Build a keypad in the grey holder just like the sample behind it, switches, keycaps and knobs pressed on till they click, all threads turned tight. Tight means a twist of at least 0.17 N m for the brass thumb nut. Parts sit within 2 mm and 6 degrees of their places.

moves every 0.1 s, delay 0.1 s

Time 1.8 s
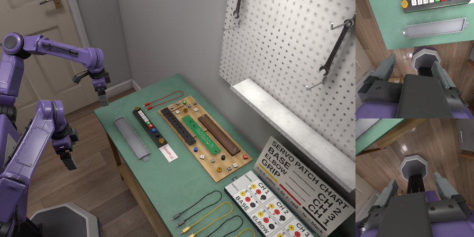C548 R407704390500600500528500404094e394656307 L413726483500600500528500404094e332670503

hold
B502500497
B506500489
B512500478
B519499466
L503501499 B525499456
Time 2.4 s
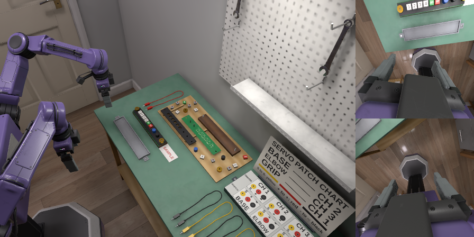C548 R411704386500600500522500403094e394656304 L423725479500600500522500403094e343670503

R502501499 B531499447
L502500498 B535498439
R500500499 B539498430
R501500498 B543497426
B546497422
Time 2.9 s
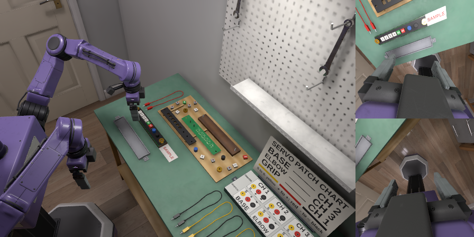C548 R427704370500600500503500400094e394656294 L457726459500600500503500400094e378670499

B547496418
L501500499 B547496417
B547496419
B546497422
B544497424
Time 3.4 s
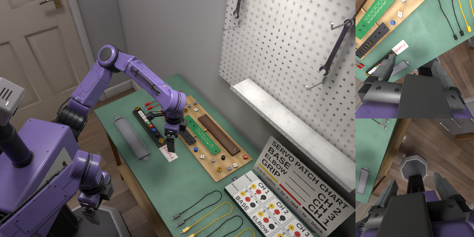C548 R443704341500600500473500404094e389656279 L498726417500600500473500404094e434669480

R499500500 B541497428
B538497434
L498499500 B533498444
B528498453
B522499463
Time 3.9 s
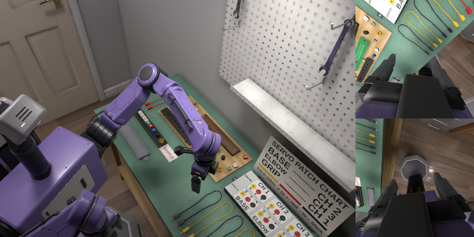C548 R450704314500600500450500414094e381656267 L522726373500600500450500414094e480669446

R499499502 L499499503 B516499472
B509499484
R500499502 L499499503
B500499503
B500499509
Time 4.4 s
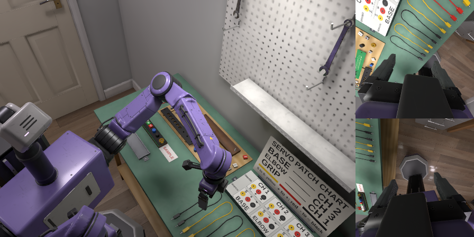C548 R451704308500600500445500416094e379656264 L526726364500600500445500416094e488670439

B500499516
B500499522
B500499529
L500500502 B500499535
B500499542
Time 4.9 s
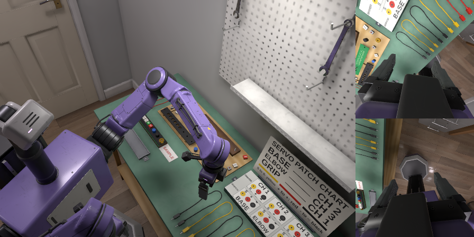C548 R455704313500600500452500412094e386656264 L526726375500600500452500412094e483670445

R500500501 B500499547
B500499553
R500500501 B500499558
B500499563
L499500501 B501499567
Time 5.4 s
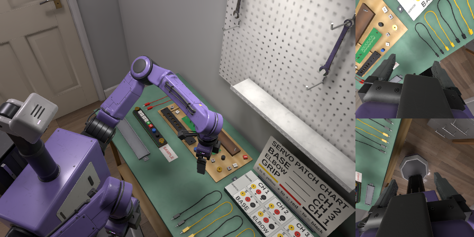C548 R465704327500600500469500405094e405656266 L523726401500600500469500405094e468670462

B501499571
B501499575
B500499578
B500499581
B500499583
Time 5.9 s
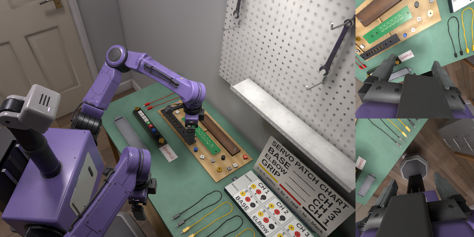C548 R473704350500600500495500400094e431656275 L509726437500600500495500400094e442670480

B501499585
R500500500 B501499587
B501499589
B501499590
L499499501 B501499589
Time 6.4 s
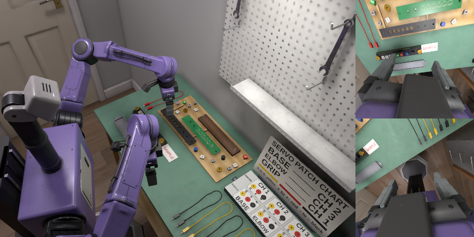C548 R475704378500600500526500404094e458656293 L483726472500600500526500404094e405670492

B501499589
B501499588
B501499587
B501498585
L500500499 B501498582
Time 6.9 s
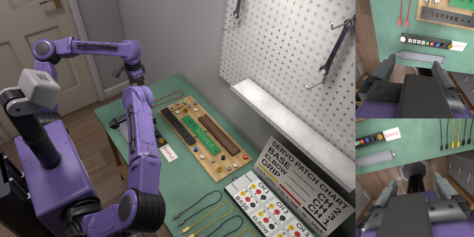C548 R467704409500600500558500418094e482656326 L442726499500600500558500419094e358670490

B502498580
B502498577
B501498574
B501498570
B501498564
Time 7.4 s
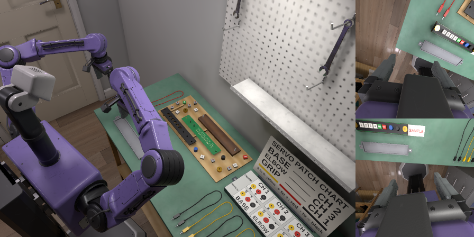C548 R455704428500600500576500435094e489656349 L408726509500600500576500436094e332670481

B501498560
B500498555
B501498550
B501498544
L501500500 B501498539
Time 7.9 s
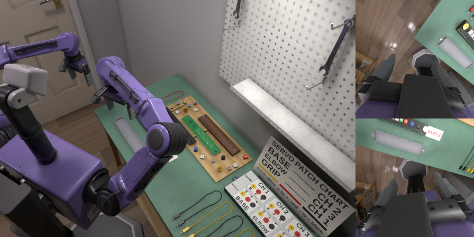C548 R442704440500600500588500452094e492656371 L380726511500600500588500452094e310670468

R501500500 B500498533
B500498526
L501499499 B500498519
R501500499 B500498513
L502500500 B500498507
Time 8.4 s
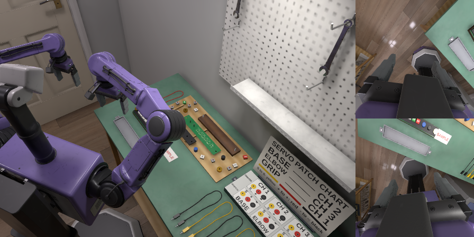C548 R435704446500600500592500461094e491656383 L366726509500600500592500461094e300670459

hold
L501500500
hold
hold
R501501500500500500466 B500500500
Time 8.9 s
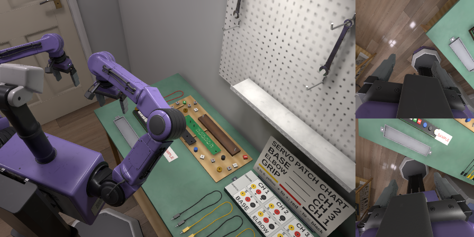C548 R435704446500600500593500462094e491656385 L365726509500600500593500462094e299670458

R509505502500498500500
R520512504500495500500
R538523508500490500500
R555533510500486500500e536533496
R569541513500483500500e543543494
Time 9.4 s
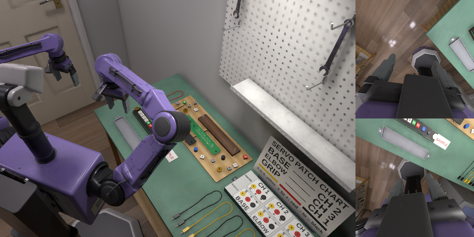C548 R444710449500600500596500470060e498661384 L365726509500600500593500462094e299670458

R577547515500481500500e543549491
R581549516500480500500e539551489
R583551516500480499500e534550488
R584551516500480499500e528548488
R584551516500479499500e523545489
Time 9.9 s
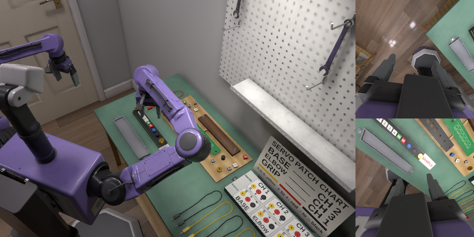C548 R472727455499600500600501494060e511677381 L365726509500600500593500462094e299670458

R584551515500479499500e518542491
R584551515501479499500
R585551516501479499500
R585551516501479499500
R585550516501479499500
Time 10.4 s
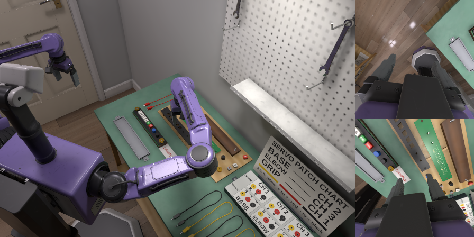C548 R505747461499600500597501523060e518693378 L365726509500600500593500462094e299670458

R584550516501480498500e501526517
R580546516501480498500e498525522
R574541514501482498500e496525527
R560534512501485499500
R545528508501489499500
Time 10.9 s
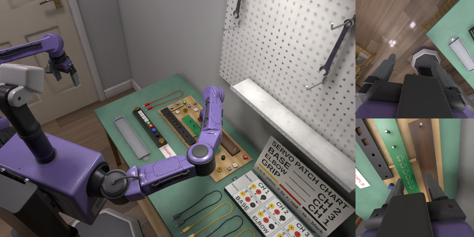C548 R537766468499600499587501548060e518704385 L366726509500600500593500462094e299670458

R527521506
R513513504
R504506503501499499500
hold
R500501501
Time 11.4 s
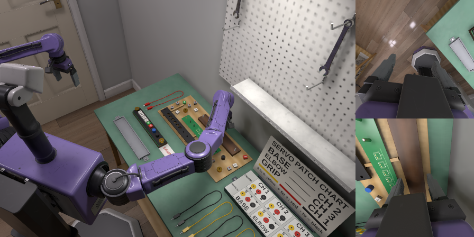C548 R546773470500600500584500555060e516708392 L365726509500600500593500462094e299669458

hold
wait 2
R500504500
R499509500
R500511499
R500511500500499500500
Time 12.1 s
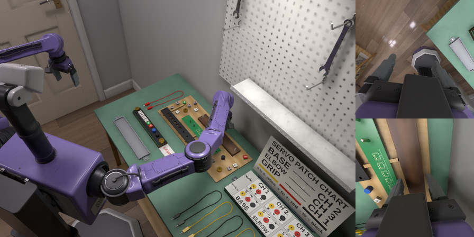C548 R546774470500600500584500555060e516709392 L365726509500600500593500462094e299669458

R500507500
R500505500
hold
R500501500500500500460
R500500500500500500460
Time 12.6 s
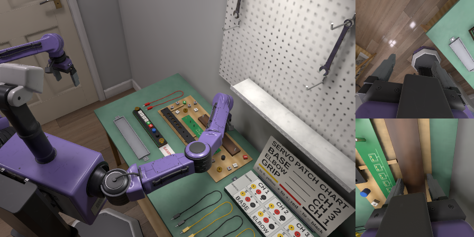C548 R546777470500600500583500556060e516710392 L365726509500600500593500462094e299669458

R500500500500500500460
R499500500500500500490
R499499500500500500490
R499494500500500500490
R500488500
R500477500
R499470500
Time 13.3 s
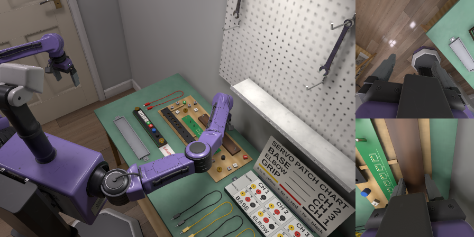C548 R546776470500600500583500556049e516709392 L366726509500600500593500462094e299669458

R492470501
R483475503
R466477505e502492494
R451476507
R435477506
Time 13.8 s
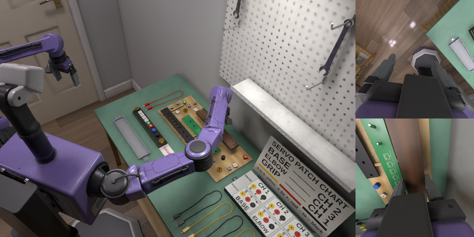C548 R541766471500600500583500555049e517705390 L366726509500600500593500462094e299669458

R425480503
R418487500
R415492498e498489500
R414496496e497492504
R414497495e495492509
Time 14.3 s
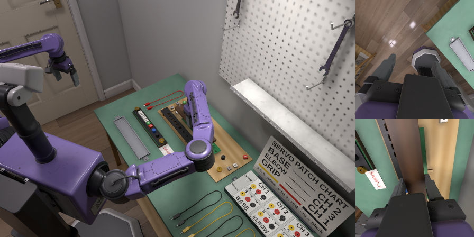C548 R513759472501600501583499555049e517699388 L365726509500600500593500462094e299669458

R414498495e492490515
R414499496e489489521
R414502496e485489528
R414503496e482490532
R414507496
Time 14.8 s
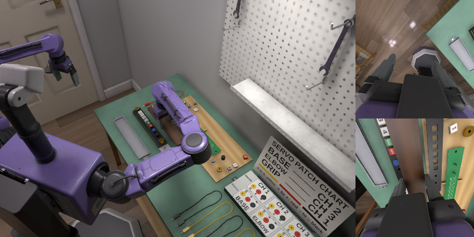C548 R479759470501600500583499555049e514696394 L365726509500600500593500462094e299670458

R416513496
R423522497e472497540
R432530498e472505539
R448531499e477511532
R463527500
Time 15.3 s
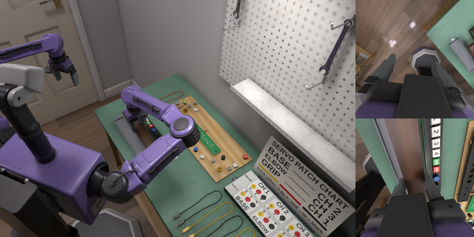C548 R447765468501600500583499555049e504693408 L365726509500600500593500462094e299670458

R479522500
R489519500
R496513500
hold
hold
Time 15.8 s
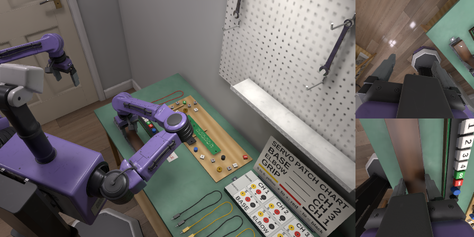C548 R438774468500600500583500556049e499697415 L365726509500600500593500462094e299670458

R500500499
hold
hold
R500501500
R500503500499500500500
R500504500
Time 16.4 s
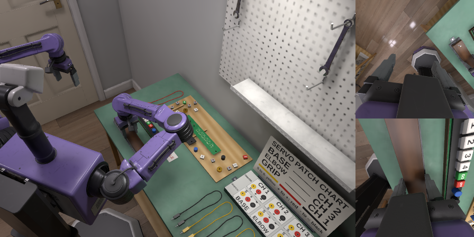C548 R438775468500600500583500556049e499697415 L365726509500600500593500462094e299670458

R500505500
R500505500
R500505500
R500505500
R500505500
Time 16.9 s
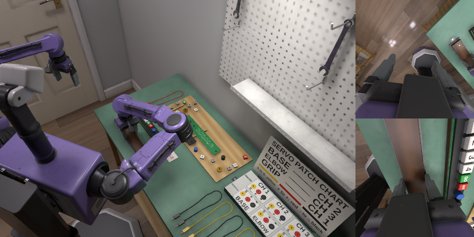C548 R438777468500600499583500556049e498698416 L365726509500600500593500462094e299670458

hold
hold
hold
hold
hold
R500501499499500500510
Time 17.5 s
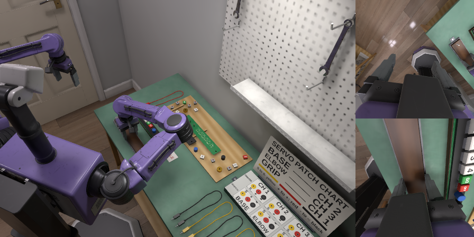C548 R438778468500600500583500556049e499699416 L365726509500600500593500462094e299670458

R500501499499500500508
hold
R500500500
R500495500
R500487500e501496498
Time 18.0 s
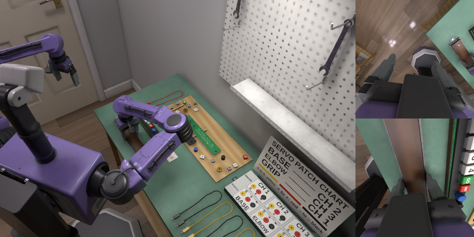C548 R438778468500600499583500556057e499699416 L365726509500600500593500462094e299670458

R505476500e503490494
R512468500e508487488
R526467499e515487480
R542473498e522492472
R557482497e527498465
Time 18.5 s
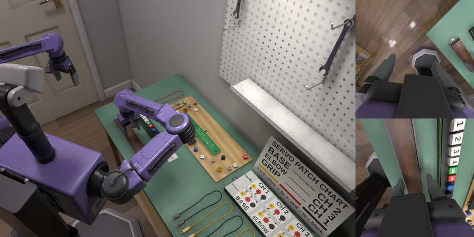C548 R442768468500600500583500556057e501695413 L365726509500600500593500462094e299670458

R567491496e528504462
R572496496e527509461
R575499496500500499500e525510460
R576500496e522511461
R576501496e518509464
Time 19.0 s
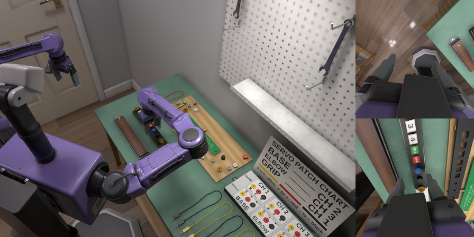C548 R469765467500600500583500556057e512697398 L365726509500600500593500462094e299670458

R576500495e514509469
R576500496e512510471
R576500496
R576500496
R574503496
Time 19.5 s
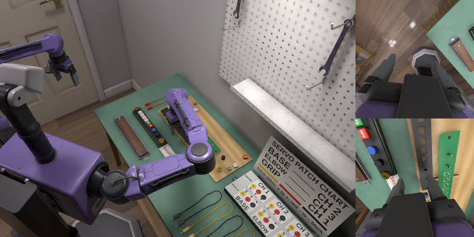C548 R500765466500600500583500556057e518701385 L365726509500600500593500462094e299670458

R570508496
R561514496e503512495
R547520497
R532521498
R517517499
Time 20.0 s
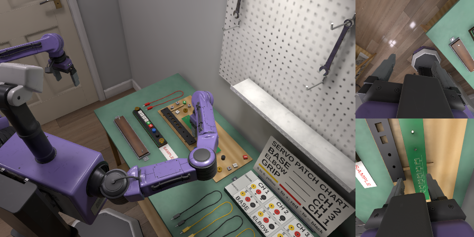C548 R525770465500600499583501556057e519704382 L366726509500600500593500462094e299669458

R507510500
hold
R500502500501501500500
hold
hold
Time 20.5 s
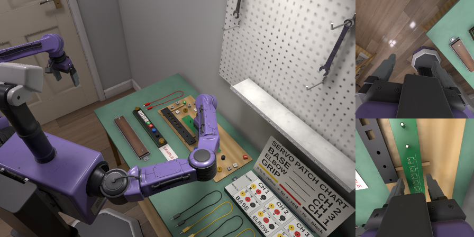C548 R528773465500600500583500555057e520706382 L365726509500600500593500462094e299669458

R499500500500500500500
hold
hold
R500505500
R500509500
R500512500
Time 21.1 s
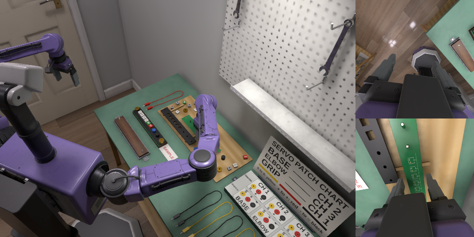C548 R527774465500600500583500555057e520706382 L365726509500600500593500462094e299669458

R500512500
R500509500
hold
hold
R499501500500500500460
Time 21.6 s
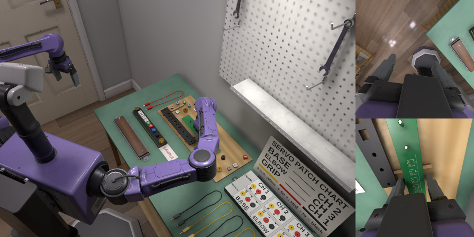C548 R527778465500600500583500555057e519707382 L365726509500600500593500462094e299669458

R499501500500500500460
R500500500500500500460
R500500500500500500490
R500499500500500500490
R500494500500500500490
R500488500
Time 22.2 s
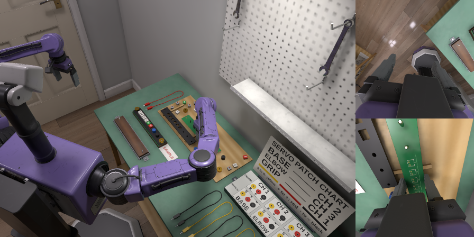C548 R527778465500600500583500555047e519707382 L365726509500600500593500462094e299669458

R500478500
R499471500500499500500
R495467501500495500500
R489469501500489500500
R479479502500480500500e500497499
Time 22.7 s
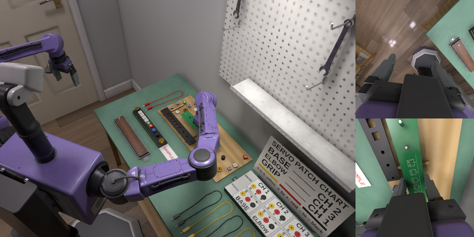C548 R527768465500600500582500558047e520704382 L365726509500600500593500462094e299669458

R469488503500471500500
R461496504499463500500
R457499504499458500500
R454500505500456500500
R453500505500455500500e498504508
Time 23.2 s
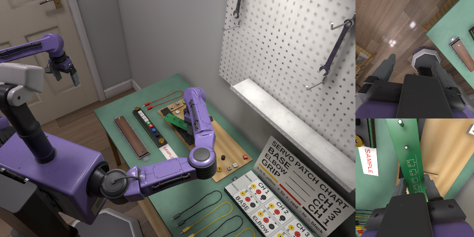C548 R513764466500600500549500587047e519703382 L365726509500600500593500462094e299669458

R453500505500455500500
R453499505500454501500
R453499505500454501500
R453500505500454501500e495504516
R453500504500455500500e494505518
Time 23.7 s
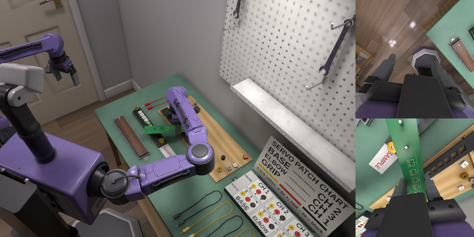C548 R495764468500600500487500599047e518704387 L365726509500600500593500462094e299669458

R453500504500455500500e494505517
R453500504500455500500e493506519
R453500505500455500500
R453500505500455501500
R453500505500455501500
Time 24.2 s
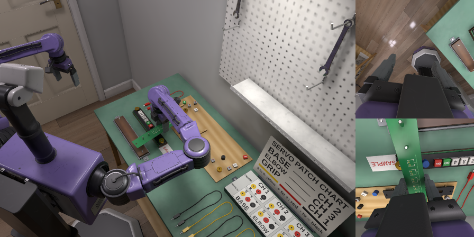C548 R476764469501600500431500573047e515706394 L365726509500600500593500462094e299669458

R453500505500455501500e488507523
R453499505500455500500e486509525
R453499505500455500500
R454499504500455500500
R454500504500455500500
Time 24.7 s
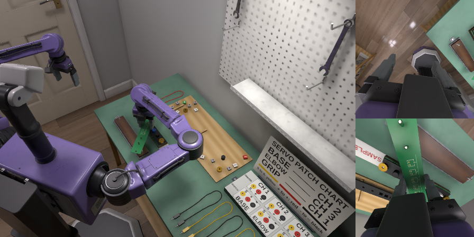C548 R457764471500600500402500518047e510709404 L365726509500600500593500462094e299670458

R454500504500455501500e480510526
R455500504500457501500e479511525
R458501504500460501500e479513523 Le500502500
R466505504501467500500
R475511503501476500500
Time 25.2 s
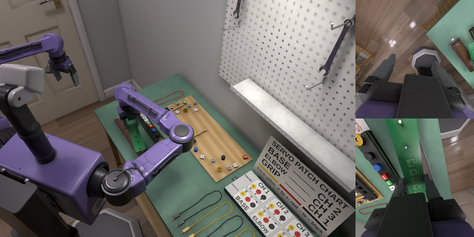C548 R439764473500600499409500459047e501712415 L365726509500600500593500462094e299670458

R486516502501486500500
R493517500
R498513500
hold
hold
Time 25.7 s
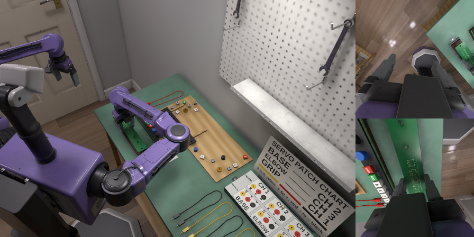C548 R434770473500600500417500444047e498717418 L365726509500600500593500462094e299670458

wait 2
R500501499
R500502499500500501500
R500503499
R500504500
R500505500
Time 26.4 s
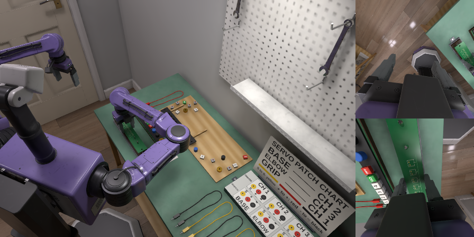C548 R434771473499600500417500444047e498717418 L365726509500600500593500462094e299670458

R500506500
R500507500
R500509500e499507500
R500511500e498510500
R500511500
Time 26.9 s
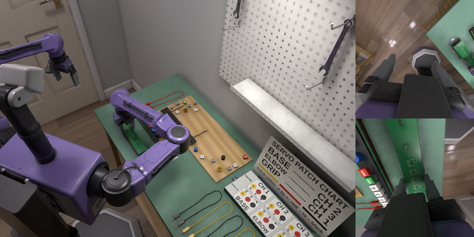C548 R434773473499600500417499444047e498719418 L365726509500600500593500462094e299670458

hold
hold
hold
hold
R500500500500500500510
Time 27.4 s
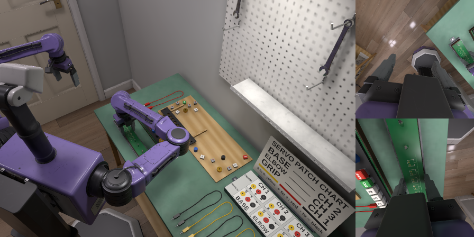C548 R434776473499600500417499444047e498721417 L365726509500600500593500462094e299670458

R500500500500500500508
hold
hold
R500499499
R500491499
R501482500500501500500
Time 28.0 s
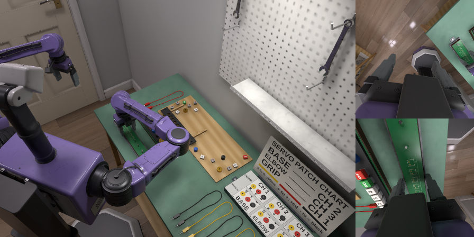C548 R434776473499600500417499444055e498721417 L365726509500600500593500462094e299670458

R505472501500506500500
R510467502500514500500
R519474503499527500500e508480494
R527485504499539500497e512482490
R534494505499549500500e514487486
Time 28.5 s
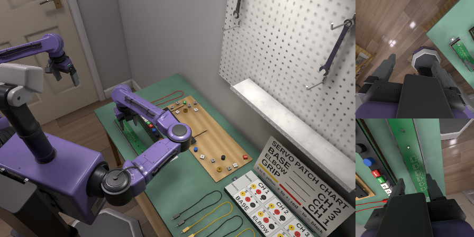C548 R438766474499600500408499460055e499714417 L365726509500600500593500462094e299670458

R538498505500555500500e514486485
R540499505500558500500e513486485
R540500505500560500500e513486484
R541500506500560500500e512487484
R541500506500560500500e510488486
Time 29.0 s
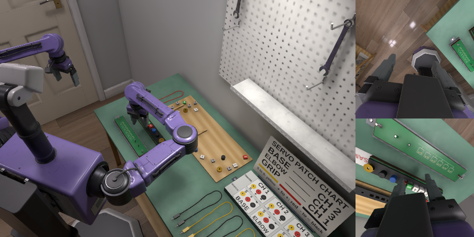C548 R454765476499600501410499543052e506708409 L365726509500600500593500462094e299670458

R541499506500560500500e508488488
R541499506500560499500e507487488
R542500506499560499500e506488489
R541500506499560500500e505491491
R541500506500560500500e505490490
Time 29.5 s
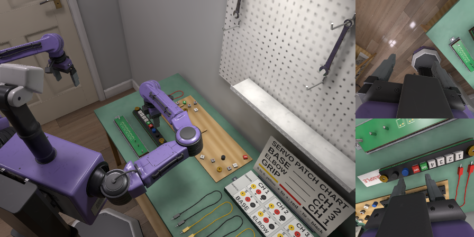C548 R469765479500600500464500593052e509704405 L365726509500600500593500462094e299670458

R541500506500560500500e504490491
R541499506500560500500e503491493
R541500505500559500500e502492495
R539504505500557500500e502495495
R536510505500553500500e501498498
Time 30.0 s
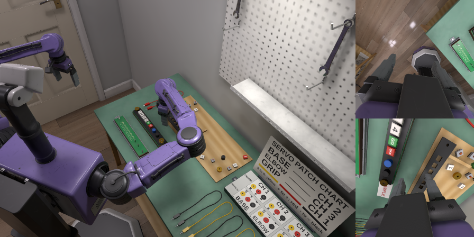C548 R485765482500600500545500590052e510700402 L365726509500600500593500462094e299670458

R529516504500543500500e500502501
R522520503500532500500e500505502
R513519502500519500500
R506513501
R502508500
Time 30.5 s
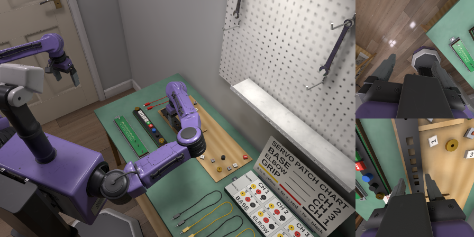C548 R495772483500600500582501557052e510701402 L365726509500600500593500462094e299670458

hold
hold
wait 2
R500504500
R500508500500500499500
R500510500
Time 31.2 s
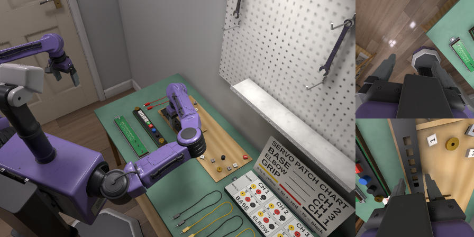C548 R496773483500600500583500556052e510702402 L365726509500600500593500462094e299670458

R500510501
R500507500
R500505500
hold
R500501500500500500460
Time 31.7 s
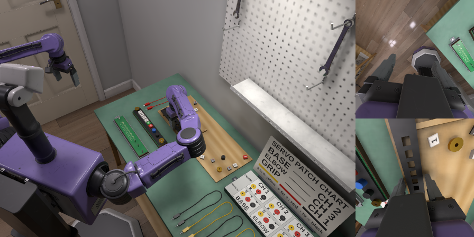C548 R496777483501600500583500556052e510703403 L365726509500600500593500462094e299670458

R500500500500500500460
R500500500500500500460
hold
R500499500
R500494500
R500487500
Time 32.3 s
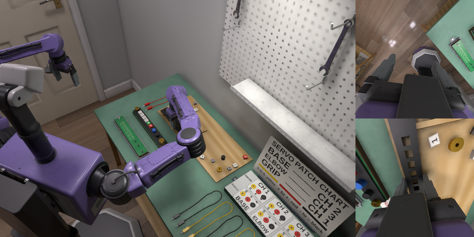C548 R496777483501600500583500556042e510703403 L365726509500600500593500462094e299670458

R500478500
R499470499e501491496
R491468497e501489494
R480471495e500488495
R463480491
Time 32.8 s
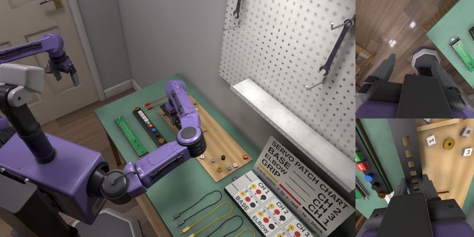C548 R494768483501600500583499555042e510700401 L365726509500600500593500462094e299670458

R446489487
R431496483
R423499481e490487510
R419500479e486487515
R418500479e483489519
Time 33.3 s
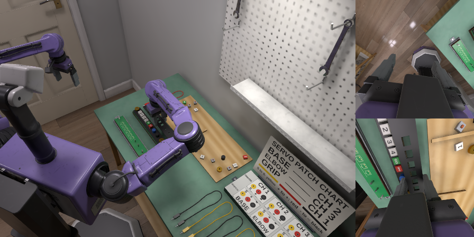C548 R471764477501600500583499555042e508694403 L365726509500600500593500462094e299670458

R421500480
R426500482
R440504485500499501500
R456509488
R474513493e492505511
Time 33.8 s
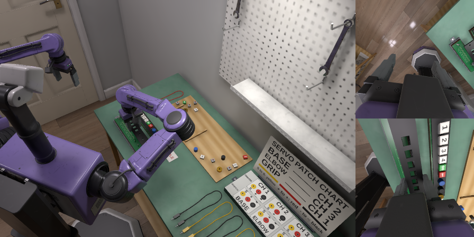C548 R441765469501600500583499556042e498688412 L365726509500600500593500462094e299670458

R488515496
R495512499500500501500
R499507500
hold
hold
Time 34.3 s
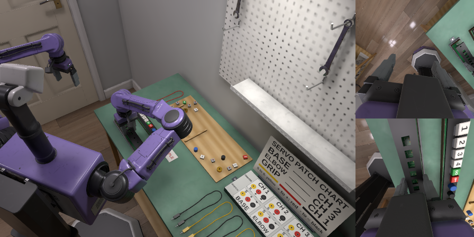C548 R437769468500600500583500556042e497690414 L365726509500600500593500462094e299670458

hold
R501502500
R501503500
R501505500
R500505500
R500505500
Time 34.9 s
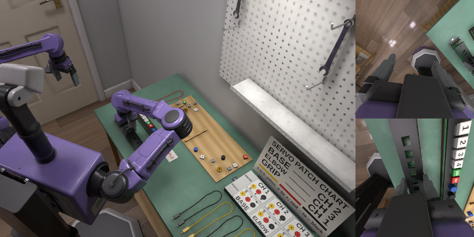C548 R438770468500600500583500556042e498691414 L365726509500600500593500462094e299670458

R500504500
R500504500
R500505500
R500507500
R500509500
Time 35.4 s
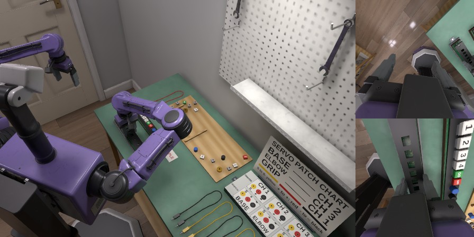C548 R438772468500600500583500556042e497692415 L365726509500600500593500462094e299670458

R500510500
R500509500
hold
R500503499
hold
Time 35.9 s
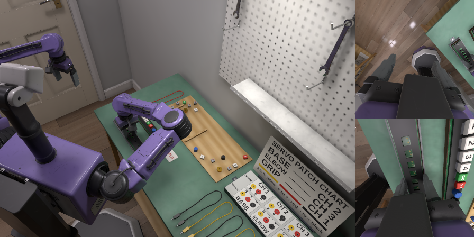C548 R438776468500600500583500556042e497693415 L365726509500600500593500462094e299670458

hold
hold
R499501500500500500510
R499500500500500500507
hold
R500500500
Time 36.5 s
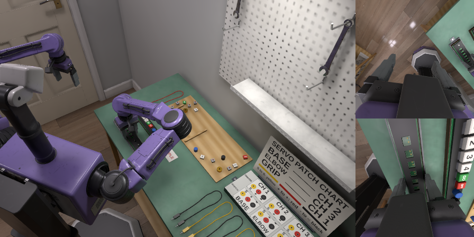C548 R438776468500600500583500556048e497693416 L365726509500600500593500462094e299670458

R500495500
R500487500e502496497
R505477498500498500500e505492492
R513469494500494500500e512490484
R528471487500488500500e521492473
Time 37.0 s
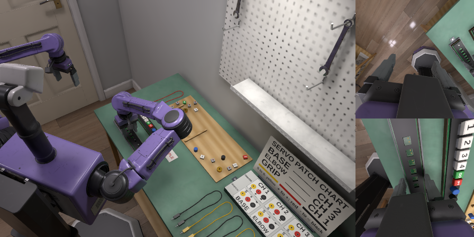C548 R438772468500600500582500557049e497692415 L365726509500600500593500462094e299670458

R544480479500480500500e532501461
R559491472500473500483e540511449
R569498467499468500500e543519439
R575500464499466500500e540523432
R577501463499464499500
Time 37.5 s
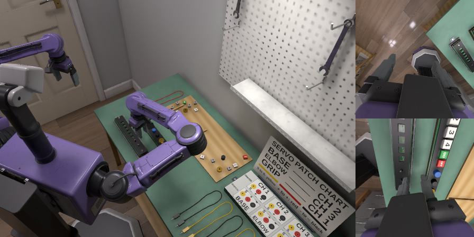C548 R458765459500600500561500580032e510693399 L365726509500600500593500462094e299670458

R578501462500464499500
R578501462500463499500
R579501461499463499500
R579501461499463499500
R579501461499464499500
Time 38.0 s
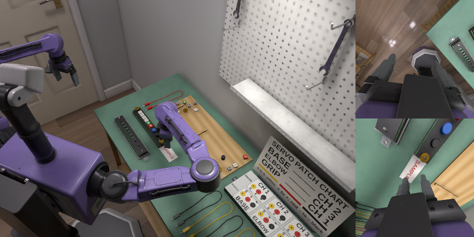C548 R489765445500600501515499599032e521702370 L365726509500600500593500462094e299670458

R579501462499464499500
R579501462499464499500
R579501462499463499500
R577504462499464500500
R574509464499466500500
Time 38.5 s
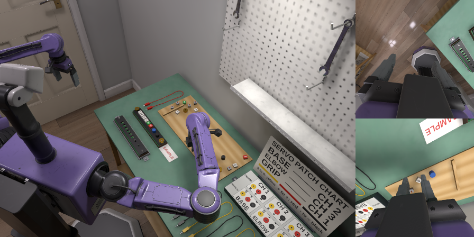C548 R520765430500600500465500594032e520710348 L365726509500600500593500462094e299670458

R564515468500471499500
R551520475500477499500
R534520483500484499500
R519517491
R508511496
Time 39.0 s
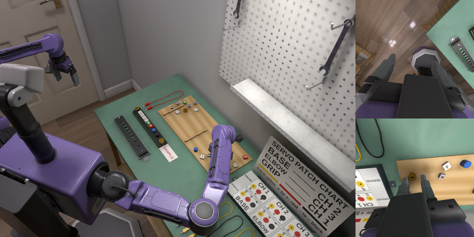C548 R542771420499600500435499576032e518713340 L366726509500600500593500462094e299670458

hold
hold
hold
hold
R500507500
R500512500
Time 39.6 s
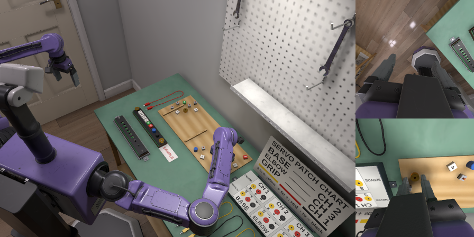C548 R543773420500600500434500575032e518713340 L365726509500600500593500462094e299670458

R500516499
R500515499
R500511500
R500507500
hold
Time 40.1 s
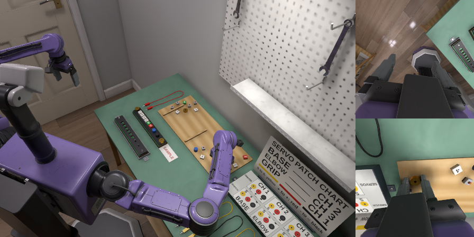C548 R543778419500600500434500575032e518714340 L366726509500600500593500462094e299670458

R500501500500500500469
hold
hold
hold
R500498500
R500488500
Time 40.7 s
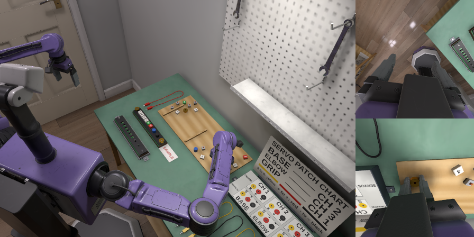C548 R543779419500600500434500575024e518714340 L365726509500600500593500462094e299670458

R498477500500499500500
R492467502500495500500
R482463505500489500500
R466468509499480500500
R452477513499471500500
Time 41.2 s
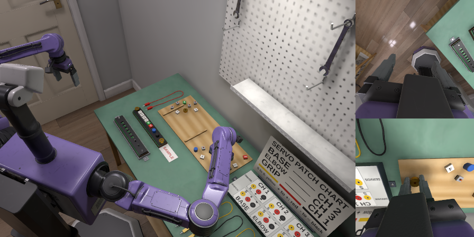C548 R541771420500600500431500572024e518713339 L366726509500600500593500462094e299670458

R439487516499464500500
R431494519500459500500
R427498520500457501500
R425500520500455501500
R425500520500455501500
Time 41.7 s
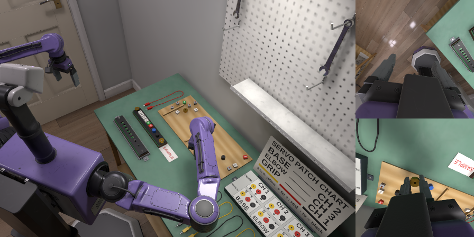C548 R515765427501600500404501527024e519711344 L365726509500600500593500462094e299670458

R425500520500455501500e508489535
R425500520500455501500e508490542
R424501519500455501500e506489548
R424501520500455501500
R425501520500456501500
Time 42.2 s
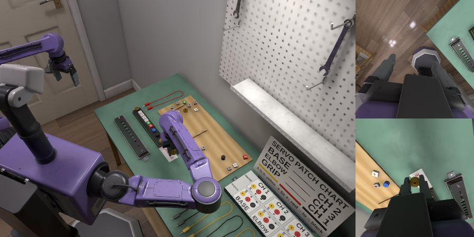C548 R489764434501600500404501471024e522707357 L365726509500600500593500462094e299670458

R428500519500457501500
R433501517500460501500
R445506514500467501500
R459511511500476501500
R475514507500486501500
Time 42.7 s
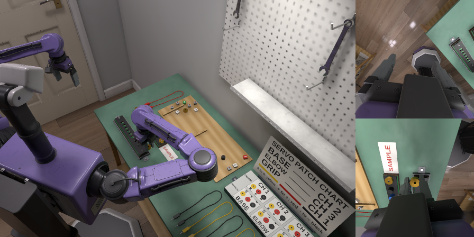C548 R460765441501600499438500422024e518701384 L365726509500600500593500462094e299670458

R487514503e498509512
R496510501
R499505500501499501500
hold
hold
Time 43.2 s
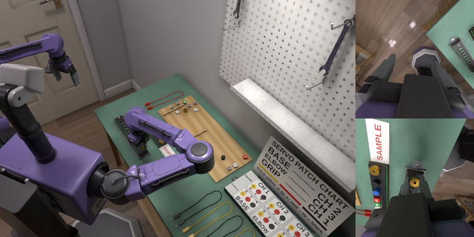C548 R455770442500600500445500417024e518703387 L365726509500600500593500462094e299670458

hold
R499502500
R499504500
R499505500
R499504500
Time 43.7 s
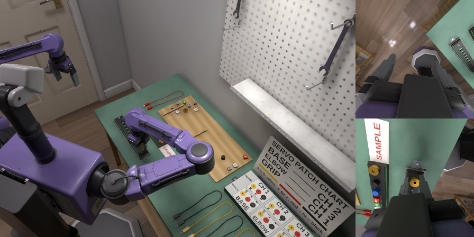C548 R455770442500600500445500416024e518704387 L365726509500600500593500462094e299670458

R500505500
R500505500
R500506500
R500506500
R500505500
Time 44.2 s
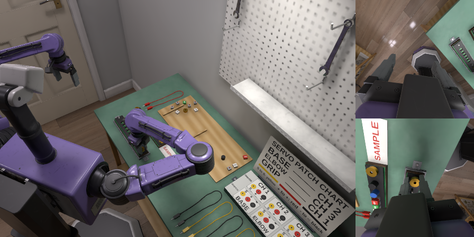C548 R455772442500600500445500416024e518705388 L365726509500600500593500462094e299670458

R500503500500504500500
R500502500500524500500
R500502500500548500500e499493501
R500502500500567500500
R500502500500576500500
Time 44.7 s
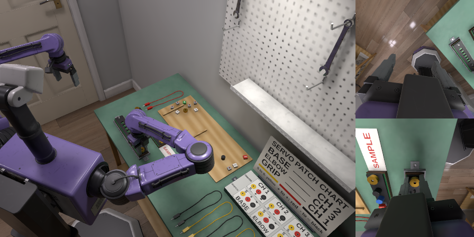C548 R455773442500600500417500444024e517703388 L365726509500600500593500462094e299670458

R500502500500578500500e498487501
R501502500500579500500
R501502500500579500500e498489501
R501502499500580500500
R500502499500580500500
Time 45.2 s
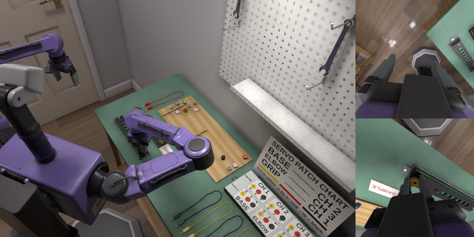C548 R455773442500600500407500537024e516698388 L365726509500600500593500462094e299670458

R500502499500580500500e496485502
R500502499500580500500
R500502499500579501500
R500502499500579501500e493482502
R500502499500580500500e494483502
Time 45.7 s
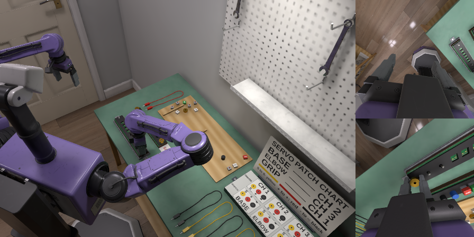C548 R455773442500600500490500599024e515692389 L365726509500600500593500462094e299670458

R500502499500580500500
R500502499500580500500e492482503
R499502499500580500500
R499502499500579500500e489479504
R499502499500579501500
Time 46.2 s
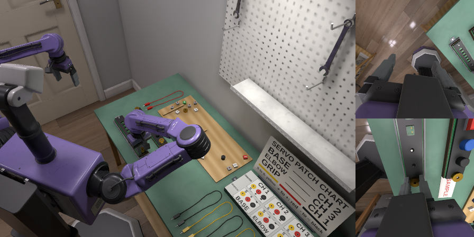C548 R455773442500600500584499555024e511684390 L365726509500600500593500462094e299670458

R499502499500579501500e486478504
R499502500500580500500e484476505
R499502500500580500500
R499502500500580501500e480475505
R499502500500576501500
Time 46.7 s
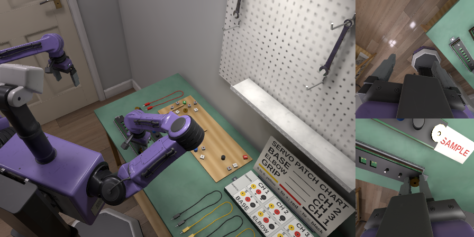C548 R455773442501600500588500452024e506675392 L366726509500600500593500462094e299670458

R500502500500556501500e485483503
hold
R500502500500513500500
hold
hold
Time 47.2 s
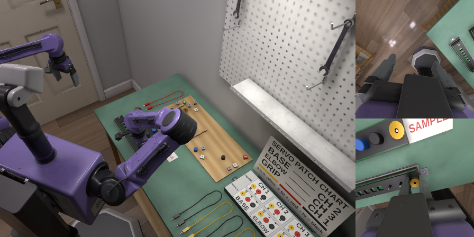C548 R455773442500600500546500411024e500668392 L365726509500600500593500462094e299670458

hold
R500502500500501500510
R500502500500501500507
hold
hold
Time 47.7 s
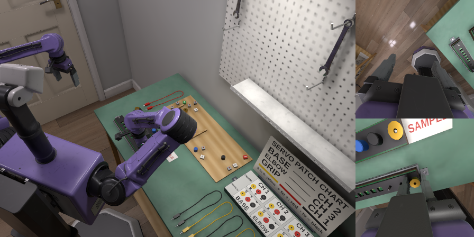C548 R455774442500600500545500410031e500668393 L365726509500600500593500462094e299670458

R500499499500487500500
R500498499500464500500e513513496
R500498499500442500500
R501498500500428500500e522527494
R501499500500423500500
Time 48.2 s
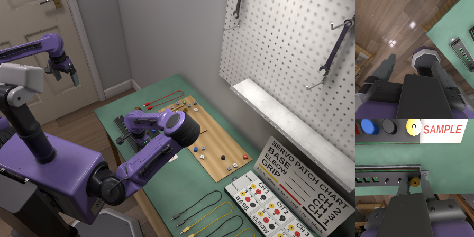C548 R455773442500600500576500435031e502671392 L365726509500600500593500462094e299670458

R501499500500422500500e519528495
R501500500500421500500
R501500500500421500500e515525496
R501500500500421499500
R501500500500422499500e512524497
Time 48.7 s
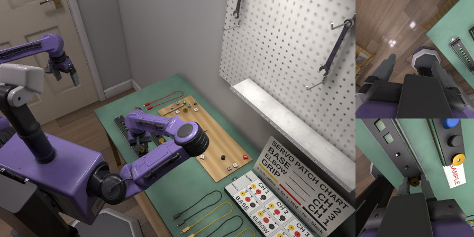C548 R455773442500600500593500537031e510681390 L365726509500600500593500462094e299670458

R501500500500422499500
R501500501500422500500
R500500501500421500500e508520498
R500500501500421500500
R500500500500421500500e507519497
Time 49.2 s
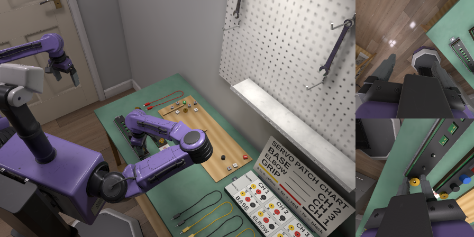C548 R455773442500600500511500599031e514689389 L365726509500600500593500462094e299670458

R500501500500421500500
R500500500500422500500e505518498
R500500501500421500500
R500500501500422500500
R500500500500421500500e503516499
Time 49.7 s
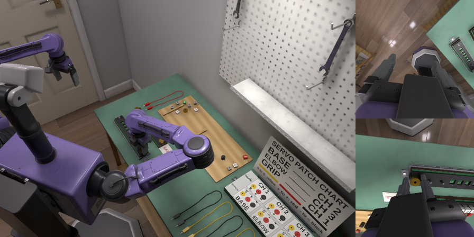C548 R455773442500600500411500546031e516697388 L365726509500600500593500462094e299670458

R499500500500421500500
R499500499500421500500
R499500500500421500500e503516499
R500500500500422500500
R500500500500435500500
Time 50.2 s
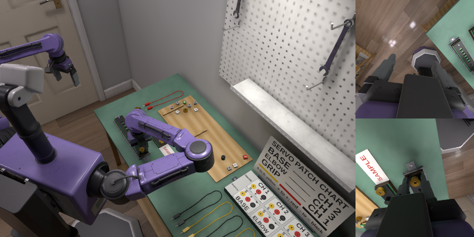C548 R455773442500600500413500451031e517702388 L365726509500600500593500462094e299670458

R500500500500458500500
R500500500500479500469
hold
hold
hold
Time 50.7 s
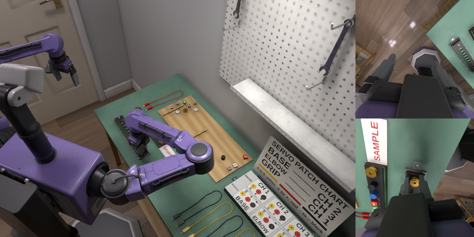C548 R455773442500600500445500416023e518705388 L365726509500600500593500462094e299670458

R500500500500514500500
R500500500500537500500e500497500
R500500499500559500500
R500501499500571500500
R500501499500576500500
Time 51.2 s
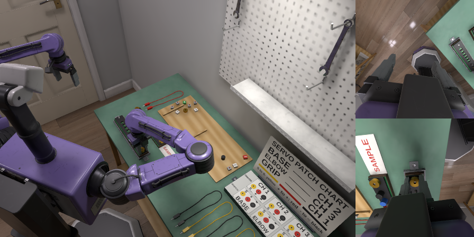C548 R455773442500600500417500445022e517704388 L365726509500600500593500462094e299670458

R500501499500578500500e498487500
R500501499500579500500
R500501500500579500500
R500501500500579500500e496486502
R500501500500579500500
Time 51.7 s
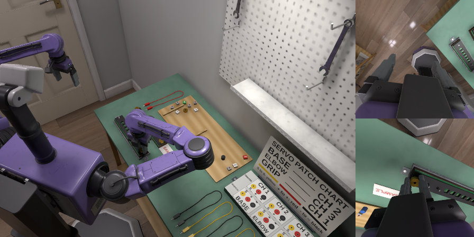C548 R455773442500600500418500557022e516697389 L365726509500600500593500462094e299670458

R500501500500579500500e496486502
R500501500500579500500
R499501500500579500500e495484502
R499501500500578500500
R499501500500579500500e493483503
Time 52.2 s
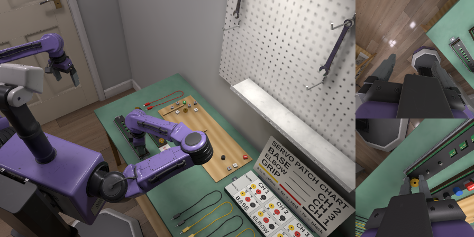C548 R455773442500600500502500600022e514692389 L365726509500600500593500462094e299670458

R500501500500579500500
R500501500500579500500e491481503
R500501500500579500500
R500501500500578500500e489479503
R500501500500579500500
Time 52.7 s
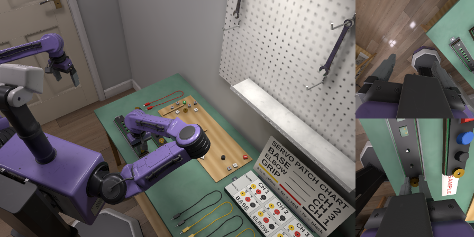C548 R455773442500600500589500545022e511684390 L365726509500600500593500462094e299670458

R500501500500579500500e486477504
R500501500500579500500
R500501500500579500500e482475504
R500501500500579500500
R500501500500566500500e482478504
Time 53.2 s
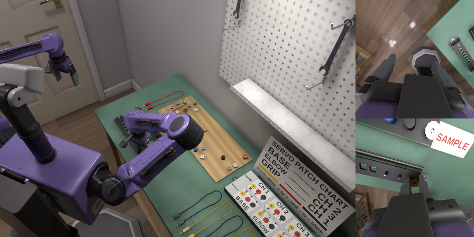C548 R455773442500600500574500433022e503672392 L365726509500600500593500462094e299670458

R500501500500542500500
R500501500500520500500
hold
hold
hold
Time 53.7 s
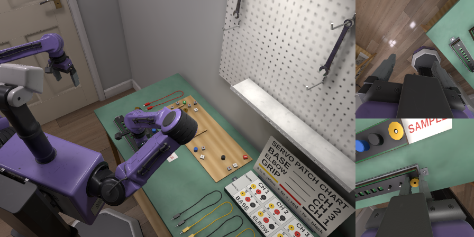C548 R455773442500600500544500410022e500668392 L365726509500600500593500462094e299670458

R500501500500500500510
R500501500500499500509
R500500500500495500500
R500499500500475500500
R500499500500452500500e516518496
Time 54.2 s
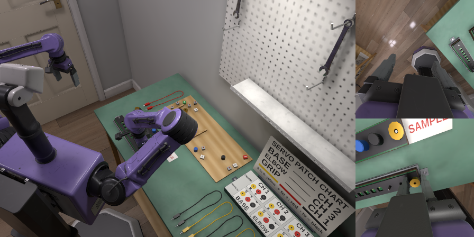C548 R455774442500600500547500412031e500668393 L365726509500600500593500462094e299670458

R500499500500434500500
R500500500500425500500e522528495
R500500500500423500500
R500500500500422500500e518527496
R500500500500422500500
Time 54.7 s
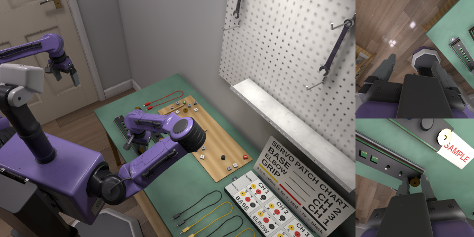C548 R455773442500600500599500483031e507677391 L366726509500600500593500462094e299670458

R500500500500421500500e514525497
R501501500500421500500
R501501500500421500500e511523497
R501500500500421500500
R500500500500422500500e508520497
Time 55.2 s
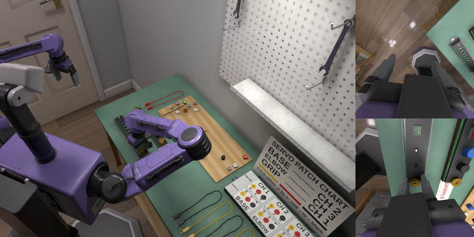C548 R455773442500600500561500580031e512686390 L365726509500600500593500462094e299670458

R500500500500422500500
R500500500501422500500e507518496
R500500500501421500500
R500500499500421500500e506518498
R500500499500421500500
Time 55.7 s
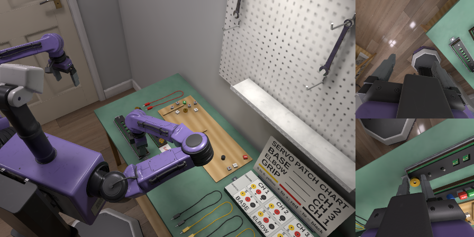C548 R455773442500600500458500591031e515693389 L365726509500600500593500462094e299670458

R500500500500421500500
R500500501500421500500e504518499
R501500500500421500500
R500500500500422500500
R500500500500422500500
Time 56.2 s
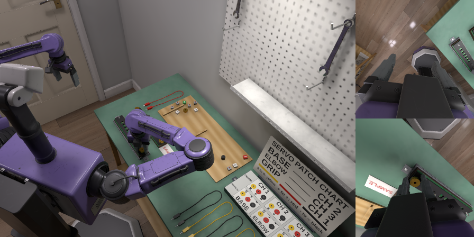C548 R455773442500600499400500504031e517700389 L365726509500600500593500462094e299670458

R500500500500421500500e503514498
R500500500500425500500
R500500500500445500500
R500500500500469500469
hold
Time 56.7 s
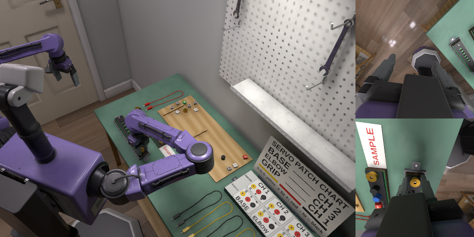C548 R455773442501600500440500420031e517705388 L365726509500600500593500462094e299670458

hold
hold
R500500500500504501500
R500500500500524501500
R500500500500548500500e499494501
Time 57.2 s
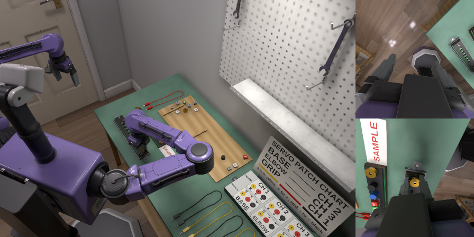C548 R455773442500600500443500418024e518705388 L365726509500600500593500462094e299670458

R500501500500567500500
R500501500500575500500
R500501500500578500500e498488501
R500501500500578500500
R500501500500579500500
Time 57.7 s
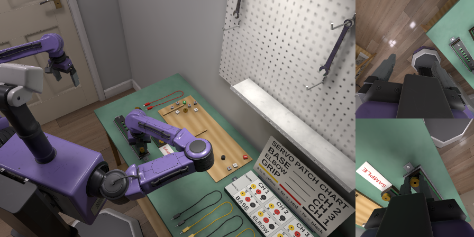C548 R455773442500600500400500495024e517701388 L365726509500600500593500462094e299670458

R500501500500579500500e497486501
R500501500500579500500
R500501500500579500500e497487501
R500501500500579500500
R500501500500579500500
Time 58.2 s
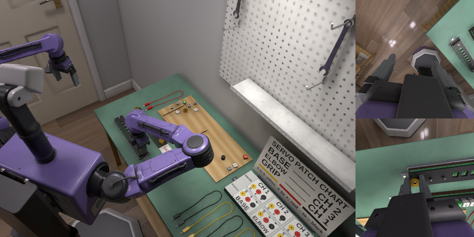C548 R455773442500600500449500586024e516695389 L365726509500600500593500462094e299670458

R500501500500578500500e494483502
R500501500500578500500
R500501500500579500500e493484502
R500501500500579500500
R500501500500579500500e491481503
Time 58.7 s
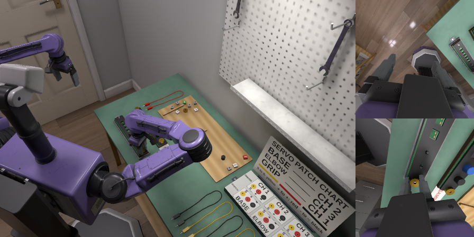C548 R455773442500600500562500578024e512687390 L365726509500600500593500462094e299670458

R500501500500579500500
R500501500500579500500e489479504
R500501500500579500500
R500501500500579500500e486477504
R500501500500579500500
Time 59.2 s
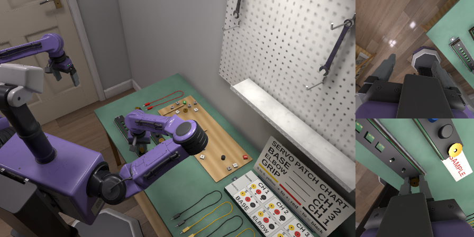C548 R455773442500600500600500492024e509680391 L365726509500600500593500462094e299670458

R500501500500579500500e481475504
R500501500500575500500
R500501500500554500500
R500501500500531500500
hold
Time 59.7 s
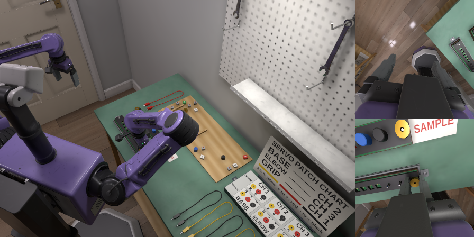C548 R455773442500600500550500413024e501670392 L365726509500600500593500462094e299670458

hold
hold
hold
R500501500500499500510
R500501500500499500507
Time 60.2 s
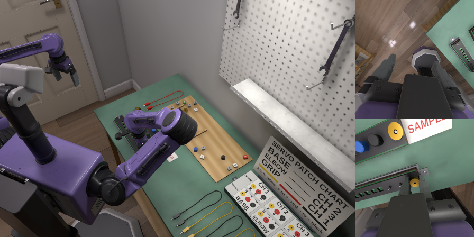C548 R455773442500600500544500410026e500668392 L365726509500600500593500462094e299670458

hold
hold
R499499500500487500500e507507499
R499499500500464500500
R500499500500442500500e519523496
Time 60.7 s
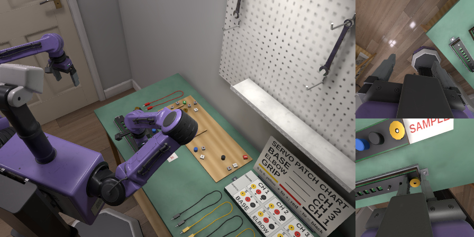C548 R455774442500600500550500413031e500669393 L365726509500600500593500462094e299670458

R501500500500428500500
R500500500500423500500e521528495
R500500500500422500500
R500500500500422500500e516526496
R501500500500422500500
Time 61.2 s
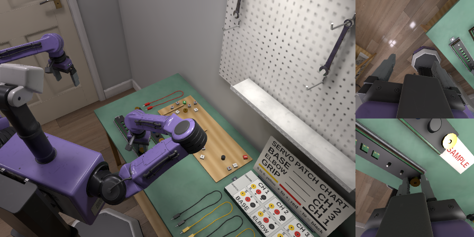C548 R455773442500600500600500494031e508678391 L365726509500600500593500462094e299670458

R500500500500421500500e513523496
R500500500500421500500
R500500500500421500500e510523498
R501500500501422500500
R501500500501421500500
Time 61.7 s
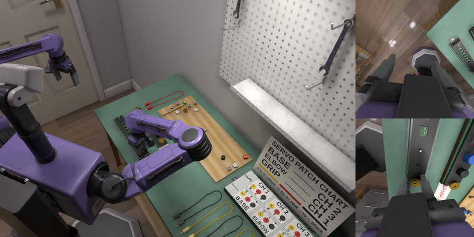C548 R455773442500600500552500586031e513687390 L365726509500600500593500462094e299670458

R500500499501421500500e506517497
R500500499500421499500e506517498
R500501500500422500500
R500501500500422500500e505517498
R500500500500421500500
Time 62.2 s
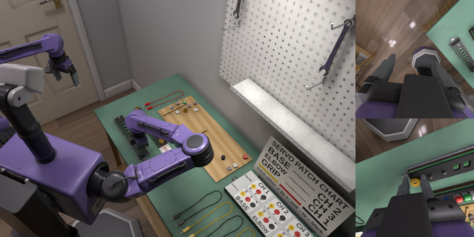C548 R455774442500600500448500585031e515694389 L365726509500600500593500462094e299670458

R500500500500421500500e504517499
R500500500500421500500
R500500500500422500500
R500500500501421500500e502516499
R500500500501421500500
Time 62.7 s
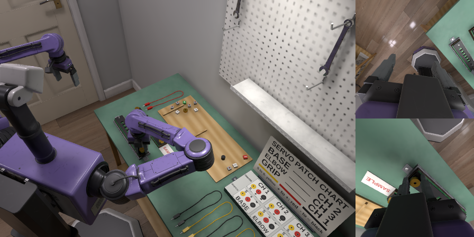C548 R455774442500600499400500493031e517701389 L365726509500600500593500462094e299670458

R500500500500421500500
R501500500500435500500e502513498
R500500500500458500500
R500500500500480500469
hold
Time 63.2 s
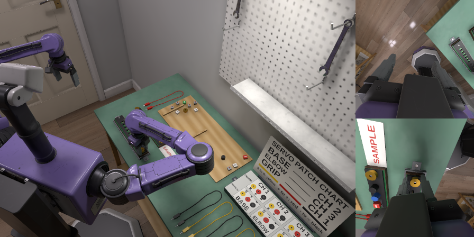C548 R455774442500600500443500418026e518706388 L365726509500600500593500462094e299670458

R500500500
hold
R500500500500513500500
R500500500500536500500
R500500500500558500500e498490502
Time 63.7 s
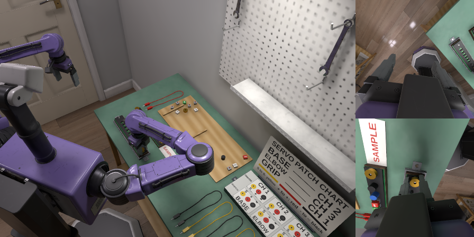C548 R455774442500600500440500420024e518706388 L365726509500600500593500462094e299670458

R500500500500572500500
R500500500500577500500
R500500500500578500500e498487501
R500500500500578500500
R500500500500579500500
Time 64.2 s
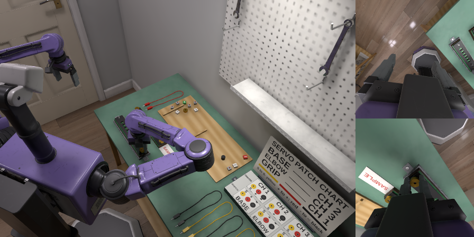C548 R455774442500600500400500506024e517701388 L365726509500600500593500462094e299670458

R500500500500579500500e497486501
R500500500500579500500
R500500500500579500500
R500500500500579500500e496485501
R500500500500579500500
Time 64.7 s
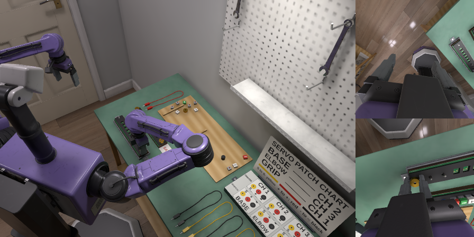C548 R455774442500600500459500591024e515695389 L365726509500600500593500462094e299670458

R500500500500579500500
R500500500500579500500e494483502
R500500500500578500500
R500500500500578500500e493482502
R500500500500579500500
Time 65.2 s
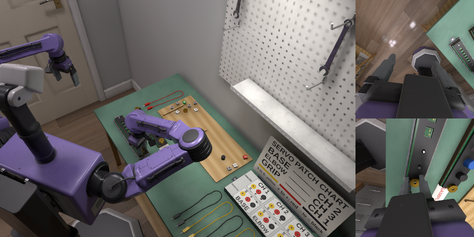C548 R455774442500600500562500579024e513688390 L365726509500600500593500462094e299670458

R500500500500579500500e489479503
R500500500500579500500
R500500500500579500500e487478503
R500501500500579500500
R500501500500579500500e483476504
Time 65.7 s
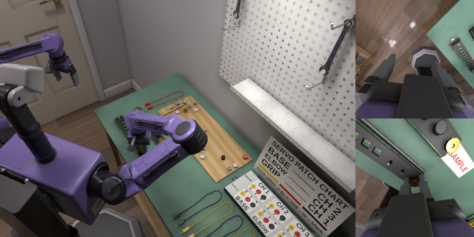C548 R455774442500600500596500471024e507677391 L365726509500600500593500462094e299670458

R500501500500579500500
R500501500500566500500e483479504
R500500500500542500500
R500500500500520500500
hold
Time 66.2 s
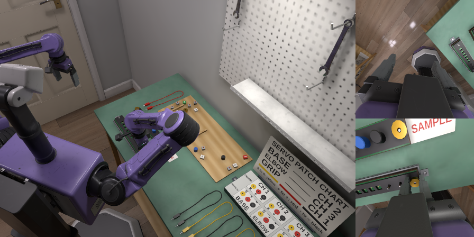C548 R455774442500600500548500412024e502670392 L365726509500600500593500462094e299670458

hold
hold
R500500500500500500510
R500500500500500500507
hold
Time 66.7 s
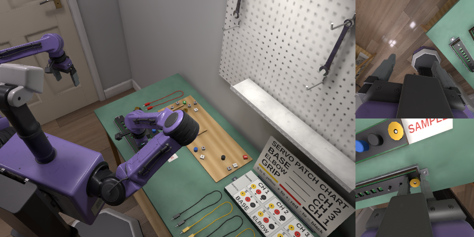C548 R455774442500600500545500411031e501670392 L365726509500600500593500462094e299670458

hold
R500500500500496500500
R500500500500476500500
R500500500500453500500e514517497
R500500500500435500500
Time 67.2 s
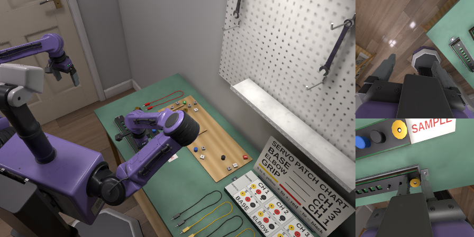C548 R455774442500600500555500417031e502670392 L365726509500600500593500462094e299670458

R500500500500427500500e519527496
R500500500500424500500
R500500499500423500500e516526496
R500500500500423500500
R500500500500423500500e513524497
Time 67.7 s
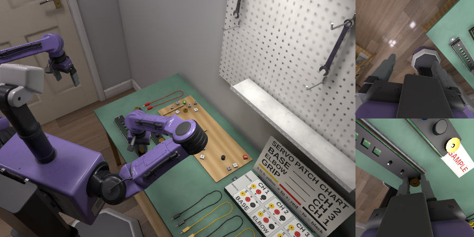C548 R455774442500600500600500503031e509679391 L365726509500600500593500462094e299670458

R500500500500423500500
R500500500500423500500e510523498
R500500500501423500500
R500500499501423500500e508519496
R501500499501423500500
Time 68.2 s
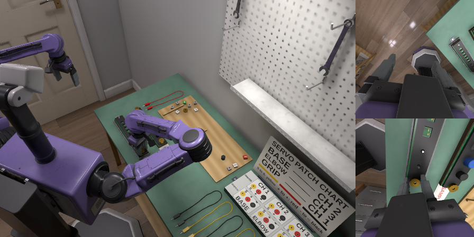C548 R455774442500600500546500589031e513688390 L365726509500600500593500462094e299670458

R501500499500422499500e506518498
R501500500500422499500
R500500500500423499500e505518499
R500500500500423500500
R500500500500423500500
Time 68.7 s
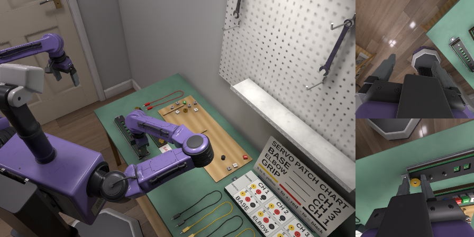C548 R455774442500600500435500576031e516697389 L365726509500600500593500462094e299670458

R500500500500423500500e504516498
R500500500500423500500
R500500501500423500500
R500500501500426500500e502514500
R500500500500446500500
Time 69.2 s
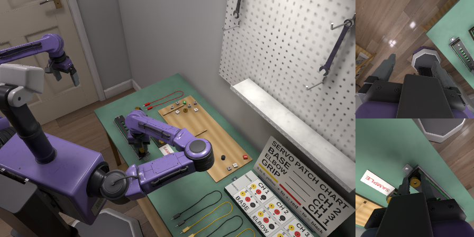C548 R455774442500600500400500491031e517701388 L365726509500600500593500462094e299670458

R500500500500469500469
hold
R500500500
hold
R500500500500504501500
R500500500500524501500
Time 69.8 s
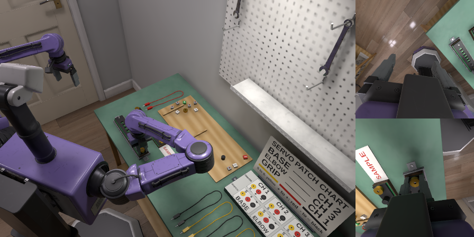C548 R455774442501600500411500455024e517704388 L365726509500600500593500462094e299669458

R500500500500547500500e499492500
R500500500500565500500
R500500500500572500500
R500500499500575500500e497486501
R500500499500576500500
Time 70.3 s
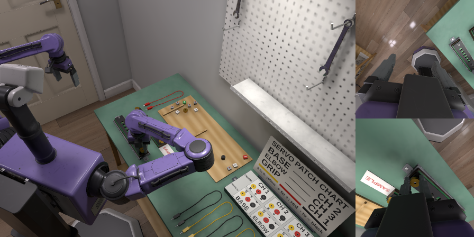C548 R455774442500600500403500523024e516699388 L365726509500600500593500462094e299670458

R500500499500576500500e497487501
R500500500500576500500
R500500500500576500500e496487502
R500500500500576500500
R500500500500576500500e495485502
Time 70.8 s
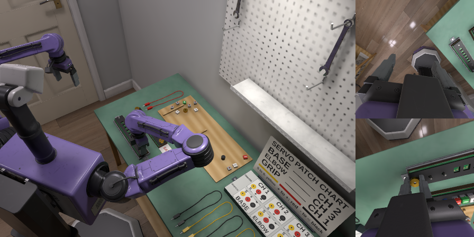C548 R455774442500600500472500596024e515693389 L365726509500600500593500462094e299670458

R500500500500576500500
R499500500500576500500e494483502
R499501500500577500500
R499501500500577500500e492482503
R500501500500576500500
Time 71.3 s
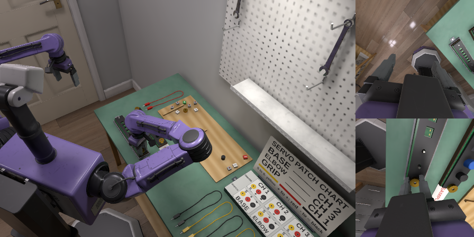C548 R455774442500600500561500579024e513688390 L365726509500600500593500462094e299670458

R500501500500576500500e490481503
R500501500500576500500
R500501500500576500500e488479503
R500501500500576500500
R500501500500576500500e484477504
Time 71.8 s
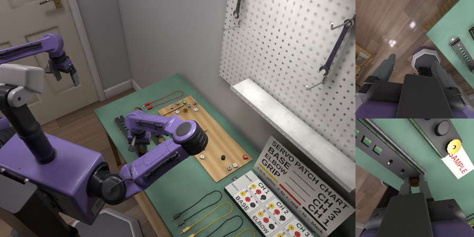C548 R455774442500600500599500485024e508679391 L365726509500600500593500462094e299670458

R500501500500573500500
R500501500500553500500
R500500501500530500500
R500500501500512500500
hold
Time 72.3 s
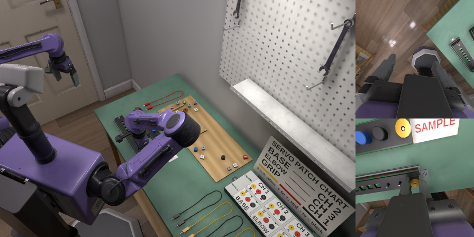C548 R455774442500600500554500416023e502671392 L365726509500600500593500462094e299670458

R500500500
hold
hold
R500500500500508500500e500500500
R500500500500514500500
R500500500500514500500
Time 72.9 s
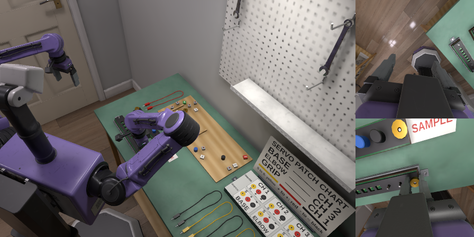C548 R455774442500600500550500413022e502670392 L365726509500600500593500462094e299670458

hold
hold
hold
hold
R500500500500509500500
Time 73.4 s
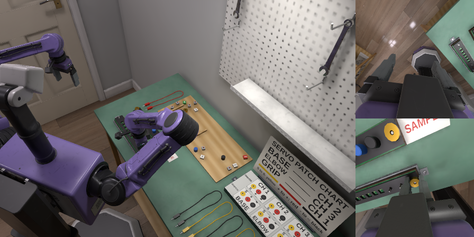C548 R455774442500600500539500408022e501670393 L365726509500600500593500462094e299670458

R500500500500515500500
R500500500500515500500
hold
hold
hold
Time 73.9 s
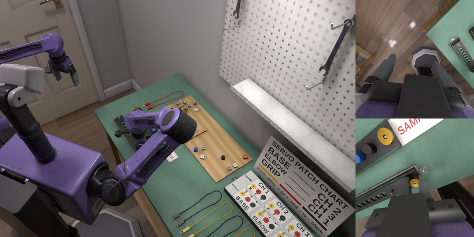C548 R455774442500600500526500404022e499668393 L365726509500600500593500462094e299670458

hold
R500500500500501500510
R500500500500501500509
hold
hold
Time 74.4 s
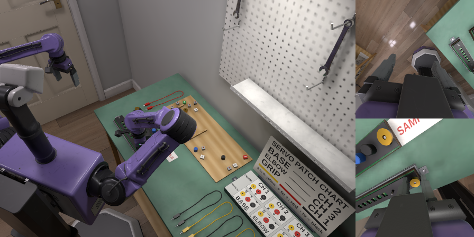C548 R455774442500600500525500403031e499668393 L365726509500600500593500462094e299670458

R500499500e503502499
R500491500e503499495
R501483501500499500500e503497490
R504476505500494500500e505497486
R508475510500486500500e508502487
R514482520500473501500e513513494
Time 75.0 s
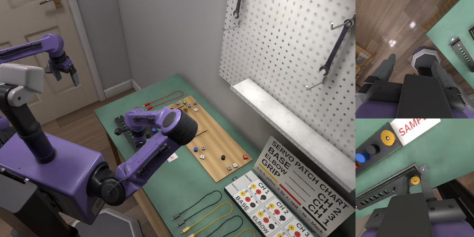C548 R456769443500600500528500404031e501667389 L365726509500600500593500462094e299670458

R521490528499461502500e516522502
R527497536498451502500e517529509
R532499540498445502500e515532514
R533500542498442502500e511532518
R534500542498441501500e507530520
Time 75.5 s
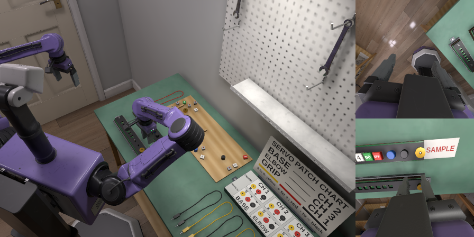C548 R465765455498600497576500436031e507678392 L365726509500600500593500462094e299670458

R534500542498441501500e502528523
R535501542497440500500e498526525
R535501543497440500500e495525527
R535500543497440499500e493525528
R535500544498440499500
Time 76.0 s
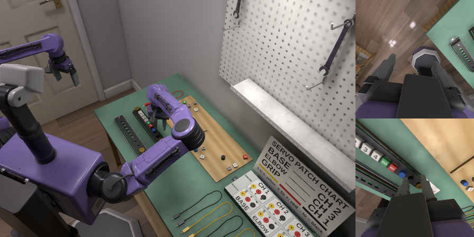C548 R477765471500600493600500504031e507687400 L365726509500600500593500462094e299670458

R535500544498440498500
R535500544498440498500
R534500545499440497500e484524527
R534500545499440497500e483526525
R534501545500440497500e481526526
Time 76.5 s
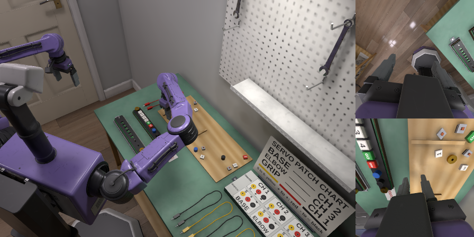C548 R491765489508599492564501576031e502696412 L365726509500600500593500462094e299670458

R533505544500443497500e478527525
R531511541501447496500
R524517533501457497500
R518520525501468497500
R510517516502480498500
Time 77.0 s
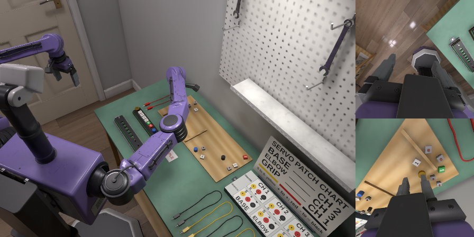C548 R503768505514599499494501600031e493707422 L365726509500600500593500462094e299670458

R505513509
hold
R500503502501499499500
R500500501
hold
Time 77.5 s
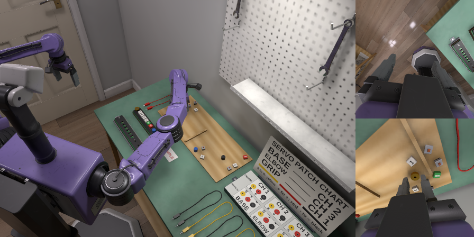C548 R506773509515599503477500597031e490710424 L365726509500600500593500462094e299670458

hold
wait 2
R500506500
R500512500
R500516500
R500515500
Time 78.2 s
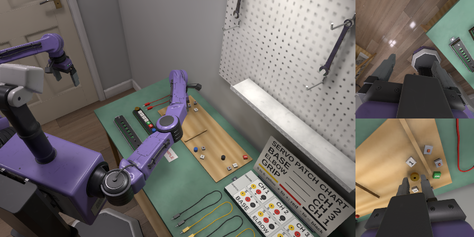C548 R506774509515599504477500597031e490711424 L365726509500600500593500462094e299670458

R500511500
R500507500
hold
R500501500500500500469
hold
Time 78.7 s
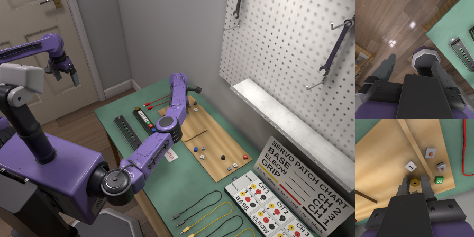C548 R506779509515599503477500597031e489713425 L365726509500600500593500462094e299670458

hold
hold
R500498500
R500488500
R498477500500499500500
R491466498500494500500
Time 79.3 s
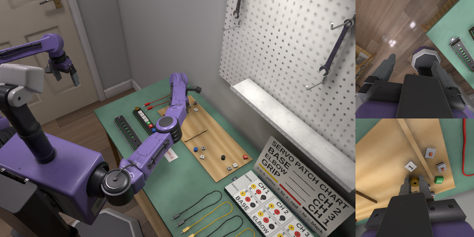C548 R506778509515599503477500597023e489713425 L365726509500600500593500462094e299670458

R480463497500486500500e513481490
R463468494500473500500e519484484
R446477492500461500500
R432486490500451500500
R423494488500445501500
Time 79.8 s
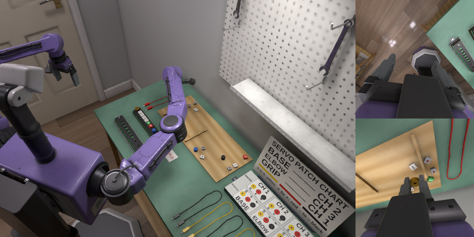C548 R496766508514599507454500589023e495706420 L365726509500600500593500462094e299670458

R417498487499442501500e505503496
R416500486499441501500e500507501
R415500486499440500500e495509505
R414500486500440501500e490510510
R414500485500440501500e486513513
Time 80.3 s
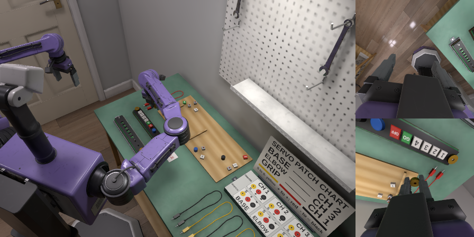C548 R465764503505599515405501531023e497706418 L365726509500600500593500462094e299670458

R415500485500441501500e481513516
R419500485500443501500e477512518
R425501486500447501500e475511519
R440506488500457501500e478512515
R456511491500469500500e481513512
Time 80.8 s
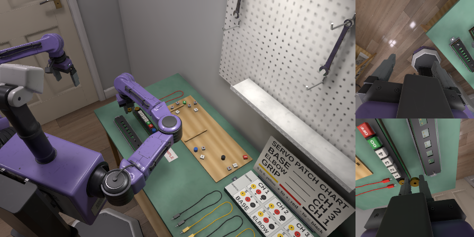C548 R432764497493599514412500453023e489710424 L365726509500600500593500462094e299670458

R474514494500482500500e488514507 Le500499500
R487513497500491500500e494510503
R496509499
hold
hold
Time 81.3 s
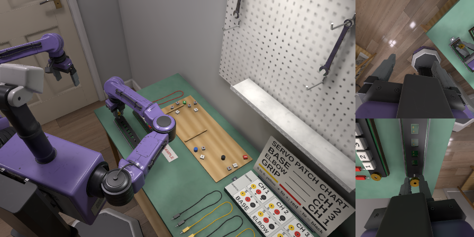C548 R420769494489599511429500430023e484715427 L365726509500600500593500462094e299670458

hold
hold
R500502500
R500503501
R500505501
R500504501
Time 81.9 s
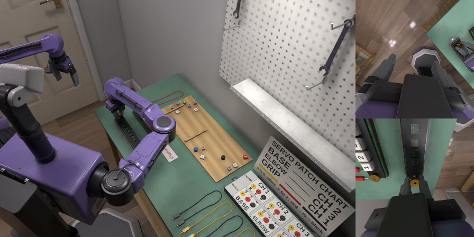C548 R420770494489599511429500430023e484715428 L365726509500600500593500462094e299670458

R500505500
R500505500
R500506499
R500507500
hold
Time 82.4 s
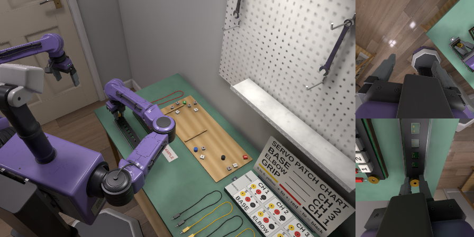C548 R420772494489599511429500430023e484716428 L365726509500600500593500462094e299670458

R500503500
hold
hold
R500502500500500500510
R500502500500500500508
hold
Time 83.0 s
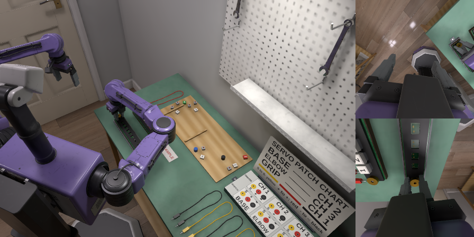C548 R420773494489599511429500430028e484716427 L365726509500600500593500462094e299670458

hold
R500499500499500499500
R500497500497500497500
R500497500495500495500
R500498500494500494500
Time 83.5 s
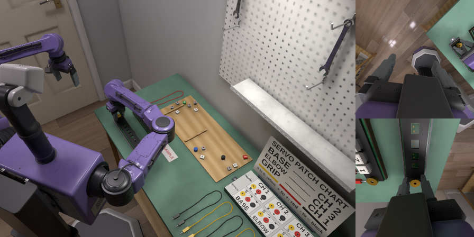C548 R420773494491599509429500430031e483716428 L365726509500600500593500462094e299670458

R500500500493500494500
R501500500493500494500
R500500500494500494500
hold
R500500500499500498469
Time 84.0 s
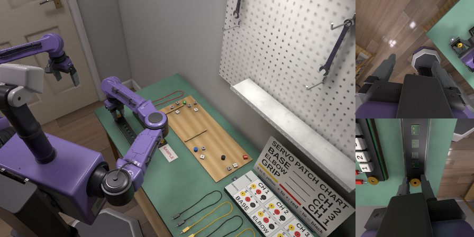C548 R420773494499600500429500430031e477713431 L365726509500600500593500462094e299670458

hold
hold
hold
R501500500500513500500e499500501
R501500500500536500500
R501500500500558500500e500489500
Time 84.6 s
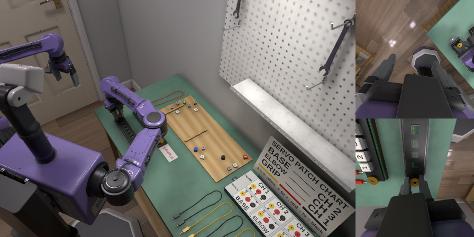C548 R420773494500600500427500431023e476713432 L365726509500600500593500462094e299670458

R500500500500572500500
R500500499500577500500
R500500499500578500500e496480501
R500500499500578500500
R500500500500579500500
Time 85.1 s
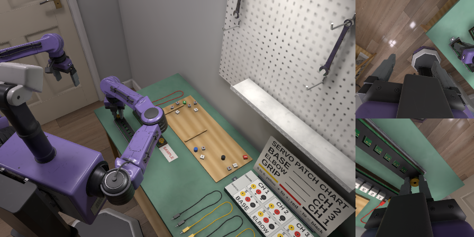C548 R420773494500600500404500526022e475705432 L365726509500600500593500462094e299670458

R500500500500579500500e493480500
R500500500500579500500
R500500500500579500500
R500500500500579500500e490479499
R500500500500579500500
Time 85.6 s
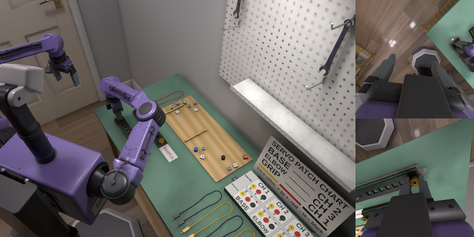C548 R420773494500600500468500595022e472698431 L365726509500600500593500462094e299670458

R500500500500579500500
R499500500500578500500e486479498
R499500501500578500500
R499500501500579500500
R500500501500579500500e481480497
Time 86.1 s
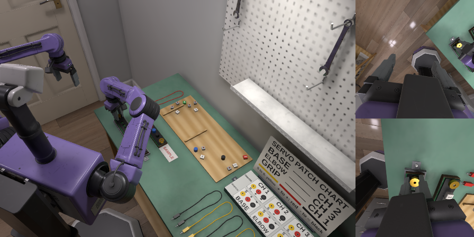C548 R420773494500600500569500572022e467689431 L365726509500600500593500462094e299670458

R500500501500579500500
R500500501500579500500
R500500501500579500500e478483496
R500500501500579500500
R500500501500578500500
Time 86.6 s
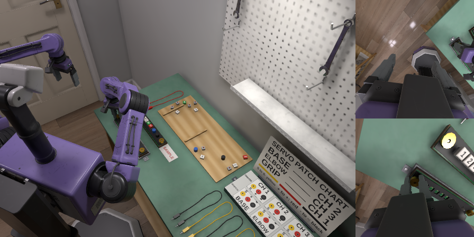C548 R420773494500600500596500471022e458681429 L365726509500600500593500462094e299670458

R501500501501578500500e480489496
R501500501501565500500e488493497
R501500501501543500500
hold
hold
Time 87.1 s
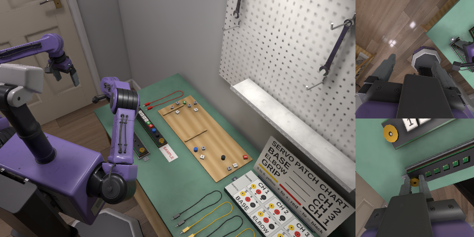C548 R420773494500600500528500404022e451677428 L365726509500600500593500462094e299670458

hold
hold
R500500501500500500510
R500500501500500500509
R500500500
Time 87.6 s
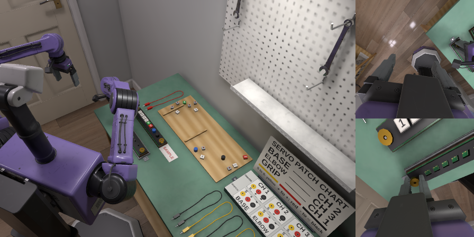C548 R420773494500600500525500403033e451677428 L365726509500600500593500462094e299670458

hold
R500500499500496500500
R500500500500476500500
R500500500500452500500e517508502
R500500500500433500500
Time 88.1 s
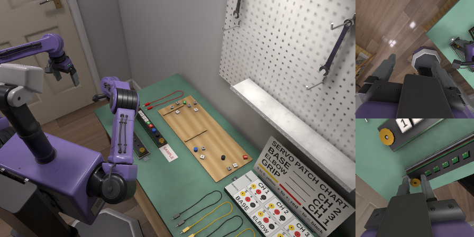C548 R420773494500600500531500405031e452677428 L365726509500600500593500462094e299670458

R500499500501425500500e526515504
R500500500500423500500
R500500500500422500500
R500500500500422500500e523520504
R500500500500421500500
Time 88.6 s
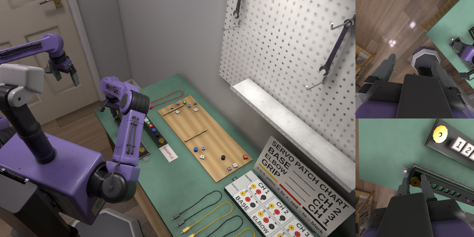C548 R420773494500600500596500473031e461683430 L365726509500600500593500462094e299670458

R500500500500421500500
R501500500500422500500e518522502
R500500500501422500500
R501500500501422500500
R500500500500421500500e514523501
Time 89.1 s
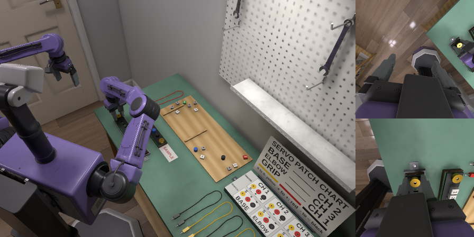C548 R420773494500600500568500573031e468691431 L365726509500600500593500462094e299670458

R500500499500421500500
R500500500500421500500e511524501
R501500500500422500500
R500500500500422500500e508523500
R501500500500422500500
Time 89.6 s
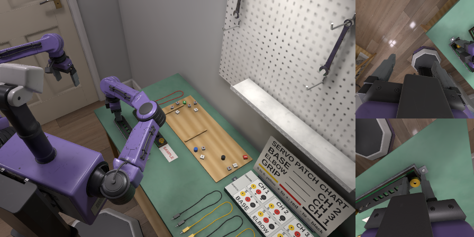C548 R420773494500600500466500594031e473700432 L365726509500600500593500462094e299670458

R500500500501421500500e506522500
R501500500501421500500
R500500500501421500500e504522500
R500500500500422500500
R500501500500422500500e501522500 Le500500501
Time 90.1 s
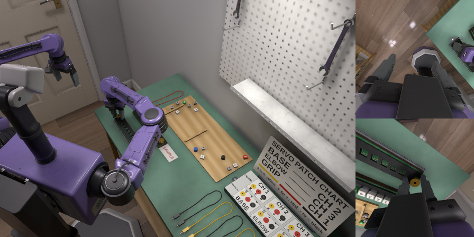C548 R420773494500600500401500514031e476708432 L365726509500600500593500462094e299670458

R500500500500426500500
R500500500500445500500
R500500500500469500469
hold
R500500500
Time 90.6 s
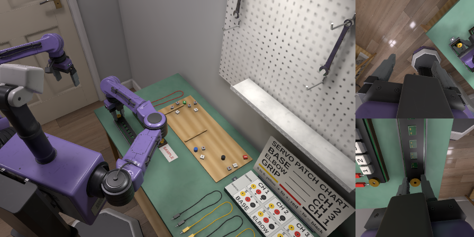C548 R420773494500600500427500432027e476715432 L365726509500600500593500462094e299670458

hold
R500500500500504500500
R500500500500524500500e500497500
R500500500500548500500
R500500500500566500500e500487500
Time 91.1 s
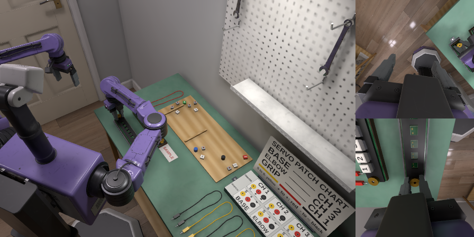C548 R420773494500600500425500434024e476714432 L365726509500600500593500462094e299670458

R500500500500575500500
R500500500500577500500e498481500
R500500500500579500500
R500500500500579500500e497482500
R500500500500579500500
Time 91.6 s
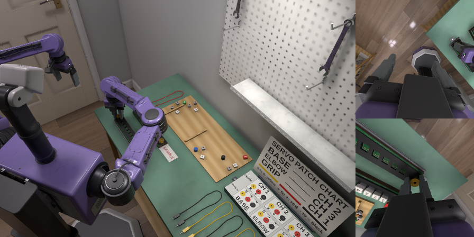C548 R420773494500600500403500526024e475708432 L365726509500600500593500462094e299670458

R500500500500579500500
R500500500500579500500e494479499
R500500500500579500500
R500500500500578500500
R500500500500578500500e490479499
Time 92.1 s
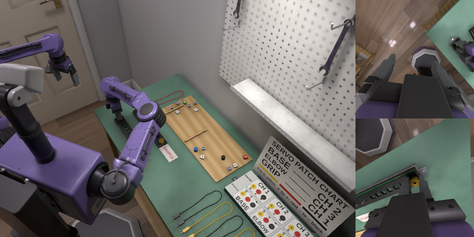C548 R420773494500600500479500598024e473699432 L365726509500600500593500462094e299670458

R500501500500579500500
R500501500500579500500
R500501500500579500500e485479498
R500501500500579500500
R500501501500579500500e483482498
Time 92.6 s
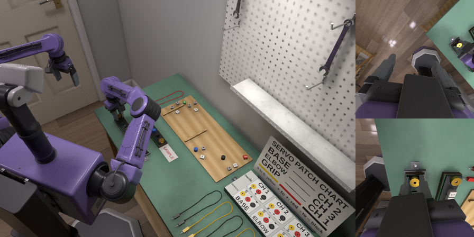C548 R420773494500600500577500564024e468690431 L365726509500600500593500462094e299670458

R500501501500579500500
R500501501500578500500
R500501501500578500500e478483497
R500501501500578500500
R500501501500579500500
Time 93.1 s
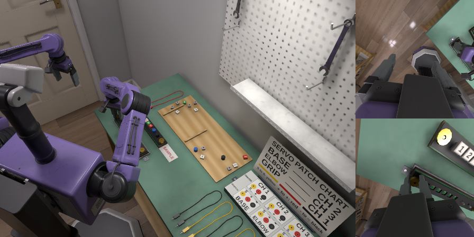C548 R420773494500600500592500461024e460682430 L365726509500600500593500462094e299670458

R500501501500575500500e476487496
R500501501500555500500
hold
R500501501500512500500
hold
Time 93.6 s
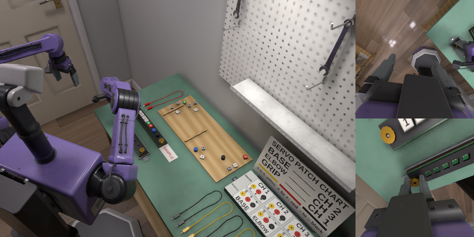C548 R420773494500600500528500404024e452678428 L365726509500600500593500462094e299670458

hold
hold
R500501501500500500510
R500501501500499500507
hold
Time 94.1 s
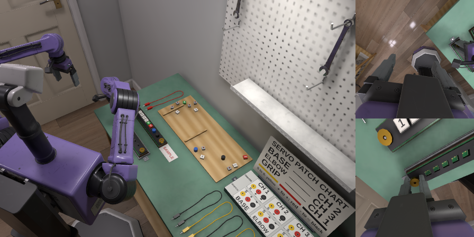C548 R420773494500600500524500403034e452677428 L365726509500600500593500462094e299670458

hold
R500499499500487500500
R500498499500464500500
R500499500500442500500e520510503
R501499500501428500500
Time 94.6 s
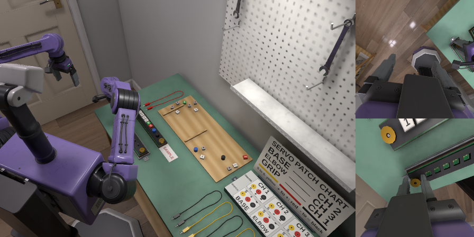C548 R420773494500600500537500407031e453678428 L365726509500600500593500462094e299670458

R500500500500423500500
R500500500500422500500e524519504
R500500500500422500500
R501500500500422500500
R501500500500422500500e521521502
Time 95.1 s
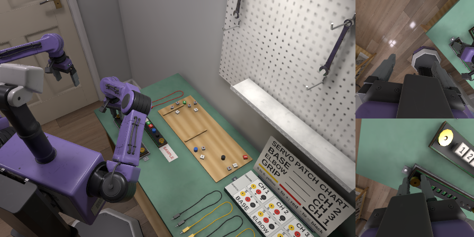C548 R420773494500600500599500484031e462684430 L365726509500600500593500462094e299670458

R500500499500421500500
R500500499500421500500
R500500500501421500500e516523502
R501501500501421500500
R501500500501422500500
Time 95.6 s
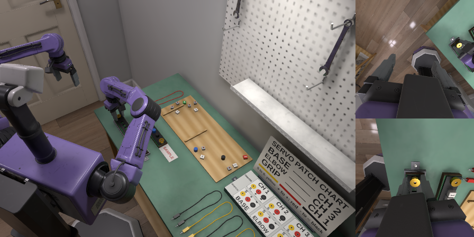C548 R420773494500600500560500580031e469692431 L365726509500600500593500462094e299670458

R501500500500422500500e511523501
R500500500500422500500
R500500500500421500500e508524501
R501500500501421500500
R501500500501421500500e506524501
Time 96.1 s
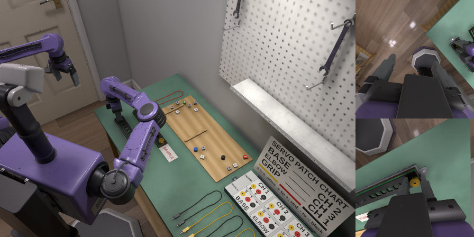C548 R420773494500600499457500590031e474701432 L365726509500600500593500462094e299670458

R500500500501422500500
R500500500500422500500
R500500500500422500500e502521500 Le500500500
R500501500500421500500
R500501500500421500500e501522499
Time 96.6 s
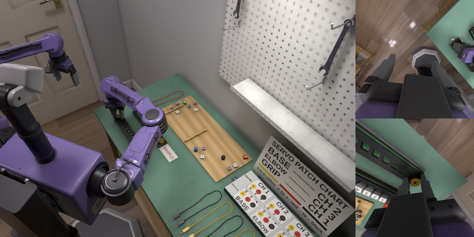C548 R420773494500600500400500503031e476710432 L365726509500600500593500462094e299670458

R501500501501434500500
R500500500501458500500
R500500500500480500469
hold
hold
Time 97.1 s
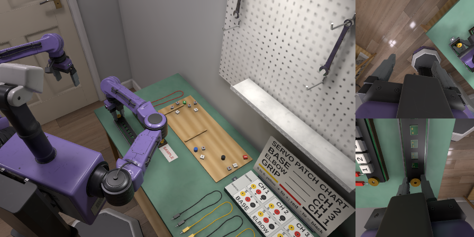C548 R420773494500600500428500431024e476715431 L365726509500600500593500462094e299670458

hold
R500500500500513500500
R500500500500536500500e499493501
R500500500500558500500
R500500500500572500500e500484501
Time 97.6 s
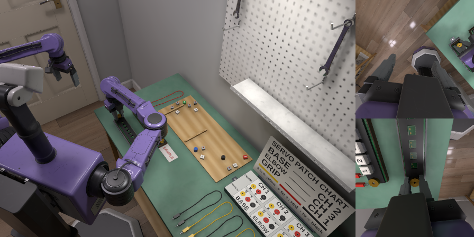C548 R420773494500600500421500439024e476715431 L365726509500600500593500462094e299670458

R500500500500577500500
R500500500500578500500e498481500
R500500500500579500500
R500500500500579500500e496481500
R500500500500579500500
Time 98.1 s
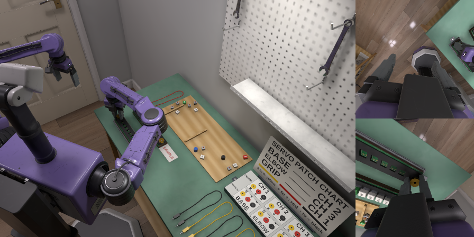C548 R420773494500600500407500537024e475707432 L365726509500600500593500462094e299670458

R500500500500578500500e494480500
R500500500500579500500
R500500500500579500500e492479499
R499500500500579500500
R499500500500578500500e490481499
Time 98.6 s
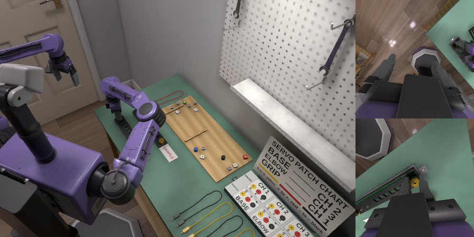C548 R420773494500600500490500599024e473699432 L365726509500600500593500462094e299670458

R499501500500578500500
R500501500500579500500
R500501500500579500500e485479498
R500501500500579500500
R500501501500579500500
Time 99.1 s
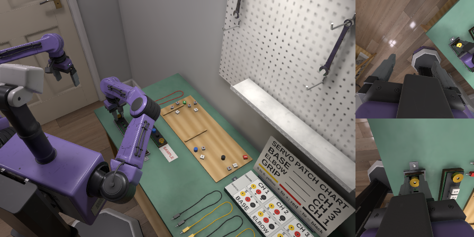C548 R420773494500600500583500555024e468690431 L365726509500600500593500462094e299670458

R500501501500579500500e480482498
R500501501500579500500
R500501501500578500500
R500501501500578500500e476484496
R500501501500578500500
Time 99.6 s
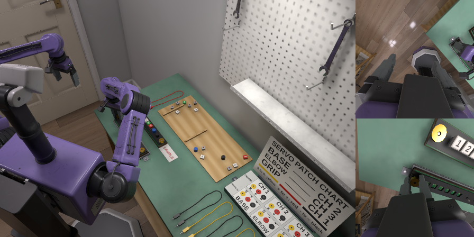C548 R420773494500600500587500451024e459682430 L365726509500600500593500462094e299670458

R500501501500566500500
R500501501500543500500
hold
hold
hold
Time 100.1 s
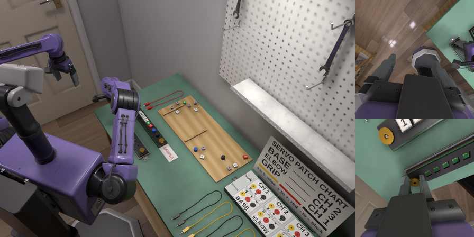C548 R420774494500600500526500404024e452678428 L365726509500600500593500462094e299670458

hold
R500501501500499500510
R500501501500499500507
hold
hold
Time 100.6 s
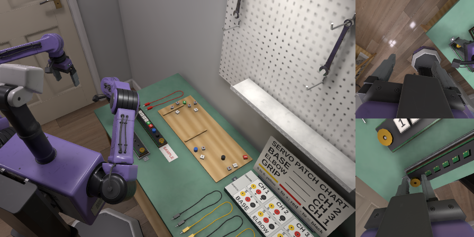C548 R420774494500600500525500403031e452678428 L365726509500600500593500462094e299670458

R500499499500496500500
R500499499500476500500e510504502
R500499500500452500500
R500499500500433500500e524513504
R501499500501425500500
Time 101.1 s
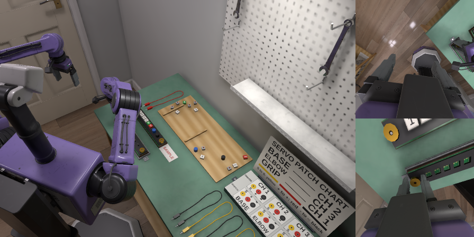C548 R420774494500600500544500410031e454679429 L365726509500600500593500462094e299670458

R501499500501423500500
R501500500501422500500e523519504
R500501500500422500500
R500501500500421500500e521523504
R500500500500421500500
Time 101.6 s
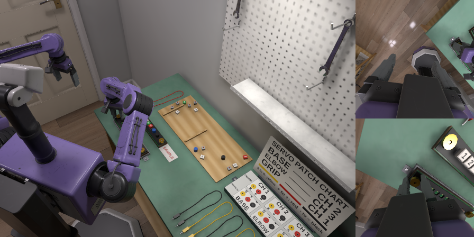C548 R420774494500600500600500495031e463685430 L365726509500600500593500462094e299670458

R500500500501421500500e517522503
R500500500501422500500
R500500500501422500500e514523502
R501500500500422499500
R501500500500422499500e511524501
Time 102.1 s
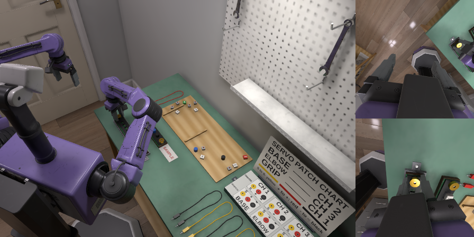C548 R420774494499600500551500586031e470694431 L365726509500600500593500462094e299670458

R501500500500421500500
R500500500500421500500e510525500
R500500500501421500500
R500500500501422500500
R500500500500422500500e504520500
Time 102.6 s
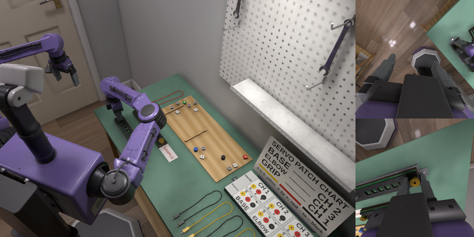C548 R420773494500600500447500585031e474703432 L365726509500600500593500462094e299670458

R500500500500422500500
R501500500500421500500e504523500
R501500500500421500500
R501500500500421500500e503522498
R500500500501425500500
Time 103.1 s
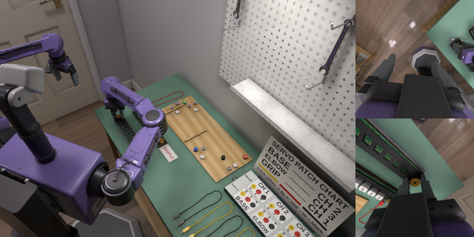C548 R420773494500600499400500492031e476711432 L365726509500600500593500462094e299670458

R500500500500446500500
R500500500500469500469
hold
hold
hold
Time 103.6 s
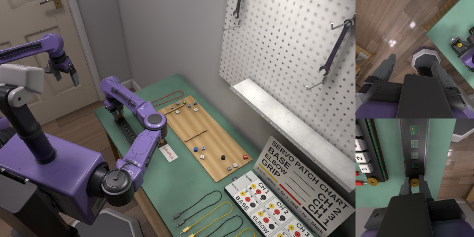C548 R420773494500600500428500430022e476716431 L365726509500600500593500462094e299670458

R500500500500504500500
R500500500500524500500e500497500
R500500500500548500500
R500500500500567500500e500485501
R500500500500575500500
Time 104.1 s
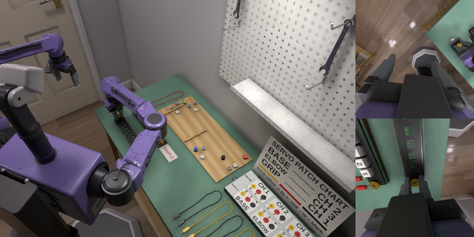C548 R420773494500600500416500446022e476715432 L365726509500600500593500462094e299670458

R500500500500578500500e499482500
R500500500500578500500
R500500500500579500500e497481500
R500500500501579500500
R500500500501579500500e496479499
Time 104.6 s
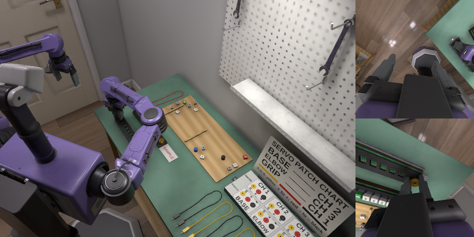C548 R420774494500600499411500546022e475707432 L365726509500600500593500462094e299670458

R500500500500579500500
R500500500500579500500e493479499
R500500500500579500500
R500500500500578500500e491480499
R499500500500578500500
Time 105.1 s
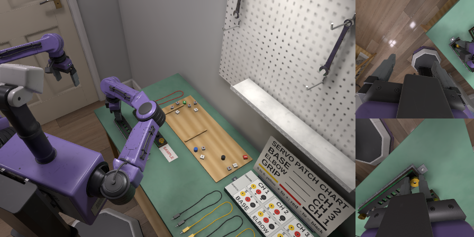C548 R420774494500600500512500599022e471696431 L365726509500600500593500462094e299670458

R499501500500579500500e487480499
R499501500500579500500
R499501500500579500500e485480498
R500501500500579500500
R500501501500579500500
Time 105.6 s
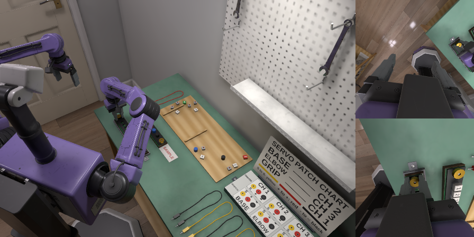C548 R420774494500600500589500546022e467689431 L366726509500600500593500462094e299670458

R500501501500579500500e480482497
R500501501500578500500
R500501501500578500500
R500501501500578500500e476485497
R500501501500575500500
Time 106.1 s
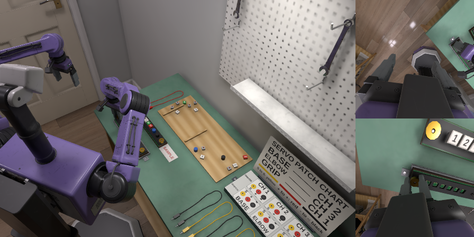C548 R420774494500600500582500442022e459682429 L365726509500600500593500462094e299670458

R500501501500555500500
R500501501500531500500
hold
hold
hold
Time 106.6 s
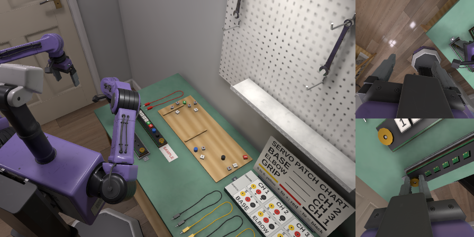C548 R420774494500600500526500403022e452678428 L365726509500600500593500462094e299670458

hold
R500501501500499500510
R500501501500499500509
hold
hold
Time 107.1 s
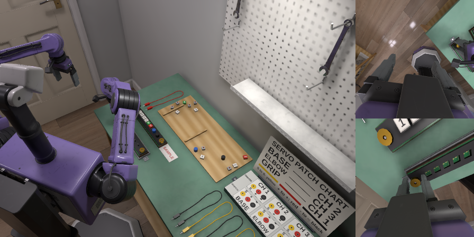C548 R420774494500600500525500403032e452678428 L365726509500600500593500462094e299670458

R500499499500487500500
R500498499500465500500
R500499500500443500500e520511503
R501499500500430500500
R501500500500425500500
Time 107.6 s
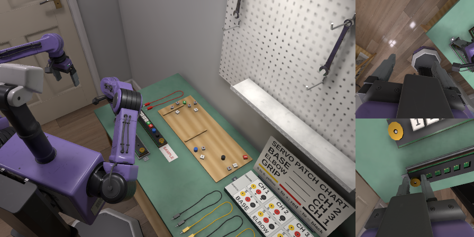C548 R420774494500600500552500415031e455679429 L365726509500600500593500462094e299670458

R500500500500423500500e524519504
R500500500500423500500
R500500500500423500500
R501500500501423500500e520521503
R500500500501423500500
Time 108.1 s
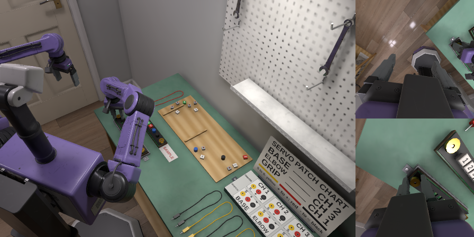C548 R420774494500600500600500503031e464686430 L365726509500600500593500462094e299670458

R500500499500423500500
R500500500500423500500e514523502
R500500500500423500500
R501501500500423500500e513524501
R501500500501423500500
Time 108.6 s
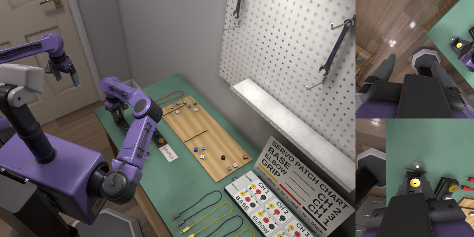C548 R420774494499600500536501593031e471697431 L365726509500600500593500462094e299670458

R501500500501423500500e510523501
R500500500501423500500
R500500500500423499500e506522500
R500500500500423499500
R500500500500423500500e504521500
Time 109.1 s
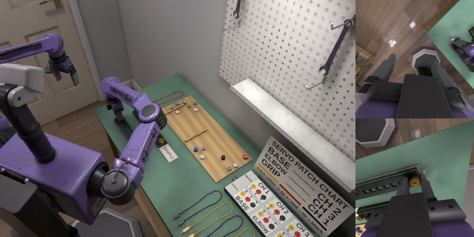C548 R420774494500600500444500583031e474703432 L365726509500600500593500462094e299670458

R500500500500423500500
R500500500500423500500e504521500
R501500500501435500500
R501500500500458500500
R501500500500480500469
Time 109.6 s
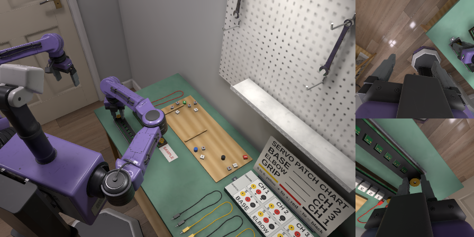C548 R420774494500600500400500492031e475711432 L365726509500600500593500462094e299670458

hold
hold
hold
R500501500500513500500
R500501500500535500500e500494500
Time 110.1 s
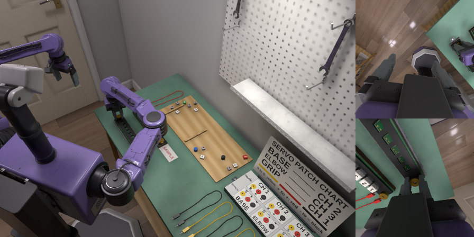C548 R420774494500600500403500477022e476712432 L365726509500600500593500462094e299670458

R500501500500556500500
R500501500500569500500e498484500
R500501500500574500500
R500501500500576500500e496481500
R500501500500576500500
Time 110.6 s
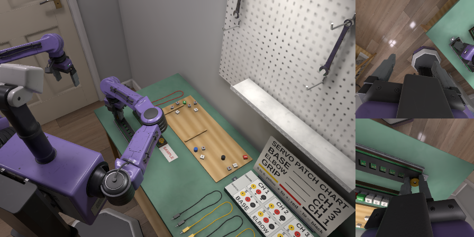C548 R420774494500600500420500561022e475706432 L365726509500600500593500462094e299670458

R500501500500576500500e495480499
R499501500500576500500e494481499
R499501500500576500500
R499501500500576500500e491480499
R499501500500576500500
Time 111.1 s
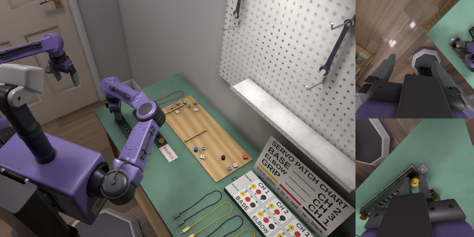C548 R420774494500600500503500600022e473699432 L366726509500600500593500462094e299670458

R500501500500576500500e489480499
R500501500500576500500
R500501501500576500500e487481498
R500501501500576500500
R500501501500576500500e484482498
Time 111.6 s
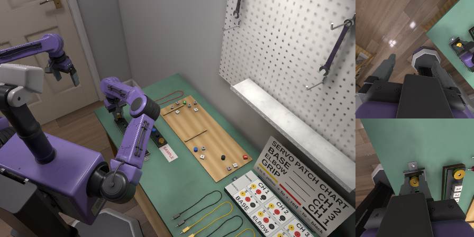C548 R420774494500600500593500537022e467689431 L365726509500600500593500462094e299670458

R500501501500576500500
R500501501500577500500
R500501501500577500500e478482497
R500501501500576500500
R500501501500576500500e477486497
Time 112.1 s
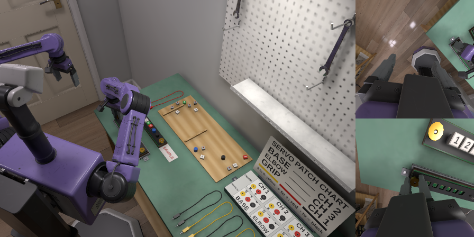C548 R420774494500600500578500437022e459681429 L365726509500600500593500462094e299670458

R500501501500563500500
R500501501500541500500
R500501501500520500500
hold
hold
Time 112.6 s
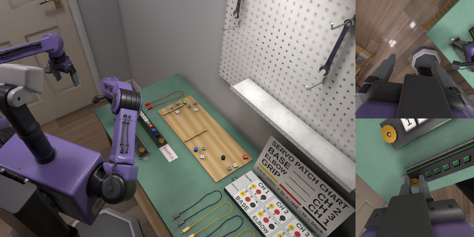C548 R420774494500600500533500406022e454678428 L365726509500600500593500462094e299670458

hold
R500501501500500500510
R500501501500500500509
R500499500
R500491499
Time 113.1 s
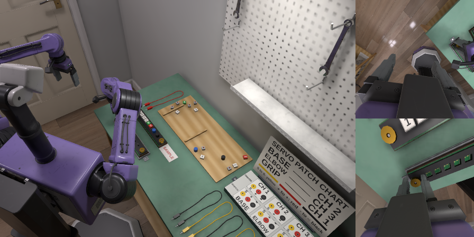C548 R420774495500600500532500405031e453679429 L365726509500600500593500462094e299670458

R502482498500499500500
R509476496500496500500
R519475492500492500500
R536481484500486500500e533482484
R551489477500480500491e546484479
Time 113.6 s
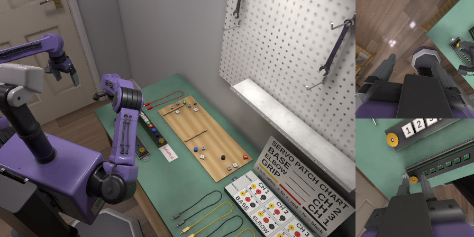C548 R423767493500600501536501407031e456674426 L365726509500600500593500462094e299670458

R565496471500475500500e557487474
R573499467499471500500e561491470
R577500465499469500500e563495465
R578501464499468499500e563499460
R578501463499468499500e561504456
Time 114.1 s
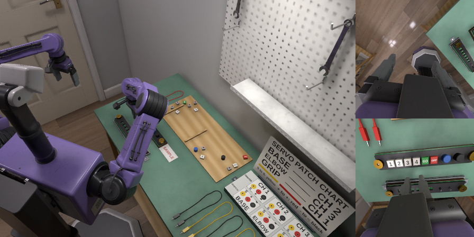C548 R450765482499600501567501426022e477669416 L365726509500600500593500462094e299670458

R579501463499469499500e558509453
R579501463499469500500e555513450
R580501464499469500500e550517448
R580501464499468500500e545520446
R579501464500468499500e540524446
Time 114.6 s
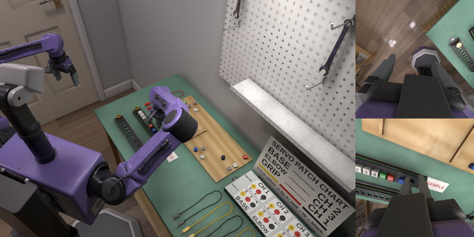C548 R485765467499600500594501465022e504674393 L365726509500600500593500462094e299670458

R579501463500468499500e535527446
R579502464500469499500e529529449
R576507465499470499500e524531455
R571512468499473499500e519532463
R558518473499478499500e513526473
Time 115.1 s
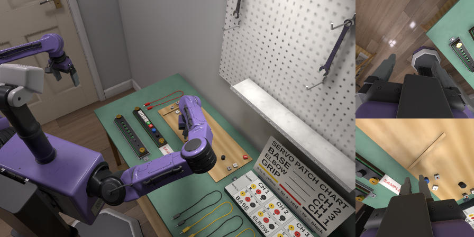C548 R512766455499600501600501503022e515683376 L365726509500600500593500462094e299670458

R544522479499483499500e509521483
R527519487
R513514494
R505508498
hold
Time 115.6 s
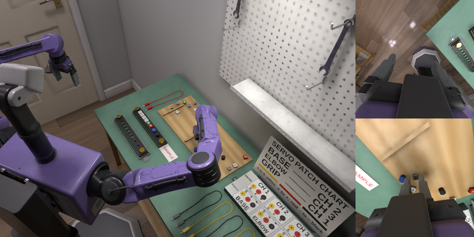C548 R526773448499600500598501521022e519691369 L366726509500600500593500462094e299670458

hold
hold
R500505500
R500509500
R500512500500499500500
R500511500
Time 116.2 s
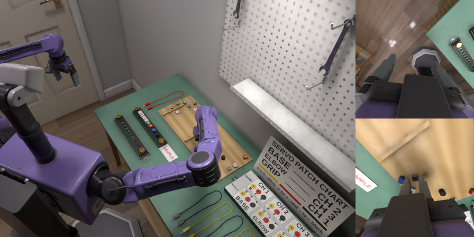C548 R527774448500600500598500521022e519691370 L365726509500600500593500462094e299670458

R500508500
hold
R500502499
R500501500500500500478
hold
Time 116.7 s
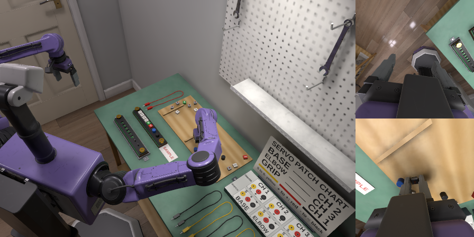C548 R527778448500600500598500522022e519692370 L365726509500600500593500462094e299670458

hold
hold
R500498500
R500489499
R498477500
R491467501500499500500
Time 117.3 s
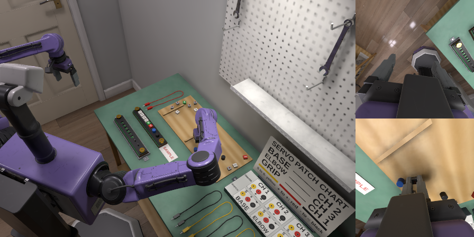C548 R527777448500600500598500522015e519692370 L365726509500600500593500462094e299670458

R479463504500498500500e497489494
R462469507500495500500
R445477511500493500500
R432487513500491500500
R422494515500491500500e489480526
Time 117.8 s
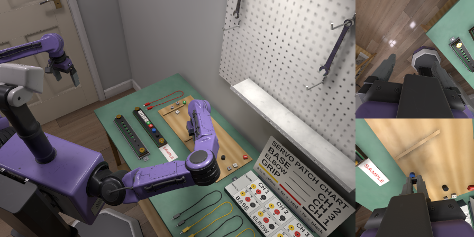C548 R517765450500600500597500526015e518687369 L366726509500600500593500462094e299670458

R418498515500490500500e486481533
R416500515500490501500e483481538
R416500515500489501500e479481543
R415500516500489501500e476482546
R415500516500489501500e471484549
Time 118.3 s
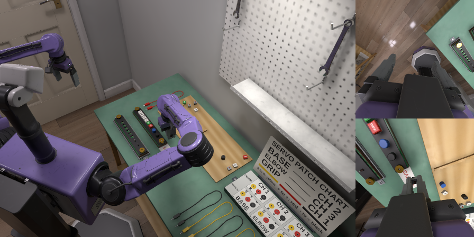C548 R485763456501600500592499539015e512679382 L365726509500600500593500462094e299670458

R415501516500490501500e467486550
R419503515500490501500e465490548
R425505514500491501500e464494546
R439512511500492502500
R454517508501494502500
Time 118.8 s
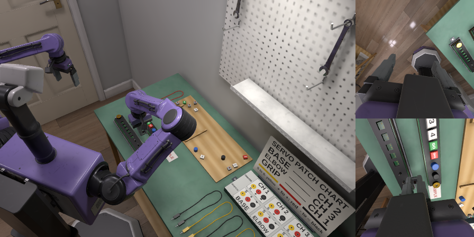C548 R453764461501600499586499551015e498673401 L365726509500600500593500462094e299670458

R472519505
R486516503
hold
R499505501500500500500
hold
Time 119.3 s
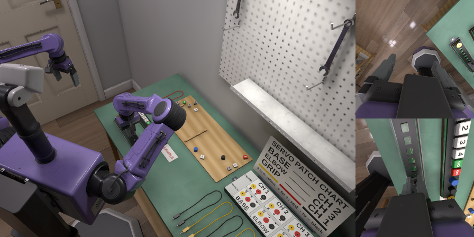C548 R441770463500600500583500556015e492675410 L365726509500600500593500462094e299670458

hold
hold
R501503500
R501506500
R501507500
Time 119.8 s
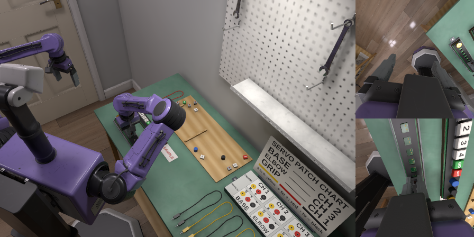C548 R440770464500600500583500556015e491675410 L365726509500600500593500462094e299670458

R500506500
R500505500
R500506500
R500507500
R500509500
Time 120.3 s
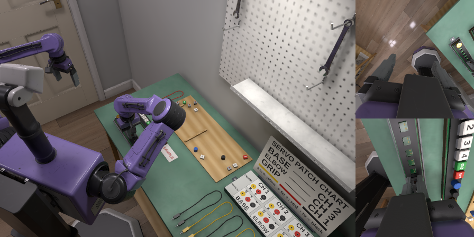C548 R441773464500600500583500556015e491676411 L365726509500600500593500462094e299670458

R500509500
R500511499
hold
R501510500499500500500
hold
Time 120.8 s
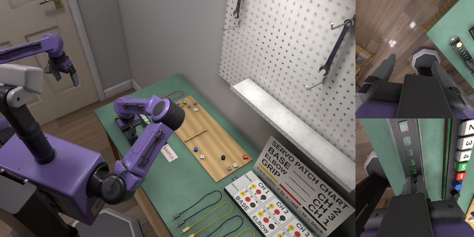C548 R441774464500600500583499556015e491676412 L365726509500600500593500462094e299670458

R501510500
hold
hold
R501512500
R501513500
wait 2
R501506500e503505501
R501501500
R501500500
R501499500500500500510
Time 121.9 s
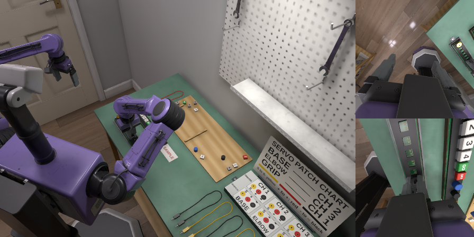C548 R441774464500600500583500556015e491677412 L365726509500600500593500462094e299670458

R500499499500500500508
hold
R500500500
R500499500
R500494500
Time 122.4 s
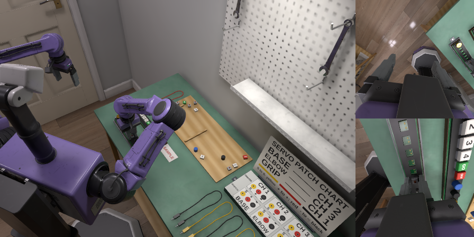C548 R441774464500600500583500556023e491676412 L365726509500600500593500462094e299670458

R500489500
R500487500
R500489500
hold
R500497500
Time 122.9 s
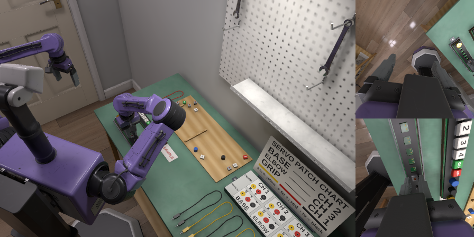C548 R441770464500600500583500556023e491674410 L365726509500600500593500462094e299670458

hold
R500500500500500500478
R500500500
hold
hold
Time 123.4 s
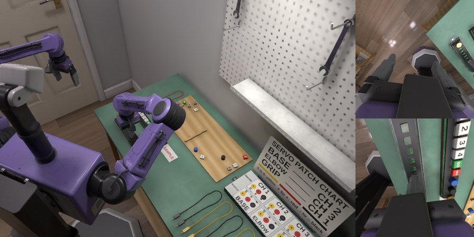C548 R441770464500600500583500556000e491674410 L365726509500600500593500462094e299670458

hold
R500503500
R500506500
R500508500
R500509500
R500509500
R500510500
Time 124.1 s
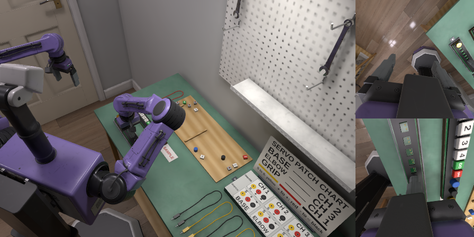C548 R441771464500600500583500556000e491675411 L365726509500600500593500462094e299670458

R500511500
hold
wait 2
R500505500e503505501
R500500500
R500499500
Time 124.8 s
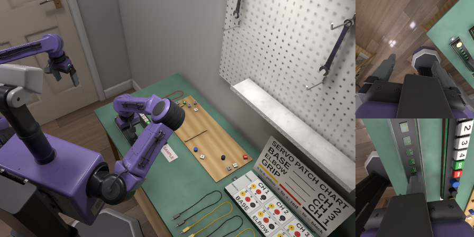C548 R441771464501600500583499556000e491675411 L365726509500600500593500462094e299670458

R500498500
R500491500
R501483499
R508481496500504500500
R518485493500508500500
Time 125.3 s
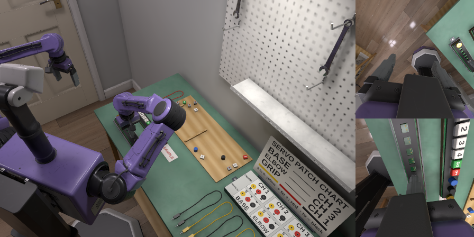C548 R441767464500600500583500555000e492673409 L365726509500600500593500462094e299670458

R535492487500516500500e520494472
R550496481500522500523e527496463
R563499476500528500500e532498454
R569500472500531500500e532500448
R573500471500533500500e530503444
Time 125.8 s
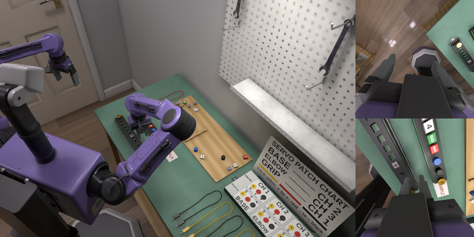C548 R461765457500600500596500528023e502672394 L365726509500600500593500462094e299670458

R574500470500533500500e527506443
R575500470499534500500e523509443
R575501470499534500500e520512445
R576501470499534500500e516515447
R576501470499534499500e513517450
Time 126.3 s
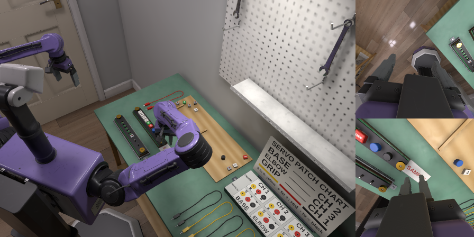C548 R487765446499600501599501487023e511674376 L365726509500600500593500462094e299670458

R576500470499534499500e510518454
R576500470499534499500e507517459
R576500470499534499500e504515464
R576501469499534499500e502513470
R576501469499534499500e501511477
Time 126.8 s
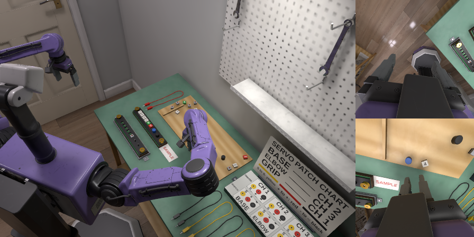C548 R518765435499600501583501444023e515682357 L365726509500600500593500462094e299670458

R576501470499533499500e501509484
R573505471499532499500e501508491
R568511473499530499500e503510497
R556517477499525499500
R542520483499519499500
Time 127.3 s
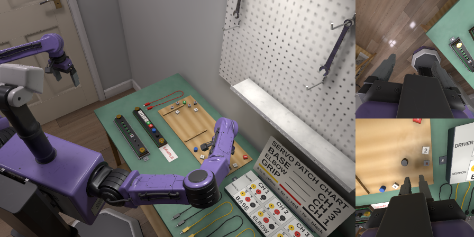C548 R546767424499600500551501414023e516686350 L365726509500600500593500462094e299670458

R526518489
R513513495500505499500
R505507499
R502503500
hold
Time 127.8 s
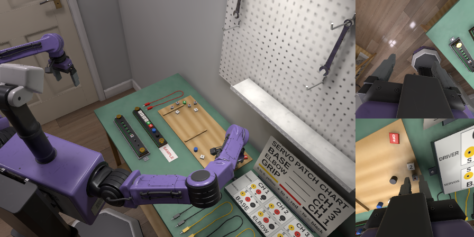C548 R555773421500600500539500408023e517689351 L365726509500600500593500462094e299670458

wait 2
R500504500
R500509499500501499500
R500512499
R500512499
R500508500
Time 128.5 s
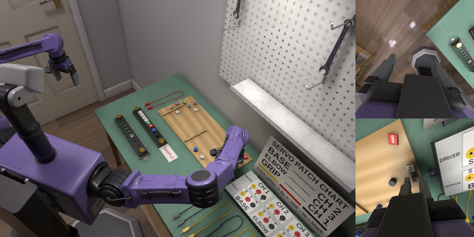C548 R555775421501600500539500408023e518690352 L365726509500600500593500462094e299670458

R500505500
hold
R500501500500500500477
hold
hold
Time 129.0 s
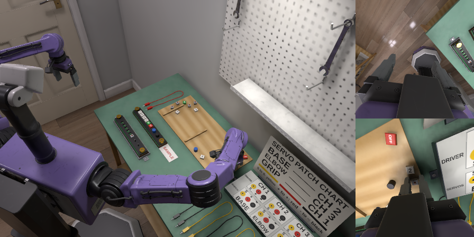C548 R555778421501600500538500408015e518691352 L365726509500600500593500462094e299670458

hold
R500498500
R500488500e499499496
R498477500500499500500
R491467504500496500500
R481463508500492500500
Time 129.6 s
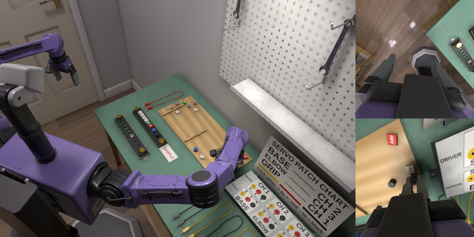C548 R555775421501600500539500408015e518690351 L366726509500600500593500462094e299670458

R464469515500485501500
R449477521500478501500e494484501
R436488526499472501500e496488505
R428494530499469500500e498491511
R424498531500467500500e499491518
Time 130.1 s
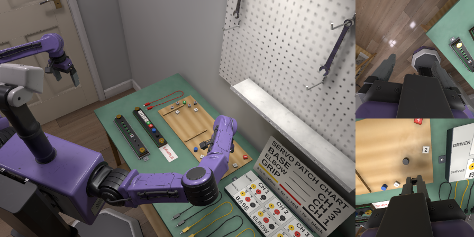C548 R541764427501600500557500418015e515683351 L365726509500600500593500462094e299670458

R422499533500467501500e499489524
R422500533500466501500e497486532
R421501533500466501500e496486537
R421501533501466501500
R421501533501466502500
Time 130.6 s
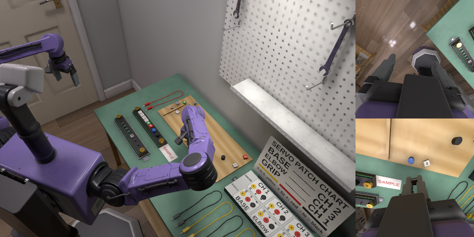C548 R510763439501600499588498452015e514678361 L365726509500600500593500462094e299670458

R421500533501466502500e486486552
R420500533500466502500e483488555
R420500533500466501500e479491557
R420501533500466501500e475494558
R420501533501466501500e471498558
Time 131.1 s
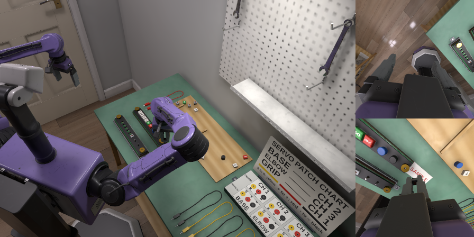C548 R479763452501600499600499497015e507672382 L365726509500600500593500462094e299670458

R421501533501466501500e468501557
R424502531501467502500e467505554
R429505529500470502500e467509551
R442511524500475502500e471512543
R456517518501482501500e478515534
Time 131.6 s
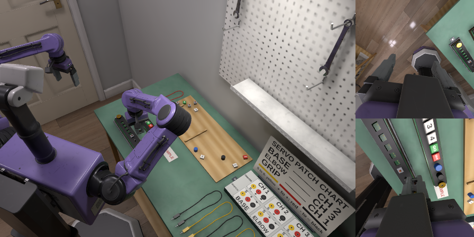C548 R449764464501600499591499541015e494672405 L365726509500600500593500462094e299670458

R473518511501489501500e486513522
R487516506
R496510503
hold
R500502500
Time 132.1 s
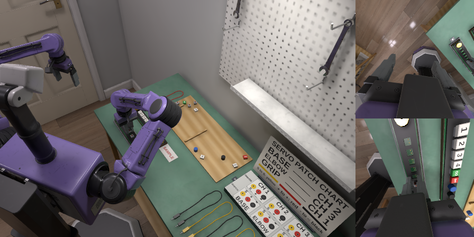C548 R437770469500600500583500556015e488676414 L365726509500600500593500462094e299670458

hold
hold
R499503500
R499506500
R499508500
R500507500
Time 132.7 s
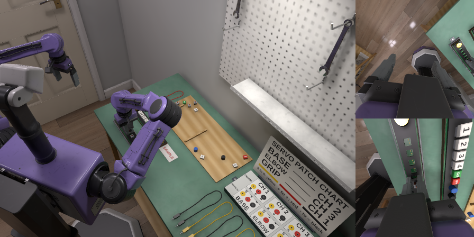C548 R437771469500600500583500556015e488676415 L365726509500600500593500462094e299670458

R500506500
R501505500
R500507500
R500509500
R500511500
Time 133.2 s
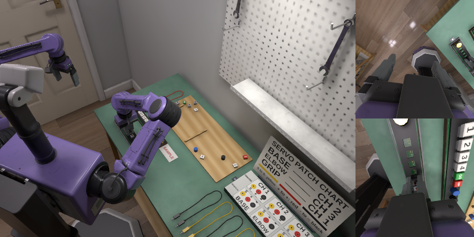C548 R437773469500600500583500556015e487677415 L365726509500600500593500462094e299670458

R500510500
hold
hold
R501510500
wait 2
R501505500
R501501500
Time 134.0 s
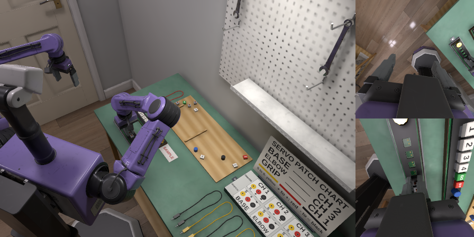C548 R437774469500600501583499556015e487678416 L365726509500600500593500462094e299670458

R500500500
R500500500500500500510
R500500500500500500508
R500498500
R500490500
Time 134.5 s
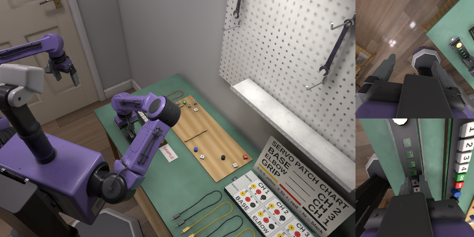C548 R437774469500600500583500556023e487677416 L365726509500600500593500462094e299670458

R500482500e504495494
R500476500
R500475500
R500482500
hold
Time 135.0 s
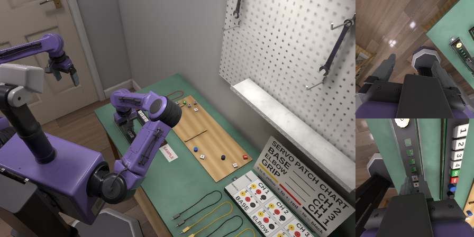C548 R437768469500600500583500556023e488675413 L365726509500600500593500462094e299670458

hold
hold
hold
B500500504
B500500515
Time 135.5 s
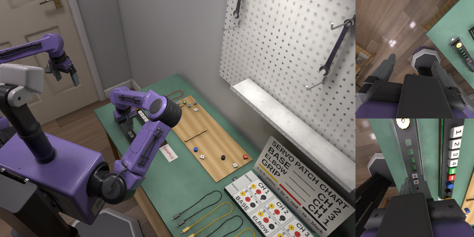C548 R437765469500600500583500556023e488674413 L365726509500600500593500462094e299670458

B500500531
L498500500 B500500546
R498499500 B500500559
B500500568
L498500499 B500500573
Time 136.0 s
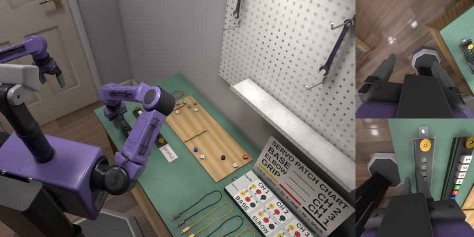C548 R419765476500600500572500569023e479674430 L342726504500600500598500479094e285670442

R499500500500499500500 B500500573
B500500570
B500500563
L501500500 B500500552
R501500500 B500500538
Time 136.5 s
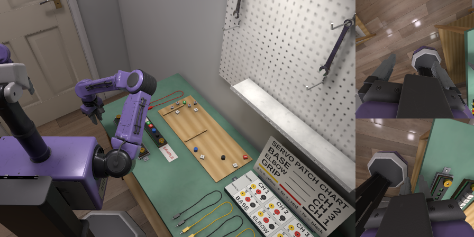C548 R395765481500600500554500584023e465674448 L313726491500600500600500501094e273670420

R502500500 L502500501 B500500522
hold
R502500500500501501500 L503500501
R502500500
hold
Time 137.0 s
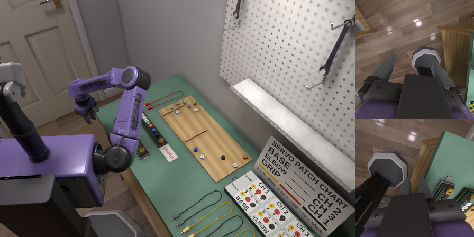C548 R389765482500600500550500587023e459674453 L307726487500600500600500506094e270670411

hold
hold
R509500503500501500500
R519500507500502500500
R537500514500505500500
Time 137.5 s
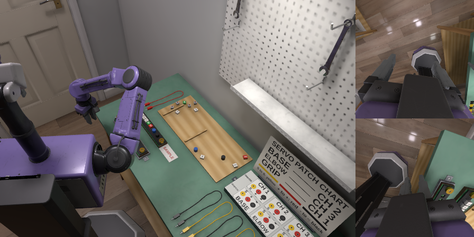C548 R391765482499600500551500586023e460674453 L307726487500600500600500506094e270670411

R552500519500507500500e538504489
R565500525500509500500e546507485
R573500527500510500500e549510482
R577500529500510499500e547511480
R579500529500510499500e544513479
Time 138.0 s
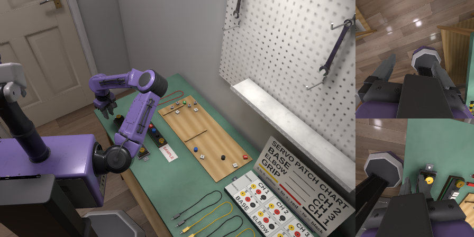C548 R413765491499600500560500580023e475676449 L307726487500600500600500506094e270670411

R579500529500510499500e539514480
R579500529500511499500e535514480
R579500529500511499500e530515482
R580500530500511499500e525515485
R580500530500511499500e521515488
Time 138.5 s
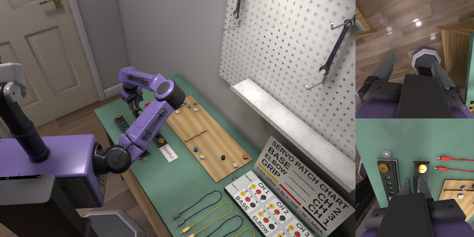C548 R444765503499600500571500571023e491681441 L307726487500600500600500506094e270670411

R580500530500511499500e516515492
R580501529500511499500e511514496
R579501530500510499500e506514500
R576505528500510499500e502516506
R570510527500509499500
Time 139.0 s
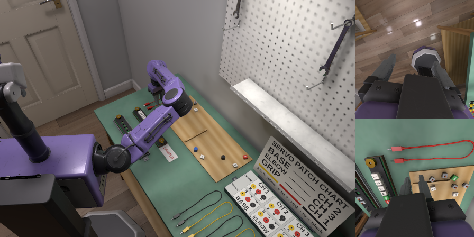C548 R475766515499600500580501560023e498687437 L307726487500600500600500506094e270670411

R557517521500508499500
R542520516501506499500
R525518510
R512513506
hold
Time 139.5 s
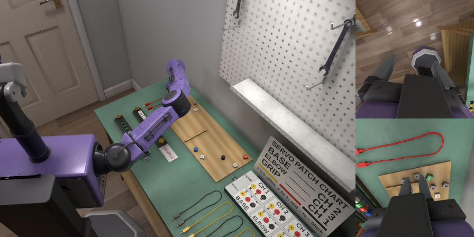C548 R495772522500600500585500552023e497694441 L307726487500600500600500506094e270670411

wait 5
R499500500
hold
hold
hold
R500504501
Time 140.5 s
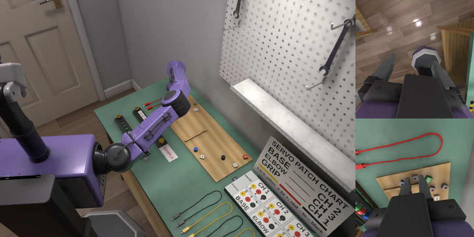C548 R495773523500600500585500552023e496695442 L307726487500600500600500506094e270670411

R500509501
R500512500
R500511500
R500508500
R500505500
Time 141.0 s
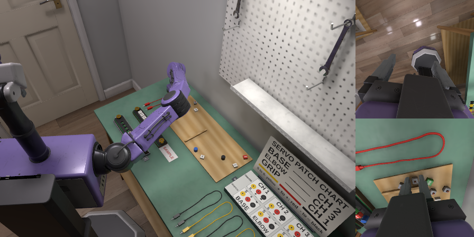C548 R495777523500600500585500552023e496696443 L307726487500600500600500506094e270670411

hold
hold
hold
R500500500500500501478
hold
hold
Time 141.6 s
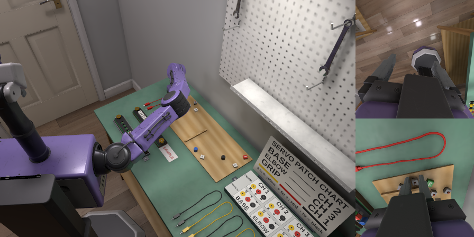C548 R495778523500600500585500552015e496696443 L307726487500600500600500506094e270670411

hold
R500494500
R500482500
R497471497
R490463492e507485488
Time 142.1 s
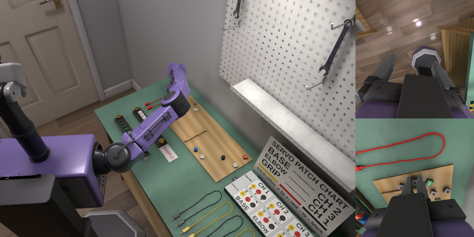C548 R495776523499600500585500552015e496696443 L307726487500600500600500506094e270670411

R479465483499499500500
R467473473
R455483464
R447492457499499500500
R442496453e513491476
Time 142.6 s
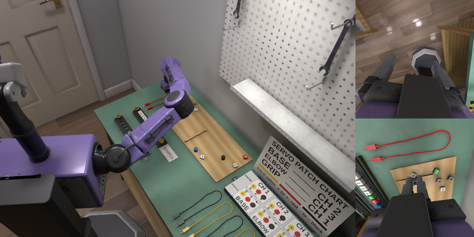C548 R486764516500600500585500553015e500689436 L307726487500600500600500506094e270670412

R440499451499498500500
R439500451
R439501451
R439501451499499501500
R439500451e496488497
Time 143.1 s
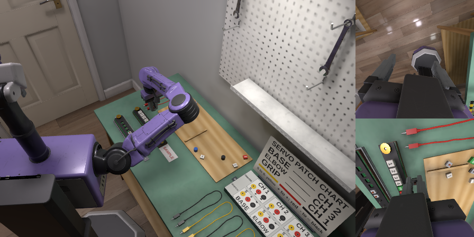C548 R461763495500600500584499554015e504684427 L307726487500600500600500506094e270670412

R441501452499499501500e493488501
R444503454e489487506
R451508459500499500500e487488510
R461515468500499500500e487492513
R474519478e490497513
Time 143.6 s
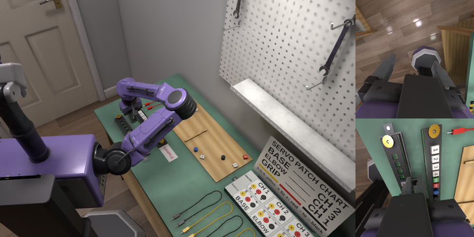C548 R441764479500600500583499555015e501679428 L307726487500600500600500506094e270670411

R486519488e493501510
R494514495
hold
hold
hold
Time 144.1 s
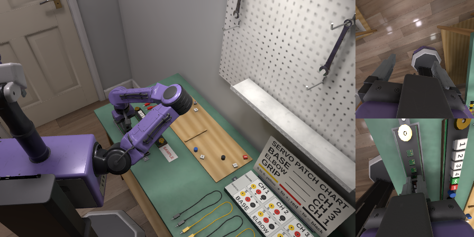C548 R434770473500600500583500556015e497679432 L307726487500600500600500506094e270670411

hold
R500503500
R500506500
R500507500
R500507500
R501506500
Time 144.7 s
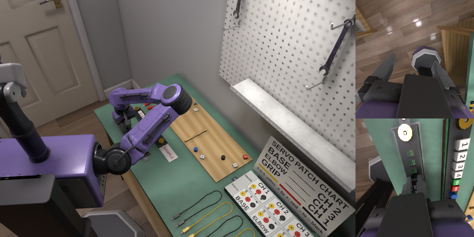C548 R434772473500600500583500556015e497679433 L307726487500600500600500506094e270670411

R501506500
R500507500
R500508500
R500509500
R500510500
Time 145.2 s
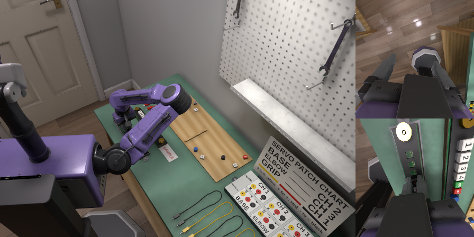C548 R434774473500600500583500556015e497680434 L307726487500600500600500506094e270670411

hold
R500510500
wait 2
R500505500
R500501500
R500500500
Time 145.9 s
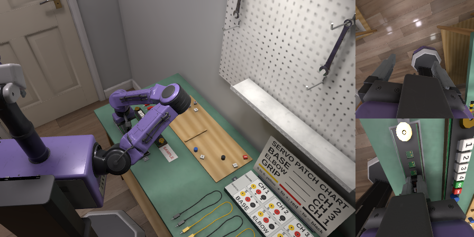C548 R434774473501600501583499556015e496680434 L307726486500600500600500506094e270670412

R500499500499499501510
R500499500500499501508
hold
R500500499500500500500
R500499500
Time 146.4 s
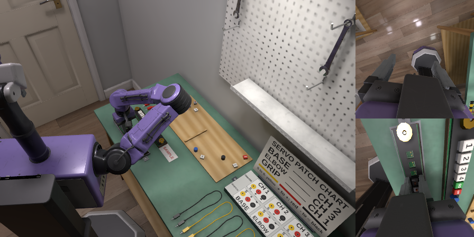C548 R434774473500600500583500556023e497680433 L307726487500600500600500506094e270670411

R500492500
R502483501e504497493
R508476505500502500500e509497487
R518475510500503500500e513501483
R534482519500506500500e517507481
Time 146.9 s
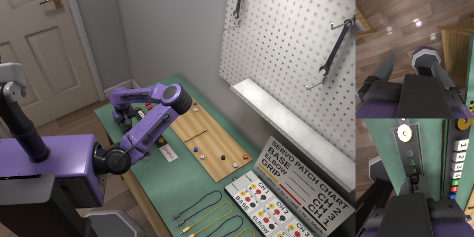C548 R435770474500600500583500556023e498679432 L307726487500600500600500506094e270670411

R549490528500508500500e519512480
R562497535500511500500e520518482
R571500540500512500500e517519485
R575501542500513499500e513517490
R577501542500513499500e508514496
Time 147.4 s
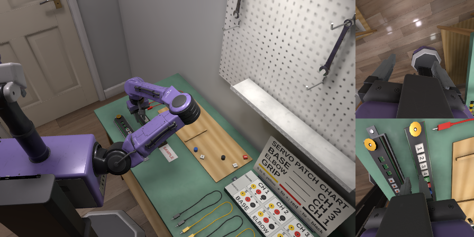C548 R453765485499600500589501546023e505684424 L307726487500600500600500506094e270670411

R577501542500513499500e504512502
R577501543500513499500e500509507
R577500543500513499500e495507515
R576501543500513499500e491507521
R573505541501513499500
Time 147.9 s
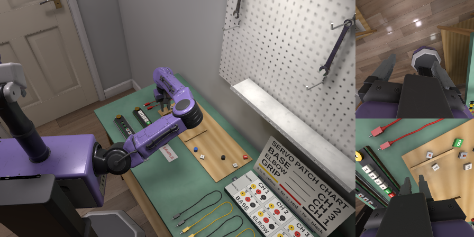C548 R486765504499600499596501528023e506689427 L307726487500600500600500506094e270670411

R568511538501512499500
R555517532501509499500
R541520524501507499500
R524519515
R512514508
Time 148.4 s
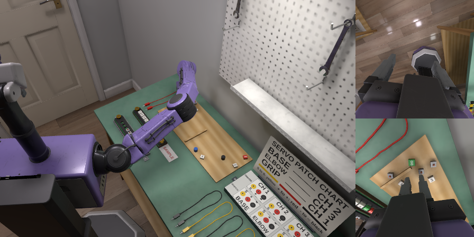C548 R508770516499600499599501515023e501693436 L307726487500600500600500506094e270670411

hold
R501503501
hold
hold
hold
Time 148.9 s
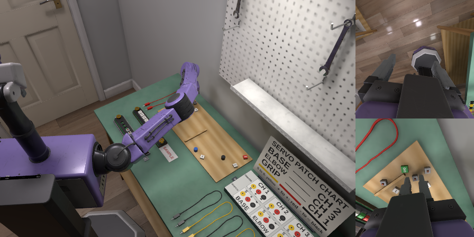C548 R511773518500600500599500513023e500695438 L307726487500600500600500506094e270670411

R500505500
R500509500
R501512500500500499500
R501511500
R500508500
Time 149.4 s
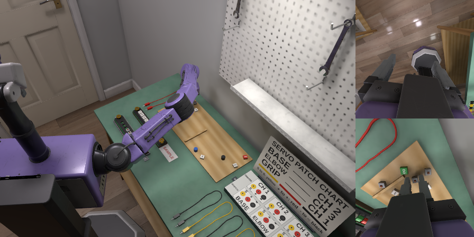C548 R511776518500600500599500513023e500696439 L307726487500600500600500506094e270670411

R500505500
hold
R500501500
hold
R500500500500500500478
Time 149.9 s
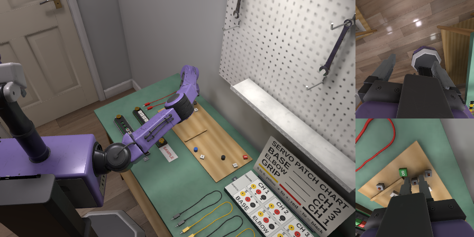C548 R511778518501600500599499513023e499697439 L307726487500600500600500506094e270670411

hold
hold
hold
R500494500
R500483499
R495471498500499500500
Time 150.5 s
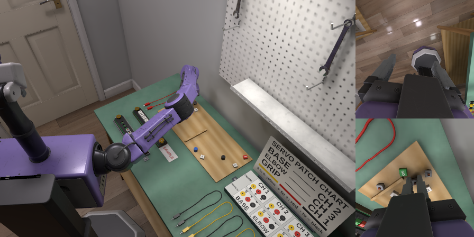C548 R511777519501600500599499513015e499697439 L307726487500600500600500506094e270670411

R488464494500498500500
R476465488500496500500e509483481
R462473481500494500500e512485476
R450483475500492501500e513487474
R440491470499490501500e512491476
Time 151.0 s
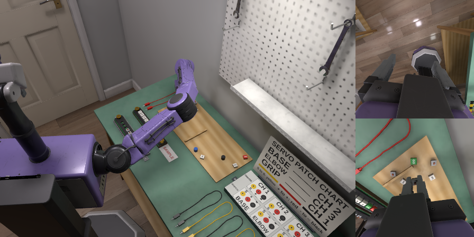C548 R503765515501600501598499518015e502690434 L307726487500600500600500506094e270670412

R435496467499489501500
R432499466499488500500
R431500466499488500500
R431500466499489501500e499490494
R431500465499489501500e497491498
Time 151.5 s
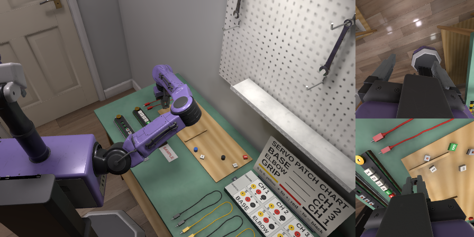C548 R478763502501600501595499533015e506686426 L307726487500600500600500506094e270670412

R431501465499489501500e494490503
R431501465500489501500e489487507
R431501466500489501500e485484512
R432501466500489501500e481483515
R436503468499489501500e477483519
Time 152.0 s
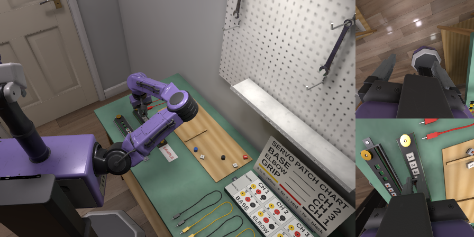C548 R451763488501600501589499546015e503681427 L307726487500600500600500506094e270670411

R444508472499490501500e478487520
R456515478499492501500e480493520
R470519485e485499517
R484519491e491503513
R493514496e496504508
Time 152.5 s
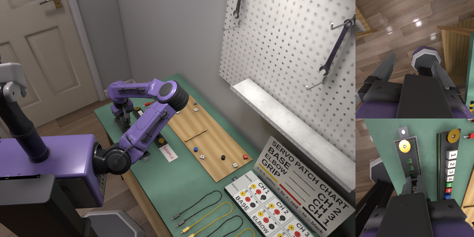C548 R432768478500600500583500556015e494676434 L307726487500600500600500506094e270670412

hold
hold
hold
hold
R500503500
R500506500500500499500
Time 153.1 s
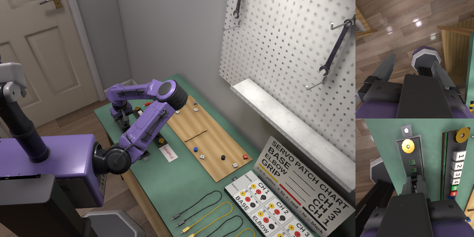C548 R431770478500600500583500556015e493677436 L307726487500600500600500506094e270670411

R500507500
R500507500
R500506500
R500506500
R500507500
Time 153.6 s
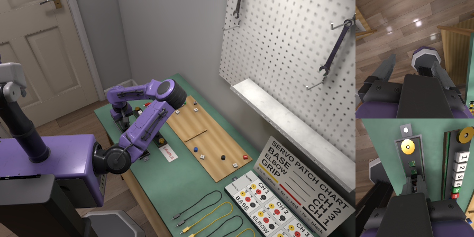C548 R431773478501600500583500556015e492678437 L307726487500600500600500506094e270670411

R500509500
R500511500
R500513500
R500514500
hold
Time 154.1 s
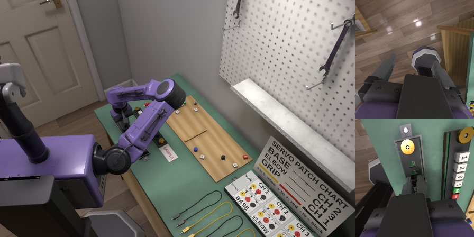C548 R431773478501600501583499556015e492678438 L307726486500600500600500506094e270670412

hold
hold
R500504500
R500501500
R500500500
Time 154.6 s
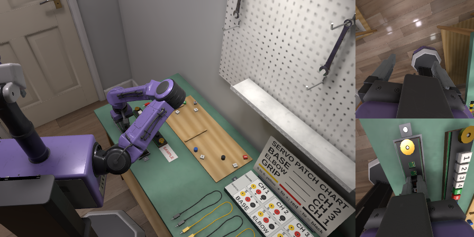C548 R431774478501600500583499556015e492678438 L307726486500600500600500506094e270670411

R500500500500500500510
R500500500500500500508
R500498500
R500491500e504500496
R502482501
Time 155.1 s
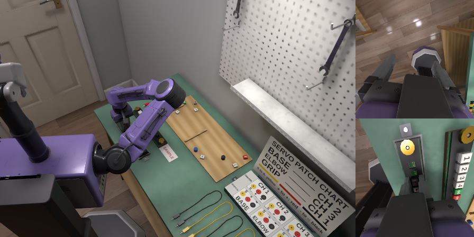C548 R431774478501600500583499556023e492678438 L307726487500600500600500506094e270670411

R508476504500501500500
R518474509500503500500
R534481517500506500500
R549489524500508500500e523512480
R562497530500510500500e525518481
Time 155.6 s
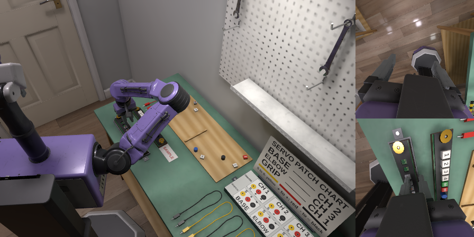C548 R437766481501600500585499553023e495677433 L307726487500600500600500506094e270670411

R570500535500511500500e523520483
R573501537500511500500e518519487
R575501537500512500500e513517491
R575500537500512499500e509515496
R576501537500512499500
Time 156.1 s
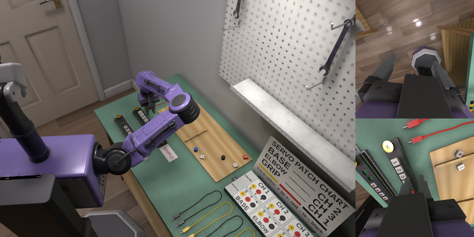C548 R465765496499600500592501539023e504684427 L307726487500600500600500506094e270670411

R576500538500512499500
R576500538500512499500
R576500538501512499500
R575501538501512499500e488513525
R572505537501512499500
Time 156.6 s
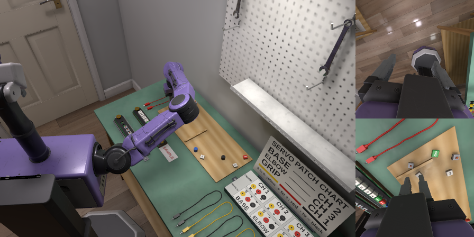C548 R495765511499600499597501524023e504688430 L307726487500600500600500506094e270670411

R567511534501511499500
R554517528501509499500
R540521521501506499500
R523519513
R511514507
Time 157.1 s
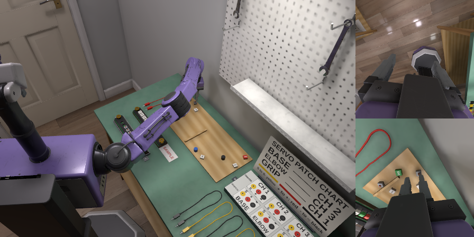C548 R517770523499600499599501511023e496697443 L307726487500600500600500506094e270670411

hold
hold
R500501501
hold
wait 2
R500505500500501500500
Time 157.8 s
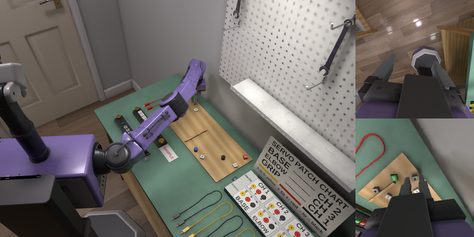C548 R519773524500600500599500510023e494701446 L307726487500600500600500506094e270670411

R500509499
R500512499
R500511500
R500509500
hold
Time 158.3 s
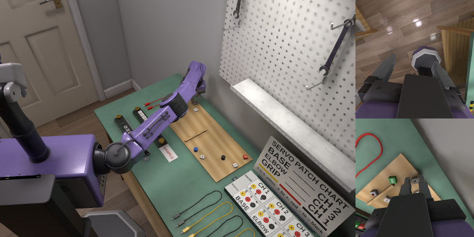C548 R519777524500600500600500509023e494702446 L307726487500600500600500506094e270670411

hold
R500501500501500500478
hold
hold
hold
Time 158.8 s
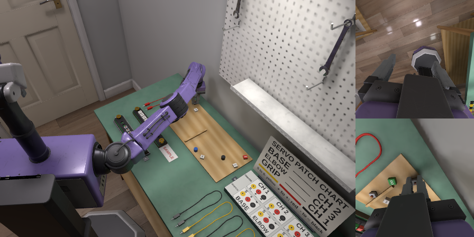C548 R519778524500600500600500509015e494702446 L307726487500600500600500506094e270670411

R500498500
R500488500
R499477499
R491467496500499500500
R481463491499497500500
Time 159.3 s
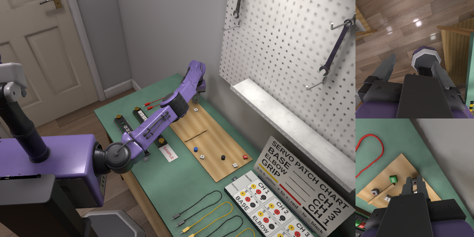C548 R519772524500600501600500510015e495699445 L307726487500600500600500506094e270670411

R464468484499494500500e516472473
R450477477499492500500e519475468
R436487472500490500500e520479466
R428494468500489500500e516483470
R423498466499488501500e511486476
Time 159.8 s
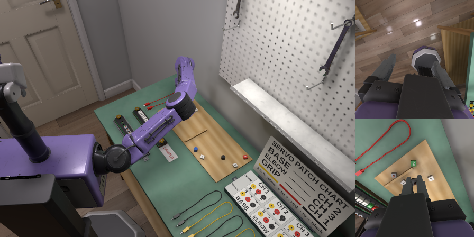C548 R503764516501600501598499518015e501690435 L307726487500600500600500506094e270670412

R421500465499488501500e506488483
R421500465499487501500e502488489
R421500465499488501500e498488495
R422500465499488501500e494487500
R421500465499488501500e489485505
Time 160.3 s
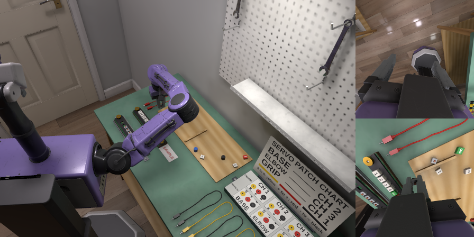C548 R472763503501600501594499535015e503685428 L307726487500600500600500506094e270670412

R421500465499488501500e484483510
R422501465499488501500e480482514
R425502466500488501500e475482518
R431506468500489501500e473484520
R443512474500491501500e475490521
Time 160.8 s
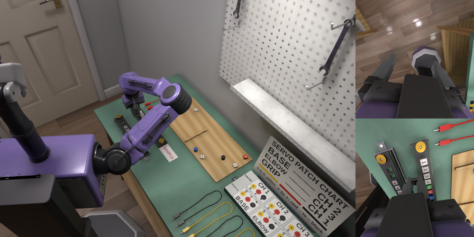C548 R441763489501600501587499549015e497678432 L307726487500600500600500506094e270670411

R457517481499493501500e479497520
R474519488
R487517494
hold
hold
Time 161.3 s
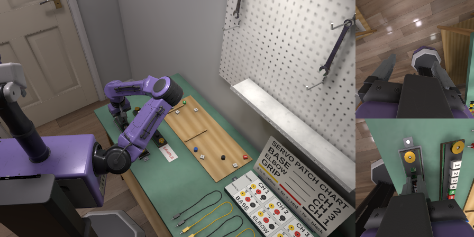C548 R428770482500600500583500556015e489676439 L307726487500600500600500506094e270670411

hold
hold
R500503500501500499500
R500506500
R500508500
R500507500
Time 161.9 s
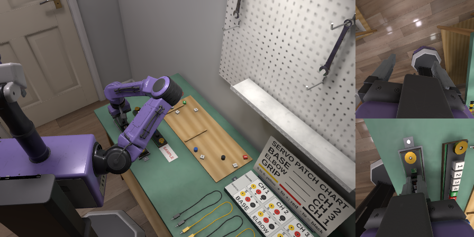C548 R428771482501600500583499556015e488676440 L307726487500600500600500506094e270670411

R500506500
R500505500
R500507500
R500509500
R500511500
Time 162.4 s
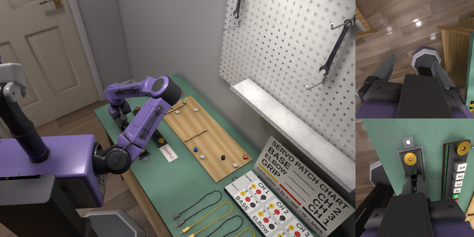C548 R428773482501600501583499556015e488677441 L307726486500600500600500506094e270670411

R500514500
hold
hold
hold
R500505500
R500501500
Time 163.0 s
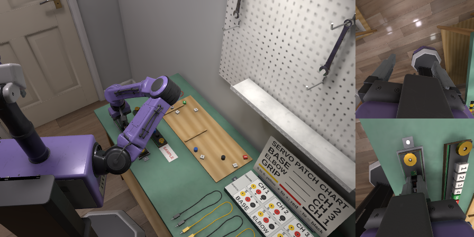C548 R428774482501600501583498556015e487677441 L307726486500600500600500506094e270670412

R500500500
R500500500499500501510
R500500500500500500508
hold
R500500500500500500500
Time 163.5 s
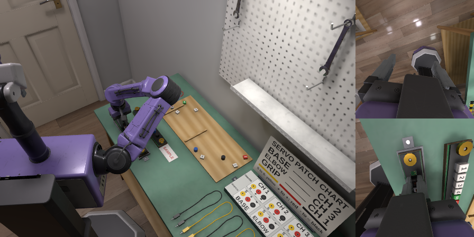C548 R428774482501600500583499556015e487677441 L307726487500600500600500506094e270670411

hold
hold
R500498500
R500491500e504500497
R501483501
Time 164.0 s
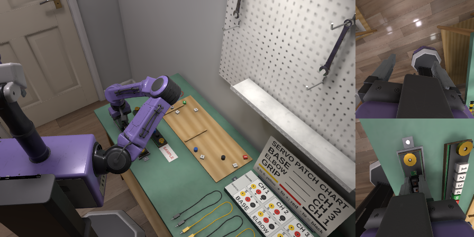C548 R428774482501600500583499556023e487677441 L307726487500600500600500506094e270670411

R508476504500502500500
R517475508500505500500
R532481517500510500500
R546490524500514500500e520507484
R558496531500518500500e521513486
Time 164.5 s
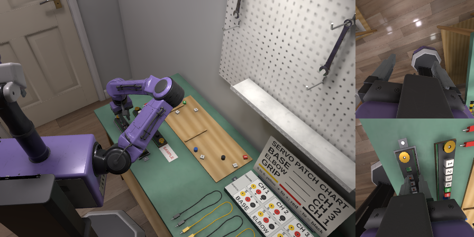C548 R432766485501600501585499552023e491675437 L307726487500600500600500506094e270670411

R565500534500520500500e520514487
R569500536500522500500e516513490
R570500537500522500500e512513494
R571500537500522500500e508511498
R570502537500522499500e505513503
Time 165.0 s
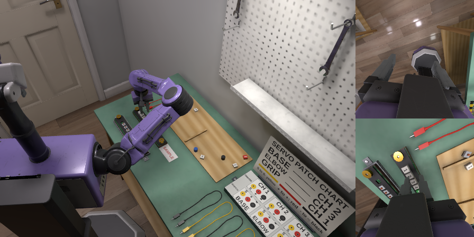C548 R457765499500600500596500527023e499680432 L307726487500600500600500506094e270670411

R568506535500521499500
R563511533500519499500
R551517527500516499500
R538520520501512499500
R522518512
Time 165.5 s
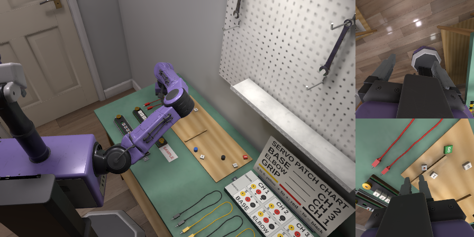C548 R483768512500600499600500500023e499686435 L307726487500600500600500506094e270670411

R510514506
R503508503501501500500
hold
hold
R500500500
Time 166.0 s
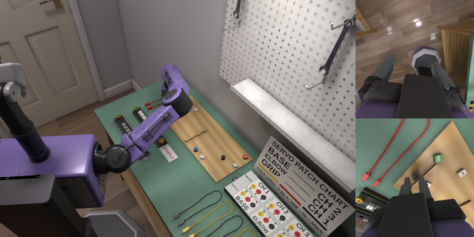C548 R488773516500600500600500494023e498688438 L307726487500600500600500506094e270670411

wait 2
R500504499
R500508499
R500511499
R500510500
R500507500
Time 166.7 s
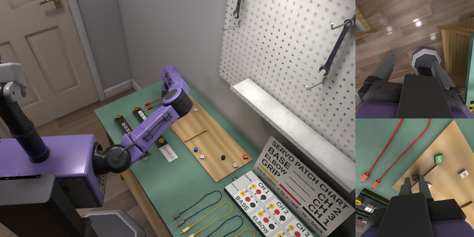C548 R488775515500600500600500494023e498689438 L307726487500600500600500506094e270670411

R500504500
R500502500
R500501500500500500478
hold
hold
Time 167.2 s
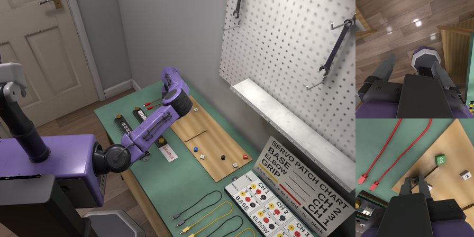C548 R488777515500600500600500494015e498690438 L307726487500600500600500506094e270670411

hold
R500498500
R500489500
R499477499
R492467496500498500500e503488491
R482463492499495500500e503486488
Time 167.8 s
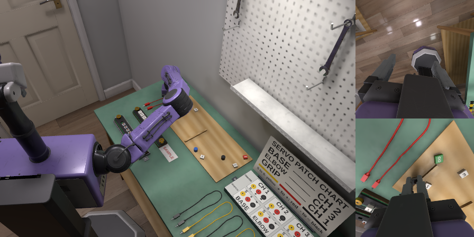C548 R488773515500600501600500494015e498689438 L307726487500600500600500506094e270670411

R466469485499490500500e502485488
R452477479499485499500e501485488
R439487473500482499500
R432494470500480500500
R428498468499479501500
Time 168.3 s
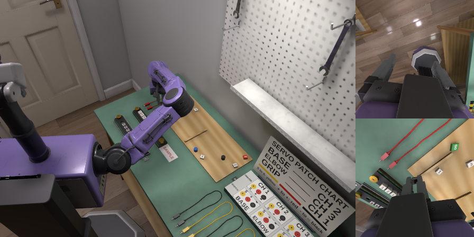C548 R469763507501600501599499513015e499682433 L307726487500600500600500506094e270670411

R426500468499478501500e488488506
R425500468499478501500e485488509
R426501467500478500500e481489513
R429502468500479500500e478489515
R434505470500480501500e476491517
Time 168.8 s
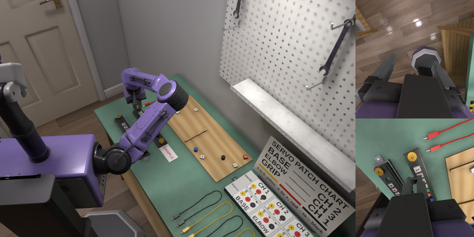C548 R440763494501600501591498541015e492676436 L307726487500600500600500506094e270670411

R446512476499484501500e478496518
R460518482499488501500
R476519489500493501500
R488517495500496501500
hold
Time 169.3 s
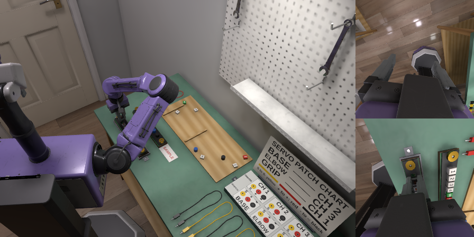C548 R425768487501600500583499555015e485675441 L307726487500600500600500506094e270670411

hold
hold
hold
R500504499
R501506499
R501507499
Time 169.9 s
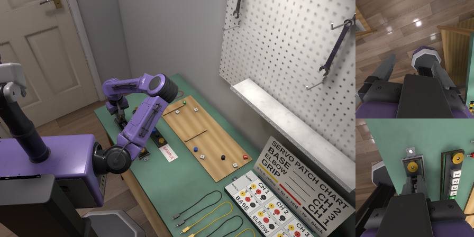C548 R425770487500600500583500556015e485676443 L307726487500600500600500506094e270670411

R501506500
R500506500
R500506500
R500507500
R500509500
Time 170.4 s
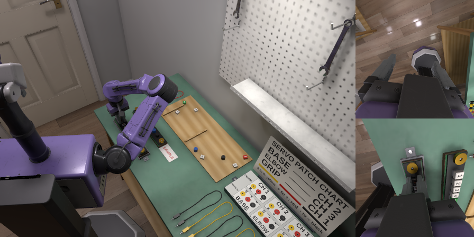C548 R425772487500600500583500556015e484677444 L307726487500600500600500506094e270670411

R500512500
R500510500
R500510500
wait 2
R500505500
R500501500
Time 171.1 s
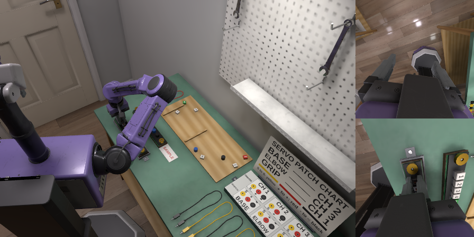C548 R425773487501600501583499556015e484677444 L307726486500600500600500506094e270670412

R500500500
R500500500499500500510
R500500500500500500508
hold
hold
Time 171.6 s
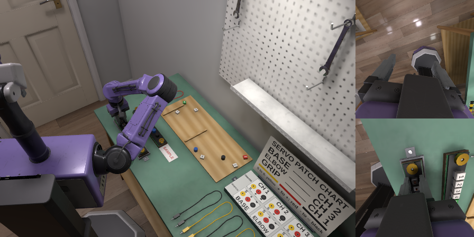C548 R425774487501600500583500556022e484677444 L307726487500600500600500506094e270670411

R500498500
R500491500e503499497
R502483501e505496494
R509477504500502500500e509496490
R519477508500504500500
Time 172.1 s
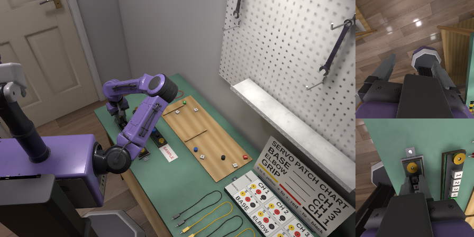C548 R425770487500600500583499556023e484676443 L307726487500600500600500506094e270670411

R536484516500508500500
R551491524500511500503
R564497531499513500500e525513485
R572500534499515500500e524517487
R577501536500516500500e521518489
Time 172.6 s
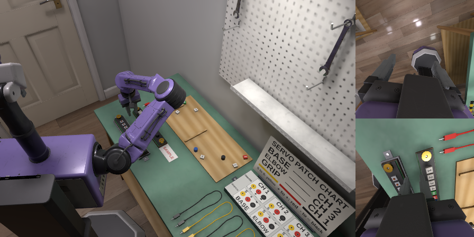C548 R442765495500600500589500545026e492677437 L307726487500600500600500506094e270670411

R579501536500517499500e516516492
R579500536500517499500e511515497
R579500536500516499500e507515502
R579500537500516499500e502515507
R579502537501516499500
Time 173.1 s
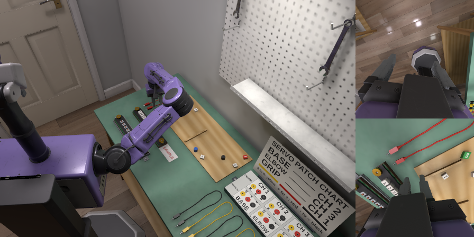C548 R473765510500600499597501524026e498684435 L307726487500600500600500506094e270670411

R575506535501516499500
R569511533501515499500
R556517527501512499500
R542520520501509499500
R525518512
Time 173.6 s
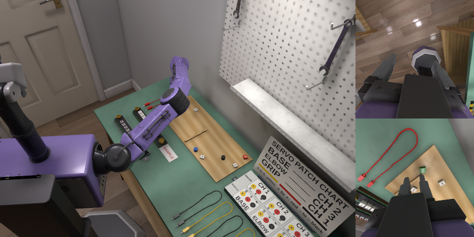C548 R500769523500600499600500504026e495691442 L307726487500600500600500506094e270670411

R512513506
R504508503
hold
hold
hold
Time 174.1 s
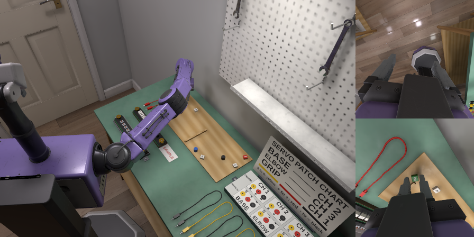C548 R505773526500600500600500501026e493696445 L307726487500600500600500506094e270670411

R499500500
hold
R499503500
R499509500
R500514500
R500515500
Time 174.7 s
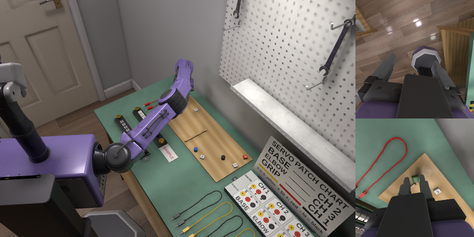C548 R504775526500600500600500501026e493697446 L307726487500600500600500506094e270670411

R500513500
R500508500
hold
R500502500
R500501500500500500475
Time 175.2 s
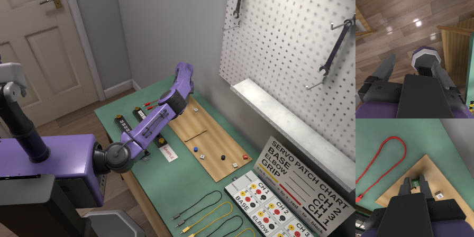C548 R505779526500600500600500501026e493698446 L307726487500600500600500506094e270670411

hold
hold
hold
R500493500
R500482500
R496471497500499500500e506487491
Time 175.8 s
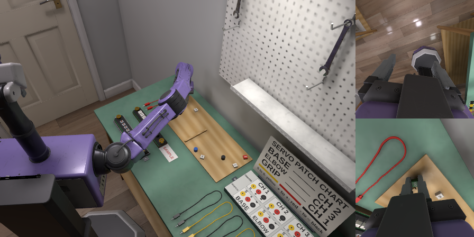C548 R505779526500600500600500501017e493698447 L307726487500600500600500506094e270670411

R489464490500498500500e511481484
R476465481500495500500
R463472469500491500500
R450482459499488500500
R441491451499485501500e522484462
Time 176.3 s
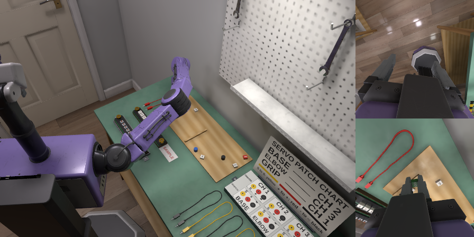C548 R499767521501600501600499505017e497690439 L307726487500600500600500506094e270670411

R435497447499484501500e519490466
R433500445499483501500e516495471
R432500445499483500500e512495476
R432500444499483500500e508495482
R432500444499483500500e504494488
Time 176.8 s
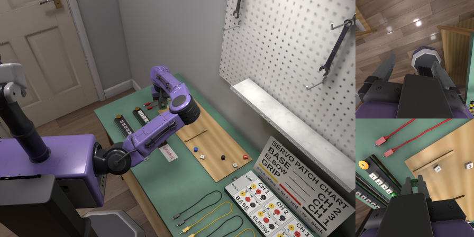C548 R472764499501600501596499528017e506685425 L307726487500600500600500506094e270670412

R432501444499483501500e499492494
R434501446499484501500e495489500
R437500448499485501500e491486504
R445502455499487501500e488487509
R457506464499489501500e488490511
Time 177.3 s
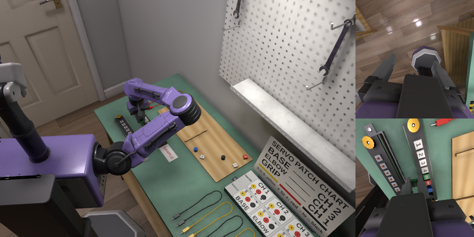C548 R448764479501600501588499547017e505682423 L307726487500600500600500506094e270670412

R471509476499492501500e490494511
R485512486e494499509
R494510494e497501506
Re499502503
R499503499500500500500
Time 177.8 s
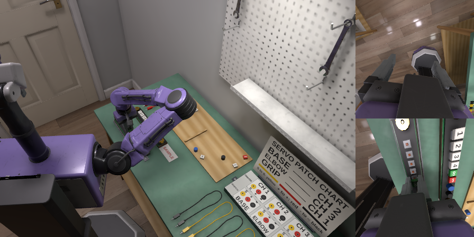C548 R437768469500600500583500556017e501679427 L307726487500600500600500506094e270670411

hold
hold
R500500500
hold
R501503500
R501505500
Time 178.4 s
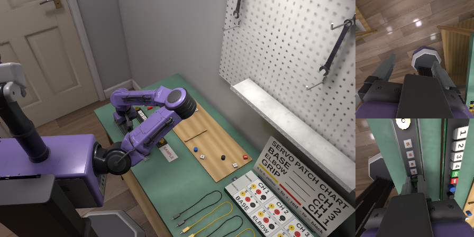C548 R437768469500600500583500556017e501679427 L307726487500600500600500506094e270670411

R501507500
R500506500
R500505500
R500505500
R500507500
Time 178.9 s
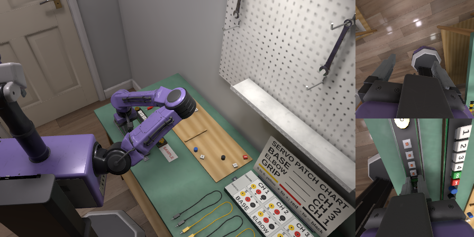C548 R437771469500600500583500556017e501680428 L307726487500600500600500506094e270670411

R500509500
hold
R500507500
hold
hold
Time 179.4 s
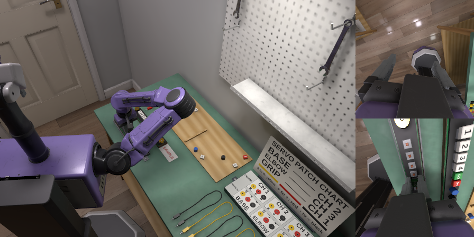C548 R437772469500600500583499556017e500680429 L307726486500600500600500506094e270670412

hold
R500503500
R500501500
R500500500
R500500500500500500510
R500500500500500500508
hold
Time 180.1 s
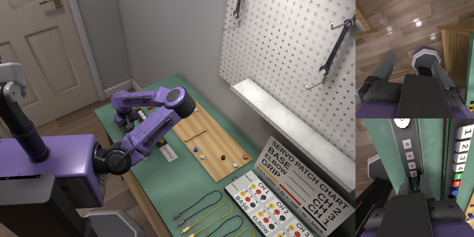C548 R437772469500600500583500556026e500680429 L307726487500600500600500506094e270670411

hold
R500498500
R500491500e503501496
R502483500
R508481497500499500500
R518484493500497500500
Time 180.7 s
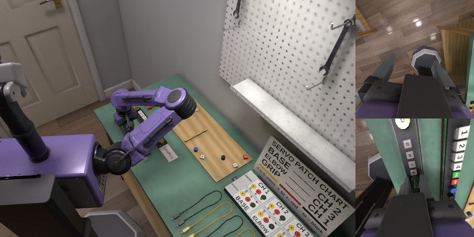C548 R437769469500600500583500556025e501680428 L307726487500600500600500506094e270670411

R534490487500493500500e532529461
R548495482500490500500e544561447
R553499479500489500500e544593440
R551501478500489500500e531616441
R549502479500489499500e512617444
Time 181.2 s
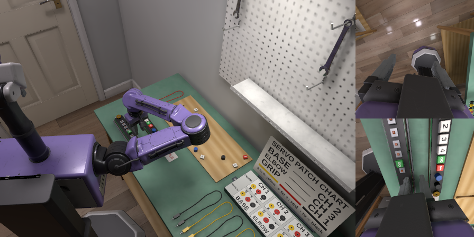C548 R454765463499600501576501565025e517705407 L308726487500600500600500506094e270670412

R556502478500488499500e494604441
R566502475500487498500e483583436
R573502472499486498500e480556434
R576502470499486498500e481531436
R576502469499486497500e483511441
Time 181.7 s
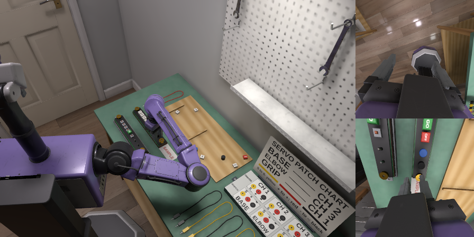C548 R479765454498600501562500578025e513739382 L307726487500600500600500506094e270670411

R576501469499485497500e486498446
R576500469499485498500e487490452
R576500470499485498500e489487460
R573505471499486498500e489490468
R567511473499487498500e489495475
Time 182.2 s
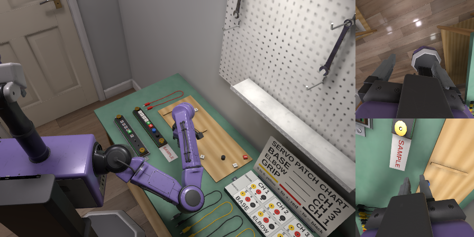C548 R508766443499600501545500589025e507737363 L307726487500600500600500506094e270670411

R554517478499489499500e490500482
R540520484500492499500e491506489
R525519490500495499500
R513514495
R505508498
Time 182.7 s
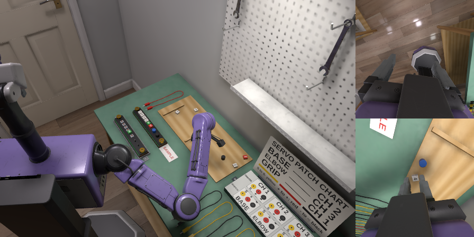C548 R524773437499600500535500594025e504739358 L307726487500600500600500506094e270670411

hold
hold
hold
R500506500
R500511500
R500515500
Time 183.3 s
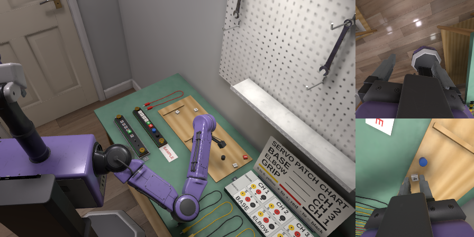C548 R524774437500600500535500594025e504740358 L307726487500600500600500506094e270670411

R500514500
R500511500e499499498
Re501494497
R500503500
R500501500500500500475
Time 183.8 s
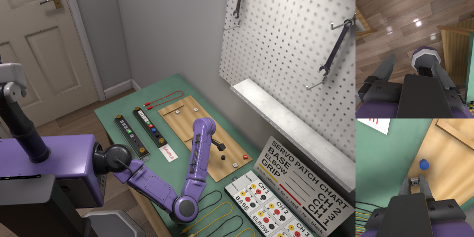C548 R524779437500600500535500594025e503740357 L307726487500600500600500506094e270670411

hold
hold
hold
R500498500
R500488500
R498477500
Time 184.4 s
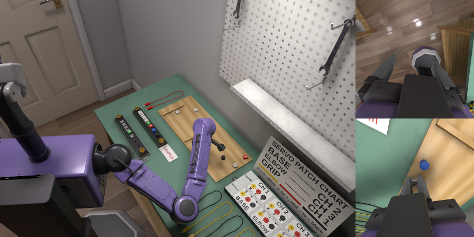C548 R524779437500600500535500594017e503740357 L307726487500600500600500506094e270670411

R491467503500501500500
R481464508500503500500
R466469515499506500500
R451478521499510500500e516476514
R438488526500512500500
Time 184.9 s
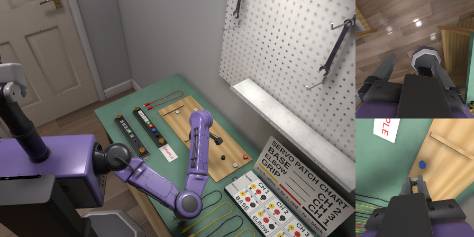C548 R518767439500600500539500592017e508730359 L307726487500600500600500506094e270670411

R430494529500514500500
R425498531500515501500
R424500531500515501500
R423500532501515501500
R423500532501515501500
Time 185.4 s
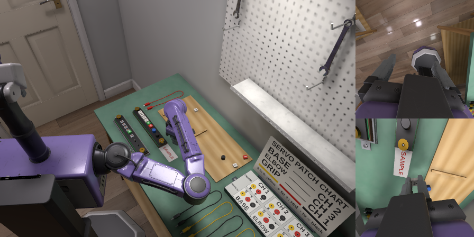C548 R493765450501600499555500584017e515722370 L307726487500600500600500506094e270670411

R423500532501515501500
R423500531501515501500
R424500531501515501500
R424500532501515501500
R427500531501514501500
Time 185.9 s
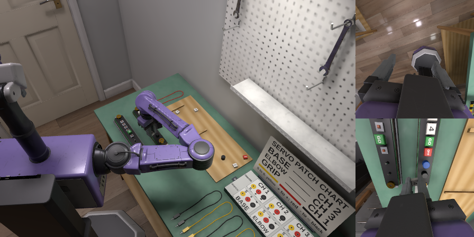C548 R462765462501600500571499571017e518713400 L307726487500600500600500506094e270670411

R432500529501513501500
R445503523501511501500
R459506517501508501500
R476509511501505501500
R488510506
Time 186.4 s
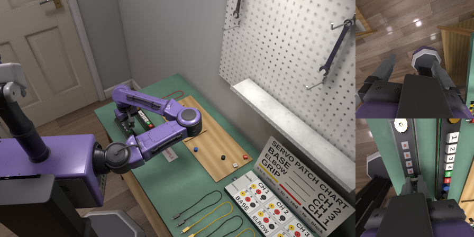C548 R436766472501600500582499557017e507704431 L307726487500600500600500506094e270670411

R496508503
hold
hold
hold
hold
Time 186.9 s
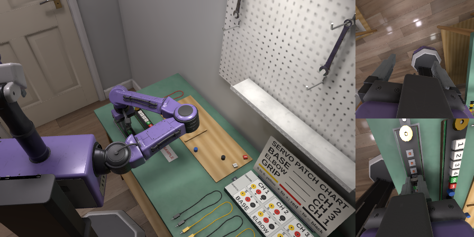C548 R434768473500600500583500556017e506704432 L307726487500600500600500506094e270670411

R501503500
R501506500500500501500
R501507500
R501506500
R500505500
R500505500
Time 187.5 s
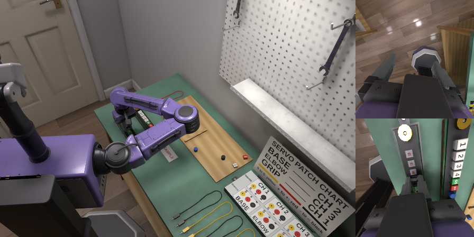C548 R434770473500600500583500556017e507705432 L307726487500600500600500506094e270670411

R500507500
R500508500
R500508500
hold
hold
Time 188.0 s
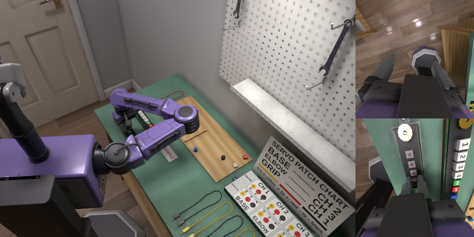C548 R434772473500600501583500556017e507706432 L307726486500600500600500506094e270670411

hold
R500503500
R500500500
hold
R500500500500500500510
R500500500501500500508
hold
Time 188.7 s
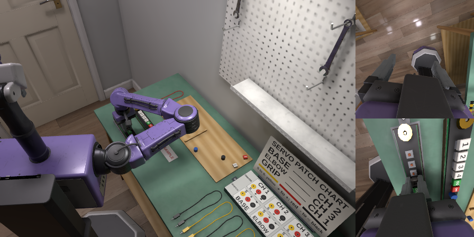C548 R434772473500600500583500556027e507705432 L307726487500600500600500506094e270670411

hold
R501498500
R501491500
R502483501
R507481503499496500500
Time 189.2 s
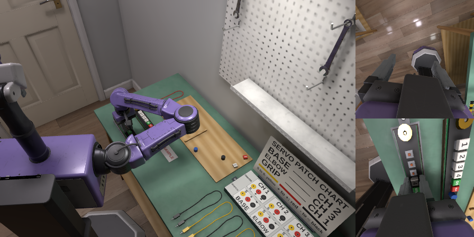C548 R434771473500600501583500556025e507705432 L307726487500600500600500506094e270670411

R516484507499492499500
R532490513498484499500
R547495519498476498500
R560498523497470498500e513511477
R567500526498466497500e512511477
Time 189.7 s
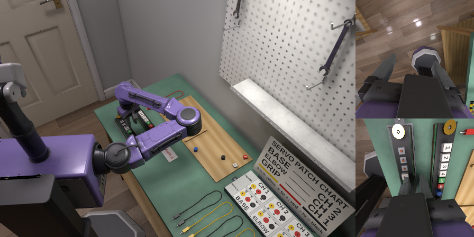C548 R442765477500600499574500567025e509705427 L307726487500600500600500506094e270670411

R571501527498465496500e510510480
R572501529498464496500e508507483
R573500529499463495500e505505488
R573500530499463495500e503504493
R573500530500463495500e503505494
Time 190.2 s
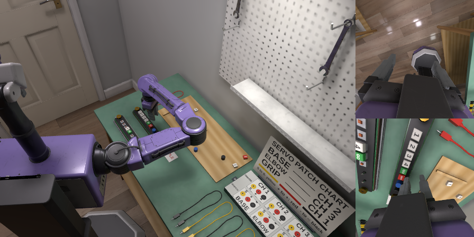C548 R469765488505600498534500594025e513708420 L307726487500600500600500506094e270670411

R573500530500463495500
R573500530501463495500
R572501530501464495500
R569505529501465495500
R564511527502468496500
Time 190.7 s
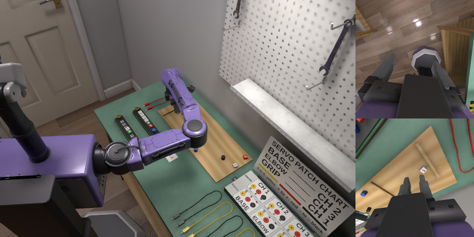C548 R498765501511599502484500599025e514709419 L307726487500600500600500506094e270670411

R552517522502473496500
R539520517502480497500
R523518510
R511513506
R503508503501498499500
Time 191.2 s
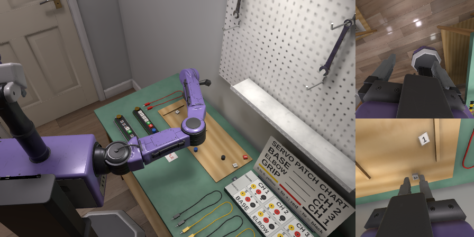C548 R518771509513599507451500587025e513711422 L307726487500600500600500506094e270670411

hold
hold
hold
hold
R499506500
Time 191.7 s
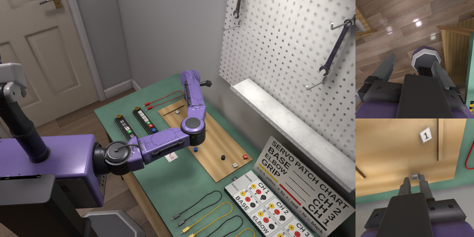C548 R519773510514599508449500586025e512711422 L307726487500600500600500506094e270670411

R499512500
R499516500
R499515500
R500511499
R500507499
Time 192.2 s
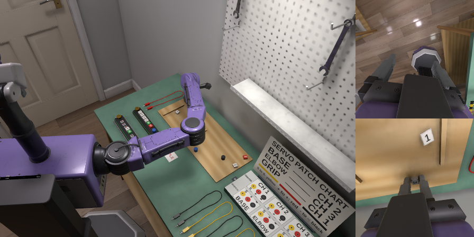C548 R519778510514599508449500586025e512712422 L307726487500600500600500506094e270670411

hold
R500501500501500500475
hold
hold
hold
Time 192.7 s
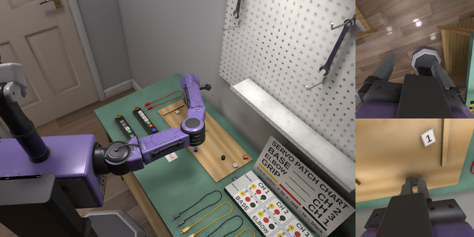C548 R519779510514599509449500586017e512712422 L307726487500600500600500506094e270670411

R500498500
R500488500
R498477499500501500500
R492466497500504500500
R482463494499509500500
R467468489499516500500
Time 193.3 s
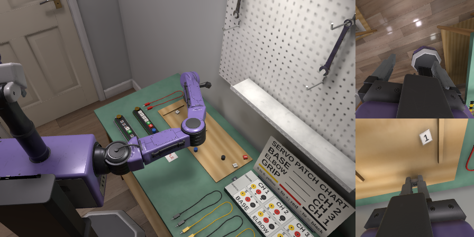C548 R518774510514599509450499587017e513711421 L307726487500600500600500506094e270670411

R452477483499524500500
R440488478499530500500e501499499
R432494476499534500500
R427499474499536501500
R426500474499537501500
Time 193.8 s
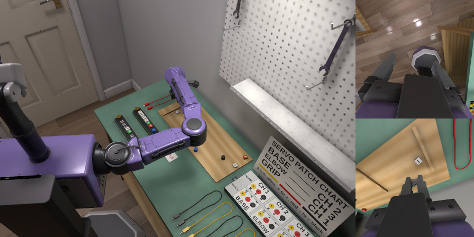C548 R500764503516599504480499598017e513709420 L307726487500600500600500506094e270670411

R425501473499537501500
R425501473499537501500
R424501473499537500500e487492525
R424500474499537500500
R424500473499537500500
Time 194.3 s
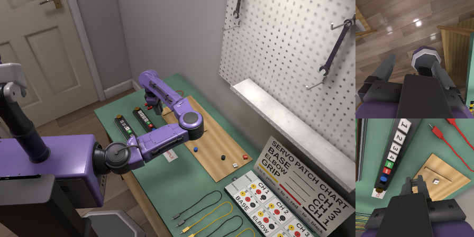C548 R470764493515599496530499595017e510706426 L307726487500600500600500506094e270670411

R425501474500537501500
R428501474500535501500
R433501476500533501500e475487529
R445504480499527501500
R458508485499520501500
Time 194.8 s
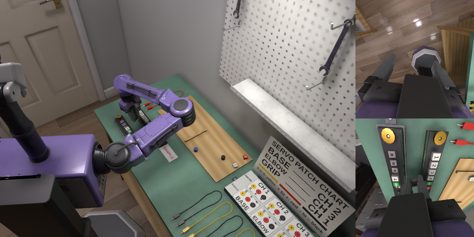C548 R442764482512599490571499570017e502700438 L307726487500600500600500506094e270670412

R475511491499512501500
R488512496
hold
R499505500
hold
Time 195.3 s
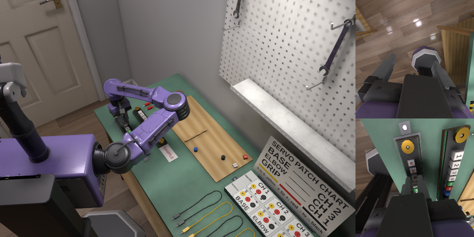C548 R431768478509599487583500556017e497699443 L307726487500600500600500506094e270670411

hold
hold
R500502499
R500505499501500500500
R500506499
R500506500
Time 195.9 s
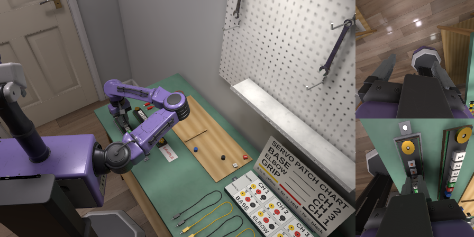C548 R431769478509599487583500556017e497700443 L307726487500600500600500506094e270670411

R500505500
R500505500
R500507500
R500509500
R500508500
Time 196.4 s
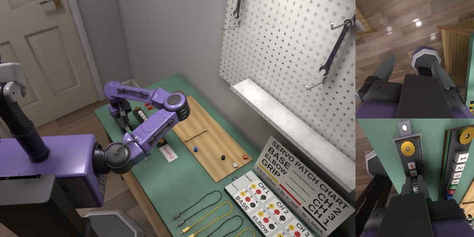C548 R431771478509599488583500556017e497701443 L307726487500600500600500506094e270670411

hold
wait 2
R500503500
R500500500
hold
R500500500500500500510
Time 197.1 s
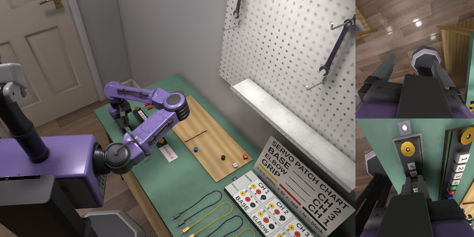C548 R431772478509599488583499556017e497701443 L307726486500600500600500506094e270670412

R500500500500500500508
hold
hold
R500498500
R500491500e502499498
R502483499e503497496
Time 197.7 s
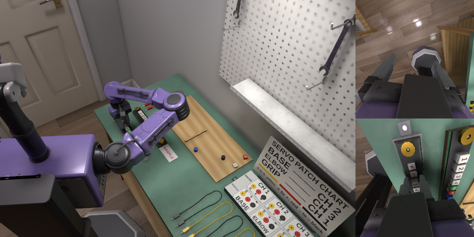C548 R431772478509599487583500556025e497701443 L307726487500600500600500506094e270670411

R509481496500501500500
R519484492
R535490485501502501500
R551495478502503501500
R564498473502503501500
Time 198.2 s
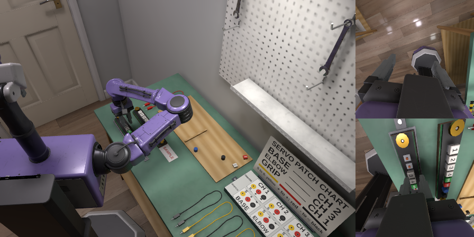C548 R436766476508599488583500555025e501700438 L307726487500600500600500506094e270670411

R572500469502504501500
R575501467502504501500
R576501466502504501500
R577501466501504501500e514537414
R578501466501504500500
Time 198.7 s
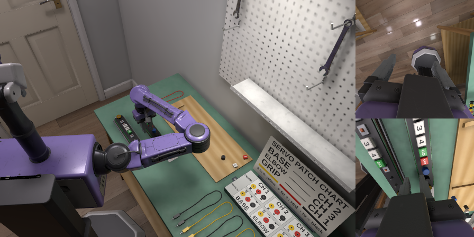C548 R463765465505599491586500551025e517710408 L307726487500600500600500506094e270670411

R579501466501504500500
R579500466502504500500
R579500466502504500500
R579501466502504500500
R580501466501504500500
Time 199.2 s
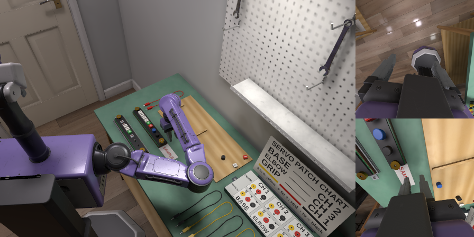C548 R494765453503600494589500546025e516723376 L307726487500600500600500506094e270670411

R580501466501504500500e481523465
R579500466501504500500
R579500466502505500500
R579501466502505500500
R579502466502504500500
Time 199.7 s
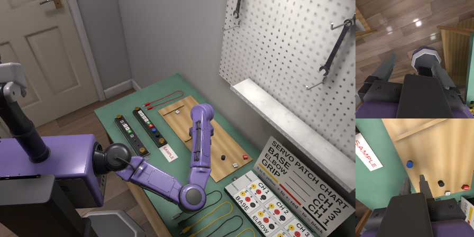C548 R526765440501600496591501541025e509732362 L307726487500600500600500506094e270670411

R575506468502504500500
R570511470502504500500
R557517475
R542521481501502499500
R526519489
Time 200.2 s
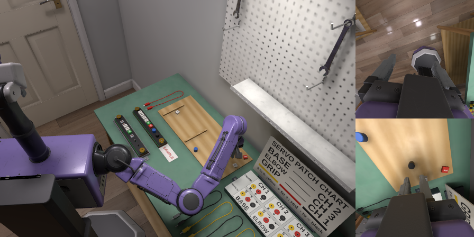C548 R555768428499600500593501536025e508737363 L307726487500600500600500506094e270670411

R513514495
hold
hold
hold
hold
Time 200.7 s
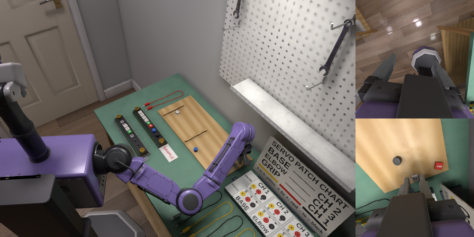C548 R561774425500600500594500535025e507740365 L307726487500600500600500506094e270670411

R500506500
R500511501
R500515500
R501514500
R501511500
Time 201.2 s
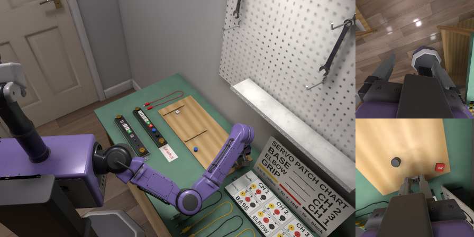C548 R561777426500600500594500535025e507741365 L307726487500600500600500506094e270670411

hold
R500503500
R500501500500500500475
hold
hold
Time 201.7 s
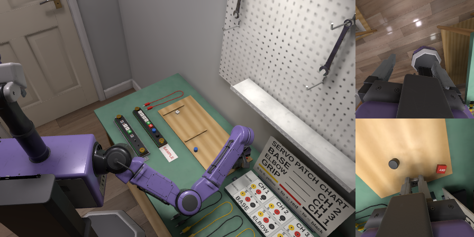C548 R561779426500600500594500535017e506743365 L307726487500600500600500506094e270670411

hold
R499498500
R499488500
R498477501
R491467504
R481463508500499500500e506481494
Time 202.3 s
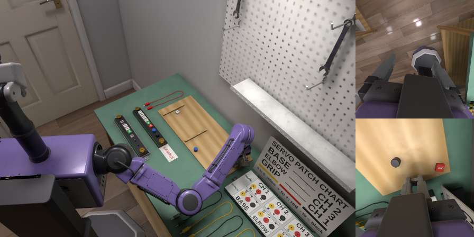C548 R561775426500600500594500535017e507741365 L307726487500600500600500506094e270670411

R464468516500498500500e503483491
R448478523500497500500e501485490
R434488529500496501500e500487491
R426495532500496501500e501488494
R421498534500496502500e504488500
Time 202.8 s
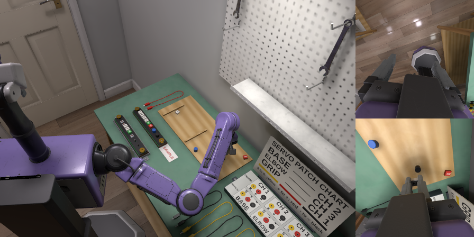C548 R544765433502600500592498538017e508734361 L307726487500600500600500506094e270670411

R419500535500496502500e507488506
R419500535500496502500e511486513
R419500535500496501500e514485521
R419501535500496501500e517483529
R418501535500496501500e518483540
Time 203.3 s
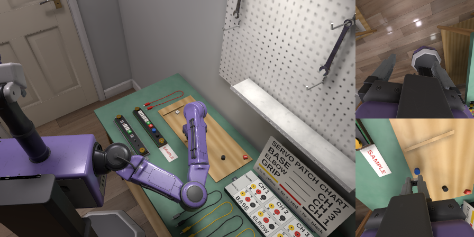C548 R512764447501600500590499543017e511729364 L307726487500600500600500506094e270670412

R418501535500496501500e519480549
R419500535501496501500
R419500535501496501500
R419500534501496501500
R419499535500496501500
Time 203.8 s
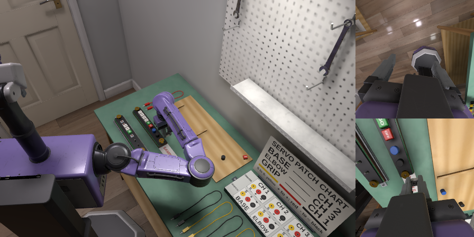C548 R477765462501600500588499548017e519718390 L307726487500600500600500506094e270670411

R419499535500496501500
R419499535500495501500
R420500535501496501500
R422500533501496501500
R428501531501496501500e460476570
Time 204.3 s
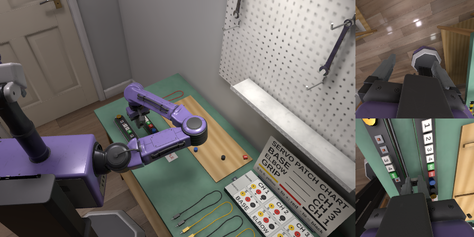C548 R448765474501600499585499553017e514705418 L307726487500600500600500506094e270670411

R441503525e463486555
R456507519501498502500
R473509511
R487510506
R495508503
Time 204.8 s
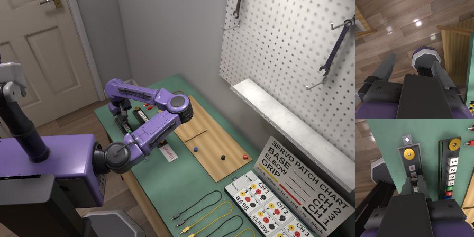C548 R429767482500600499583500556017e500699439 L307726487500600500600500506094e270670411

hold
hold
hold
hold
R500503500
R501506499501500499500
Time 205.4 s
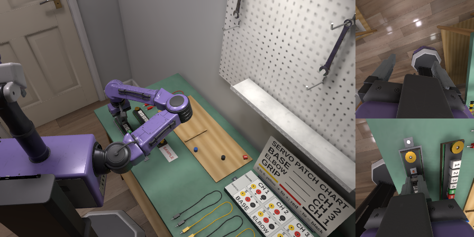C548 R428768483500600500583500556017e499700440 L307726487500600500600500506094e270670411

R501507499
R500506499
R500505500
R500505500
R500507500
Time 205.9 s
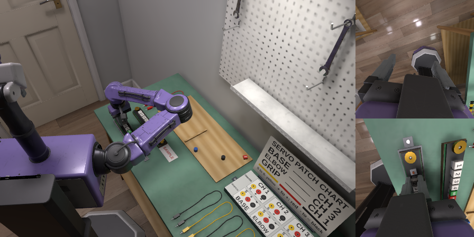C548 R428771482501600501583499556017e499700441 L307726487500600500600500506094e270670411

R500509500
R500508500
hold
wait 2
R500503500
R500500500
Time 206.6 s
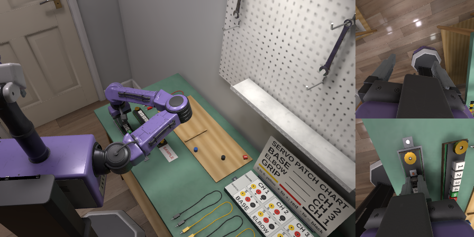C548 R428772482501600501583499556017e499700441 L307726486500600500600500506094e270670412

hold
R500500500500500500510
R500500500500500500508
hold
R500499500
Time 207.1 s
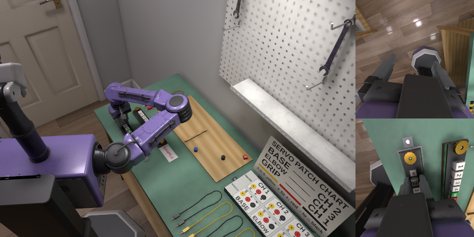C548 R428772482501600501583499556025e499700441 L307726487500600500600500506094e270670411

R500498500
R500491500
R502483500
R509481503500499500500
R519483506500498500500e510501488
R536490512500496500500
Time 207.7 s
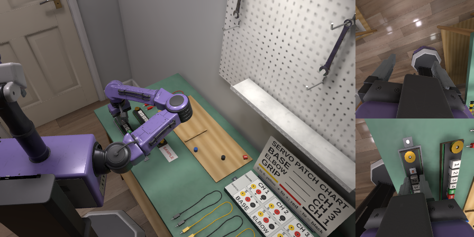C548 R429767483501600501583499556025e500699439 L307726487500600500600500506094e270670411

R552495517500495500500
R565498522500494500500
R573499524500493500500
R577500525499492500500
R579501526499492500500e514513477
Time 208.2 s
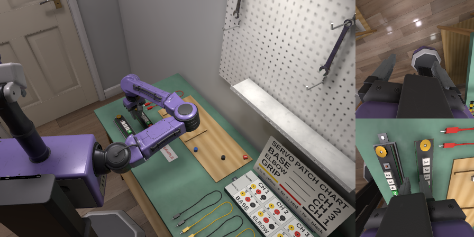C548 R448765490500600501579500561025e507702430 L307726487500600500600500506094e270670411

R579501526500492499500
R579501526500493499500
R576505525500493499500
R570511523500494499500
R557517519500494499500
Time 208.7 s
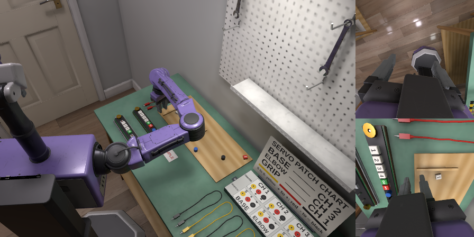C548 R479765500499600500572500569025e512706423 L307726487500600500600500506094e270670411

R542520514
R525518509
R512514504501499499500
R504508502
hold
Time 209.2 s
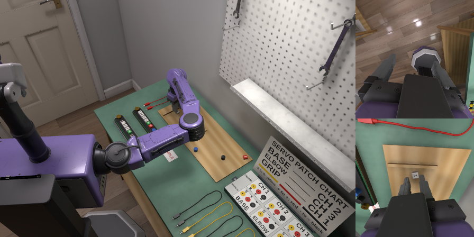C548 R496772506500600500568500573025e511707424 L307726487500600500600500506094e270670411

hold
hold
hold
R500506500
R500512500
R500516500
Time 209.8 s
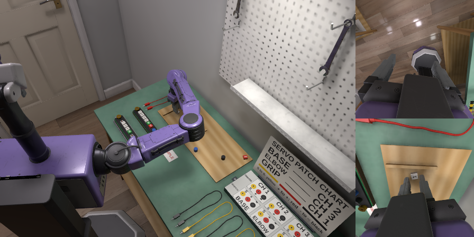C548 R496773506500600500568500573025e511707424 L307726487500600500600500506094e270670411

R499515500
R499510500
R499506500
hold
R500501500500500500475
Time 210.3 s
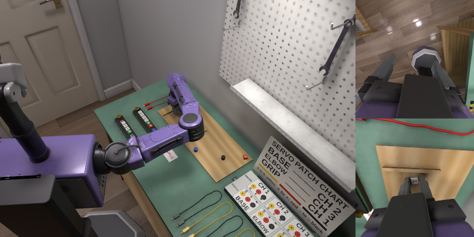C548 R496779506500600500568500573025e511708425 L307726487500600500600500506094e270670411

hold
hold
hold
R500498500
R500488500
R499477500500499500500
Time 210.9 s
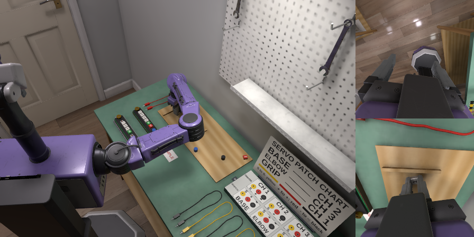C548 R496778506500600500568500573017e511708425 L307726487500600500600500506094e270670411

R494467498500493500500e502497496
R487463496500485500500
R476469493500472500500
R466477491500460500500
R457487489499449500500
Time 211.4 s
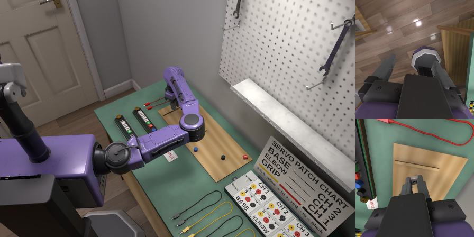C548 R491767505500600501553499585017e512707423 L307726487500600500600500506094e270670411

R451494488499443500500
R448498487499440500500
R447500486500438500500e497502507
R447500486500438500500e496503509
R448500486500438500500
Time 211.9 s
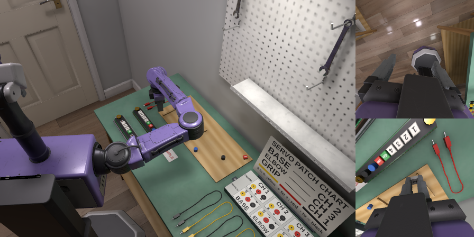C548 R472764500501600500476500597017e511706425 L307726487500600500600500506094e270670411

R448500486500438500500
R447500486499438500500
R447500487499438500500
R447500487499438500500e487501521
R448500486500438501500e485504522
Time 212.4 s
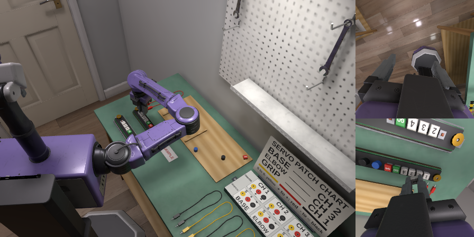C548 R451764494501600500411501545017e507706431 L307726487500600500600500506094e270670412

R448500486500438501500e483505523
R450500487500441501500e481505524
R453500488500445500500e480505524
R462503490500456500500
R472507492500467500500
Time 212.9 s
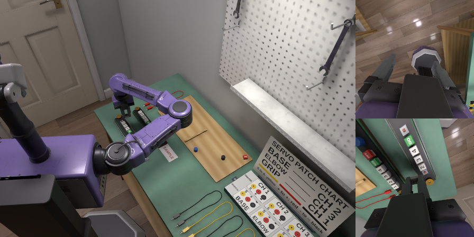C548 R431764489501600500406501465017e500707440 L307726487500600500600500506094e270670411

R484510495500481501500
R492511498500490501500
R497508499
hold
hold
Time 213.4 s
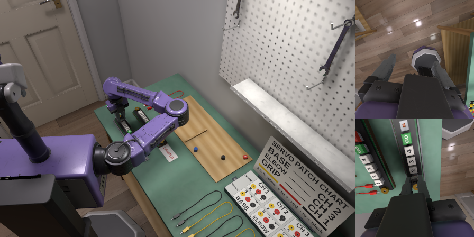C548 R425768487500600500417500444017e497710444 L307726487500600500600500506094e270670411

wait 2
R501503500
R501505500
R501507499
R500506500
R500505500
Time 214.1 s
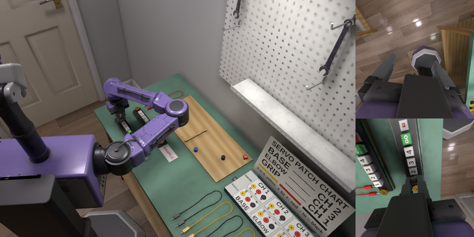C548 R425769487500600500417500444017e497710444 L307726487500600500600500506094e270670411

R500505500
R500507500
R500509500
hold
R501509500499501499500
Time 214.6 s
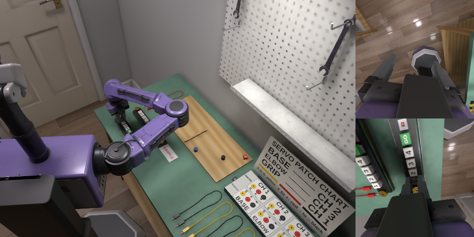C548 R425771487500600501417500444017e497711444 L307726486500600500600500506094e270670411

hold
hold
R501507500500500500500
hold
hold
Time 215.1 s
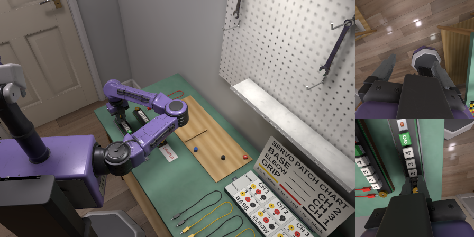C548 R425772487501600500417501445017e497711444 L307726486500600500600500506094e270670411

hold
R501503500
R501500500
R501499500
R501499500500500500510
R501499500500500500508
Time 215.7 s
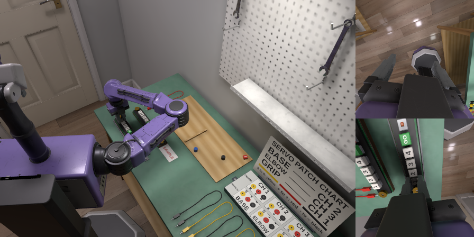C548 R425771487500600500417500444017e497711444 L307726487500600500600500506094e270670411

hold
hold
R500499500
R499491500
R501484500500501500500
R506483498500507500500
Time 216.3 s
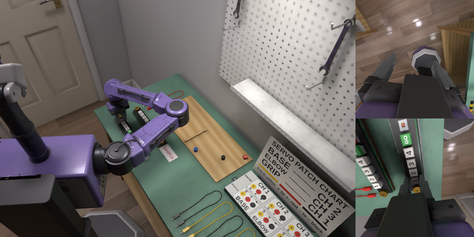C548 R425770487500600500417500444025e497710444 L307726487500600500600500506094e270670411

R514487495500515500500e510495489
R527491490500527500500e518497479
R539493486500539500500e526499468
R549494482499549500500
R555495479499555500500
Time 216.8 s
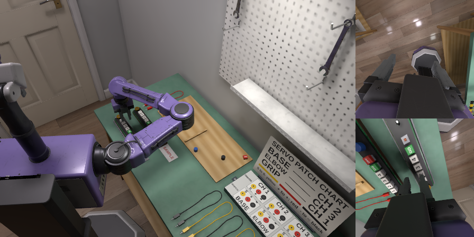C548 R434765484500600500404500473025e502708438 L307726487500600500600500506094e270670411

R557495477499559500500
R558496477500560500500
R558498476499561500500
R559499476499560500500
R559499475499561500500
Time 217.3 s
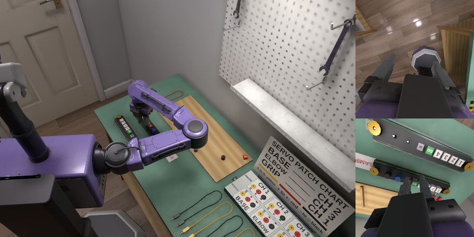C548 R459763475499600500419499558025e516709412 L307726487500600500600500506094e270670411

R559499474499561499500
R558500473499561499500
R558500473499560499500e502513443
R559500472499560500500e498509443
R559500471499561499500
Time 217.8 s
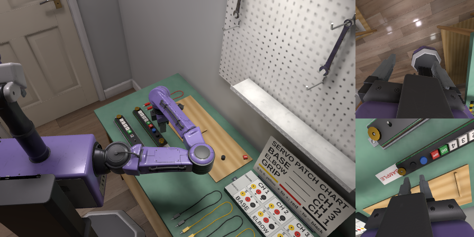C548 R480763466499600500480499598025e519714393 L307726487500600500600500506094e270670411

R560501470499561499500
R560501470499561499500
R560501470500561499500
R559501470500560499500
R559501469500560499500
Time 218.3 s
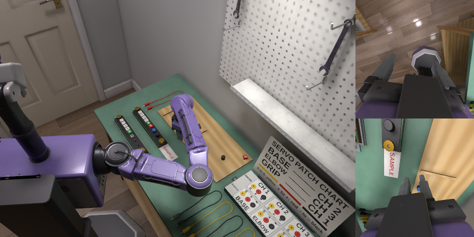C548 R506764453500600501567500574025e515716369 L307726487500600500600500506094e270670411

R559501469499560500500
R559502470499560500500
R559502472499560500500
R560503473500560500500
R561504475500560499500e496492492
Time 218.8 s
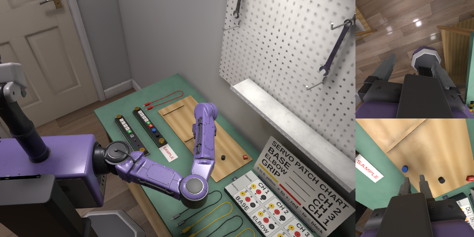C548 R528764443499600500600500509025e512714361 L307726487500600500600500506094e270670411

R563505477500560499500e500494500
R565506481500560499500
R568508486500560500500
R568509492500560500500
R564511498500558500500
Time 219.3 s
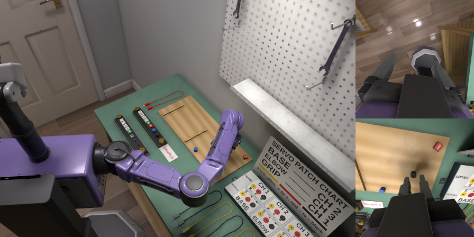C548 R556767435499600500567501426025e513710363 L307726487500600500600500506094e270670411

R556513502500553499500
R543513504500543499500
R530512504500532499500
R516510503500519499500
R507508502
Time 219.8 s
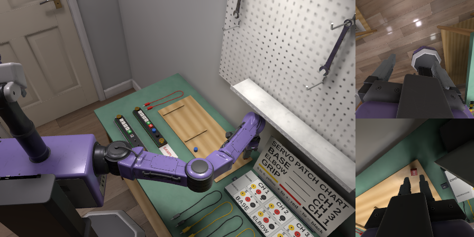C548 R573771436499600500517500402025e516709373 L307726487500600500600500506094e270670411

R502505502
hold
R500501501
hold
hold
hold
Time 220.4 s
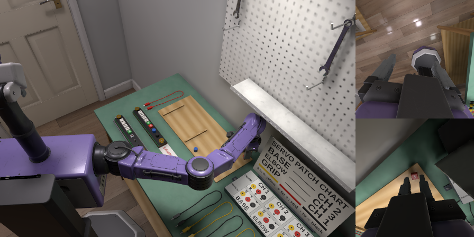C548 R574773436500600500513500401025e517709375 L307726487500600500600500506094e270670411

R500506500
R500512500500500499500
R500515500
R499515500
R499510500
R499507500
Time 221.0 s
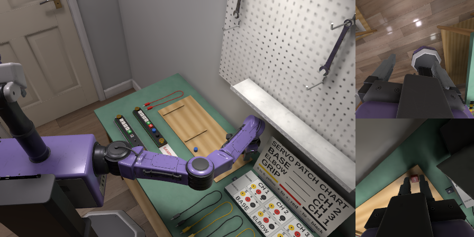C548 R574777436501600500513500401025e517709375 L307726487500600500600500506094e270670411

R500503500
R500501500500500500475
hold
hold
hold
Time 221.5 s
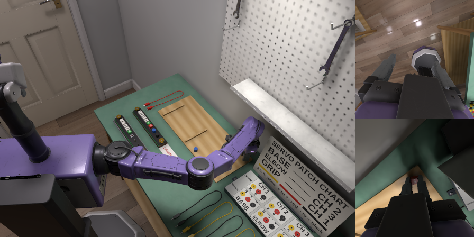C548 R574779436501600500513500401017e517709376 L307726487500600500600500506094e270670411

R500498500
R500488500
R499478499500499500500
R493474497500495500500e497499489
R483476495500490500500
R467479492500483500500
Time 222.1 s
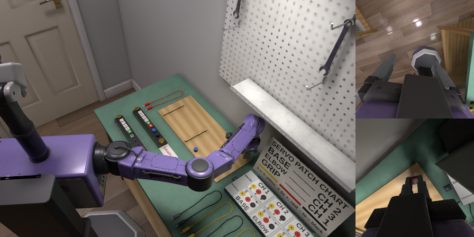C548 R573773436501600500516500401017e516709374 L307726487500600500600500506094e270670411

R450480490500477500500
R435482492499472501500
R424483497499470501500e482495463
R419487506499468501500e486497474
R418491514499467501500e491500484
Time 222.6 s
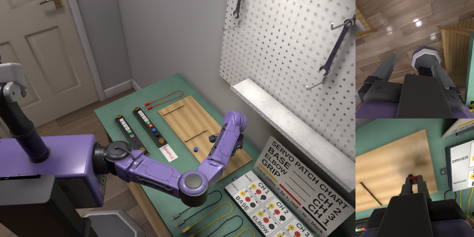C548 R551765433502600500547499412017e511707360 L307726487500600500600500506094e270670412

R418494522499466502500e497500494
R419496527500466502500e503502506
R419498531500465502500
R420498532500465501500
R420499533500465501500
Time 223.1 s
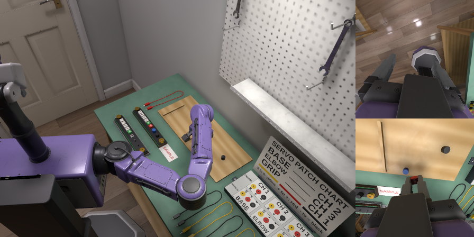C548 R519763442501600500582499442017e510707357 L307726487500600500600500506094e270670411

R420499533500465501500
R420500533499465501500
R420500532499465501500
R420500531500464501500
R420500529500464501500
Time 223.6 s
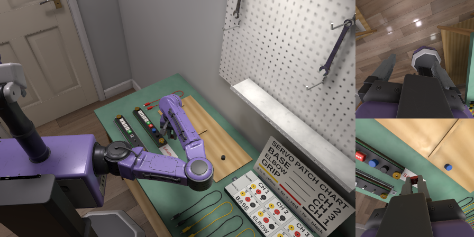C548 R484763456501600500600499492017e518708379 L307726487500600500600500506094e270670411

R419502526500464501500
R418503522500464500500
R420506515500465501500
R425508507501467501500
R439509501501473501500
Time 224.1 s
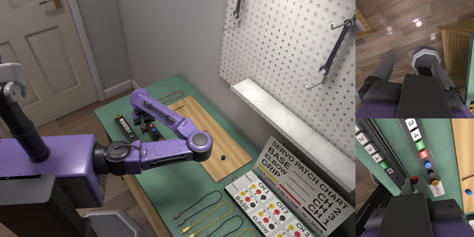C548 R456764464501600499594499535017e518711404 L307726487500600500600500506094e270670411

R455508498501480501500
R473509498500488501500
R486510499
R495508499
R499504500500499500500
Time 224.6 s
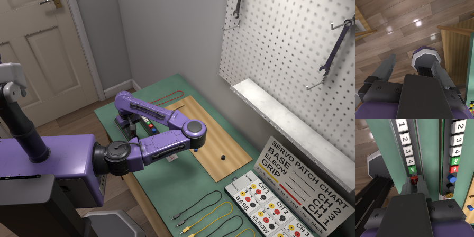C548 R441768463500600500583500555017e513713420 L307726487500600500600500506094e270670411

hold
hold
R500503500
R500506500501500501500
R500507500
R501507500
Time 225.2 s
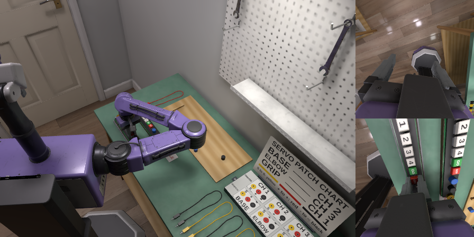C548 R441770463500600501583500556017e513714420 L307726487500600500600500506094e270670411

R501505500
R500505500
R500507500
R500509500
hold
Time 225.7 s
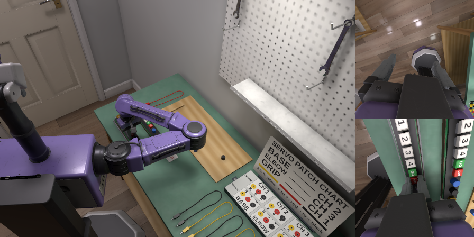C548 R441771463499600501583500556017e513714420 L307726487500600500600500506094e270670411

hold
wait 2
R500503500
R500501500
R500500500
R500500500500500500510
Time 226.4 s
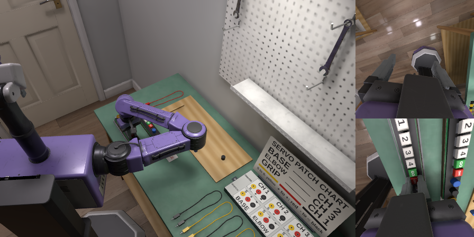C548 R441772463499600501583500556017e513714420 L307726487500600500600500506094e270670411

R500500500500500500508
hold
hold
R500498500
R500491500
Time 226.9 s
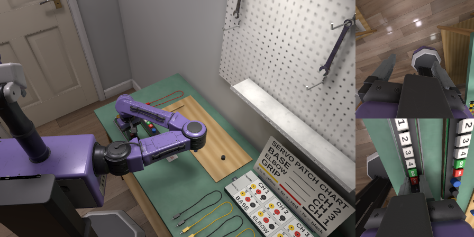C548 R441772463499600501583500556025e513714420 L307726487500600500600500506094e270670411

R502483500
R508481498
R518484496499500499500
R534490492498500498500
R549495488497501498500
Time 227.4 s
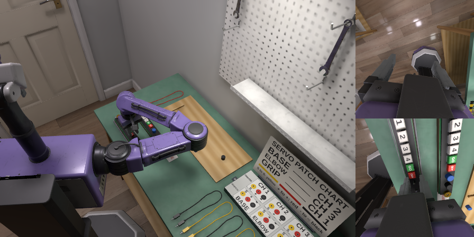C548 R444766462500600501583500556025e514713417 L307726487500600500600500506094e270670411

R561499485496501498500
R568500483496501498500
R572500483496501497500e503493436
R574500483496501497500e499492440
R575500482496502497500
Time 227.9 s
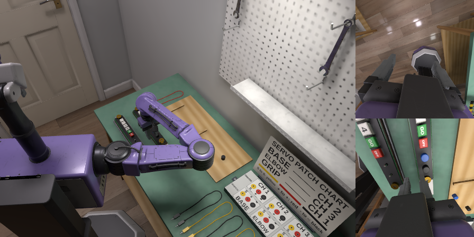C548 R469765457502600496584500555025e519711395 L307726487500600500600500506094e270670411

R576500482495502497500
R575500482496502497500
R575501482496501496500
R572505483496501497500
R566511484496501497500
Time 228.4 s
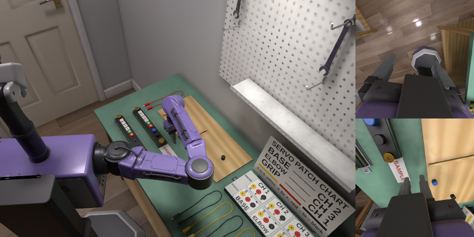C548 R502766450506599490585500553025e516709373 L307726487500600500600500506094e270670411

R554517487496501497500
R540521490
R524518494
R512514498
hold
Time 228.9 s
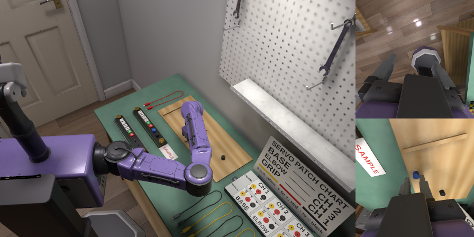C548 R517772446508599486585500552025e515710370 L307726487500600500600500506094e270670411

hold
R500501500
hold
hold
R500505500
R500511500
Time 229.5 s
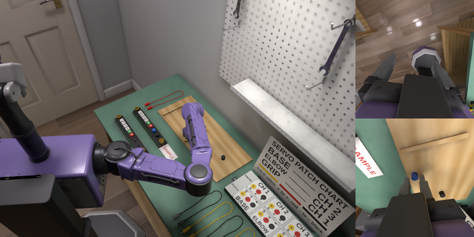C548 R517773446508599487585500552025e515710370 L307726487500600500600500506094e270670411

R500514500
R500514500
R500510500
R500506500
hold
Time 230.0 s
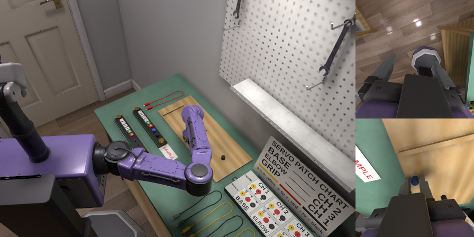C548 R517778446508599487585500552025e516711371 L307726487500600500600500506094e270670411

R500501500500501500475
hold
hold
hold
R500498500
R500489500
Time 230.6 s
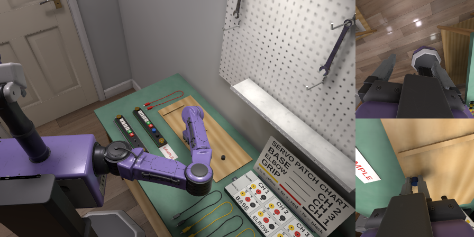C548 R517778446508599486586500551018e516711371 L307726487500600500600500506094e270670411

R498477500
R491467501
R480463503
R462469506
R445478509
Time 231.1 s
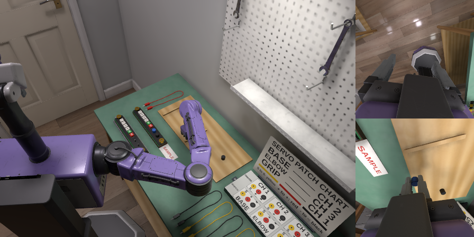C548 R514768447508599487586499551018e515709370 L307726487500600500600500506094e270670411

R431488511
R423494512
R418498512
R416500513
R415500513
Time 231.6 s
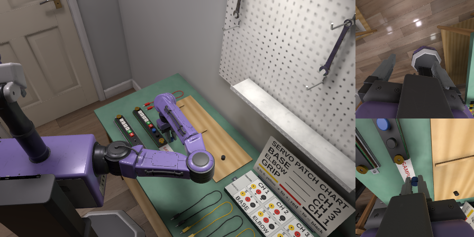C548 R486764451509599487586499551018e518708381 L307726487500600500600500506094e270670411

R416500513
R419500512
R425501511500499501500
R439505509
R455510506
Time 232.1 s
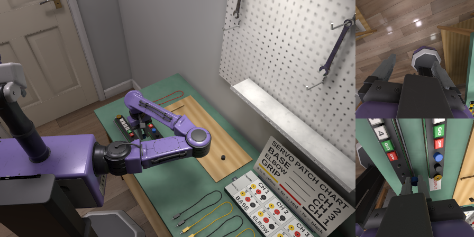C548 R454764456509599486586499552018e517712409 L307726487500600500600500506094e270670411

R473513504
R487513502
R495509501
hold
hold
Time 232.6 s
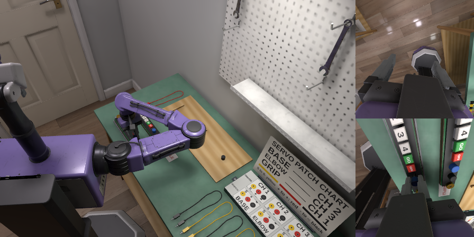C548 R445768457508599486585500552018e513715421 L307726487500600500600500506094e270670411

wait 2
R500502500
R500504500
R500505500
R500505500
R500506500
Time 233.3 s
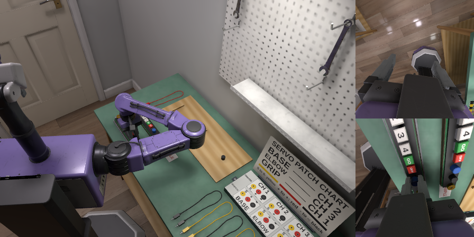C548 R445770457508599486585500552018e513716421 L307726487500600500600500506094e270670411

R500507500
R500508500
R500509500
R500510500
R500510500e500507499
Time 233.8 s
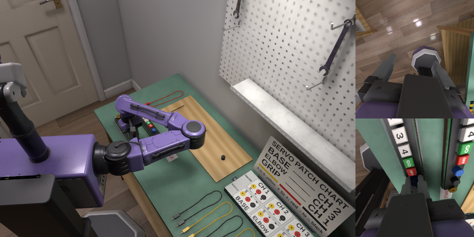C548 R445772457508599486585500552018e513716421 L307726487500600500600500506094e270670411

hold
hold
R500509500500500501500
hold
hold
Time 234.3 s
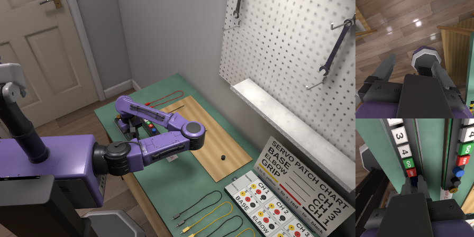C548 R445773457509599487585499552018e512717421 L307726486500600500600500506094e270670412

hold
R500504500
R500501500
R500500500
R500500500500500500510
R500500500500500500508
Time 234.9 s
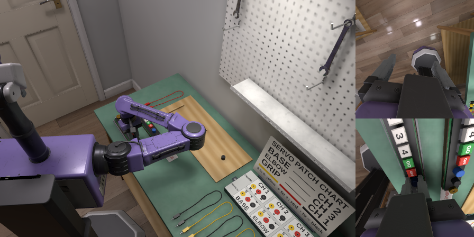C548 R445773457508599487585500552018e513717421 L307726487500600500600500506094e270670411

hold
hold
R500498499
R500491499
R502483499
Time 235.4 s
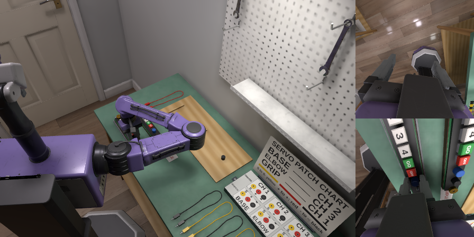C548 R445773457508599487585500552026e513717421 L307726487500600500600500506094e270670411

R508479498500501500500
R518480496
R535486492499503499500
R550492489498504499500
R564497486498505499500
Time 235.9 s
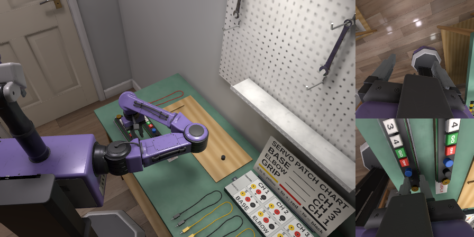C548 R454765455508599486587500550026e516713412 L307726487500600500600500506094e270670411

R571499484498505499500
R575500483498505499500
R577500482498506498500
R578500482497506498500e495489441
R578500482497506498500e492489451
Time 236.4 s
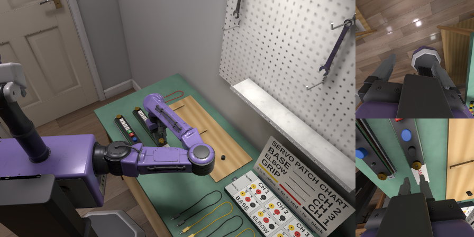C548 R480765450508598484590500544026e519709389 L307726487500600500600500506094e270670411

R578500482497505498500e491491459
R578500482498505498500e491496465
R578500482498505498500
R578500482498506498500
R578501482497506499500
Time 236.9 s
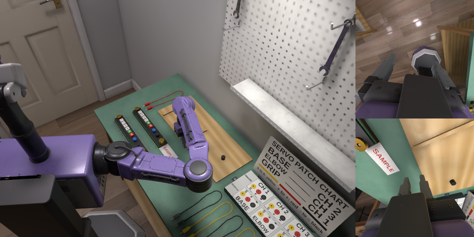C548 R511765443508598480593500537026e516706372 L307726487500600500600500506094e270670411

R577501482498506499500
R574505483498505499500
R569511484498505498500
R556517487498504498500
R542521491
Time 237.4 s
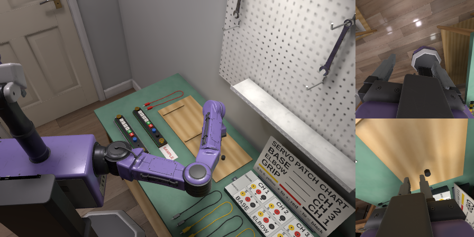C548 R540767437506597476596501530026e515708369 L307726487500600500600500506094e270670411

R525519495
R512514498
R504508500500500499500
hold
hold
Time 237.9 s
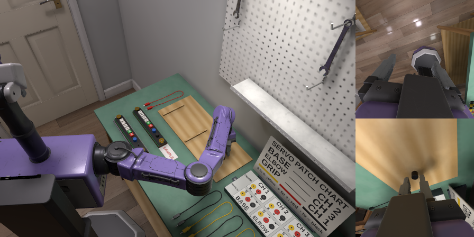C548 R549773435507597475596500528026e515710371 L307726487500600500600500506094e270670411

hold
R500500500
hold
R500503500
R500508500
R500513500
R500514500
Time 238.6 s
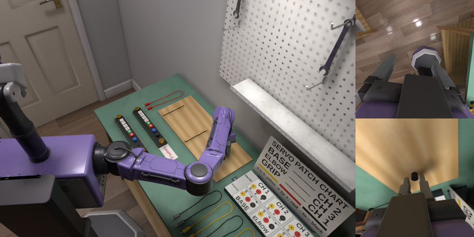C548 R549775435507597475596500528026e516710371 L307726487500600500600500506094e270670411

R500512500
R500508500
hold
hold
R500501500500500500474
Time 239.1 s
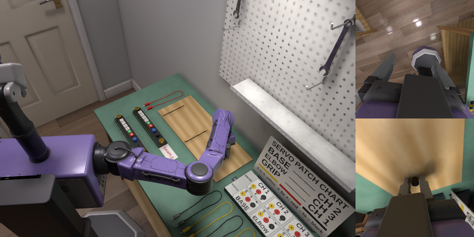C548 R549778435507597475596500528026e516710371 L307726487500600500600500506094e270670411

hold
R500500500
hold
R500494500
R500482500
R495471500
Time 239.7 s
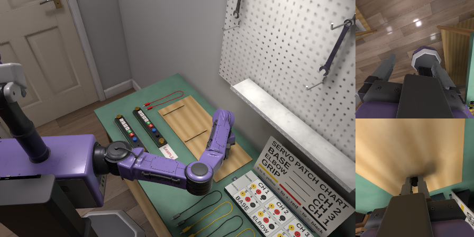C548 R549778435507597475596500528018e516710371 L307726487500600500600500506094e270670411

R486463502
R471465504
R454472508
R438483510499499500500
R426491512
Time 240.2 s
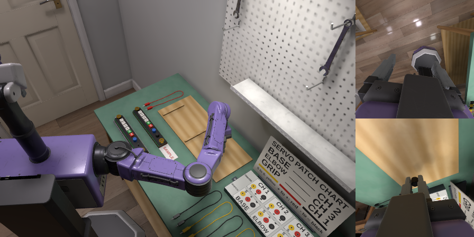C548 R542766436508597476596499528018e515707369 L307726487500600500600500506094e270670411

R419497513e502496506
R416499514500499501500e504498511
R415500514e506498519
R415500514500499501500
R414501513
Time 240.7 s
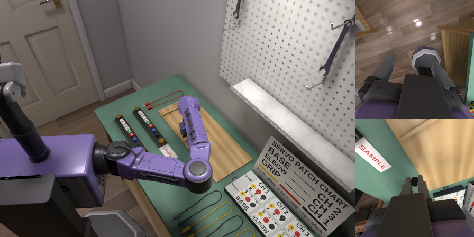C548 R508764442509597476596499530018e516705374 L307726487500600500600500506094e270670412

R414501513500499502500
R414501513
R415500513500499501500
R417500513500499501500
R420500513
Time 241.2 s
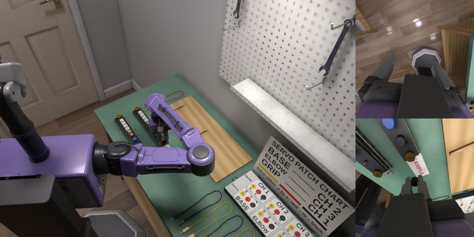C548 R477764446509597476595499531018e519707390 L307726487500600500600500506094e270670412

R431503511500499501500
R445508508
R463512505
R479514503
R491511501
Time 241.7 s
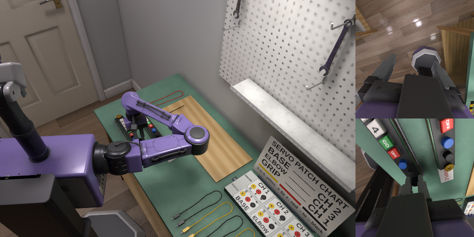C548 R452766450509597475595499532018e515715415 L307726487500600500600500506094e270670411

R497507500
hold
hold
hold
R500502500
R500504501
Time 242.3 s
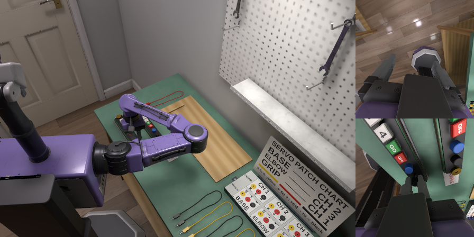C548 R449769450508597476595500532018e514716417 L307726487500600500600500506094e270670411

R500506501
R500506500
R500506500
R500506500
R500508500
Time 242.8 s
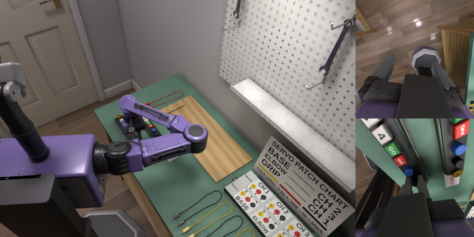C548 R449771450509597476595500532018e514716417 L307726487500600500600500506094e270670411

R500509500
R500510500
R500509500e499506500
R500510500
hold
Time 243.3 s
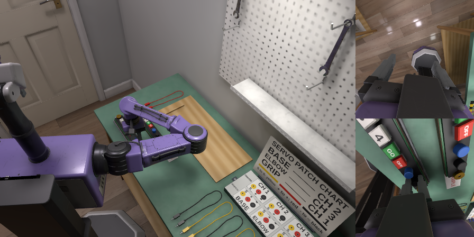C548 R449773450509597476595499532018e514717417 L307726486500600500600500506094e270670412

hold
hold
hold
R500504500
R500501500
R500500500
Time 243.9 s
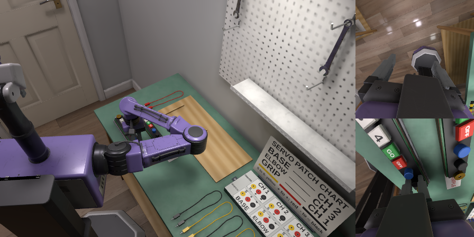C548 R449773450509597476595499532018e514718417 L307726486500600500600500506094e270670412

R500500500500500501510
R500500500500500501508
hold
R500500500500500500500
R500498500
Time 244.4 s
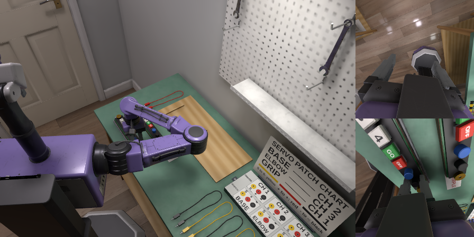C548 R449773451508597476595500532026e514718417 L307726487500600500600500506094e270670411

R500491500
R499481502
R495466514
R490454527500500500540
R487445538500500500540
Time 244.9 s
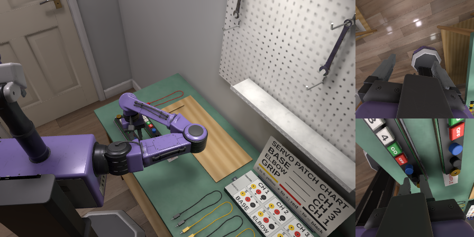C548 R449766452508597476595500532027e514717418 L307726487500600500600500506094e270670411

R486444540499500500540e480486542
R489458530
hold
R498491506
hold
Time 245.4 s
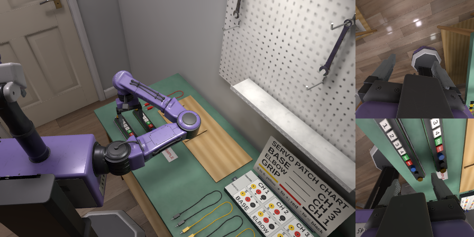C548 R444749464508596475595500532081e508712431 L307726487500600500600500506094e270670411

hold
hold
hold
hold
hold
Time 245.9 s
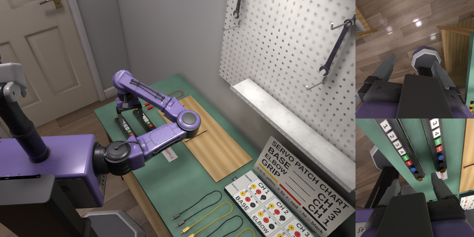C548 R444749465508596475595500532081e508712431 L307726487500600500600500506094e270670411

hold
hold
hold
hold
hold
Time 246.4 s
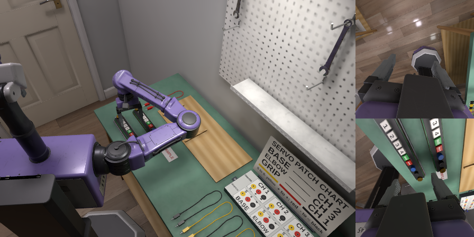C548 R444749465508596475595500532081e508712431 L307726487500600500600500506094e270670411

done
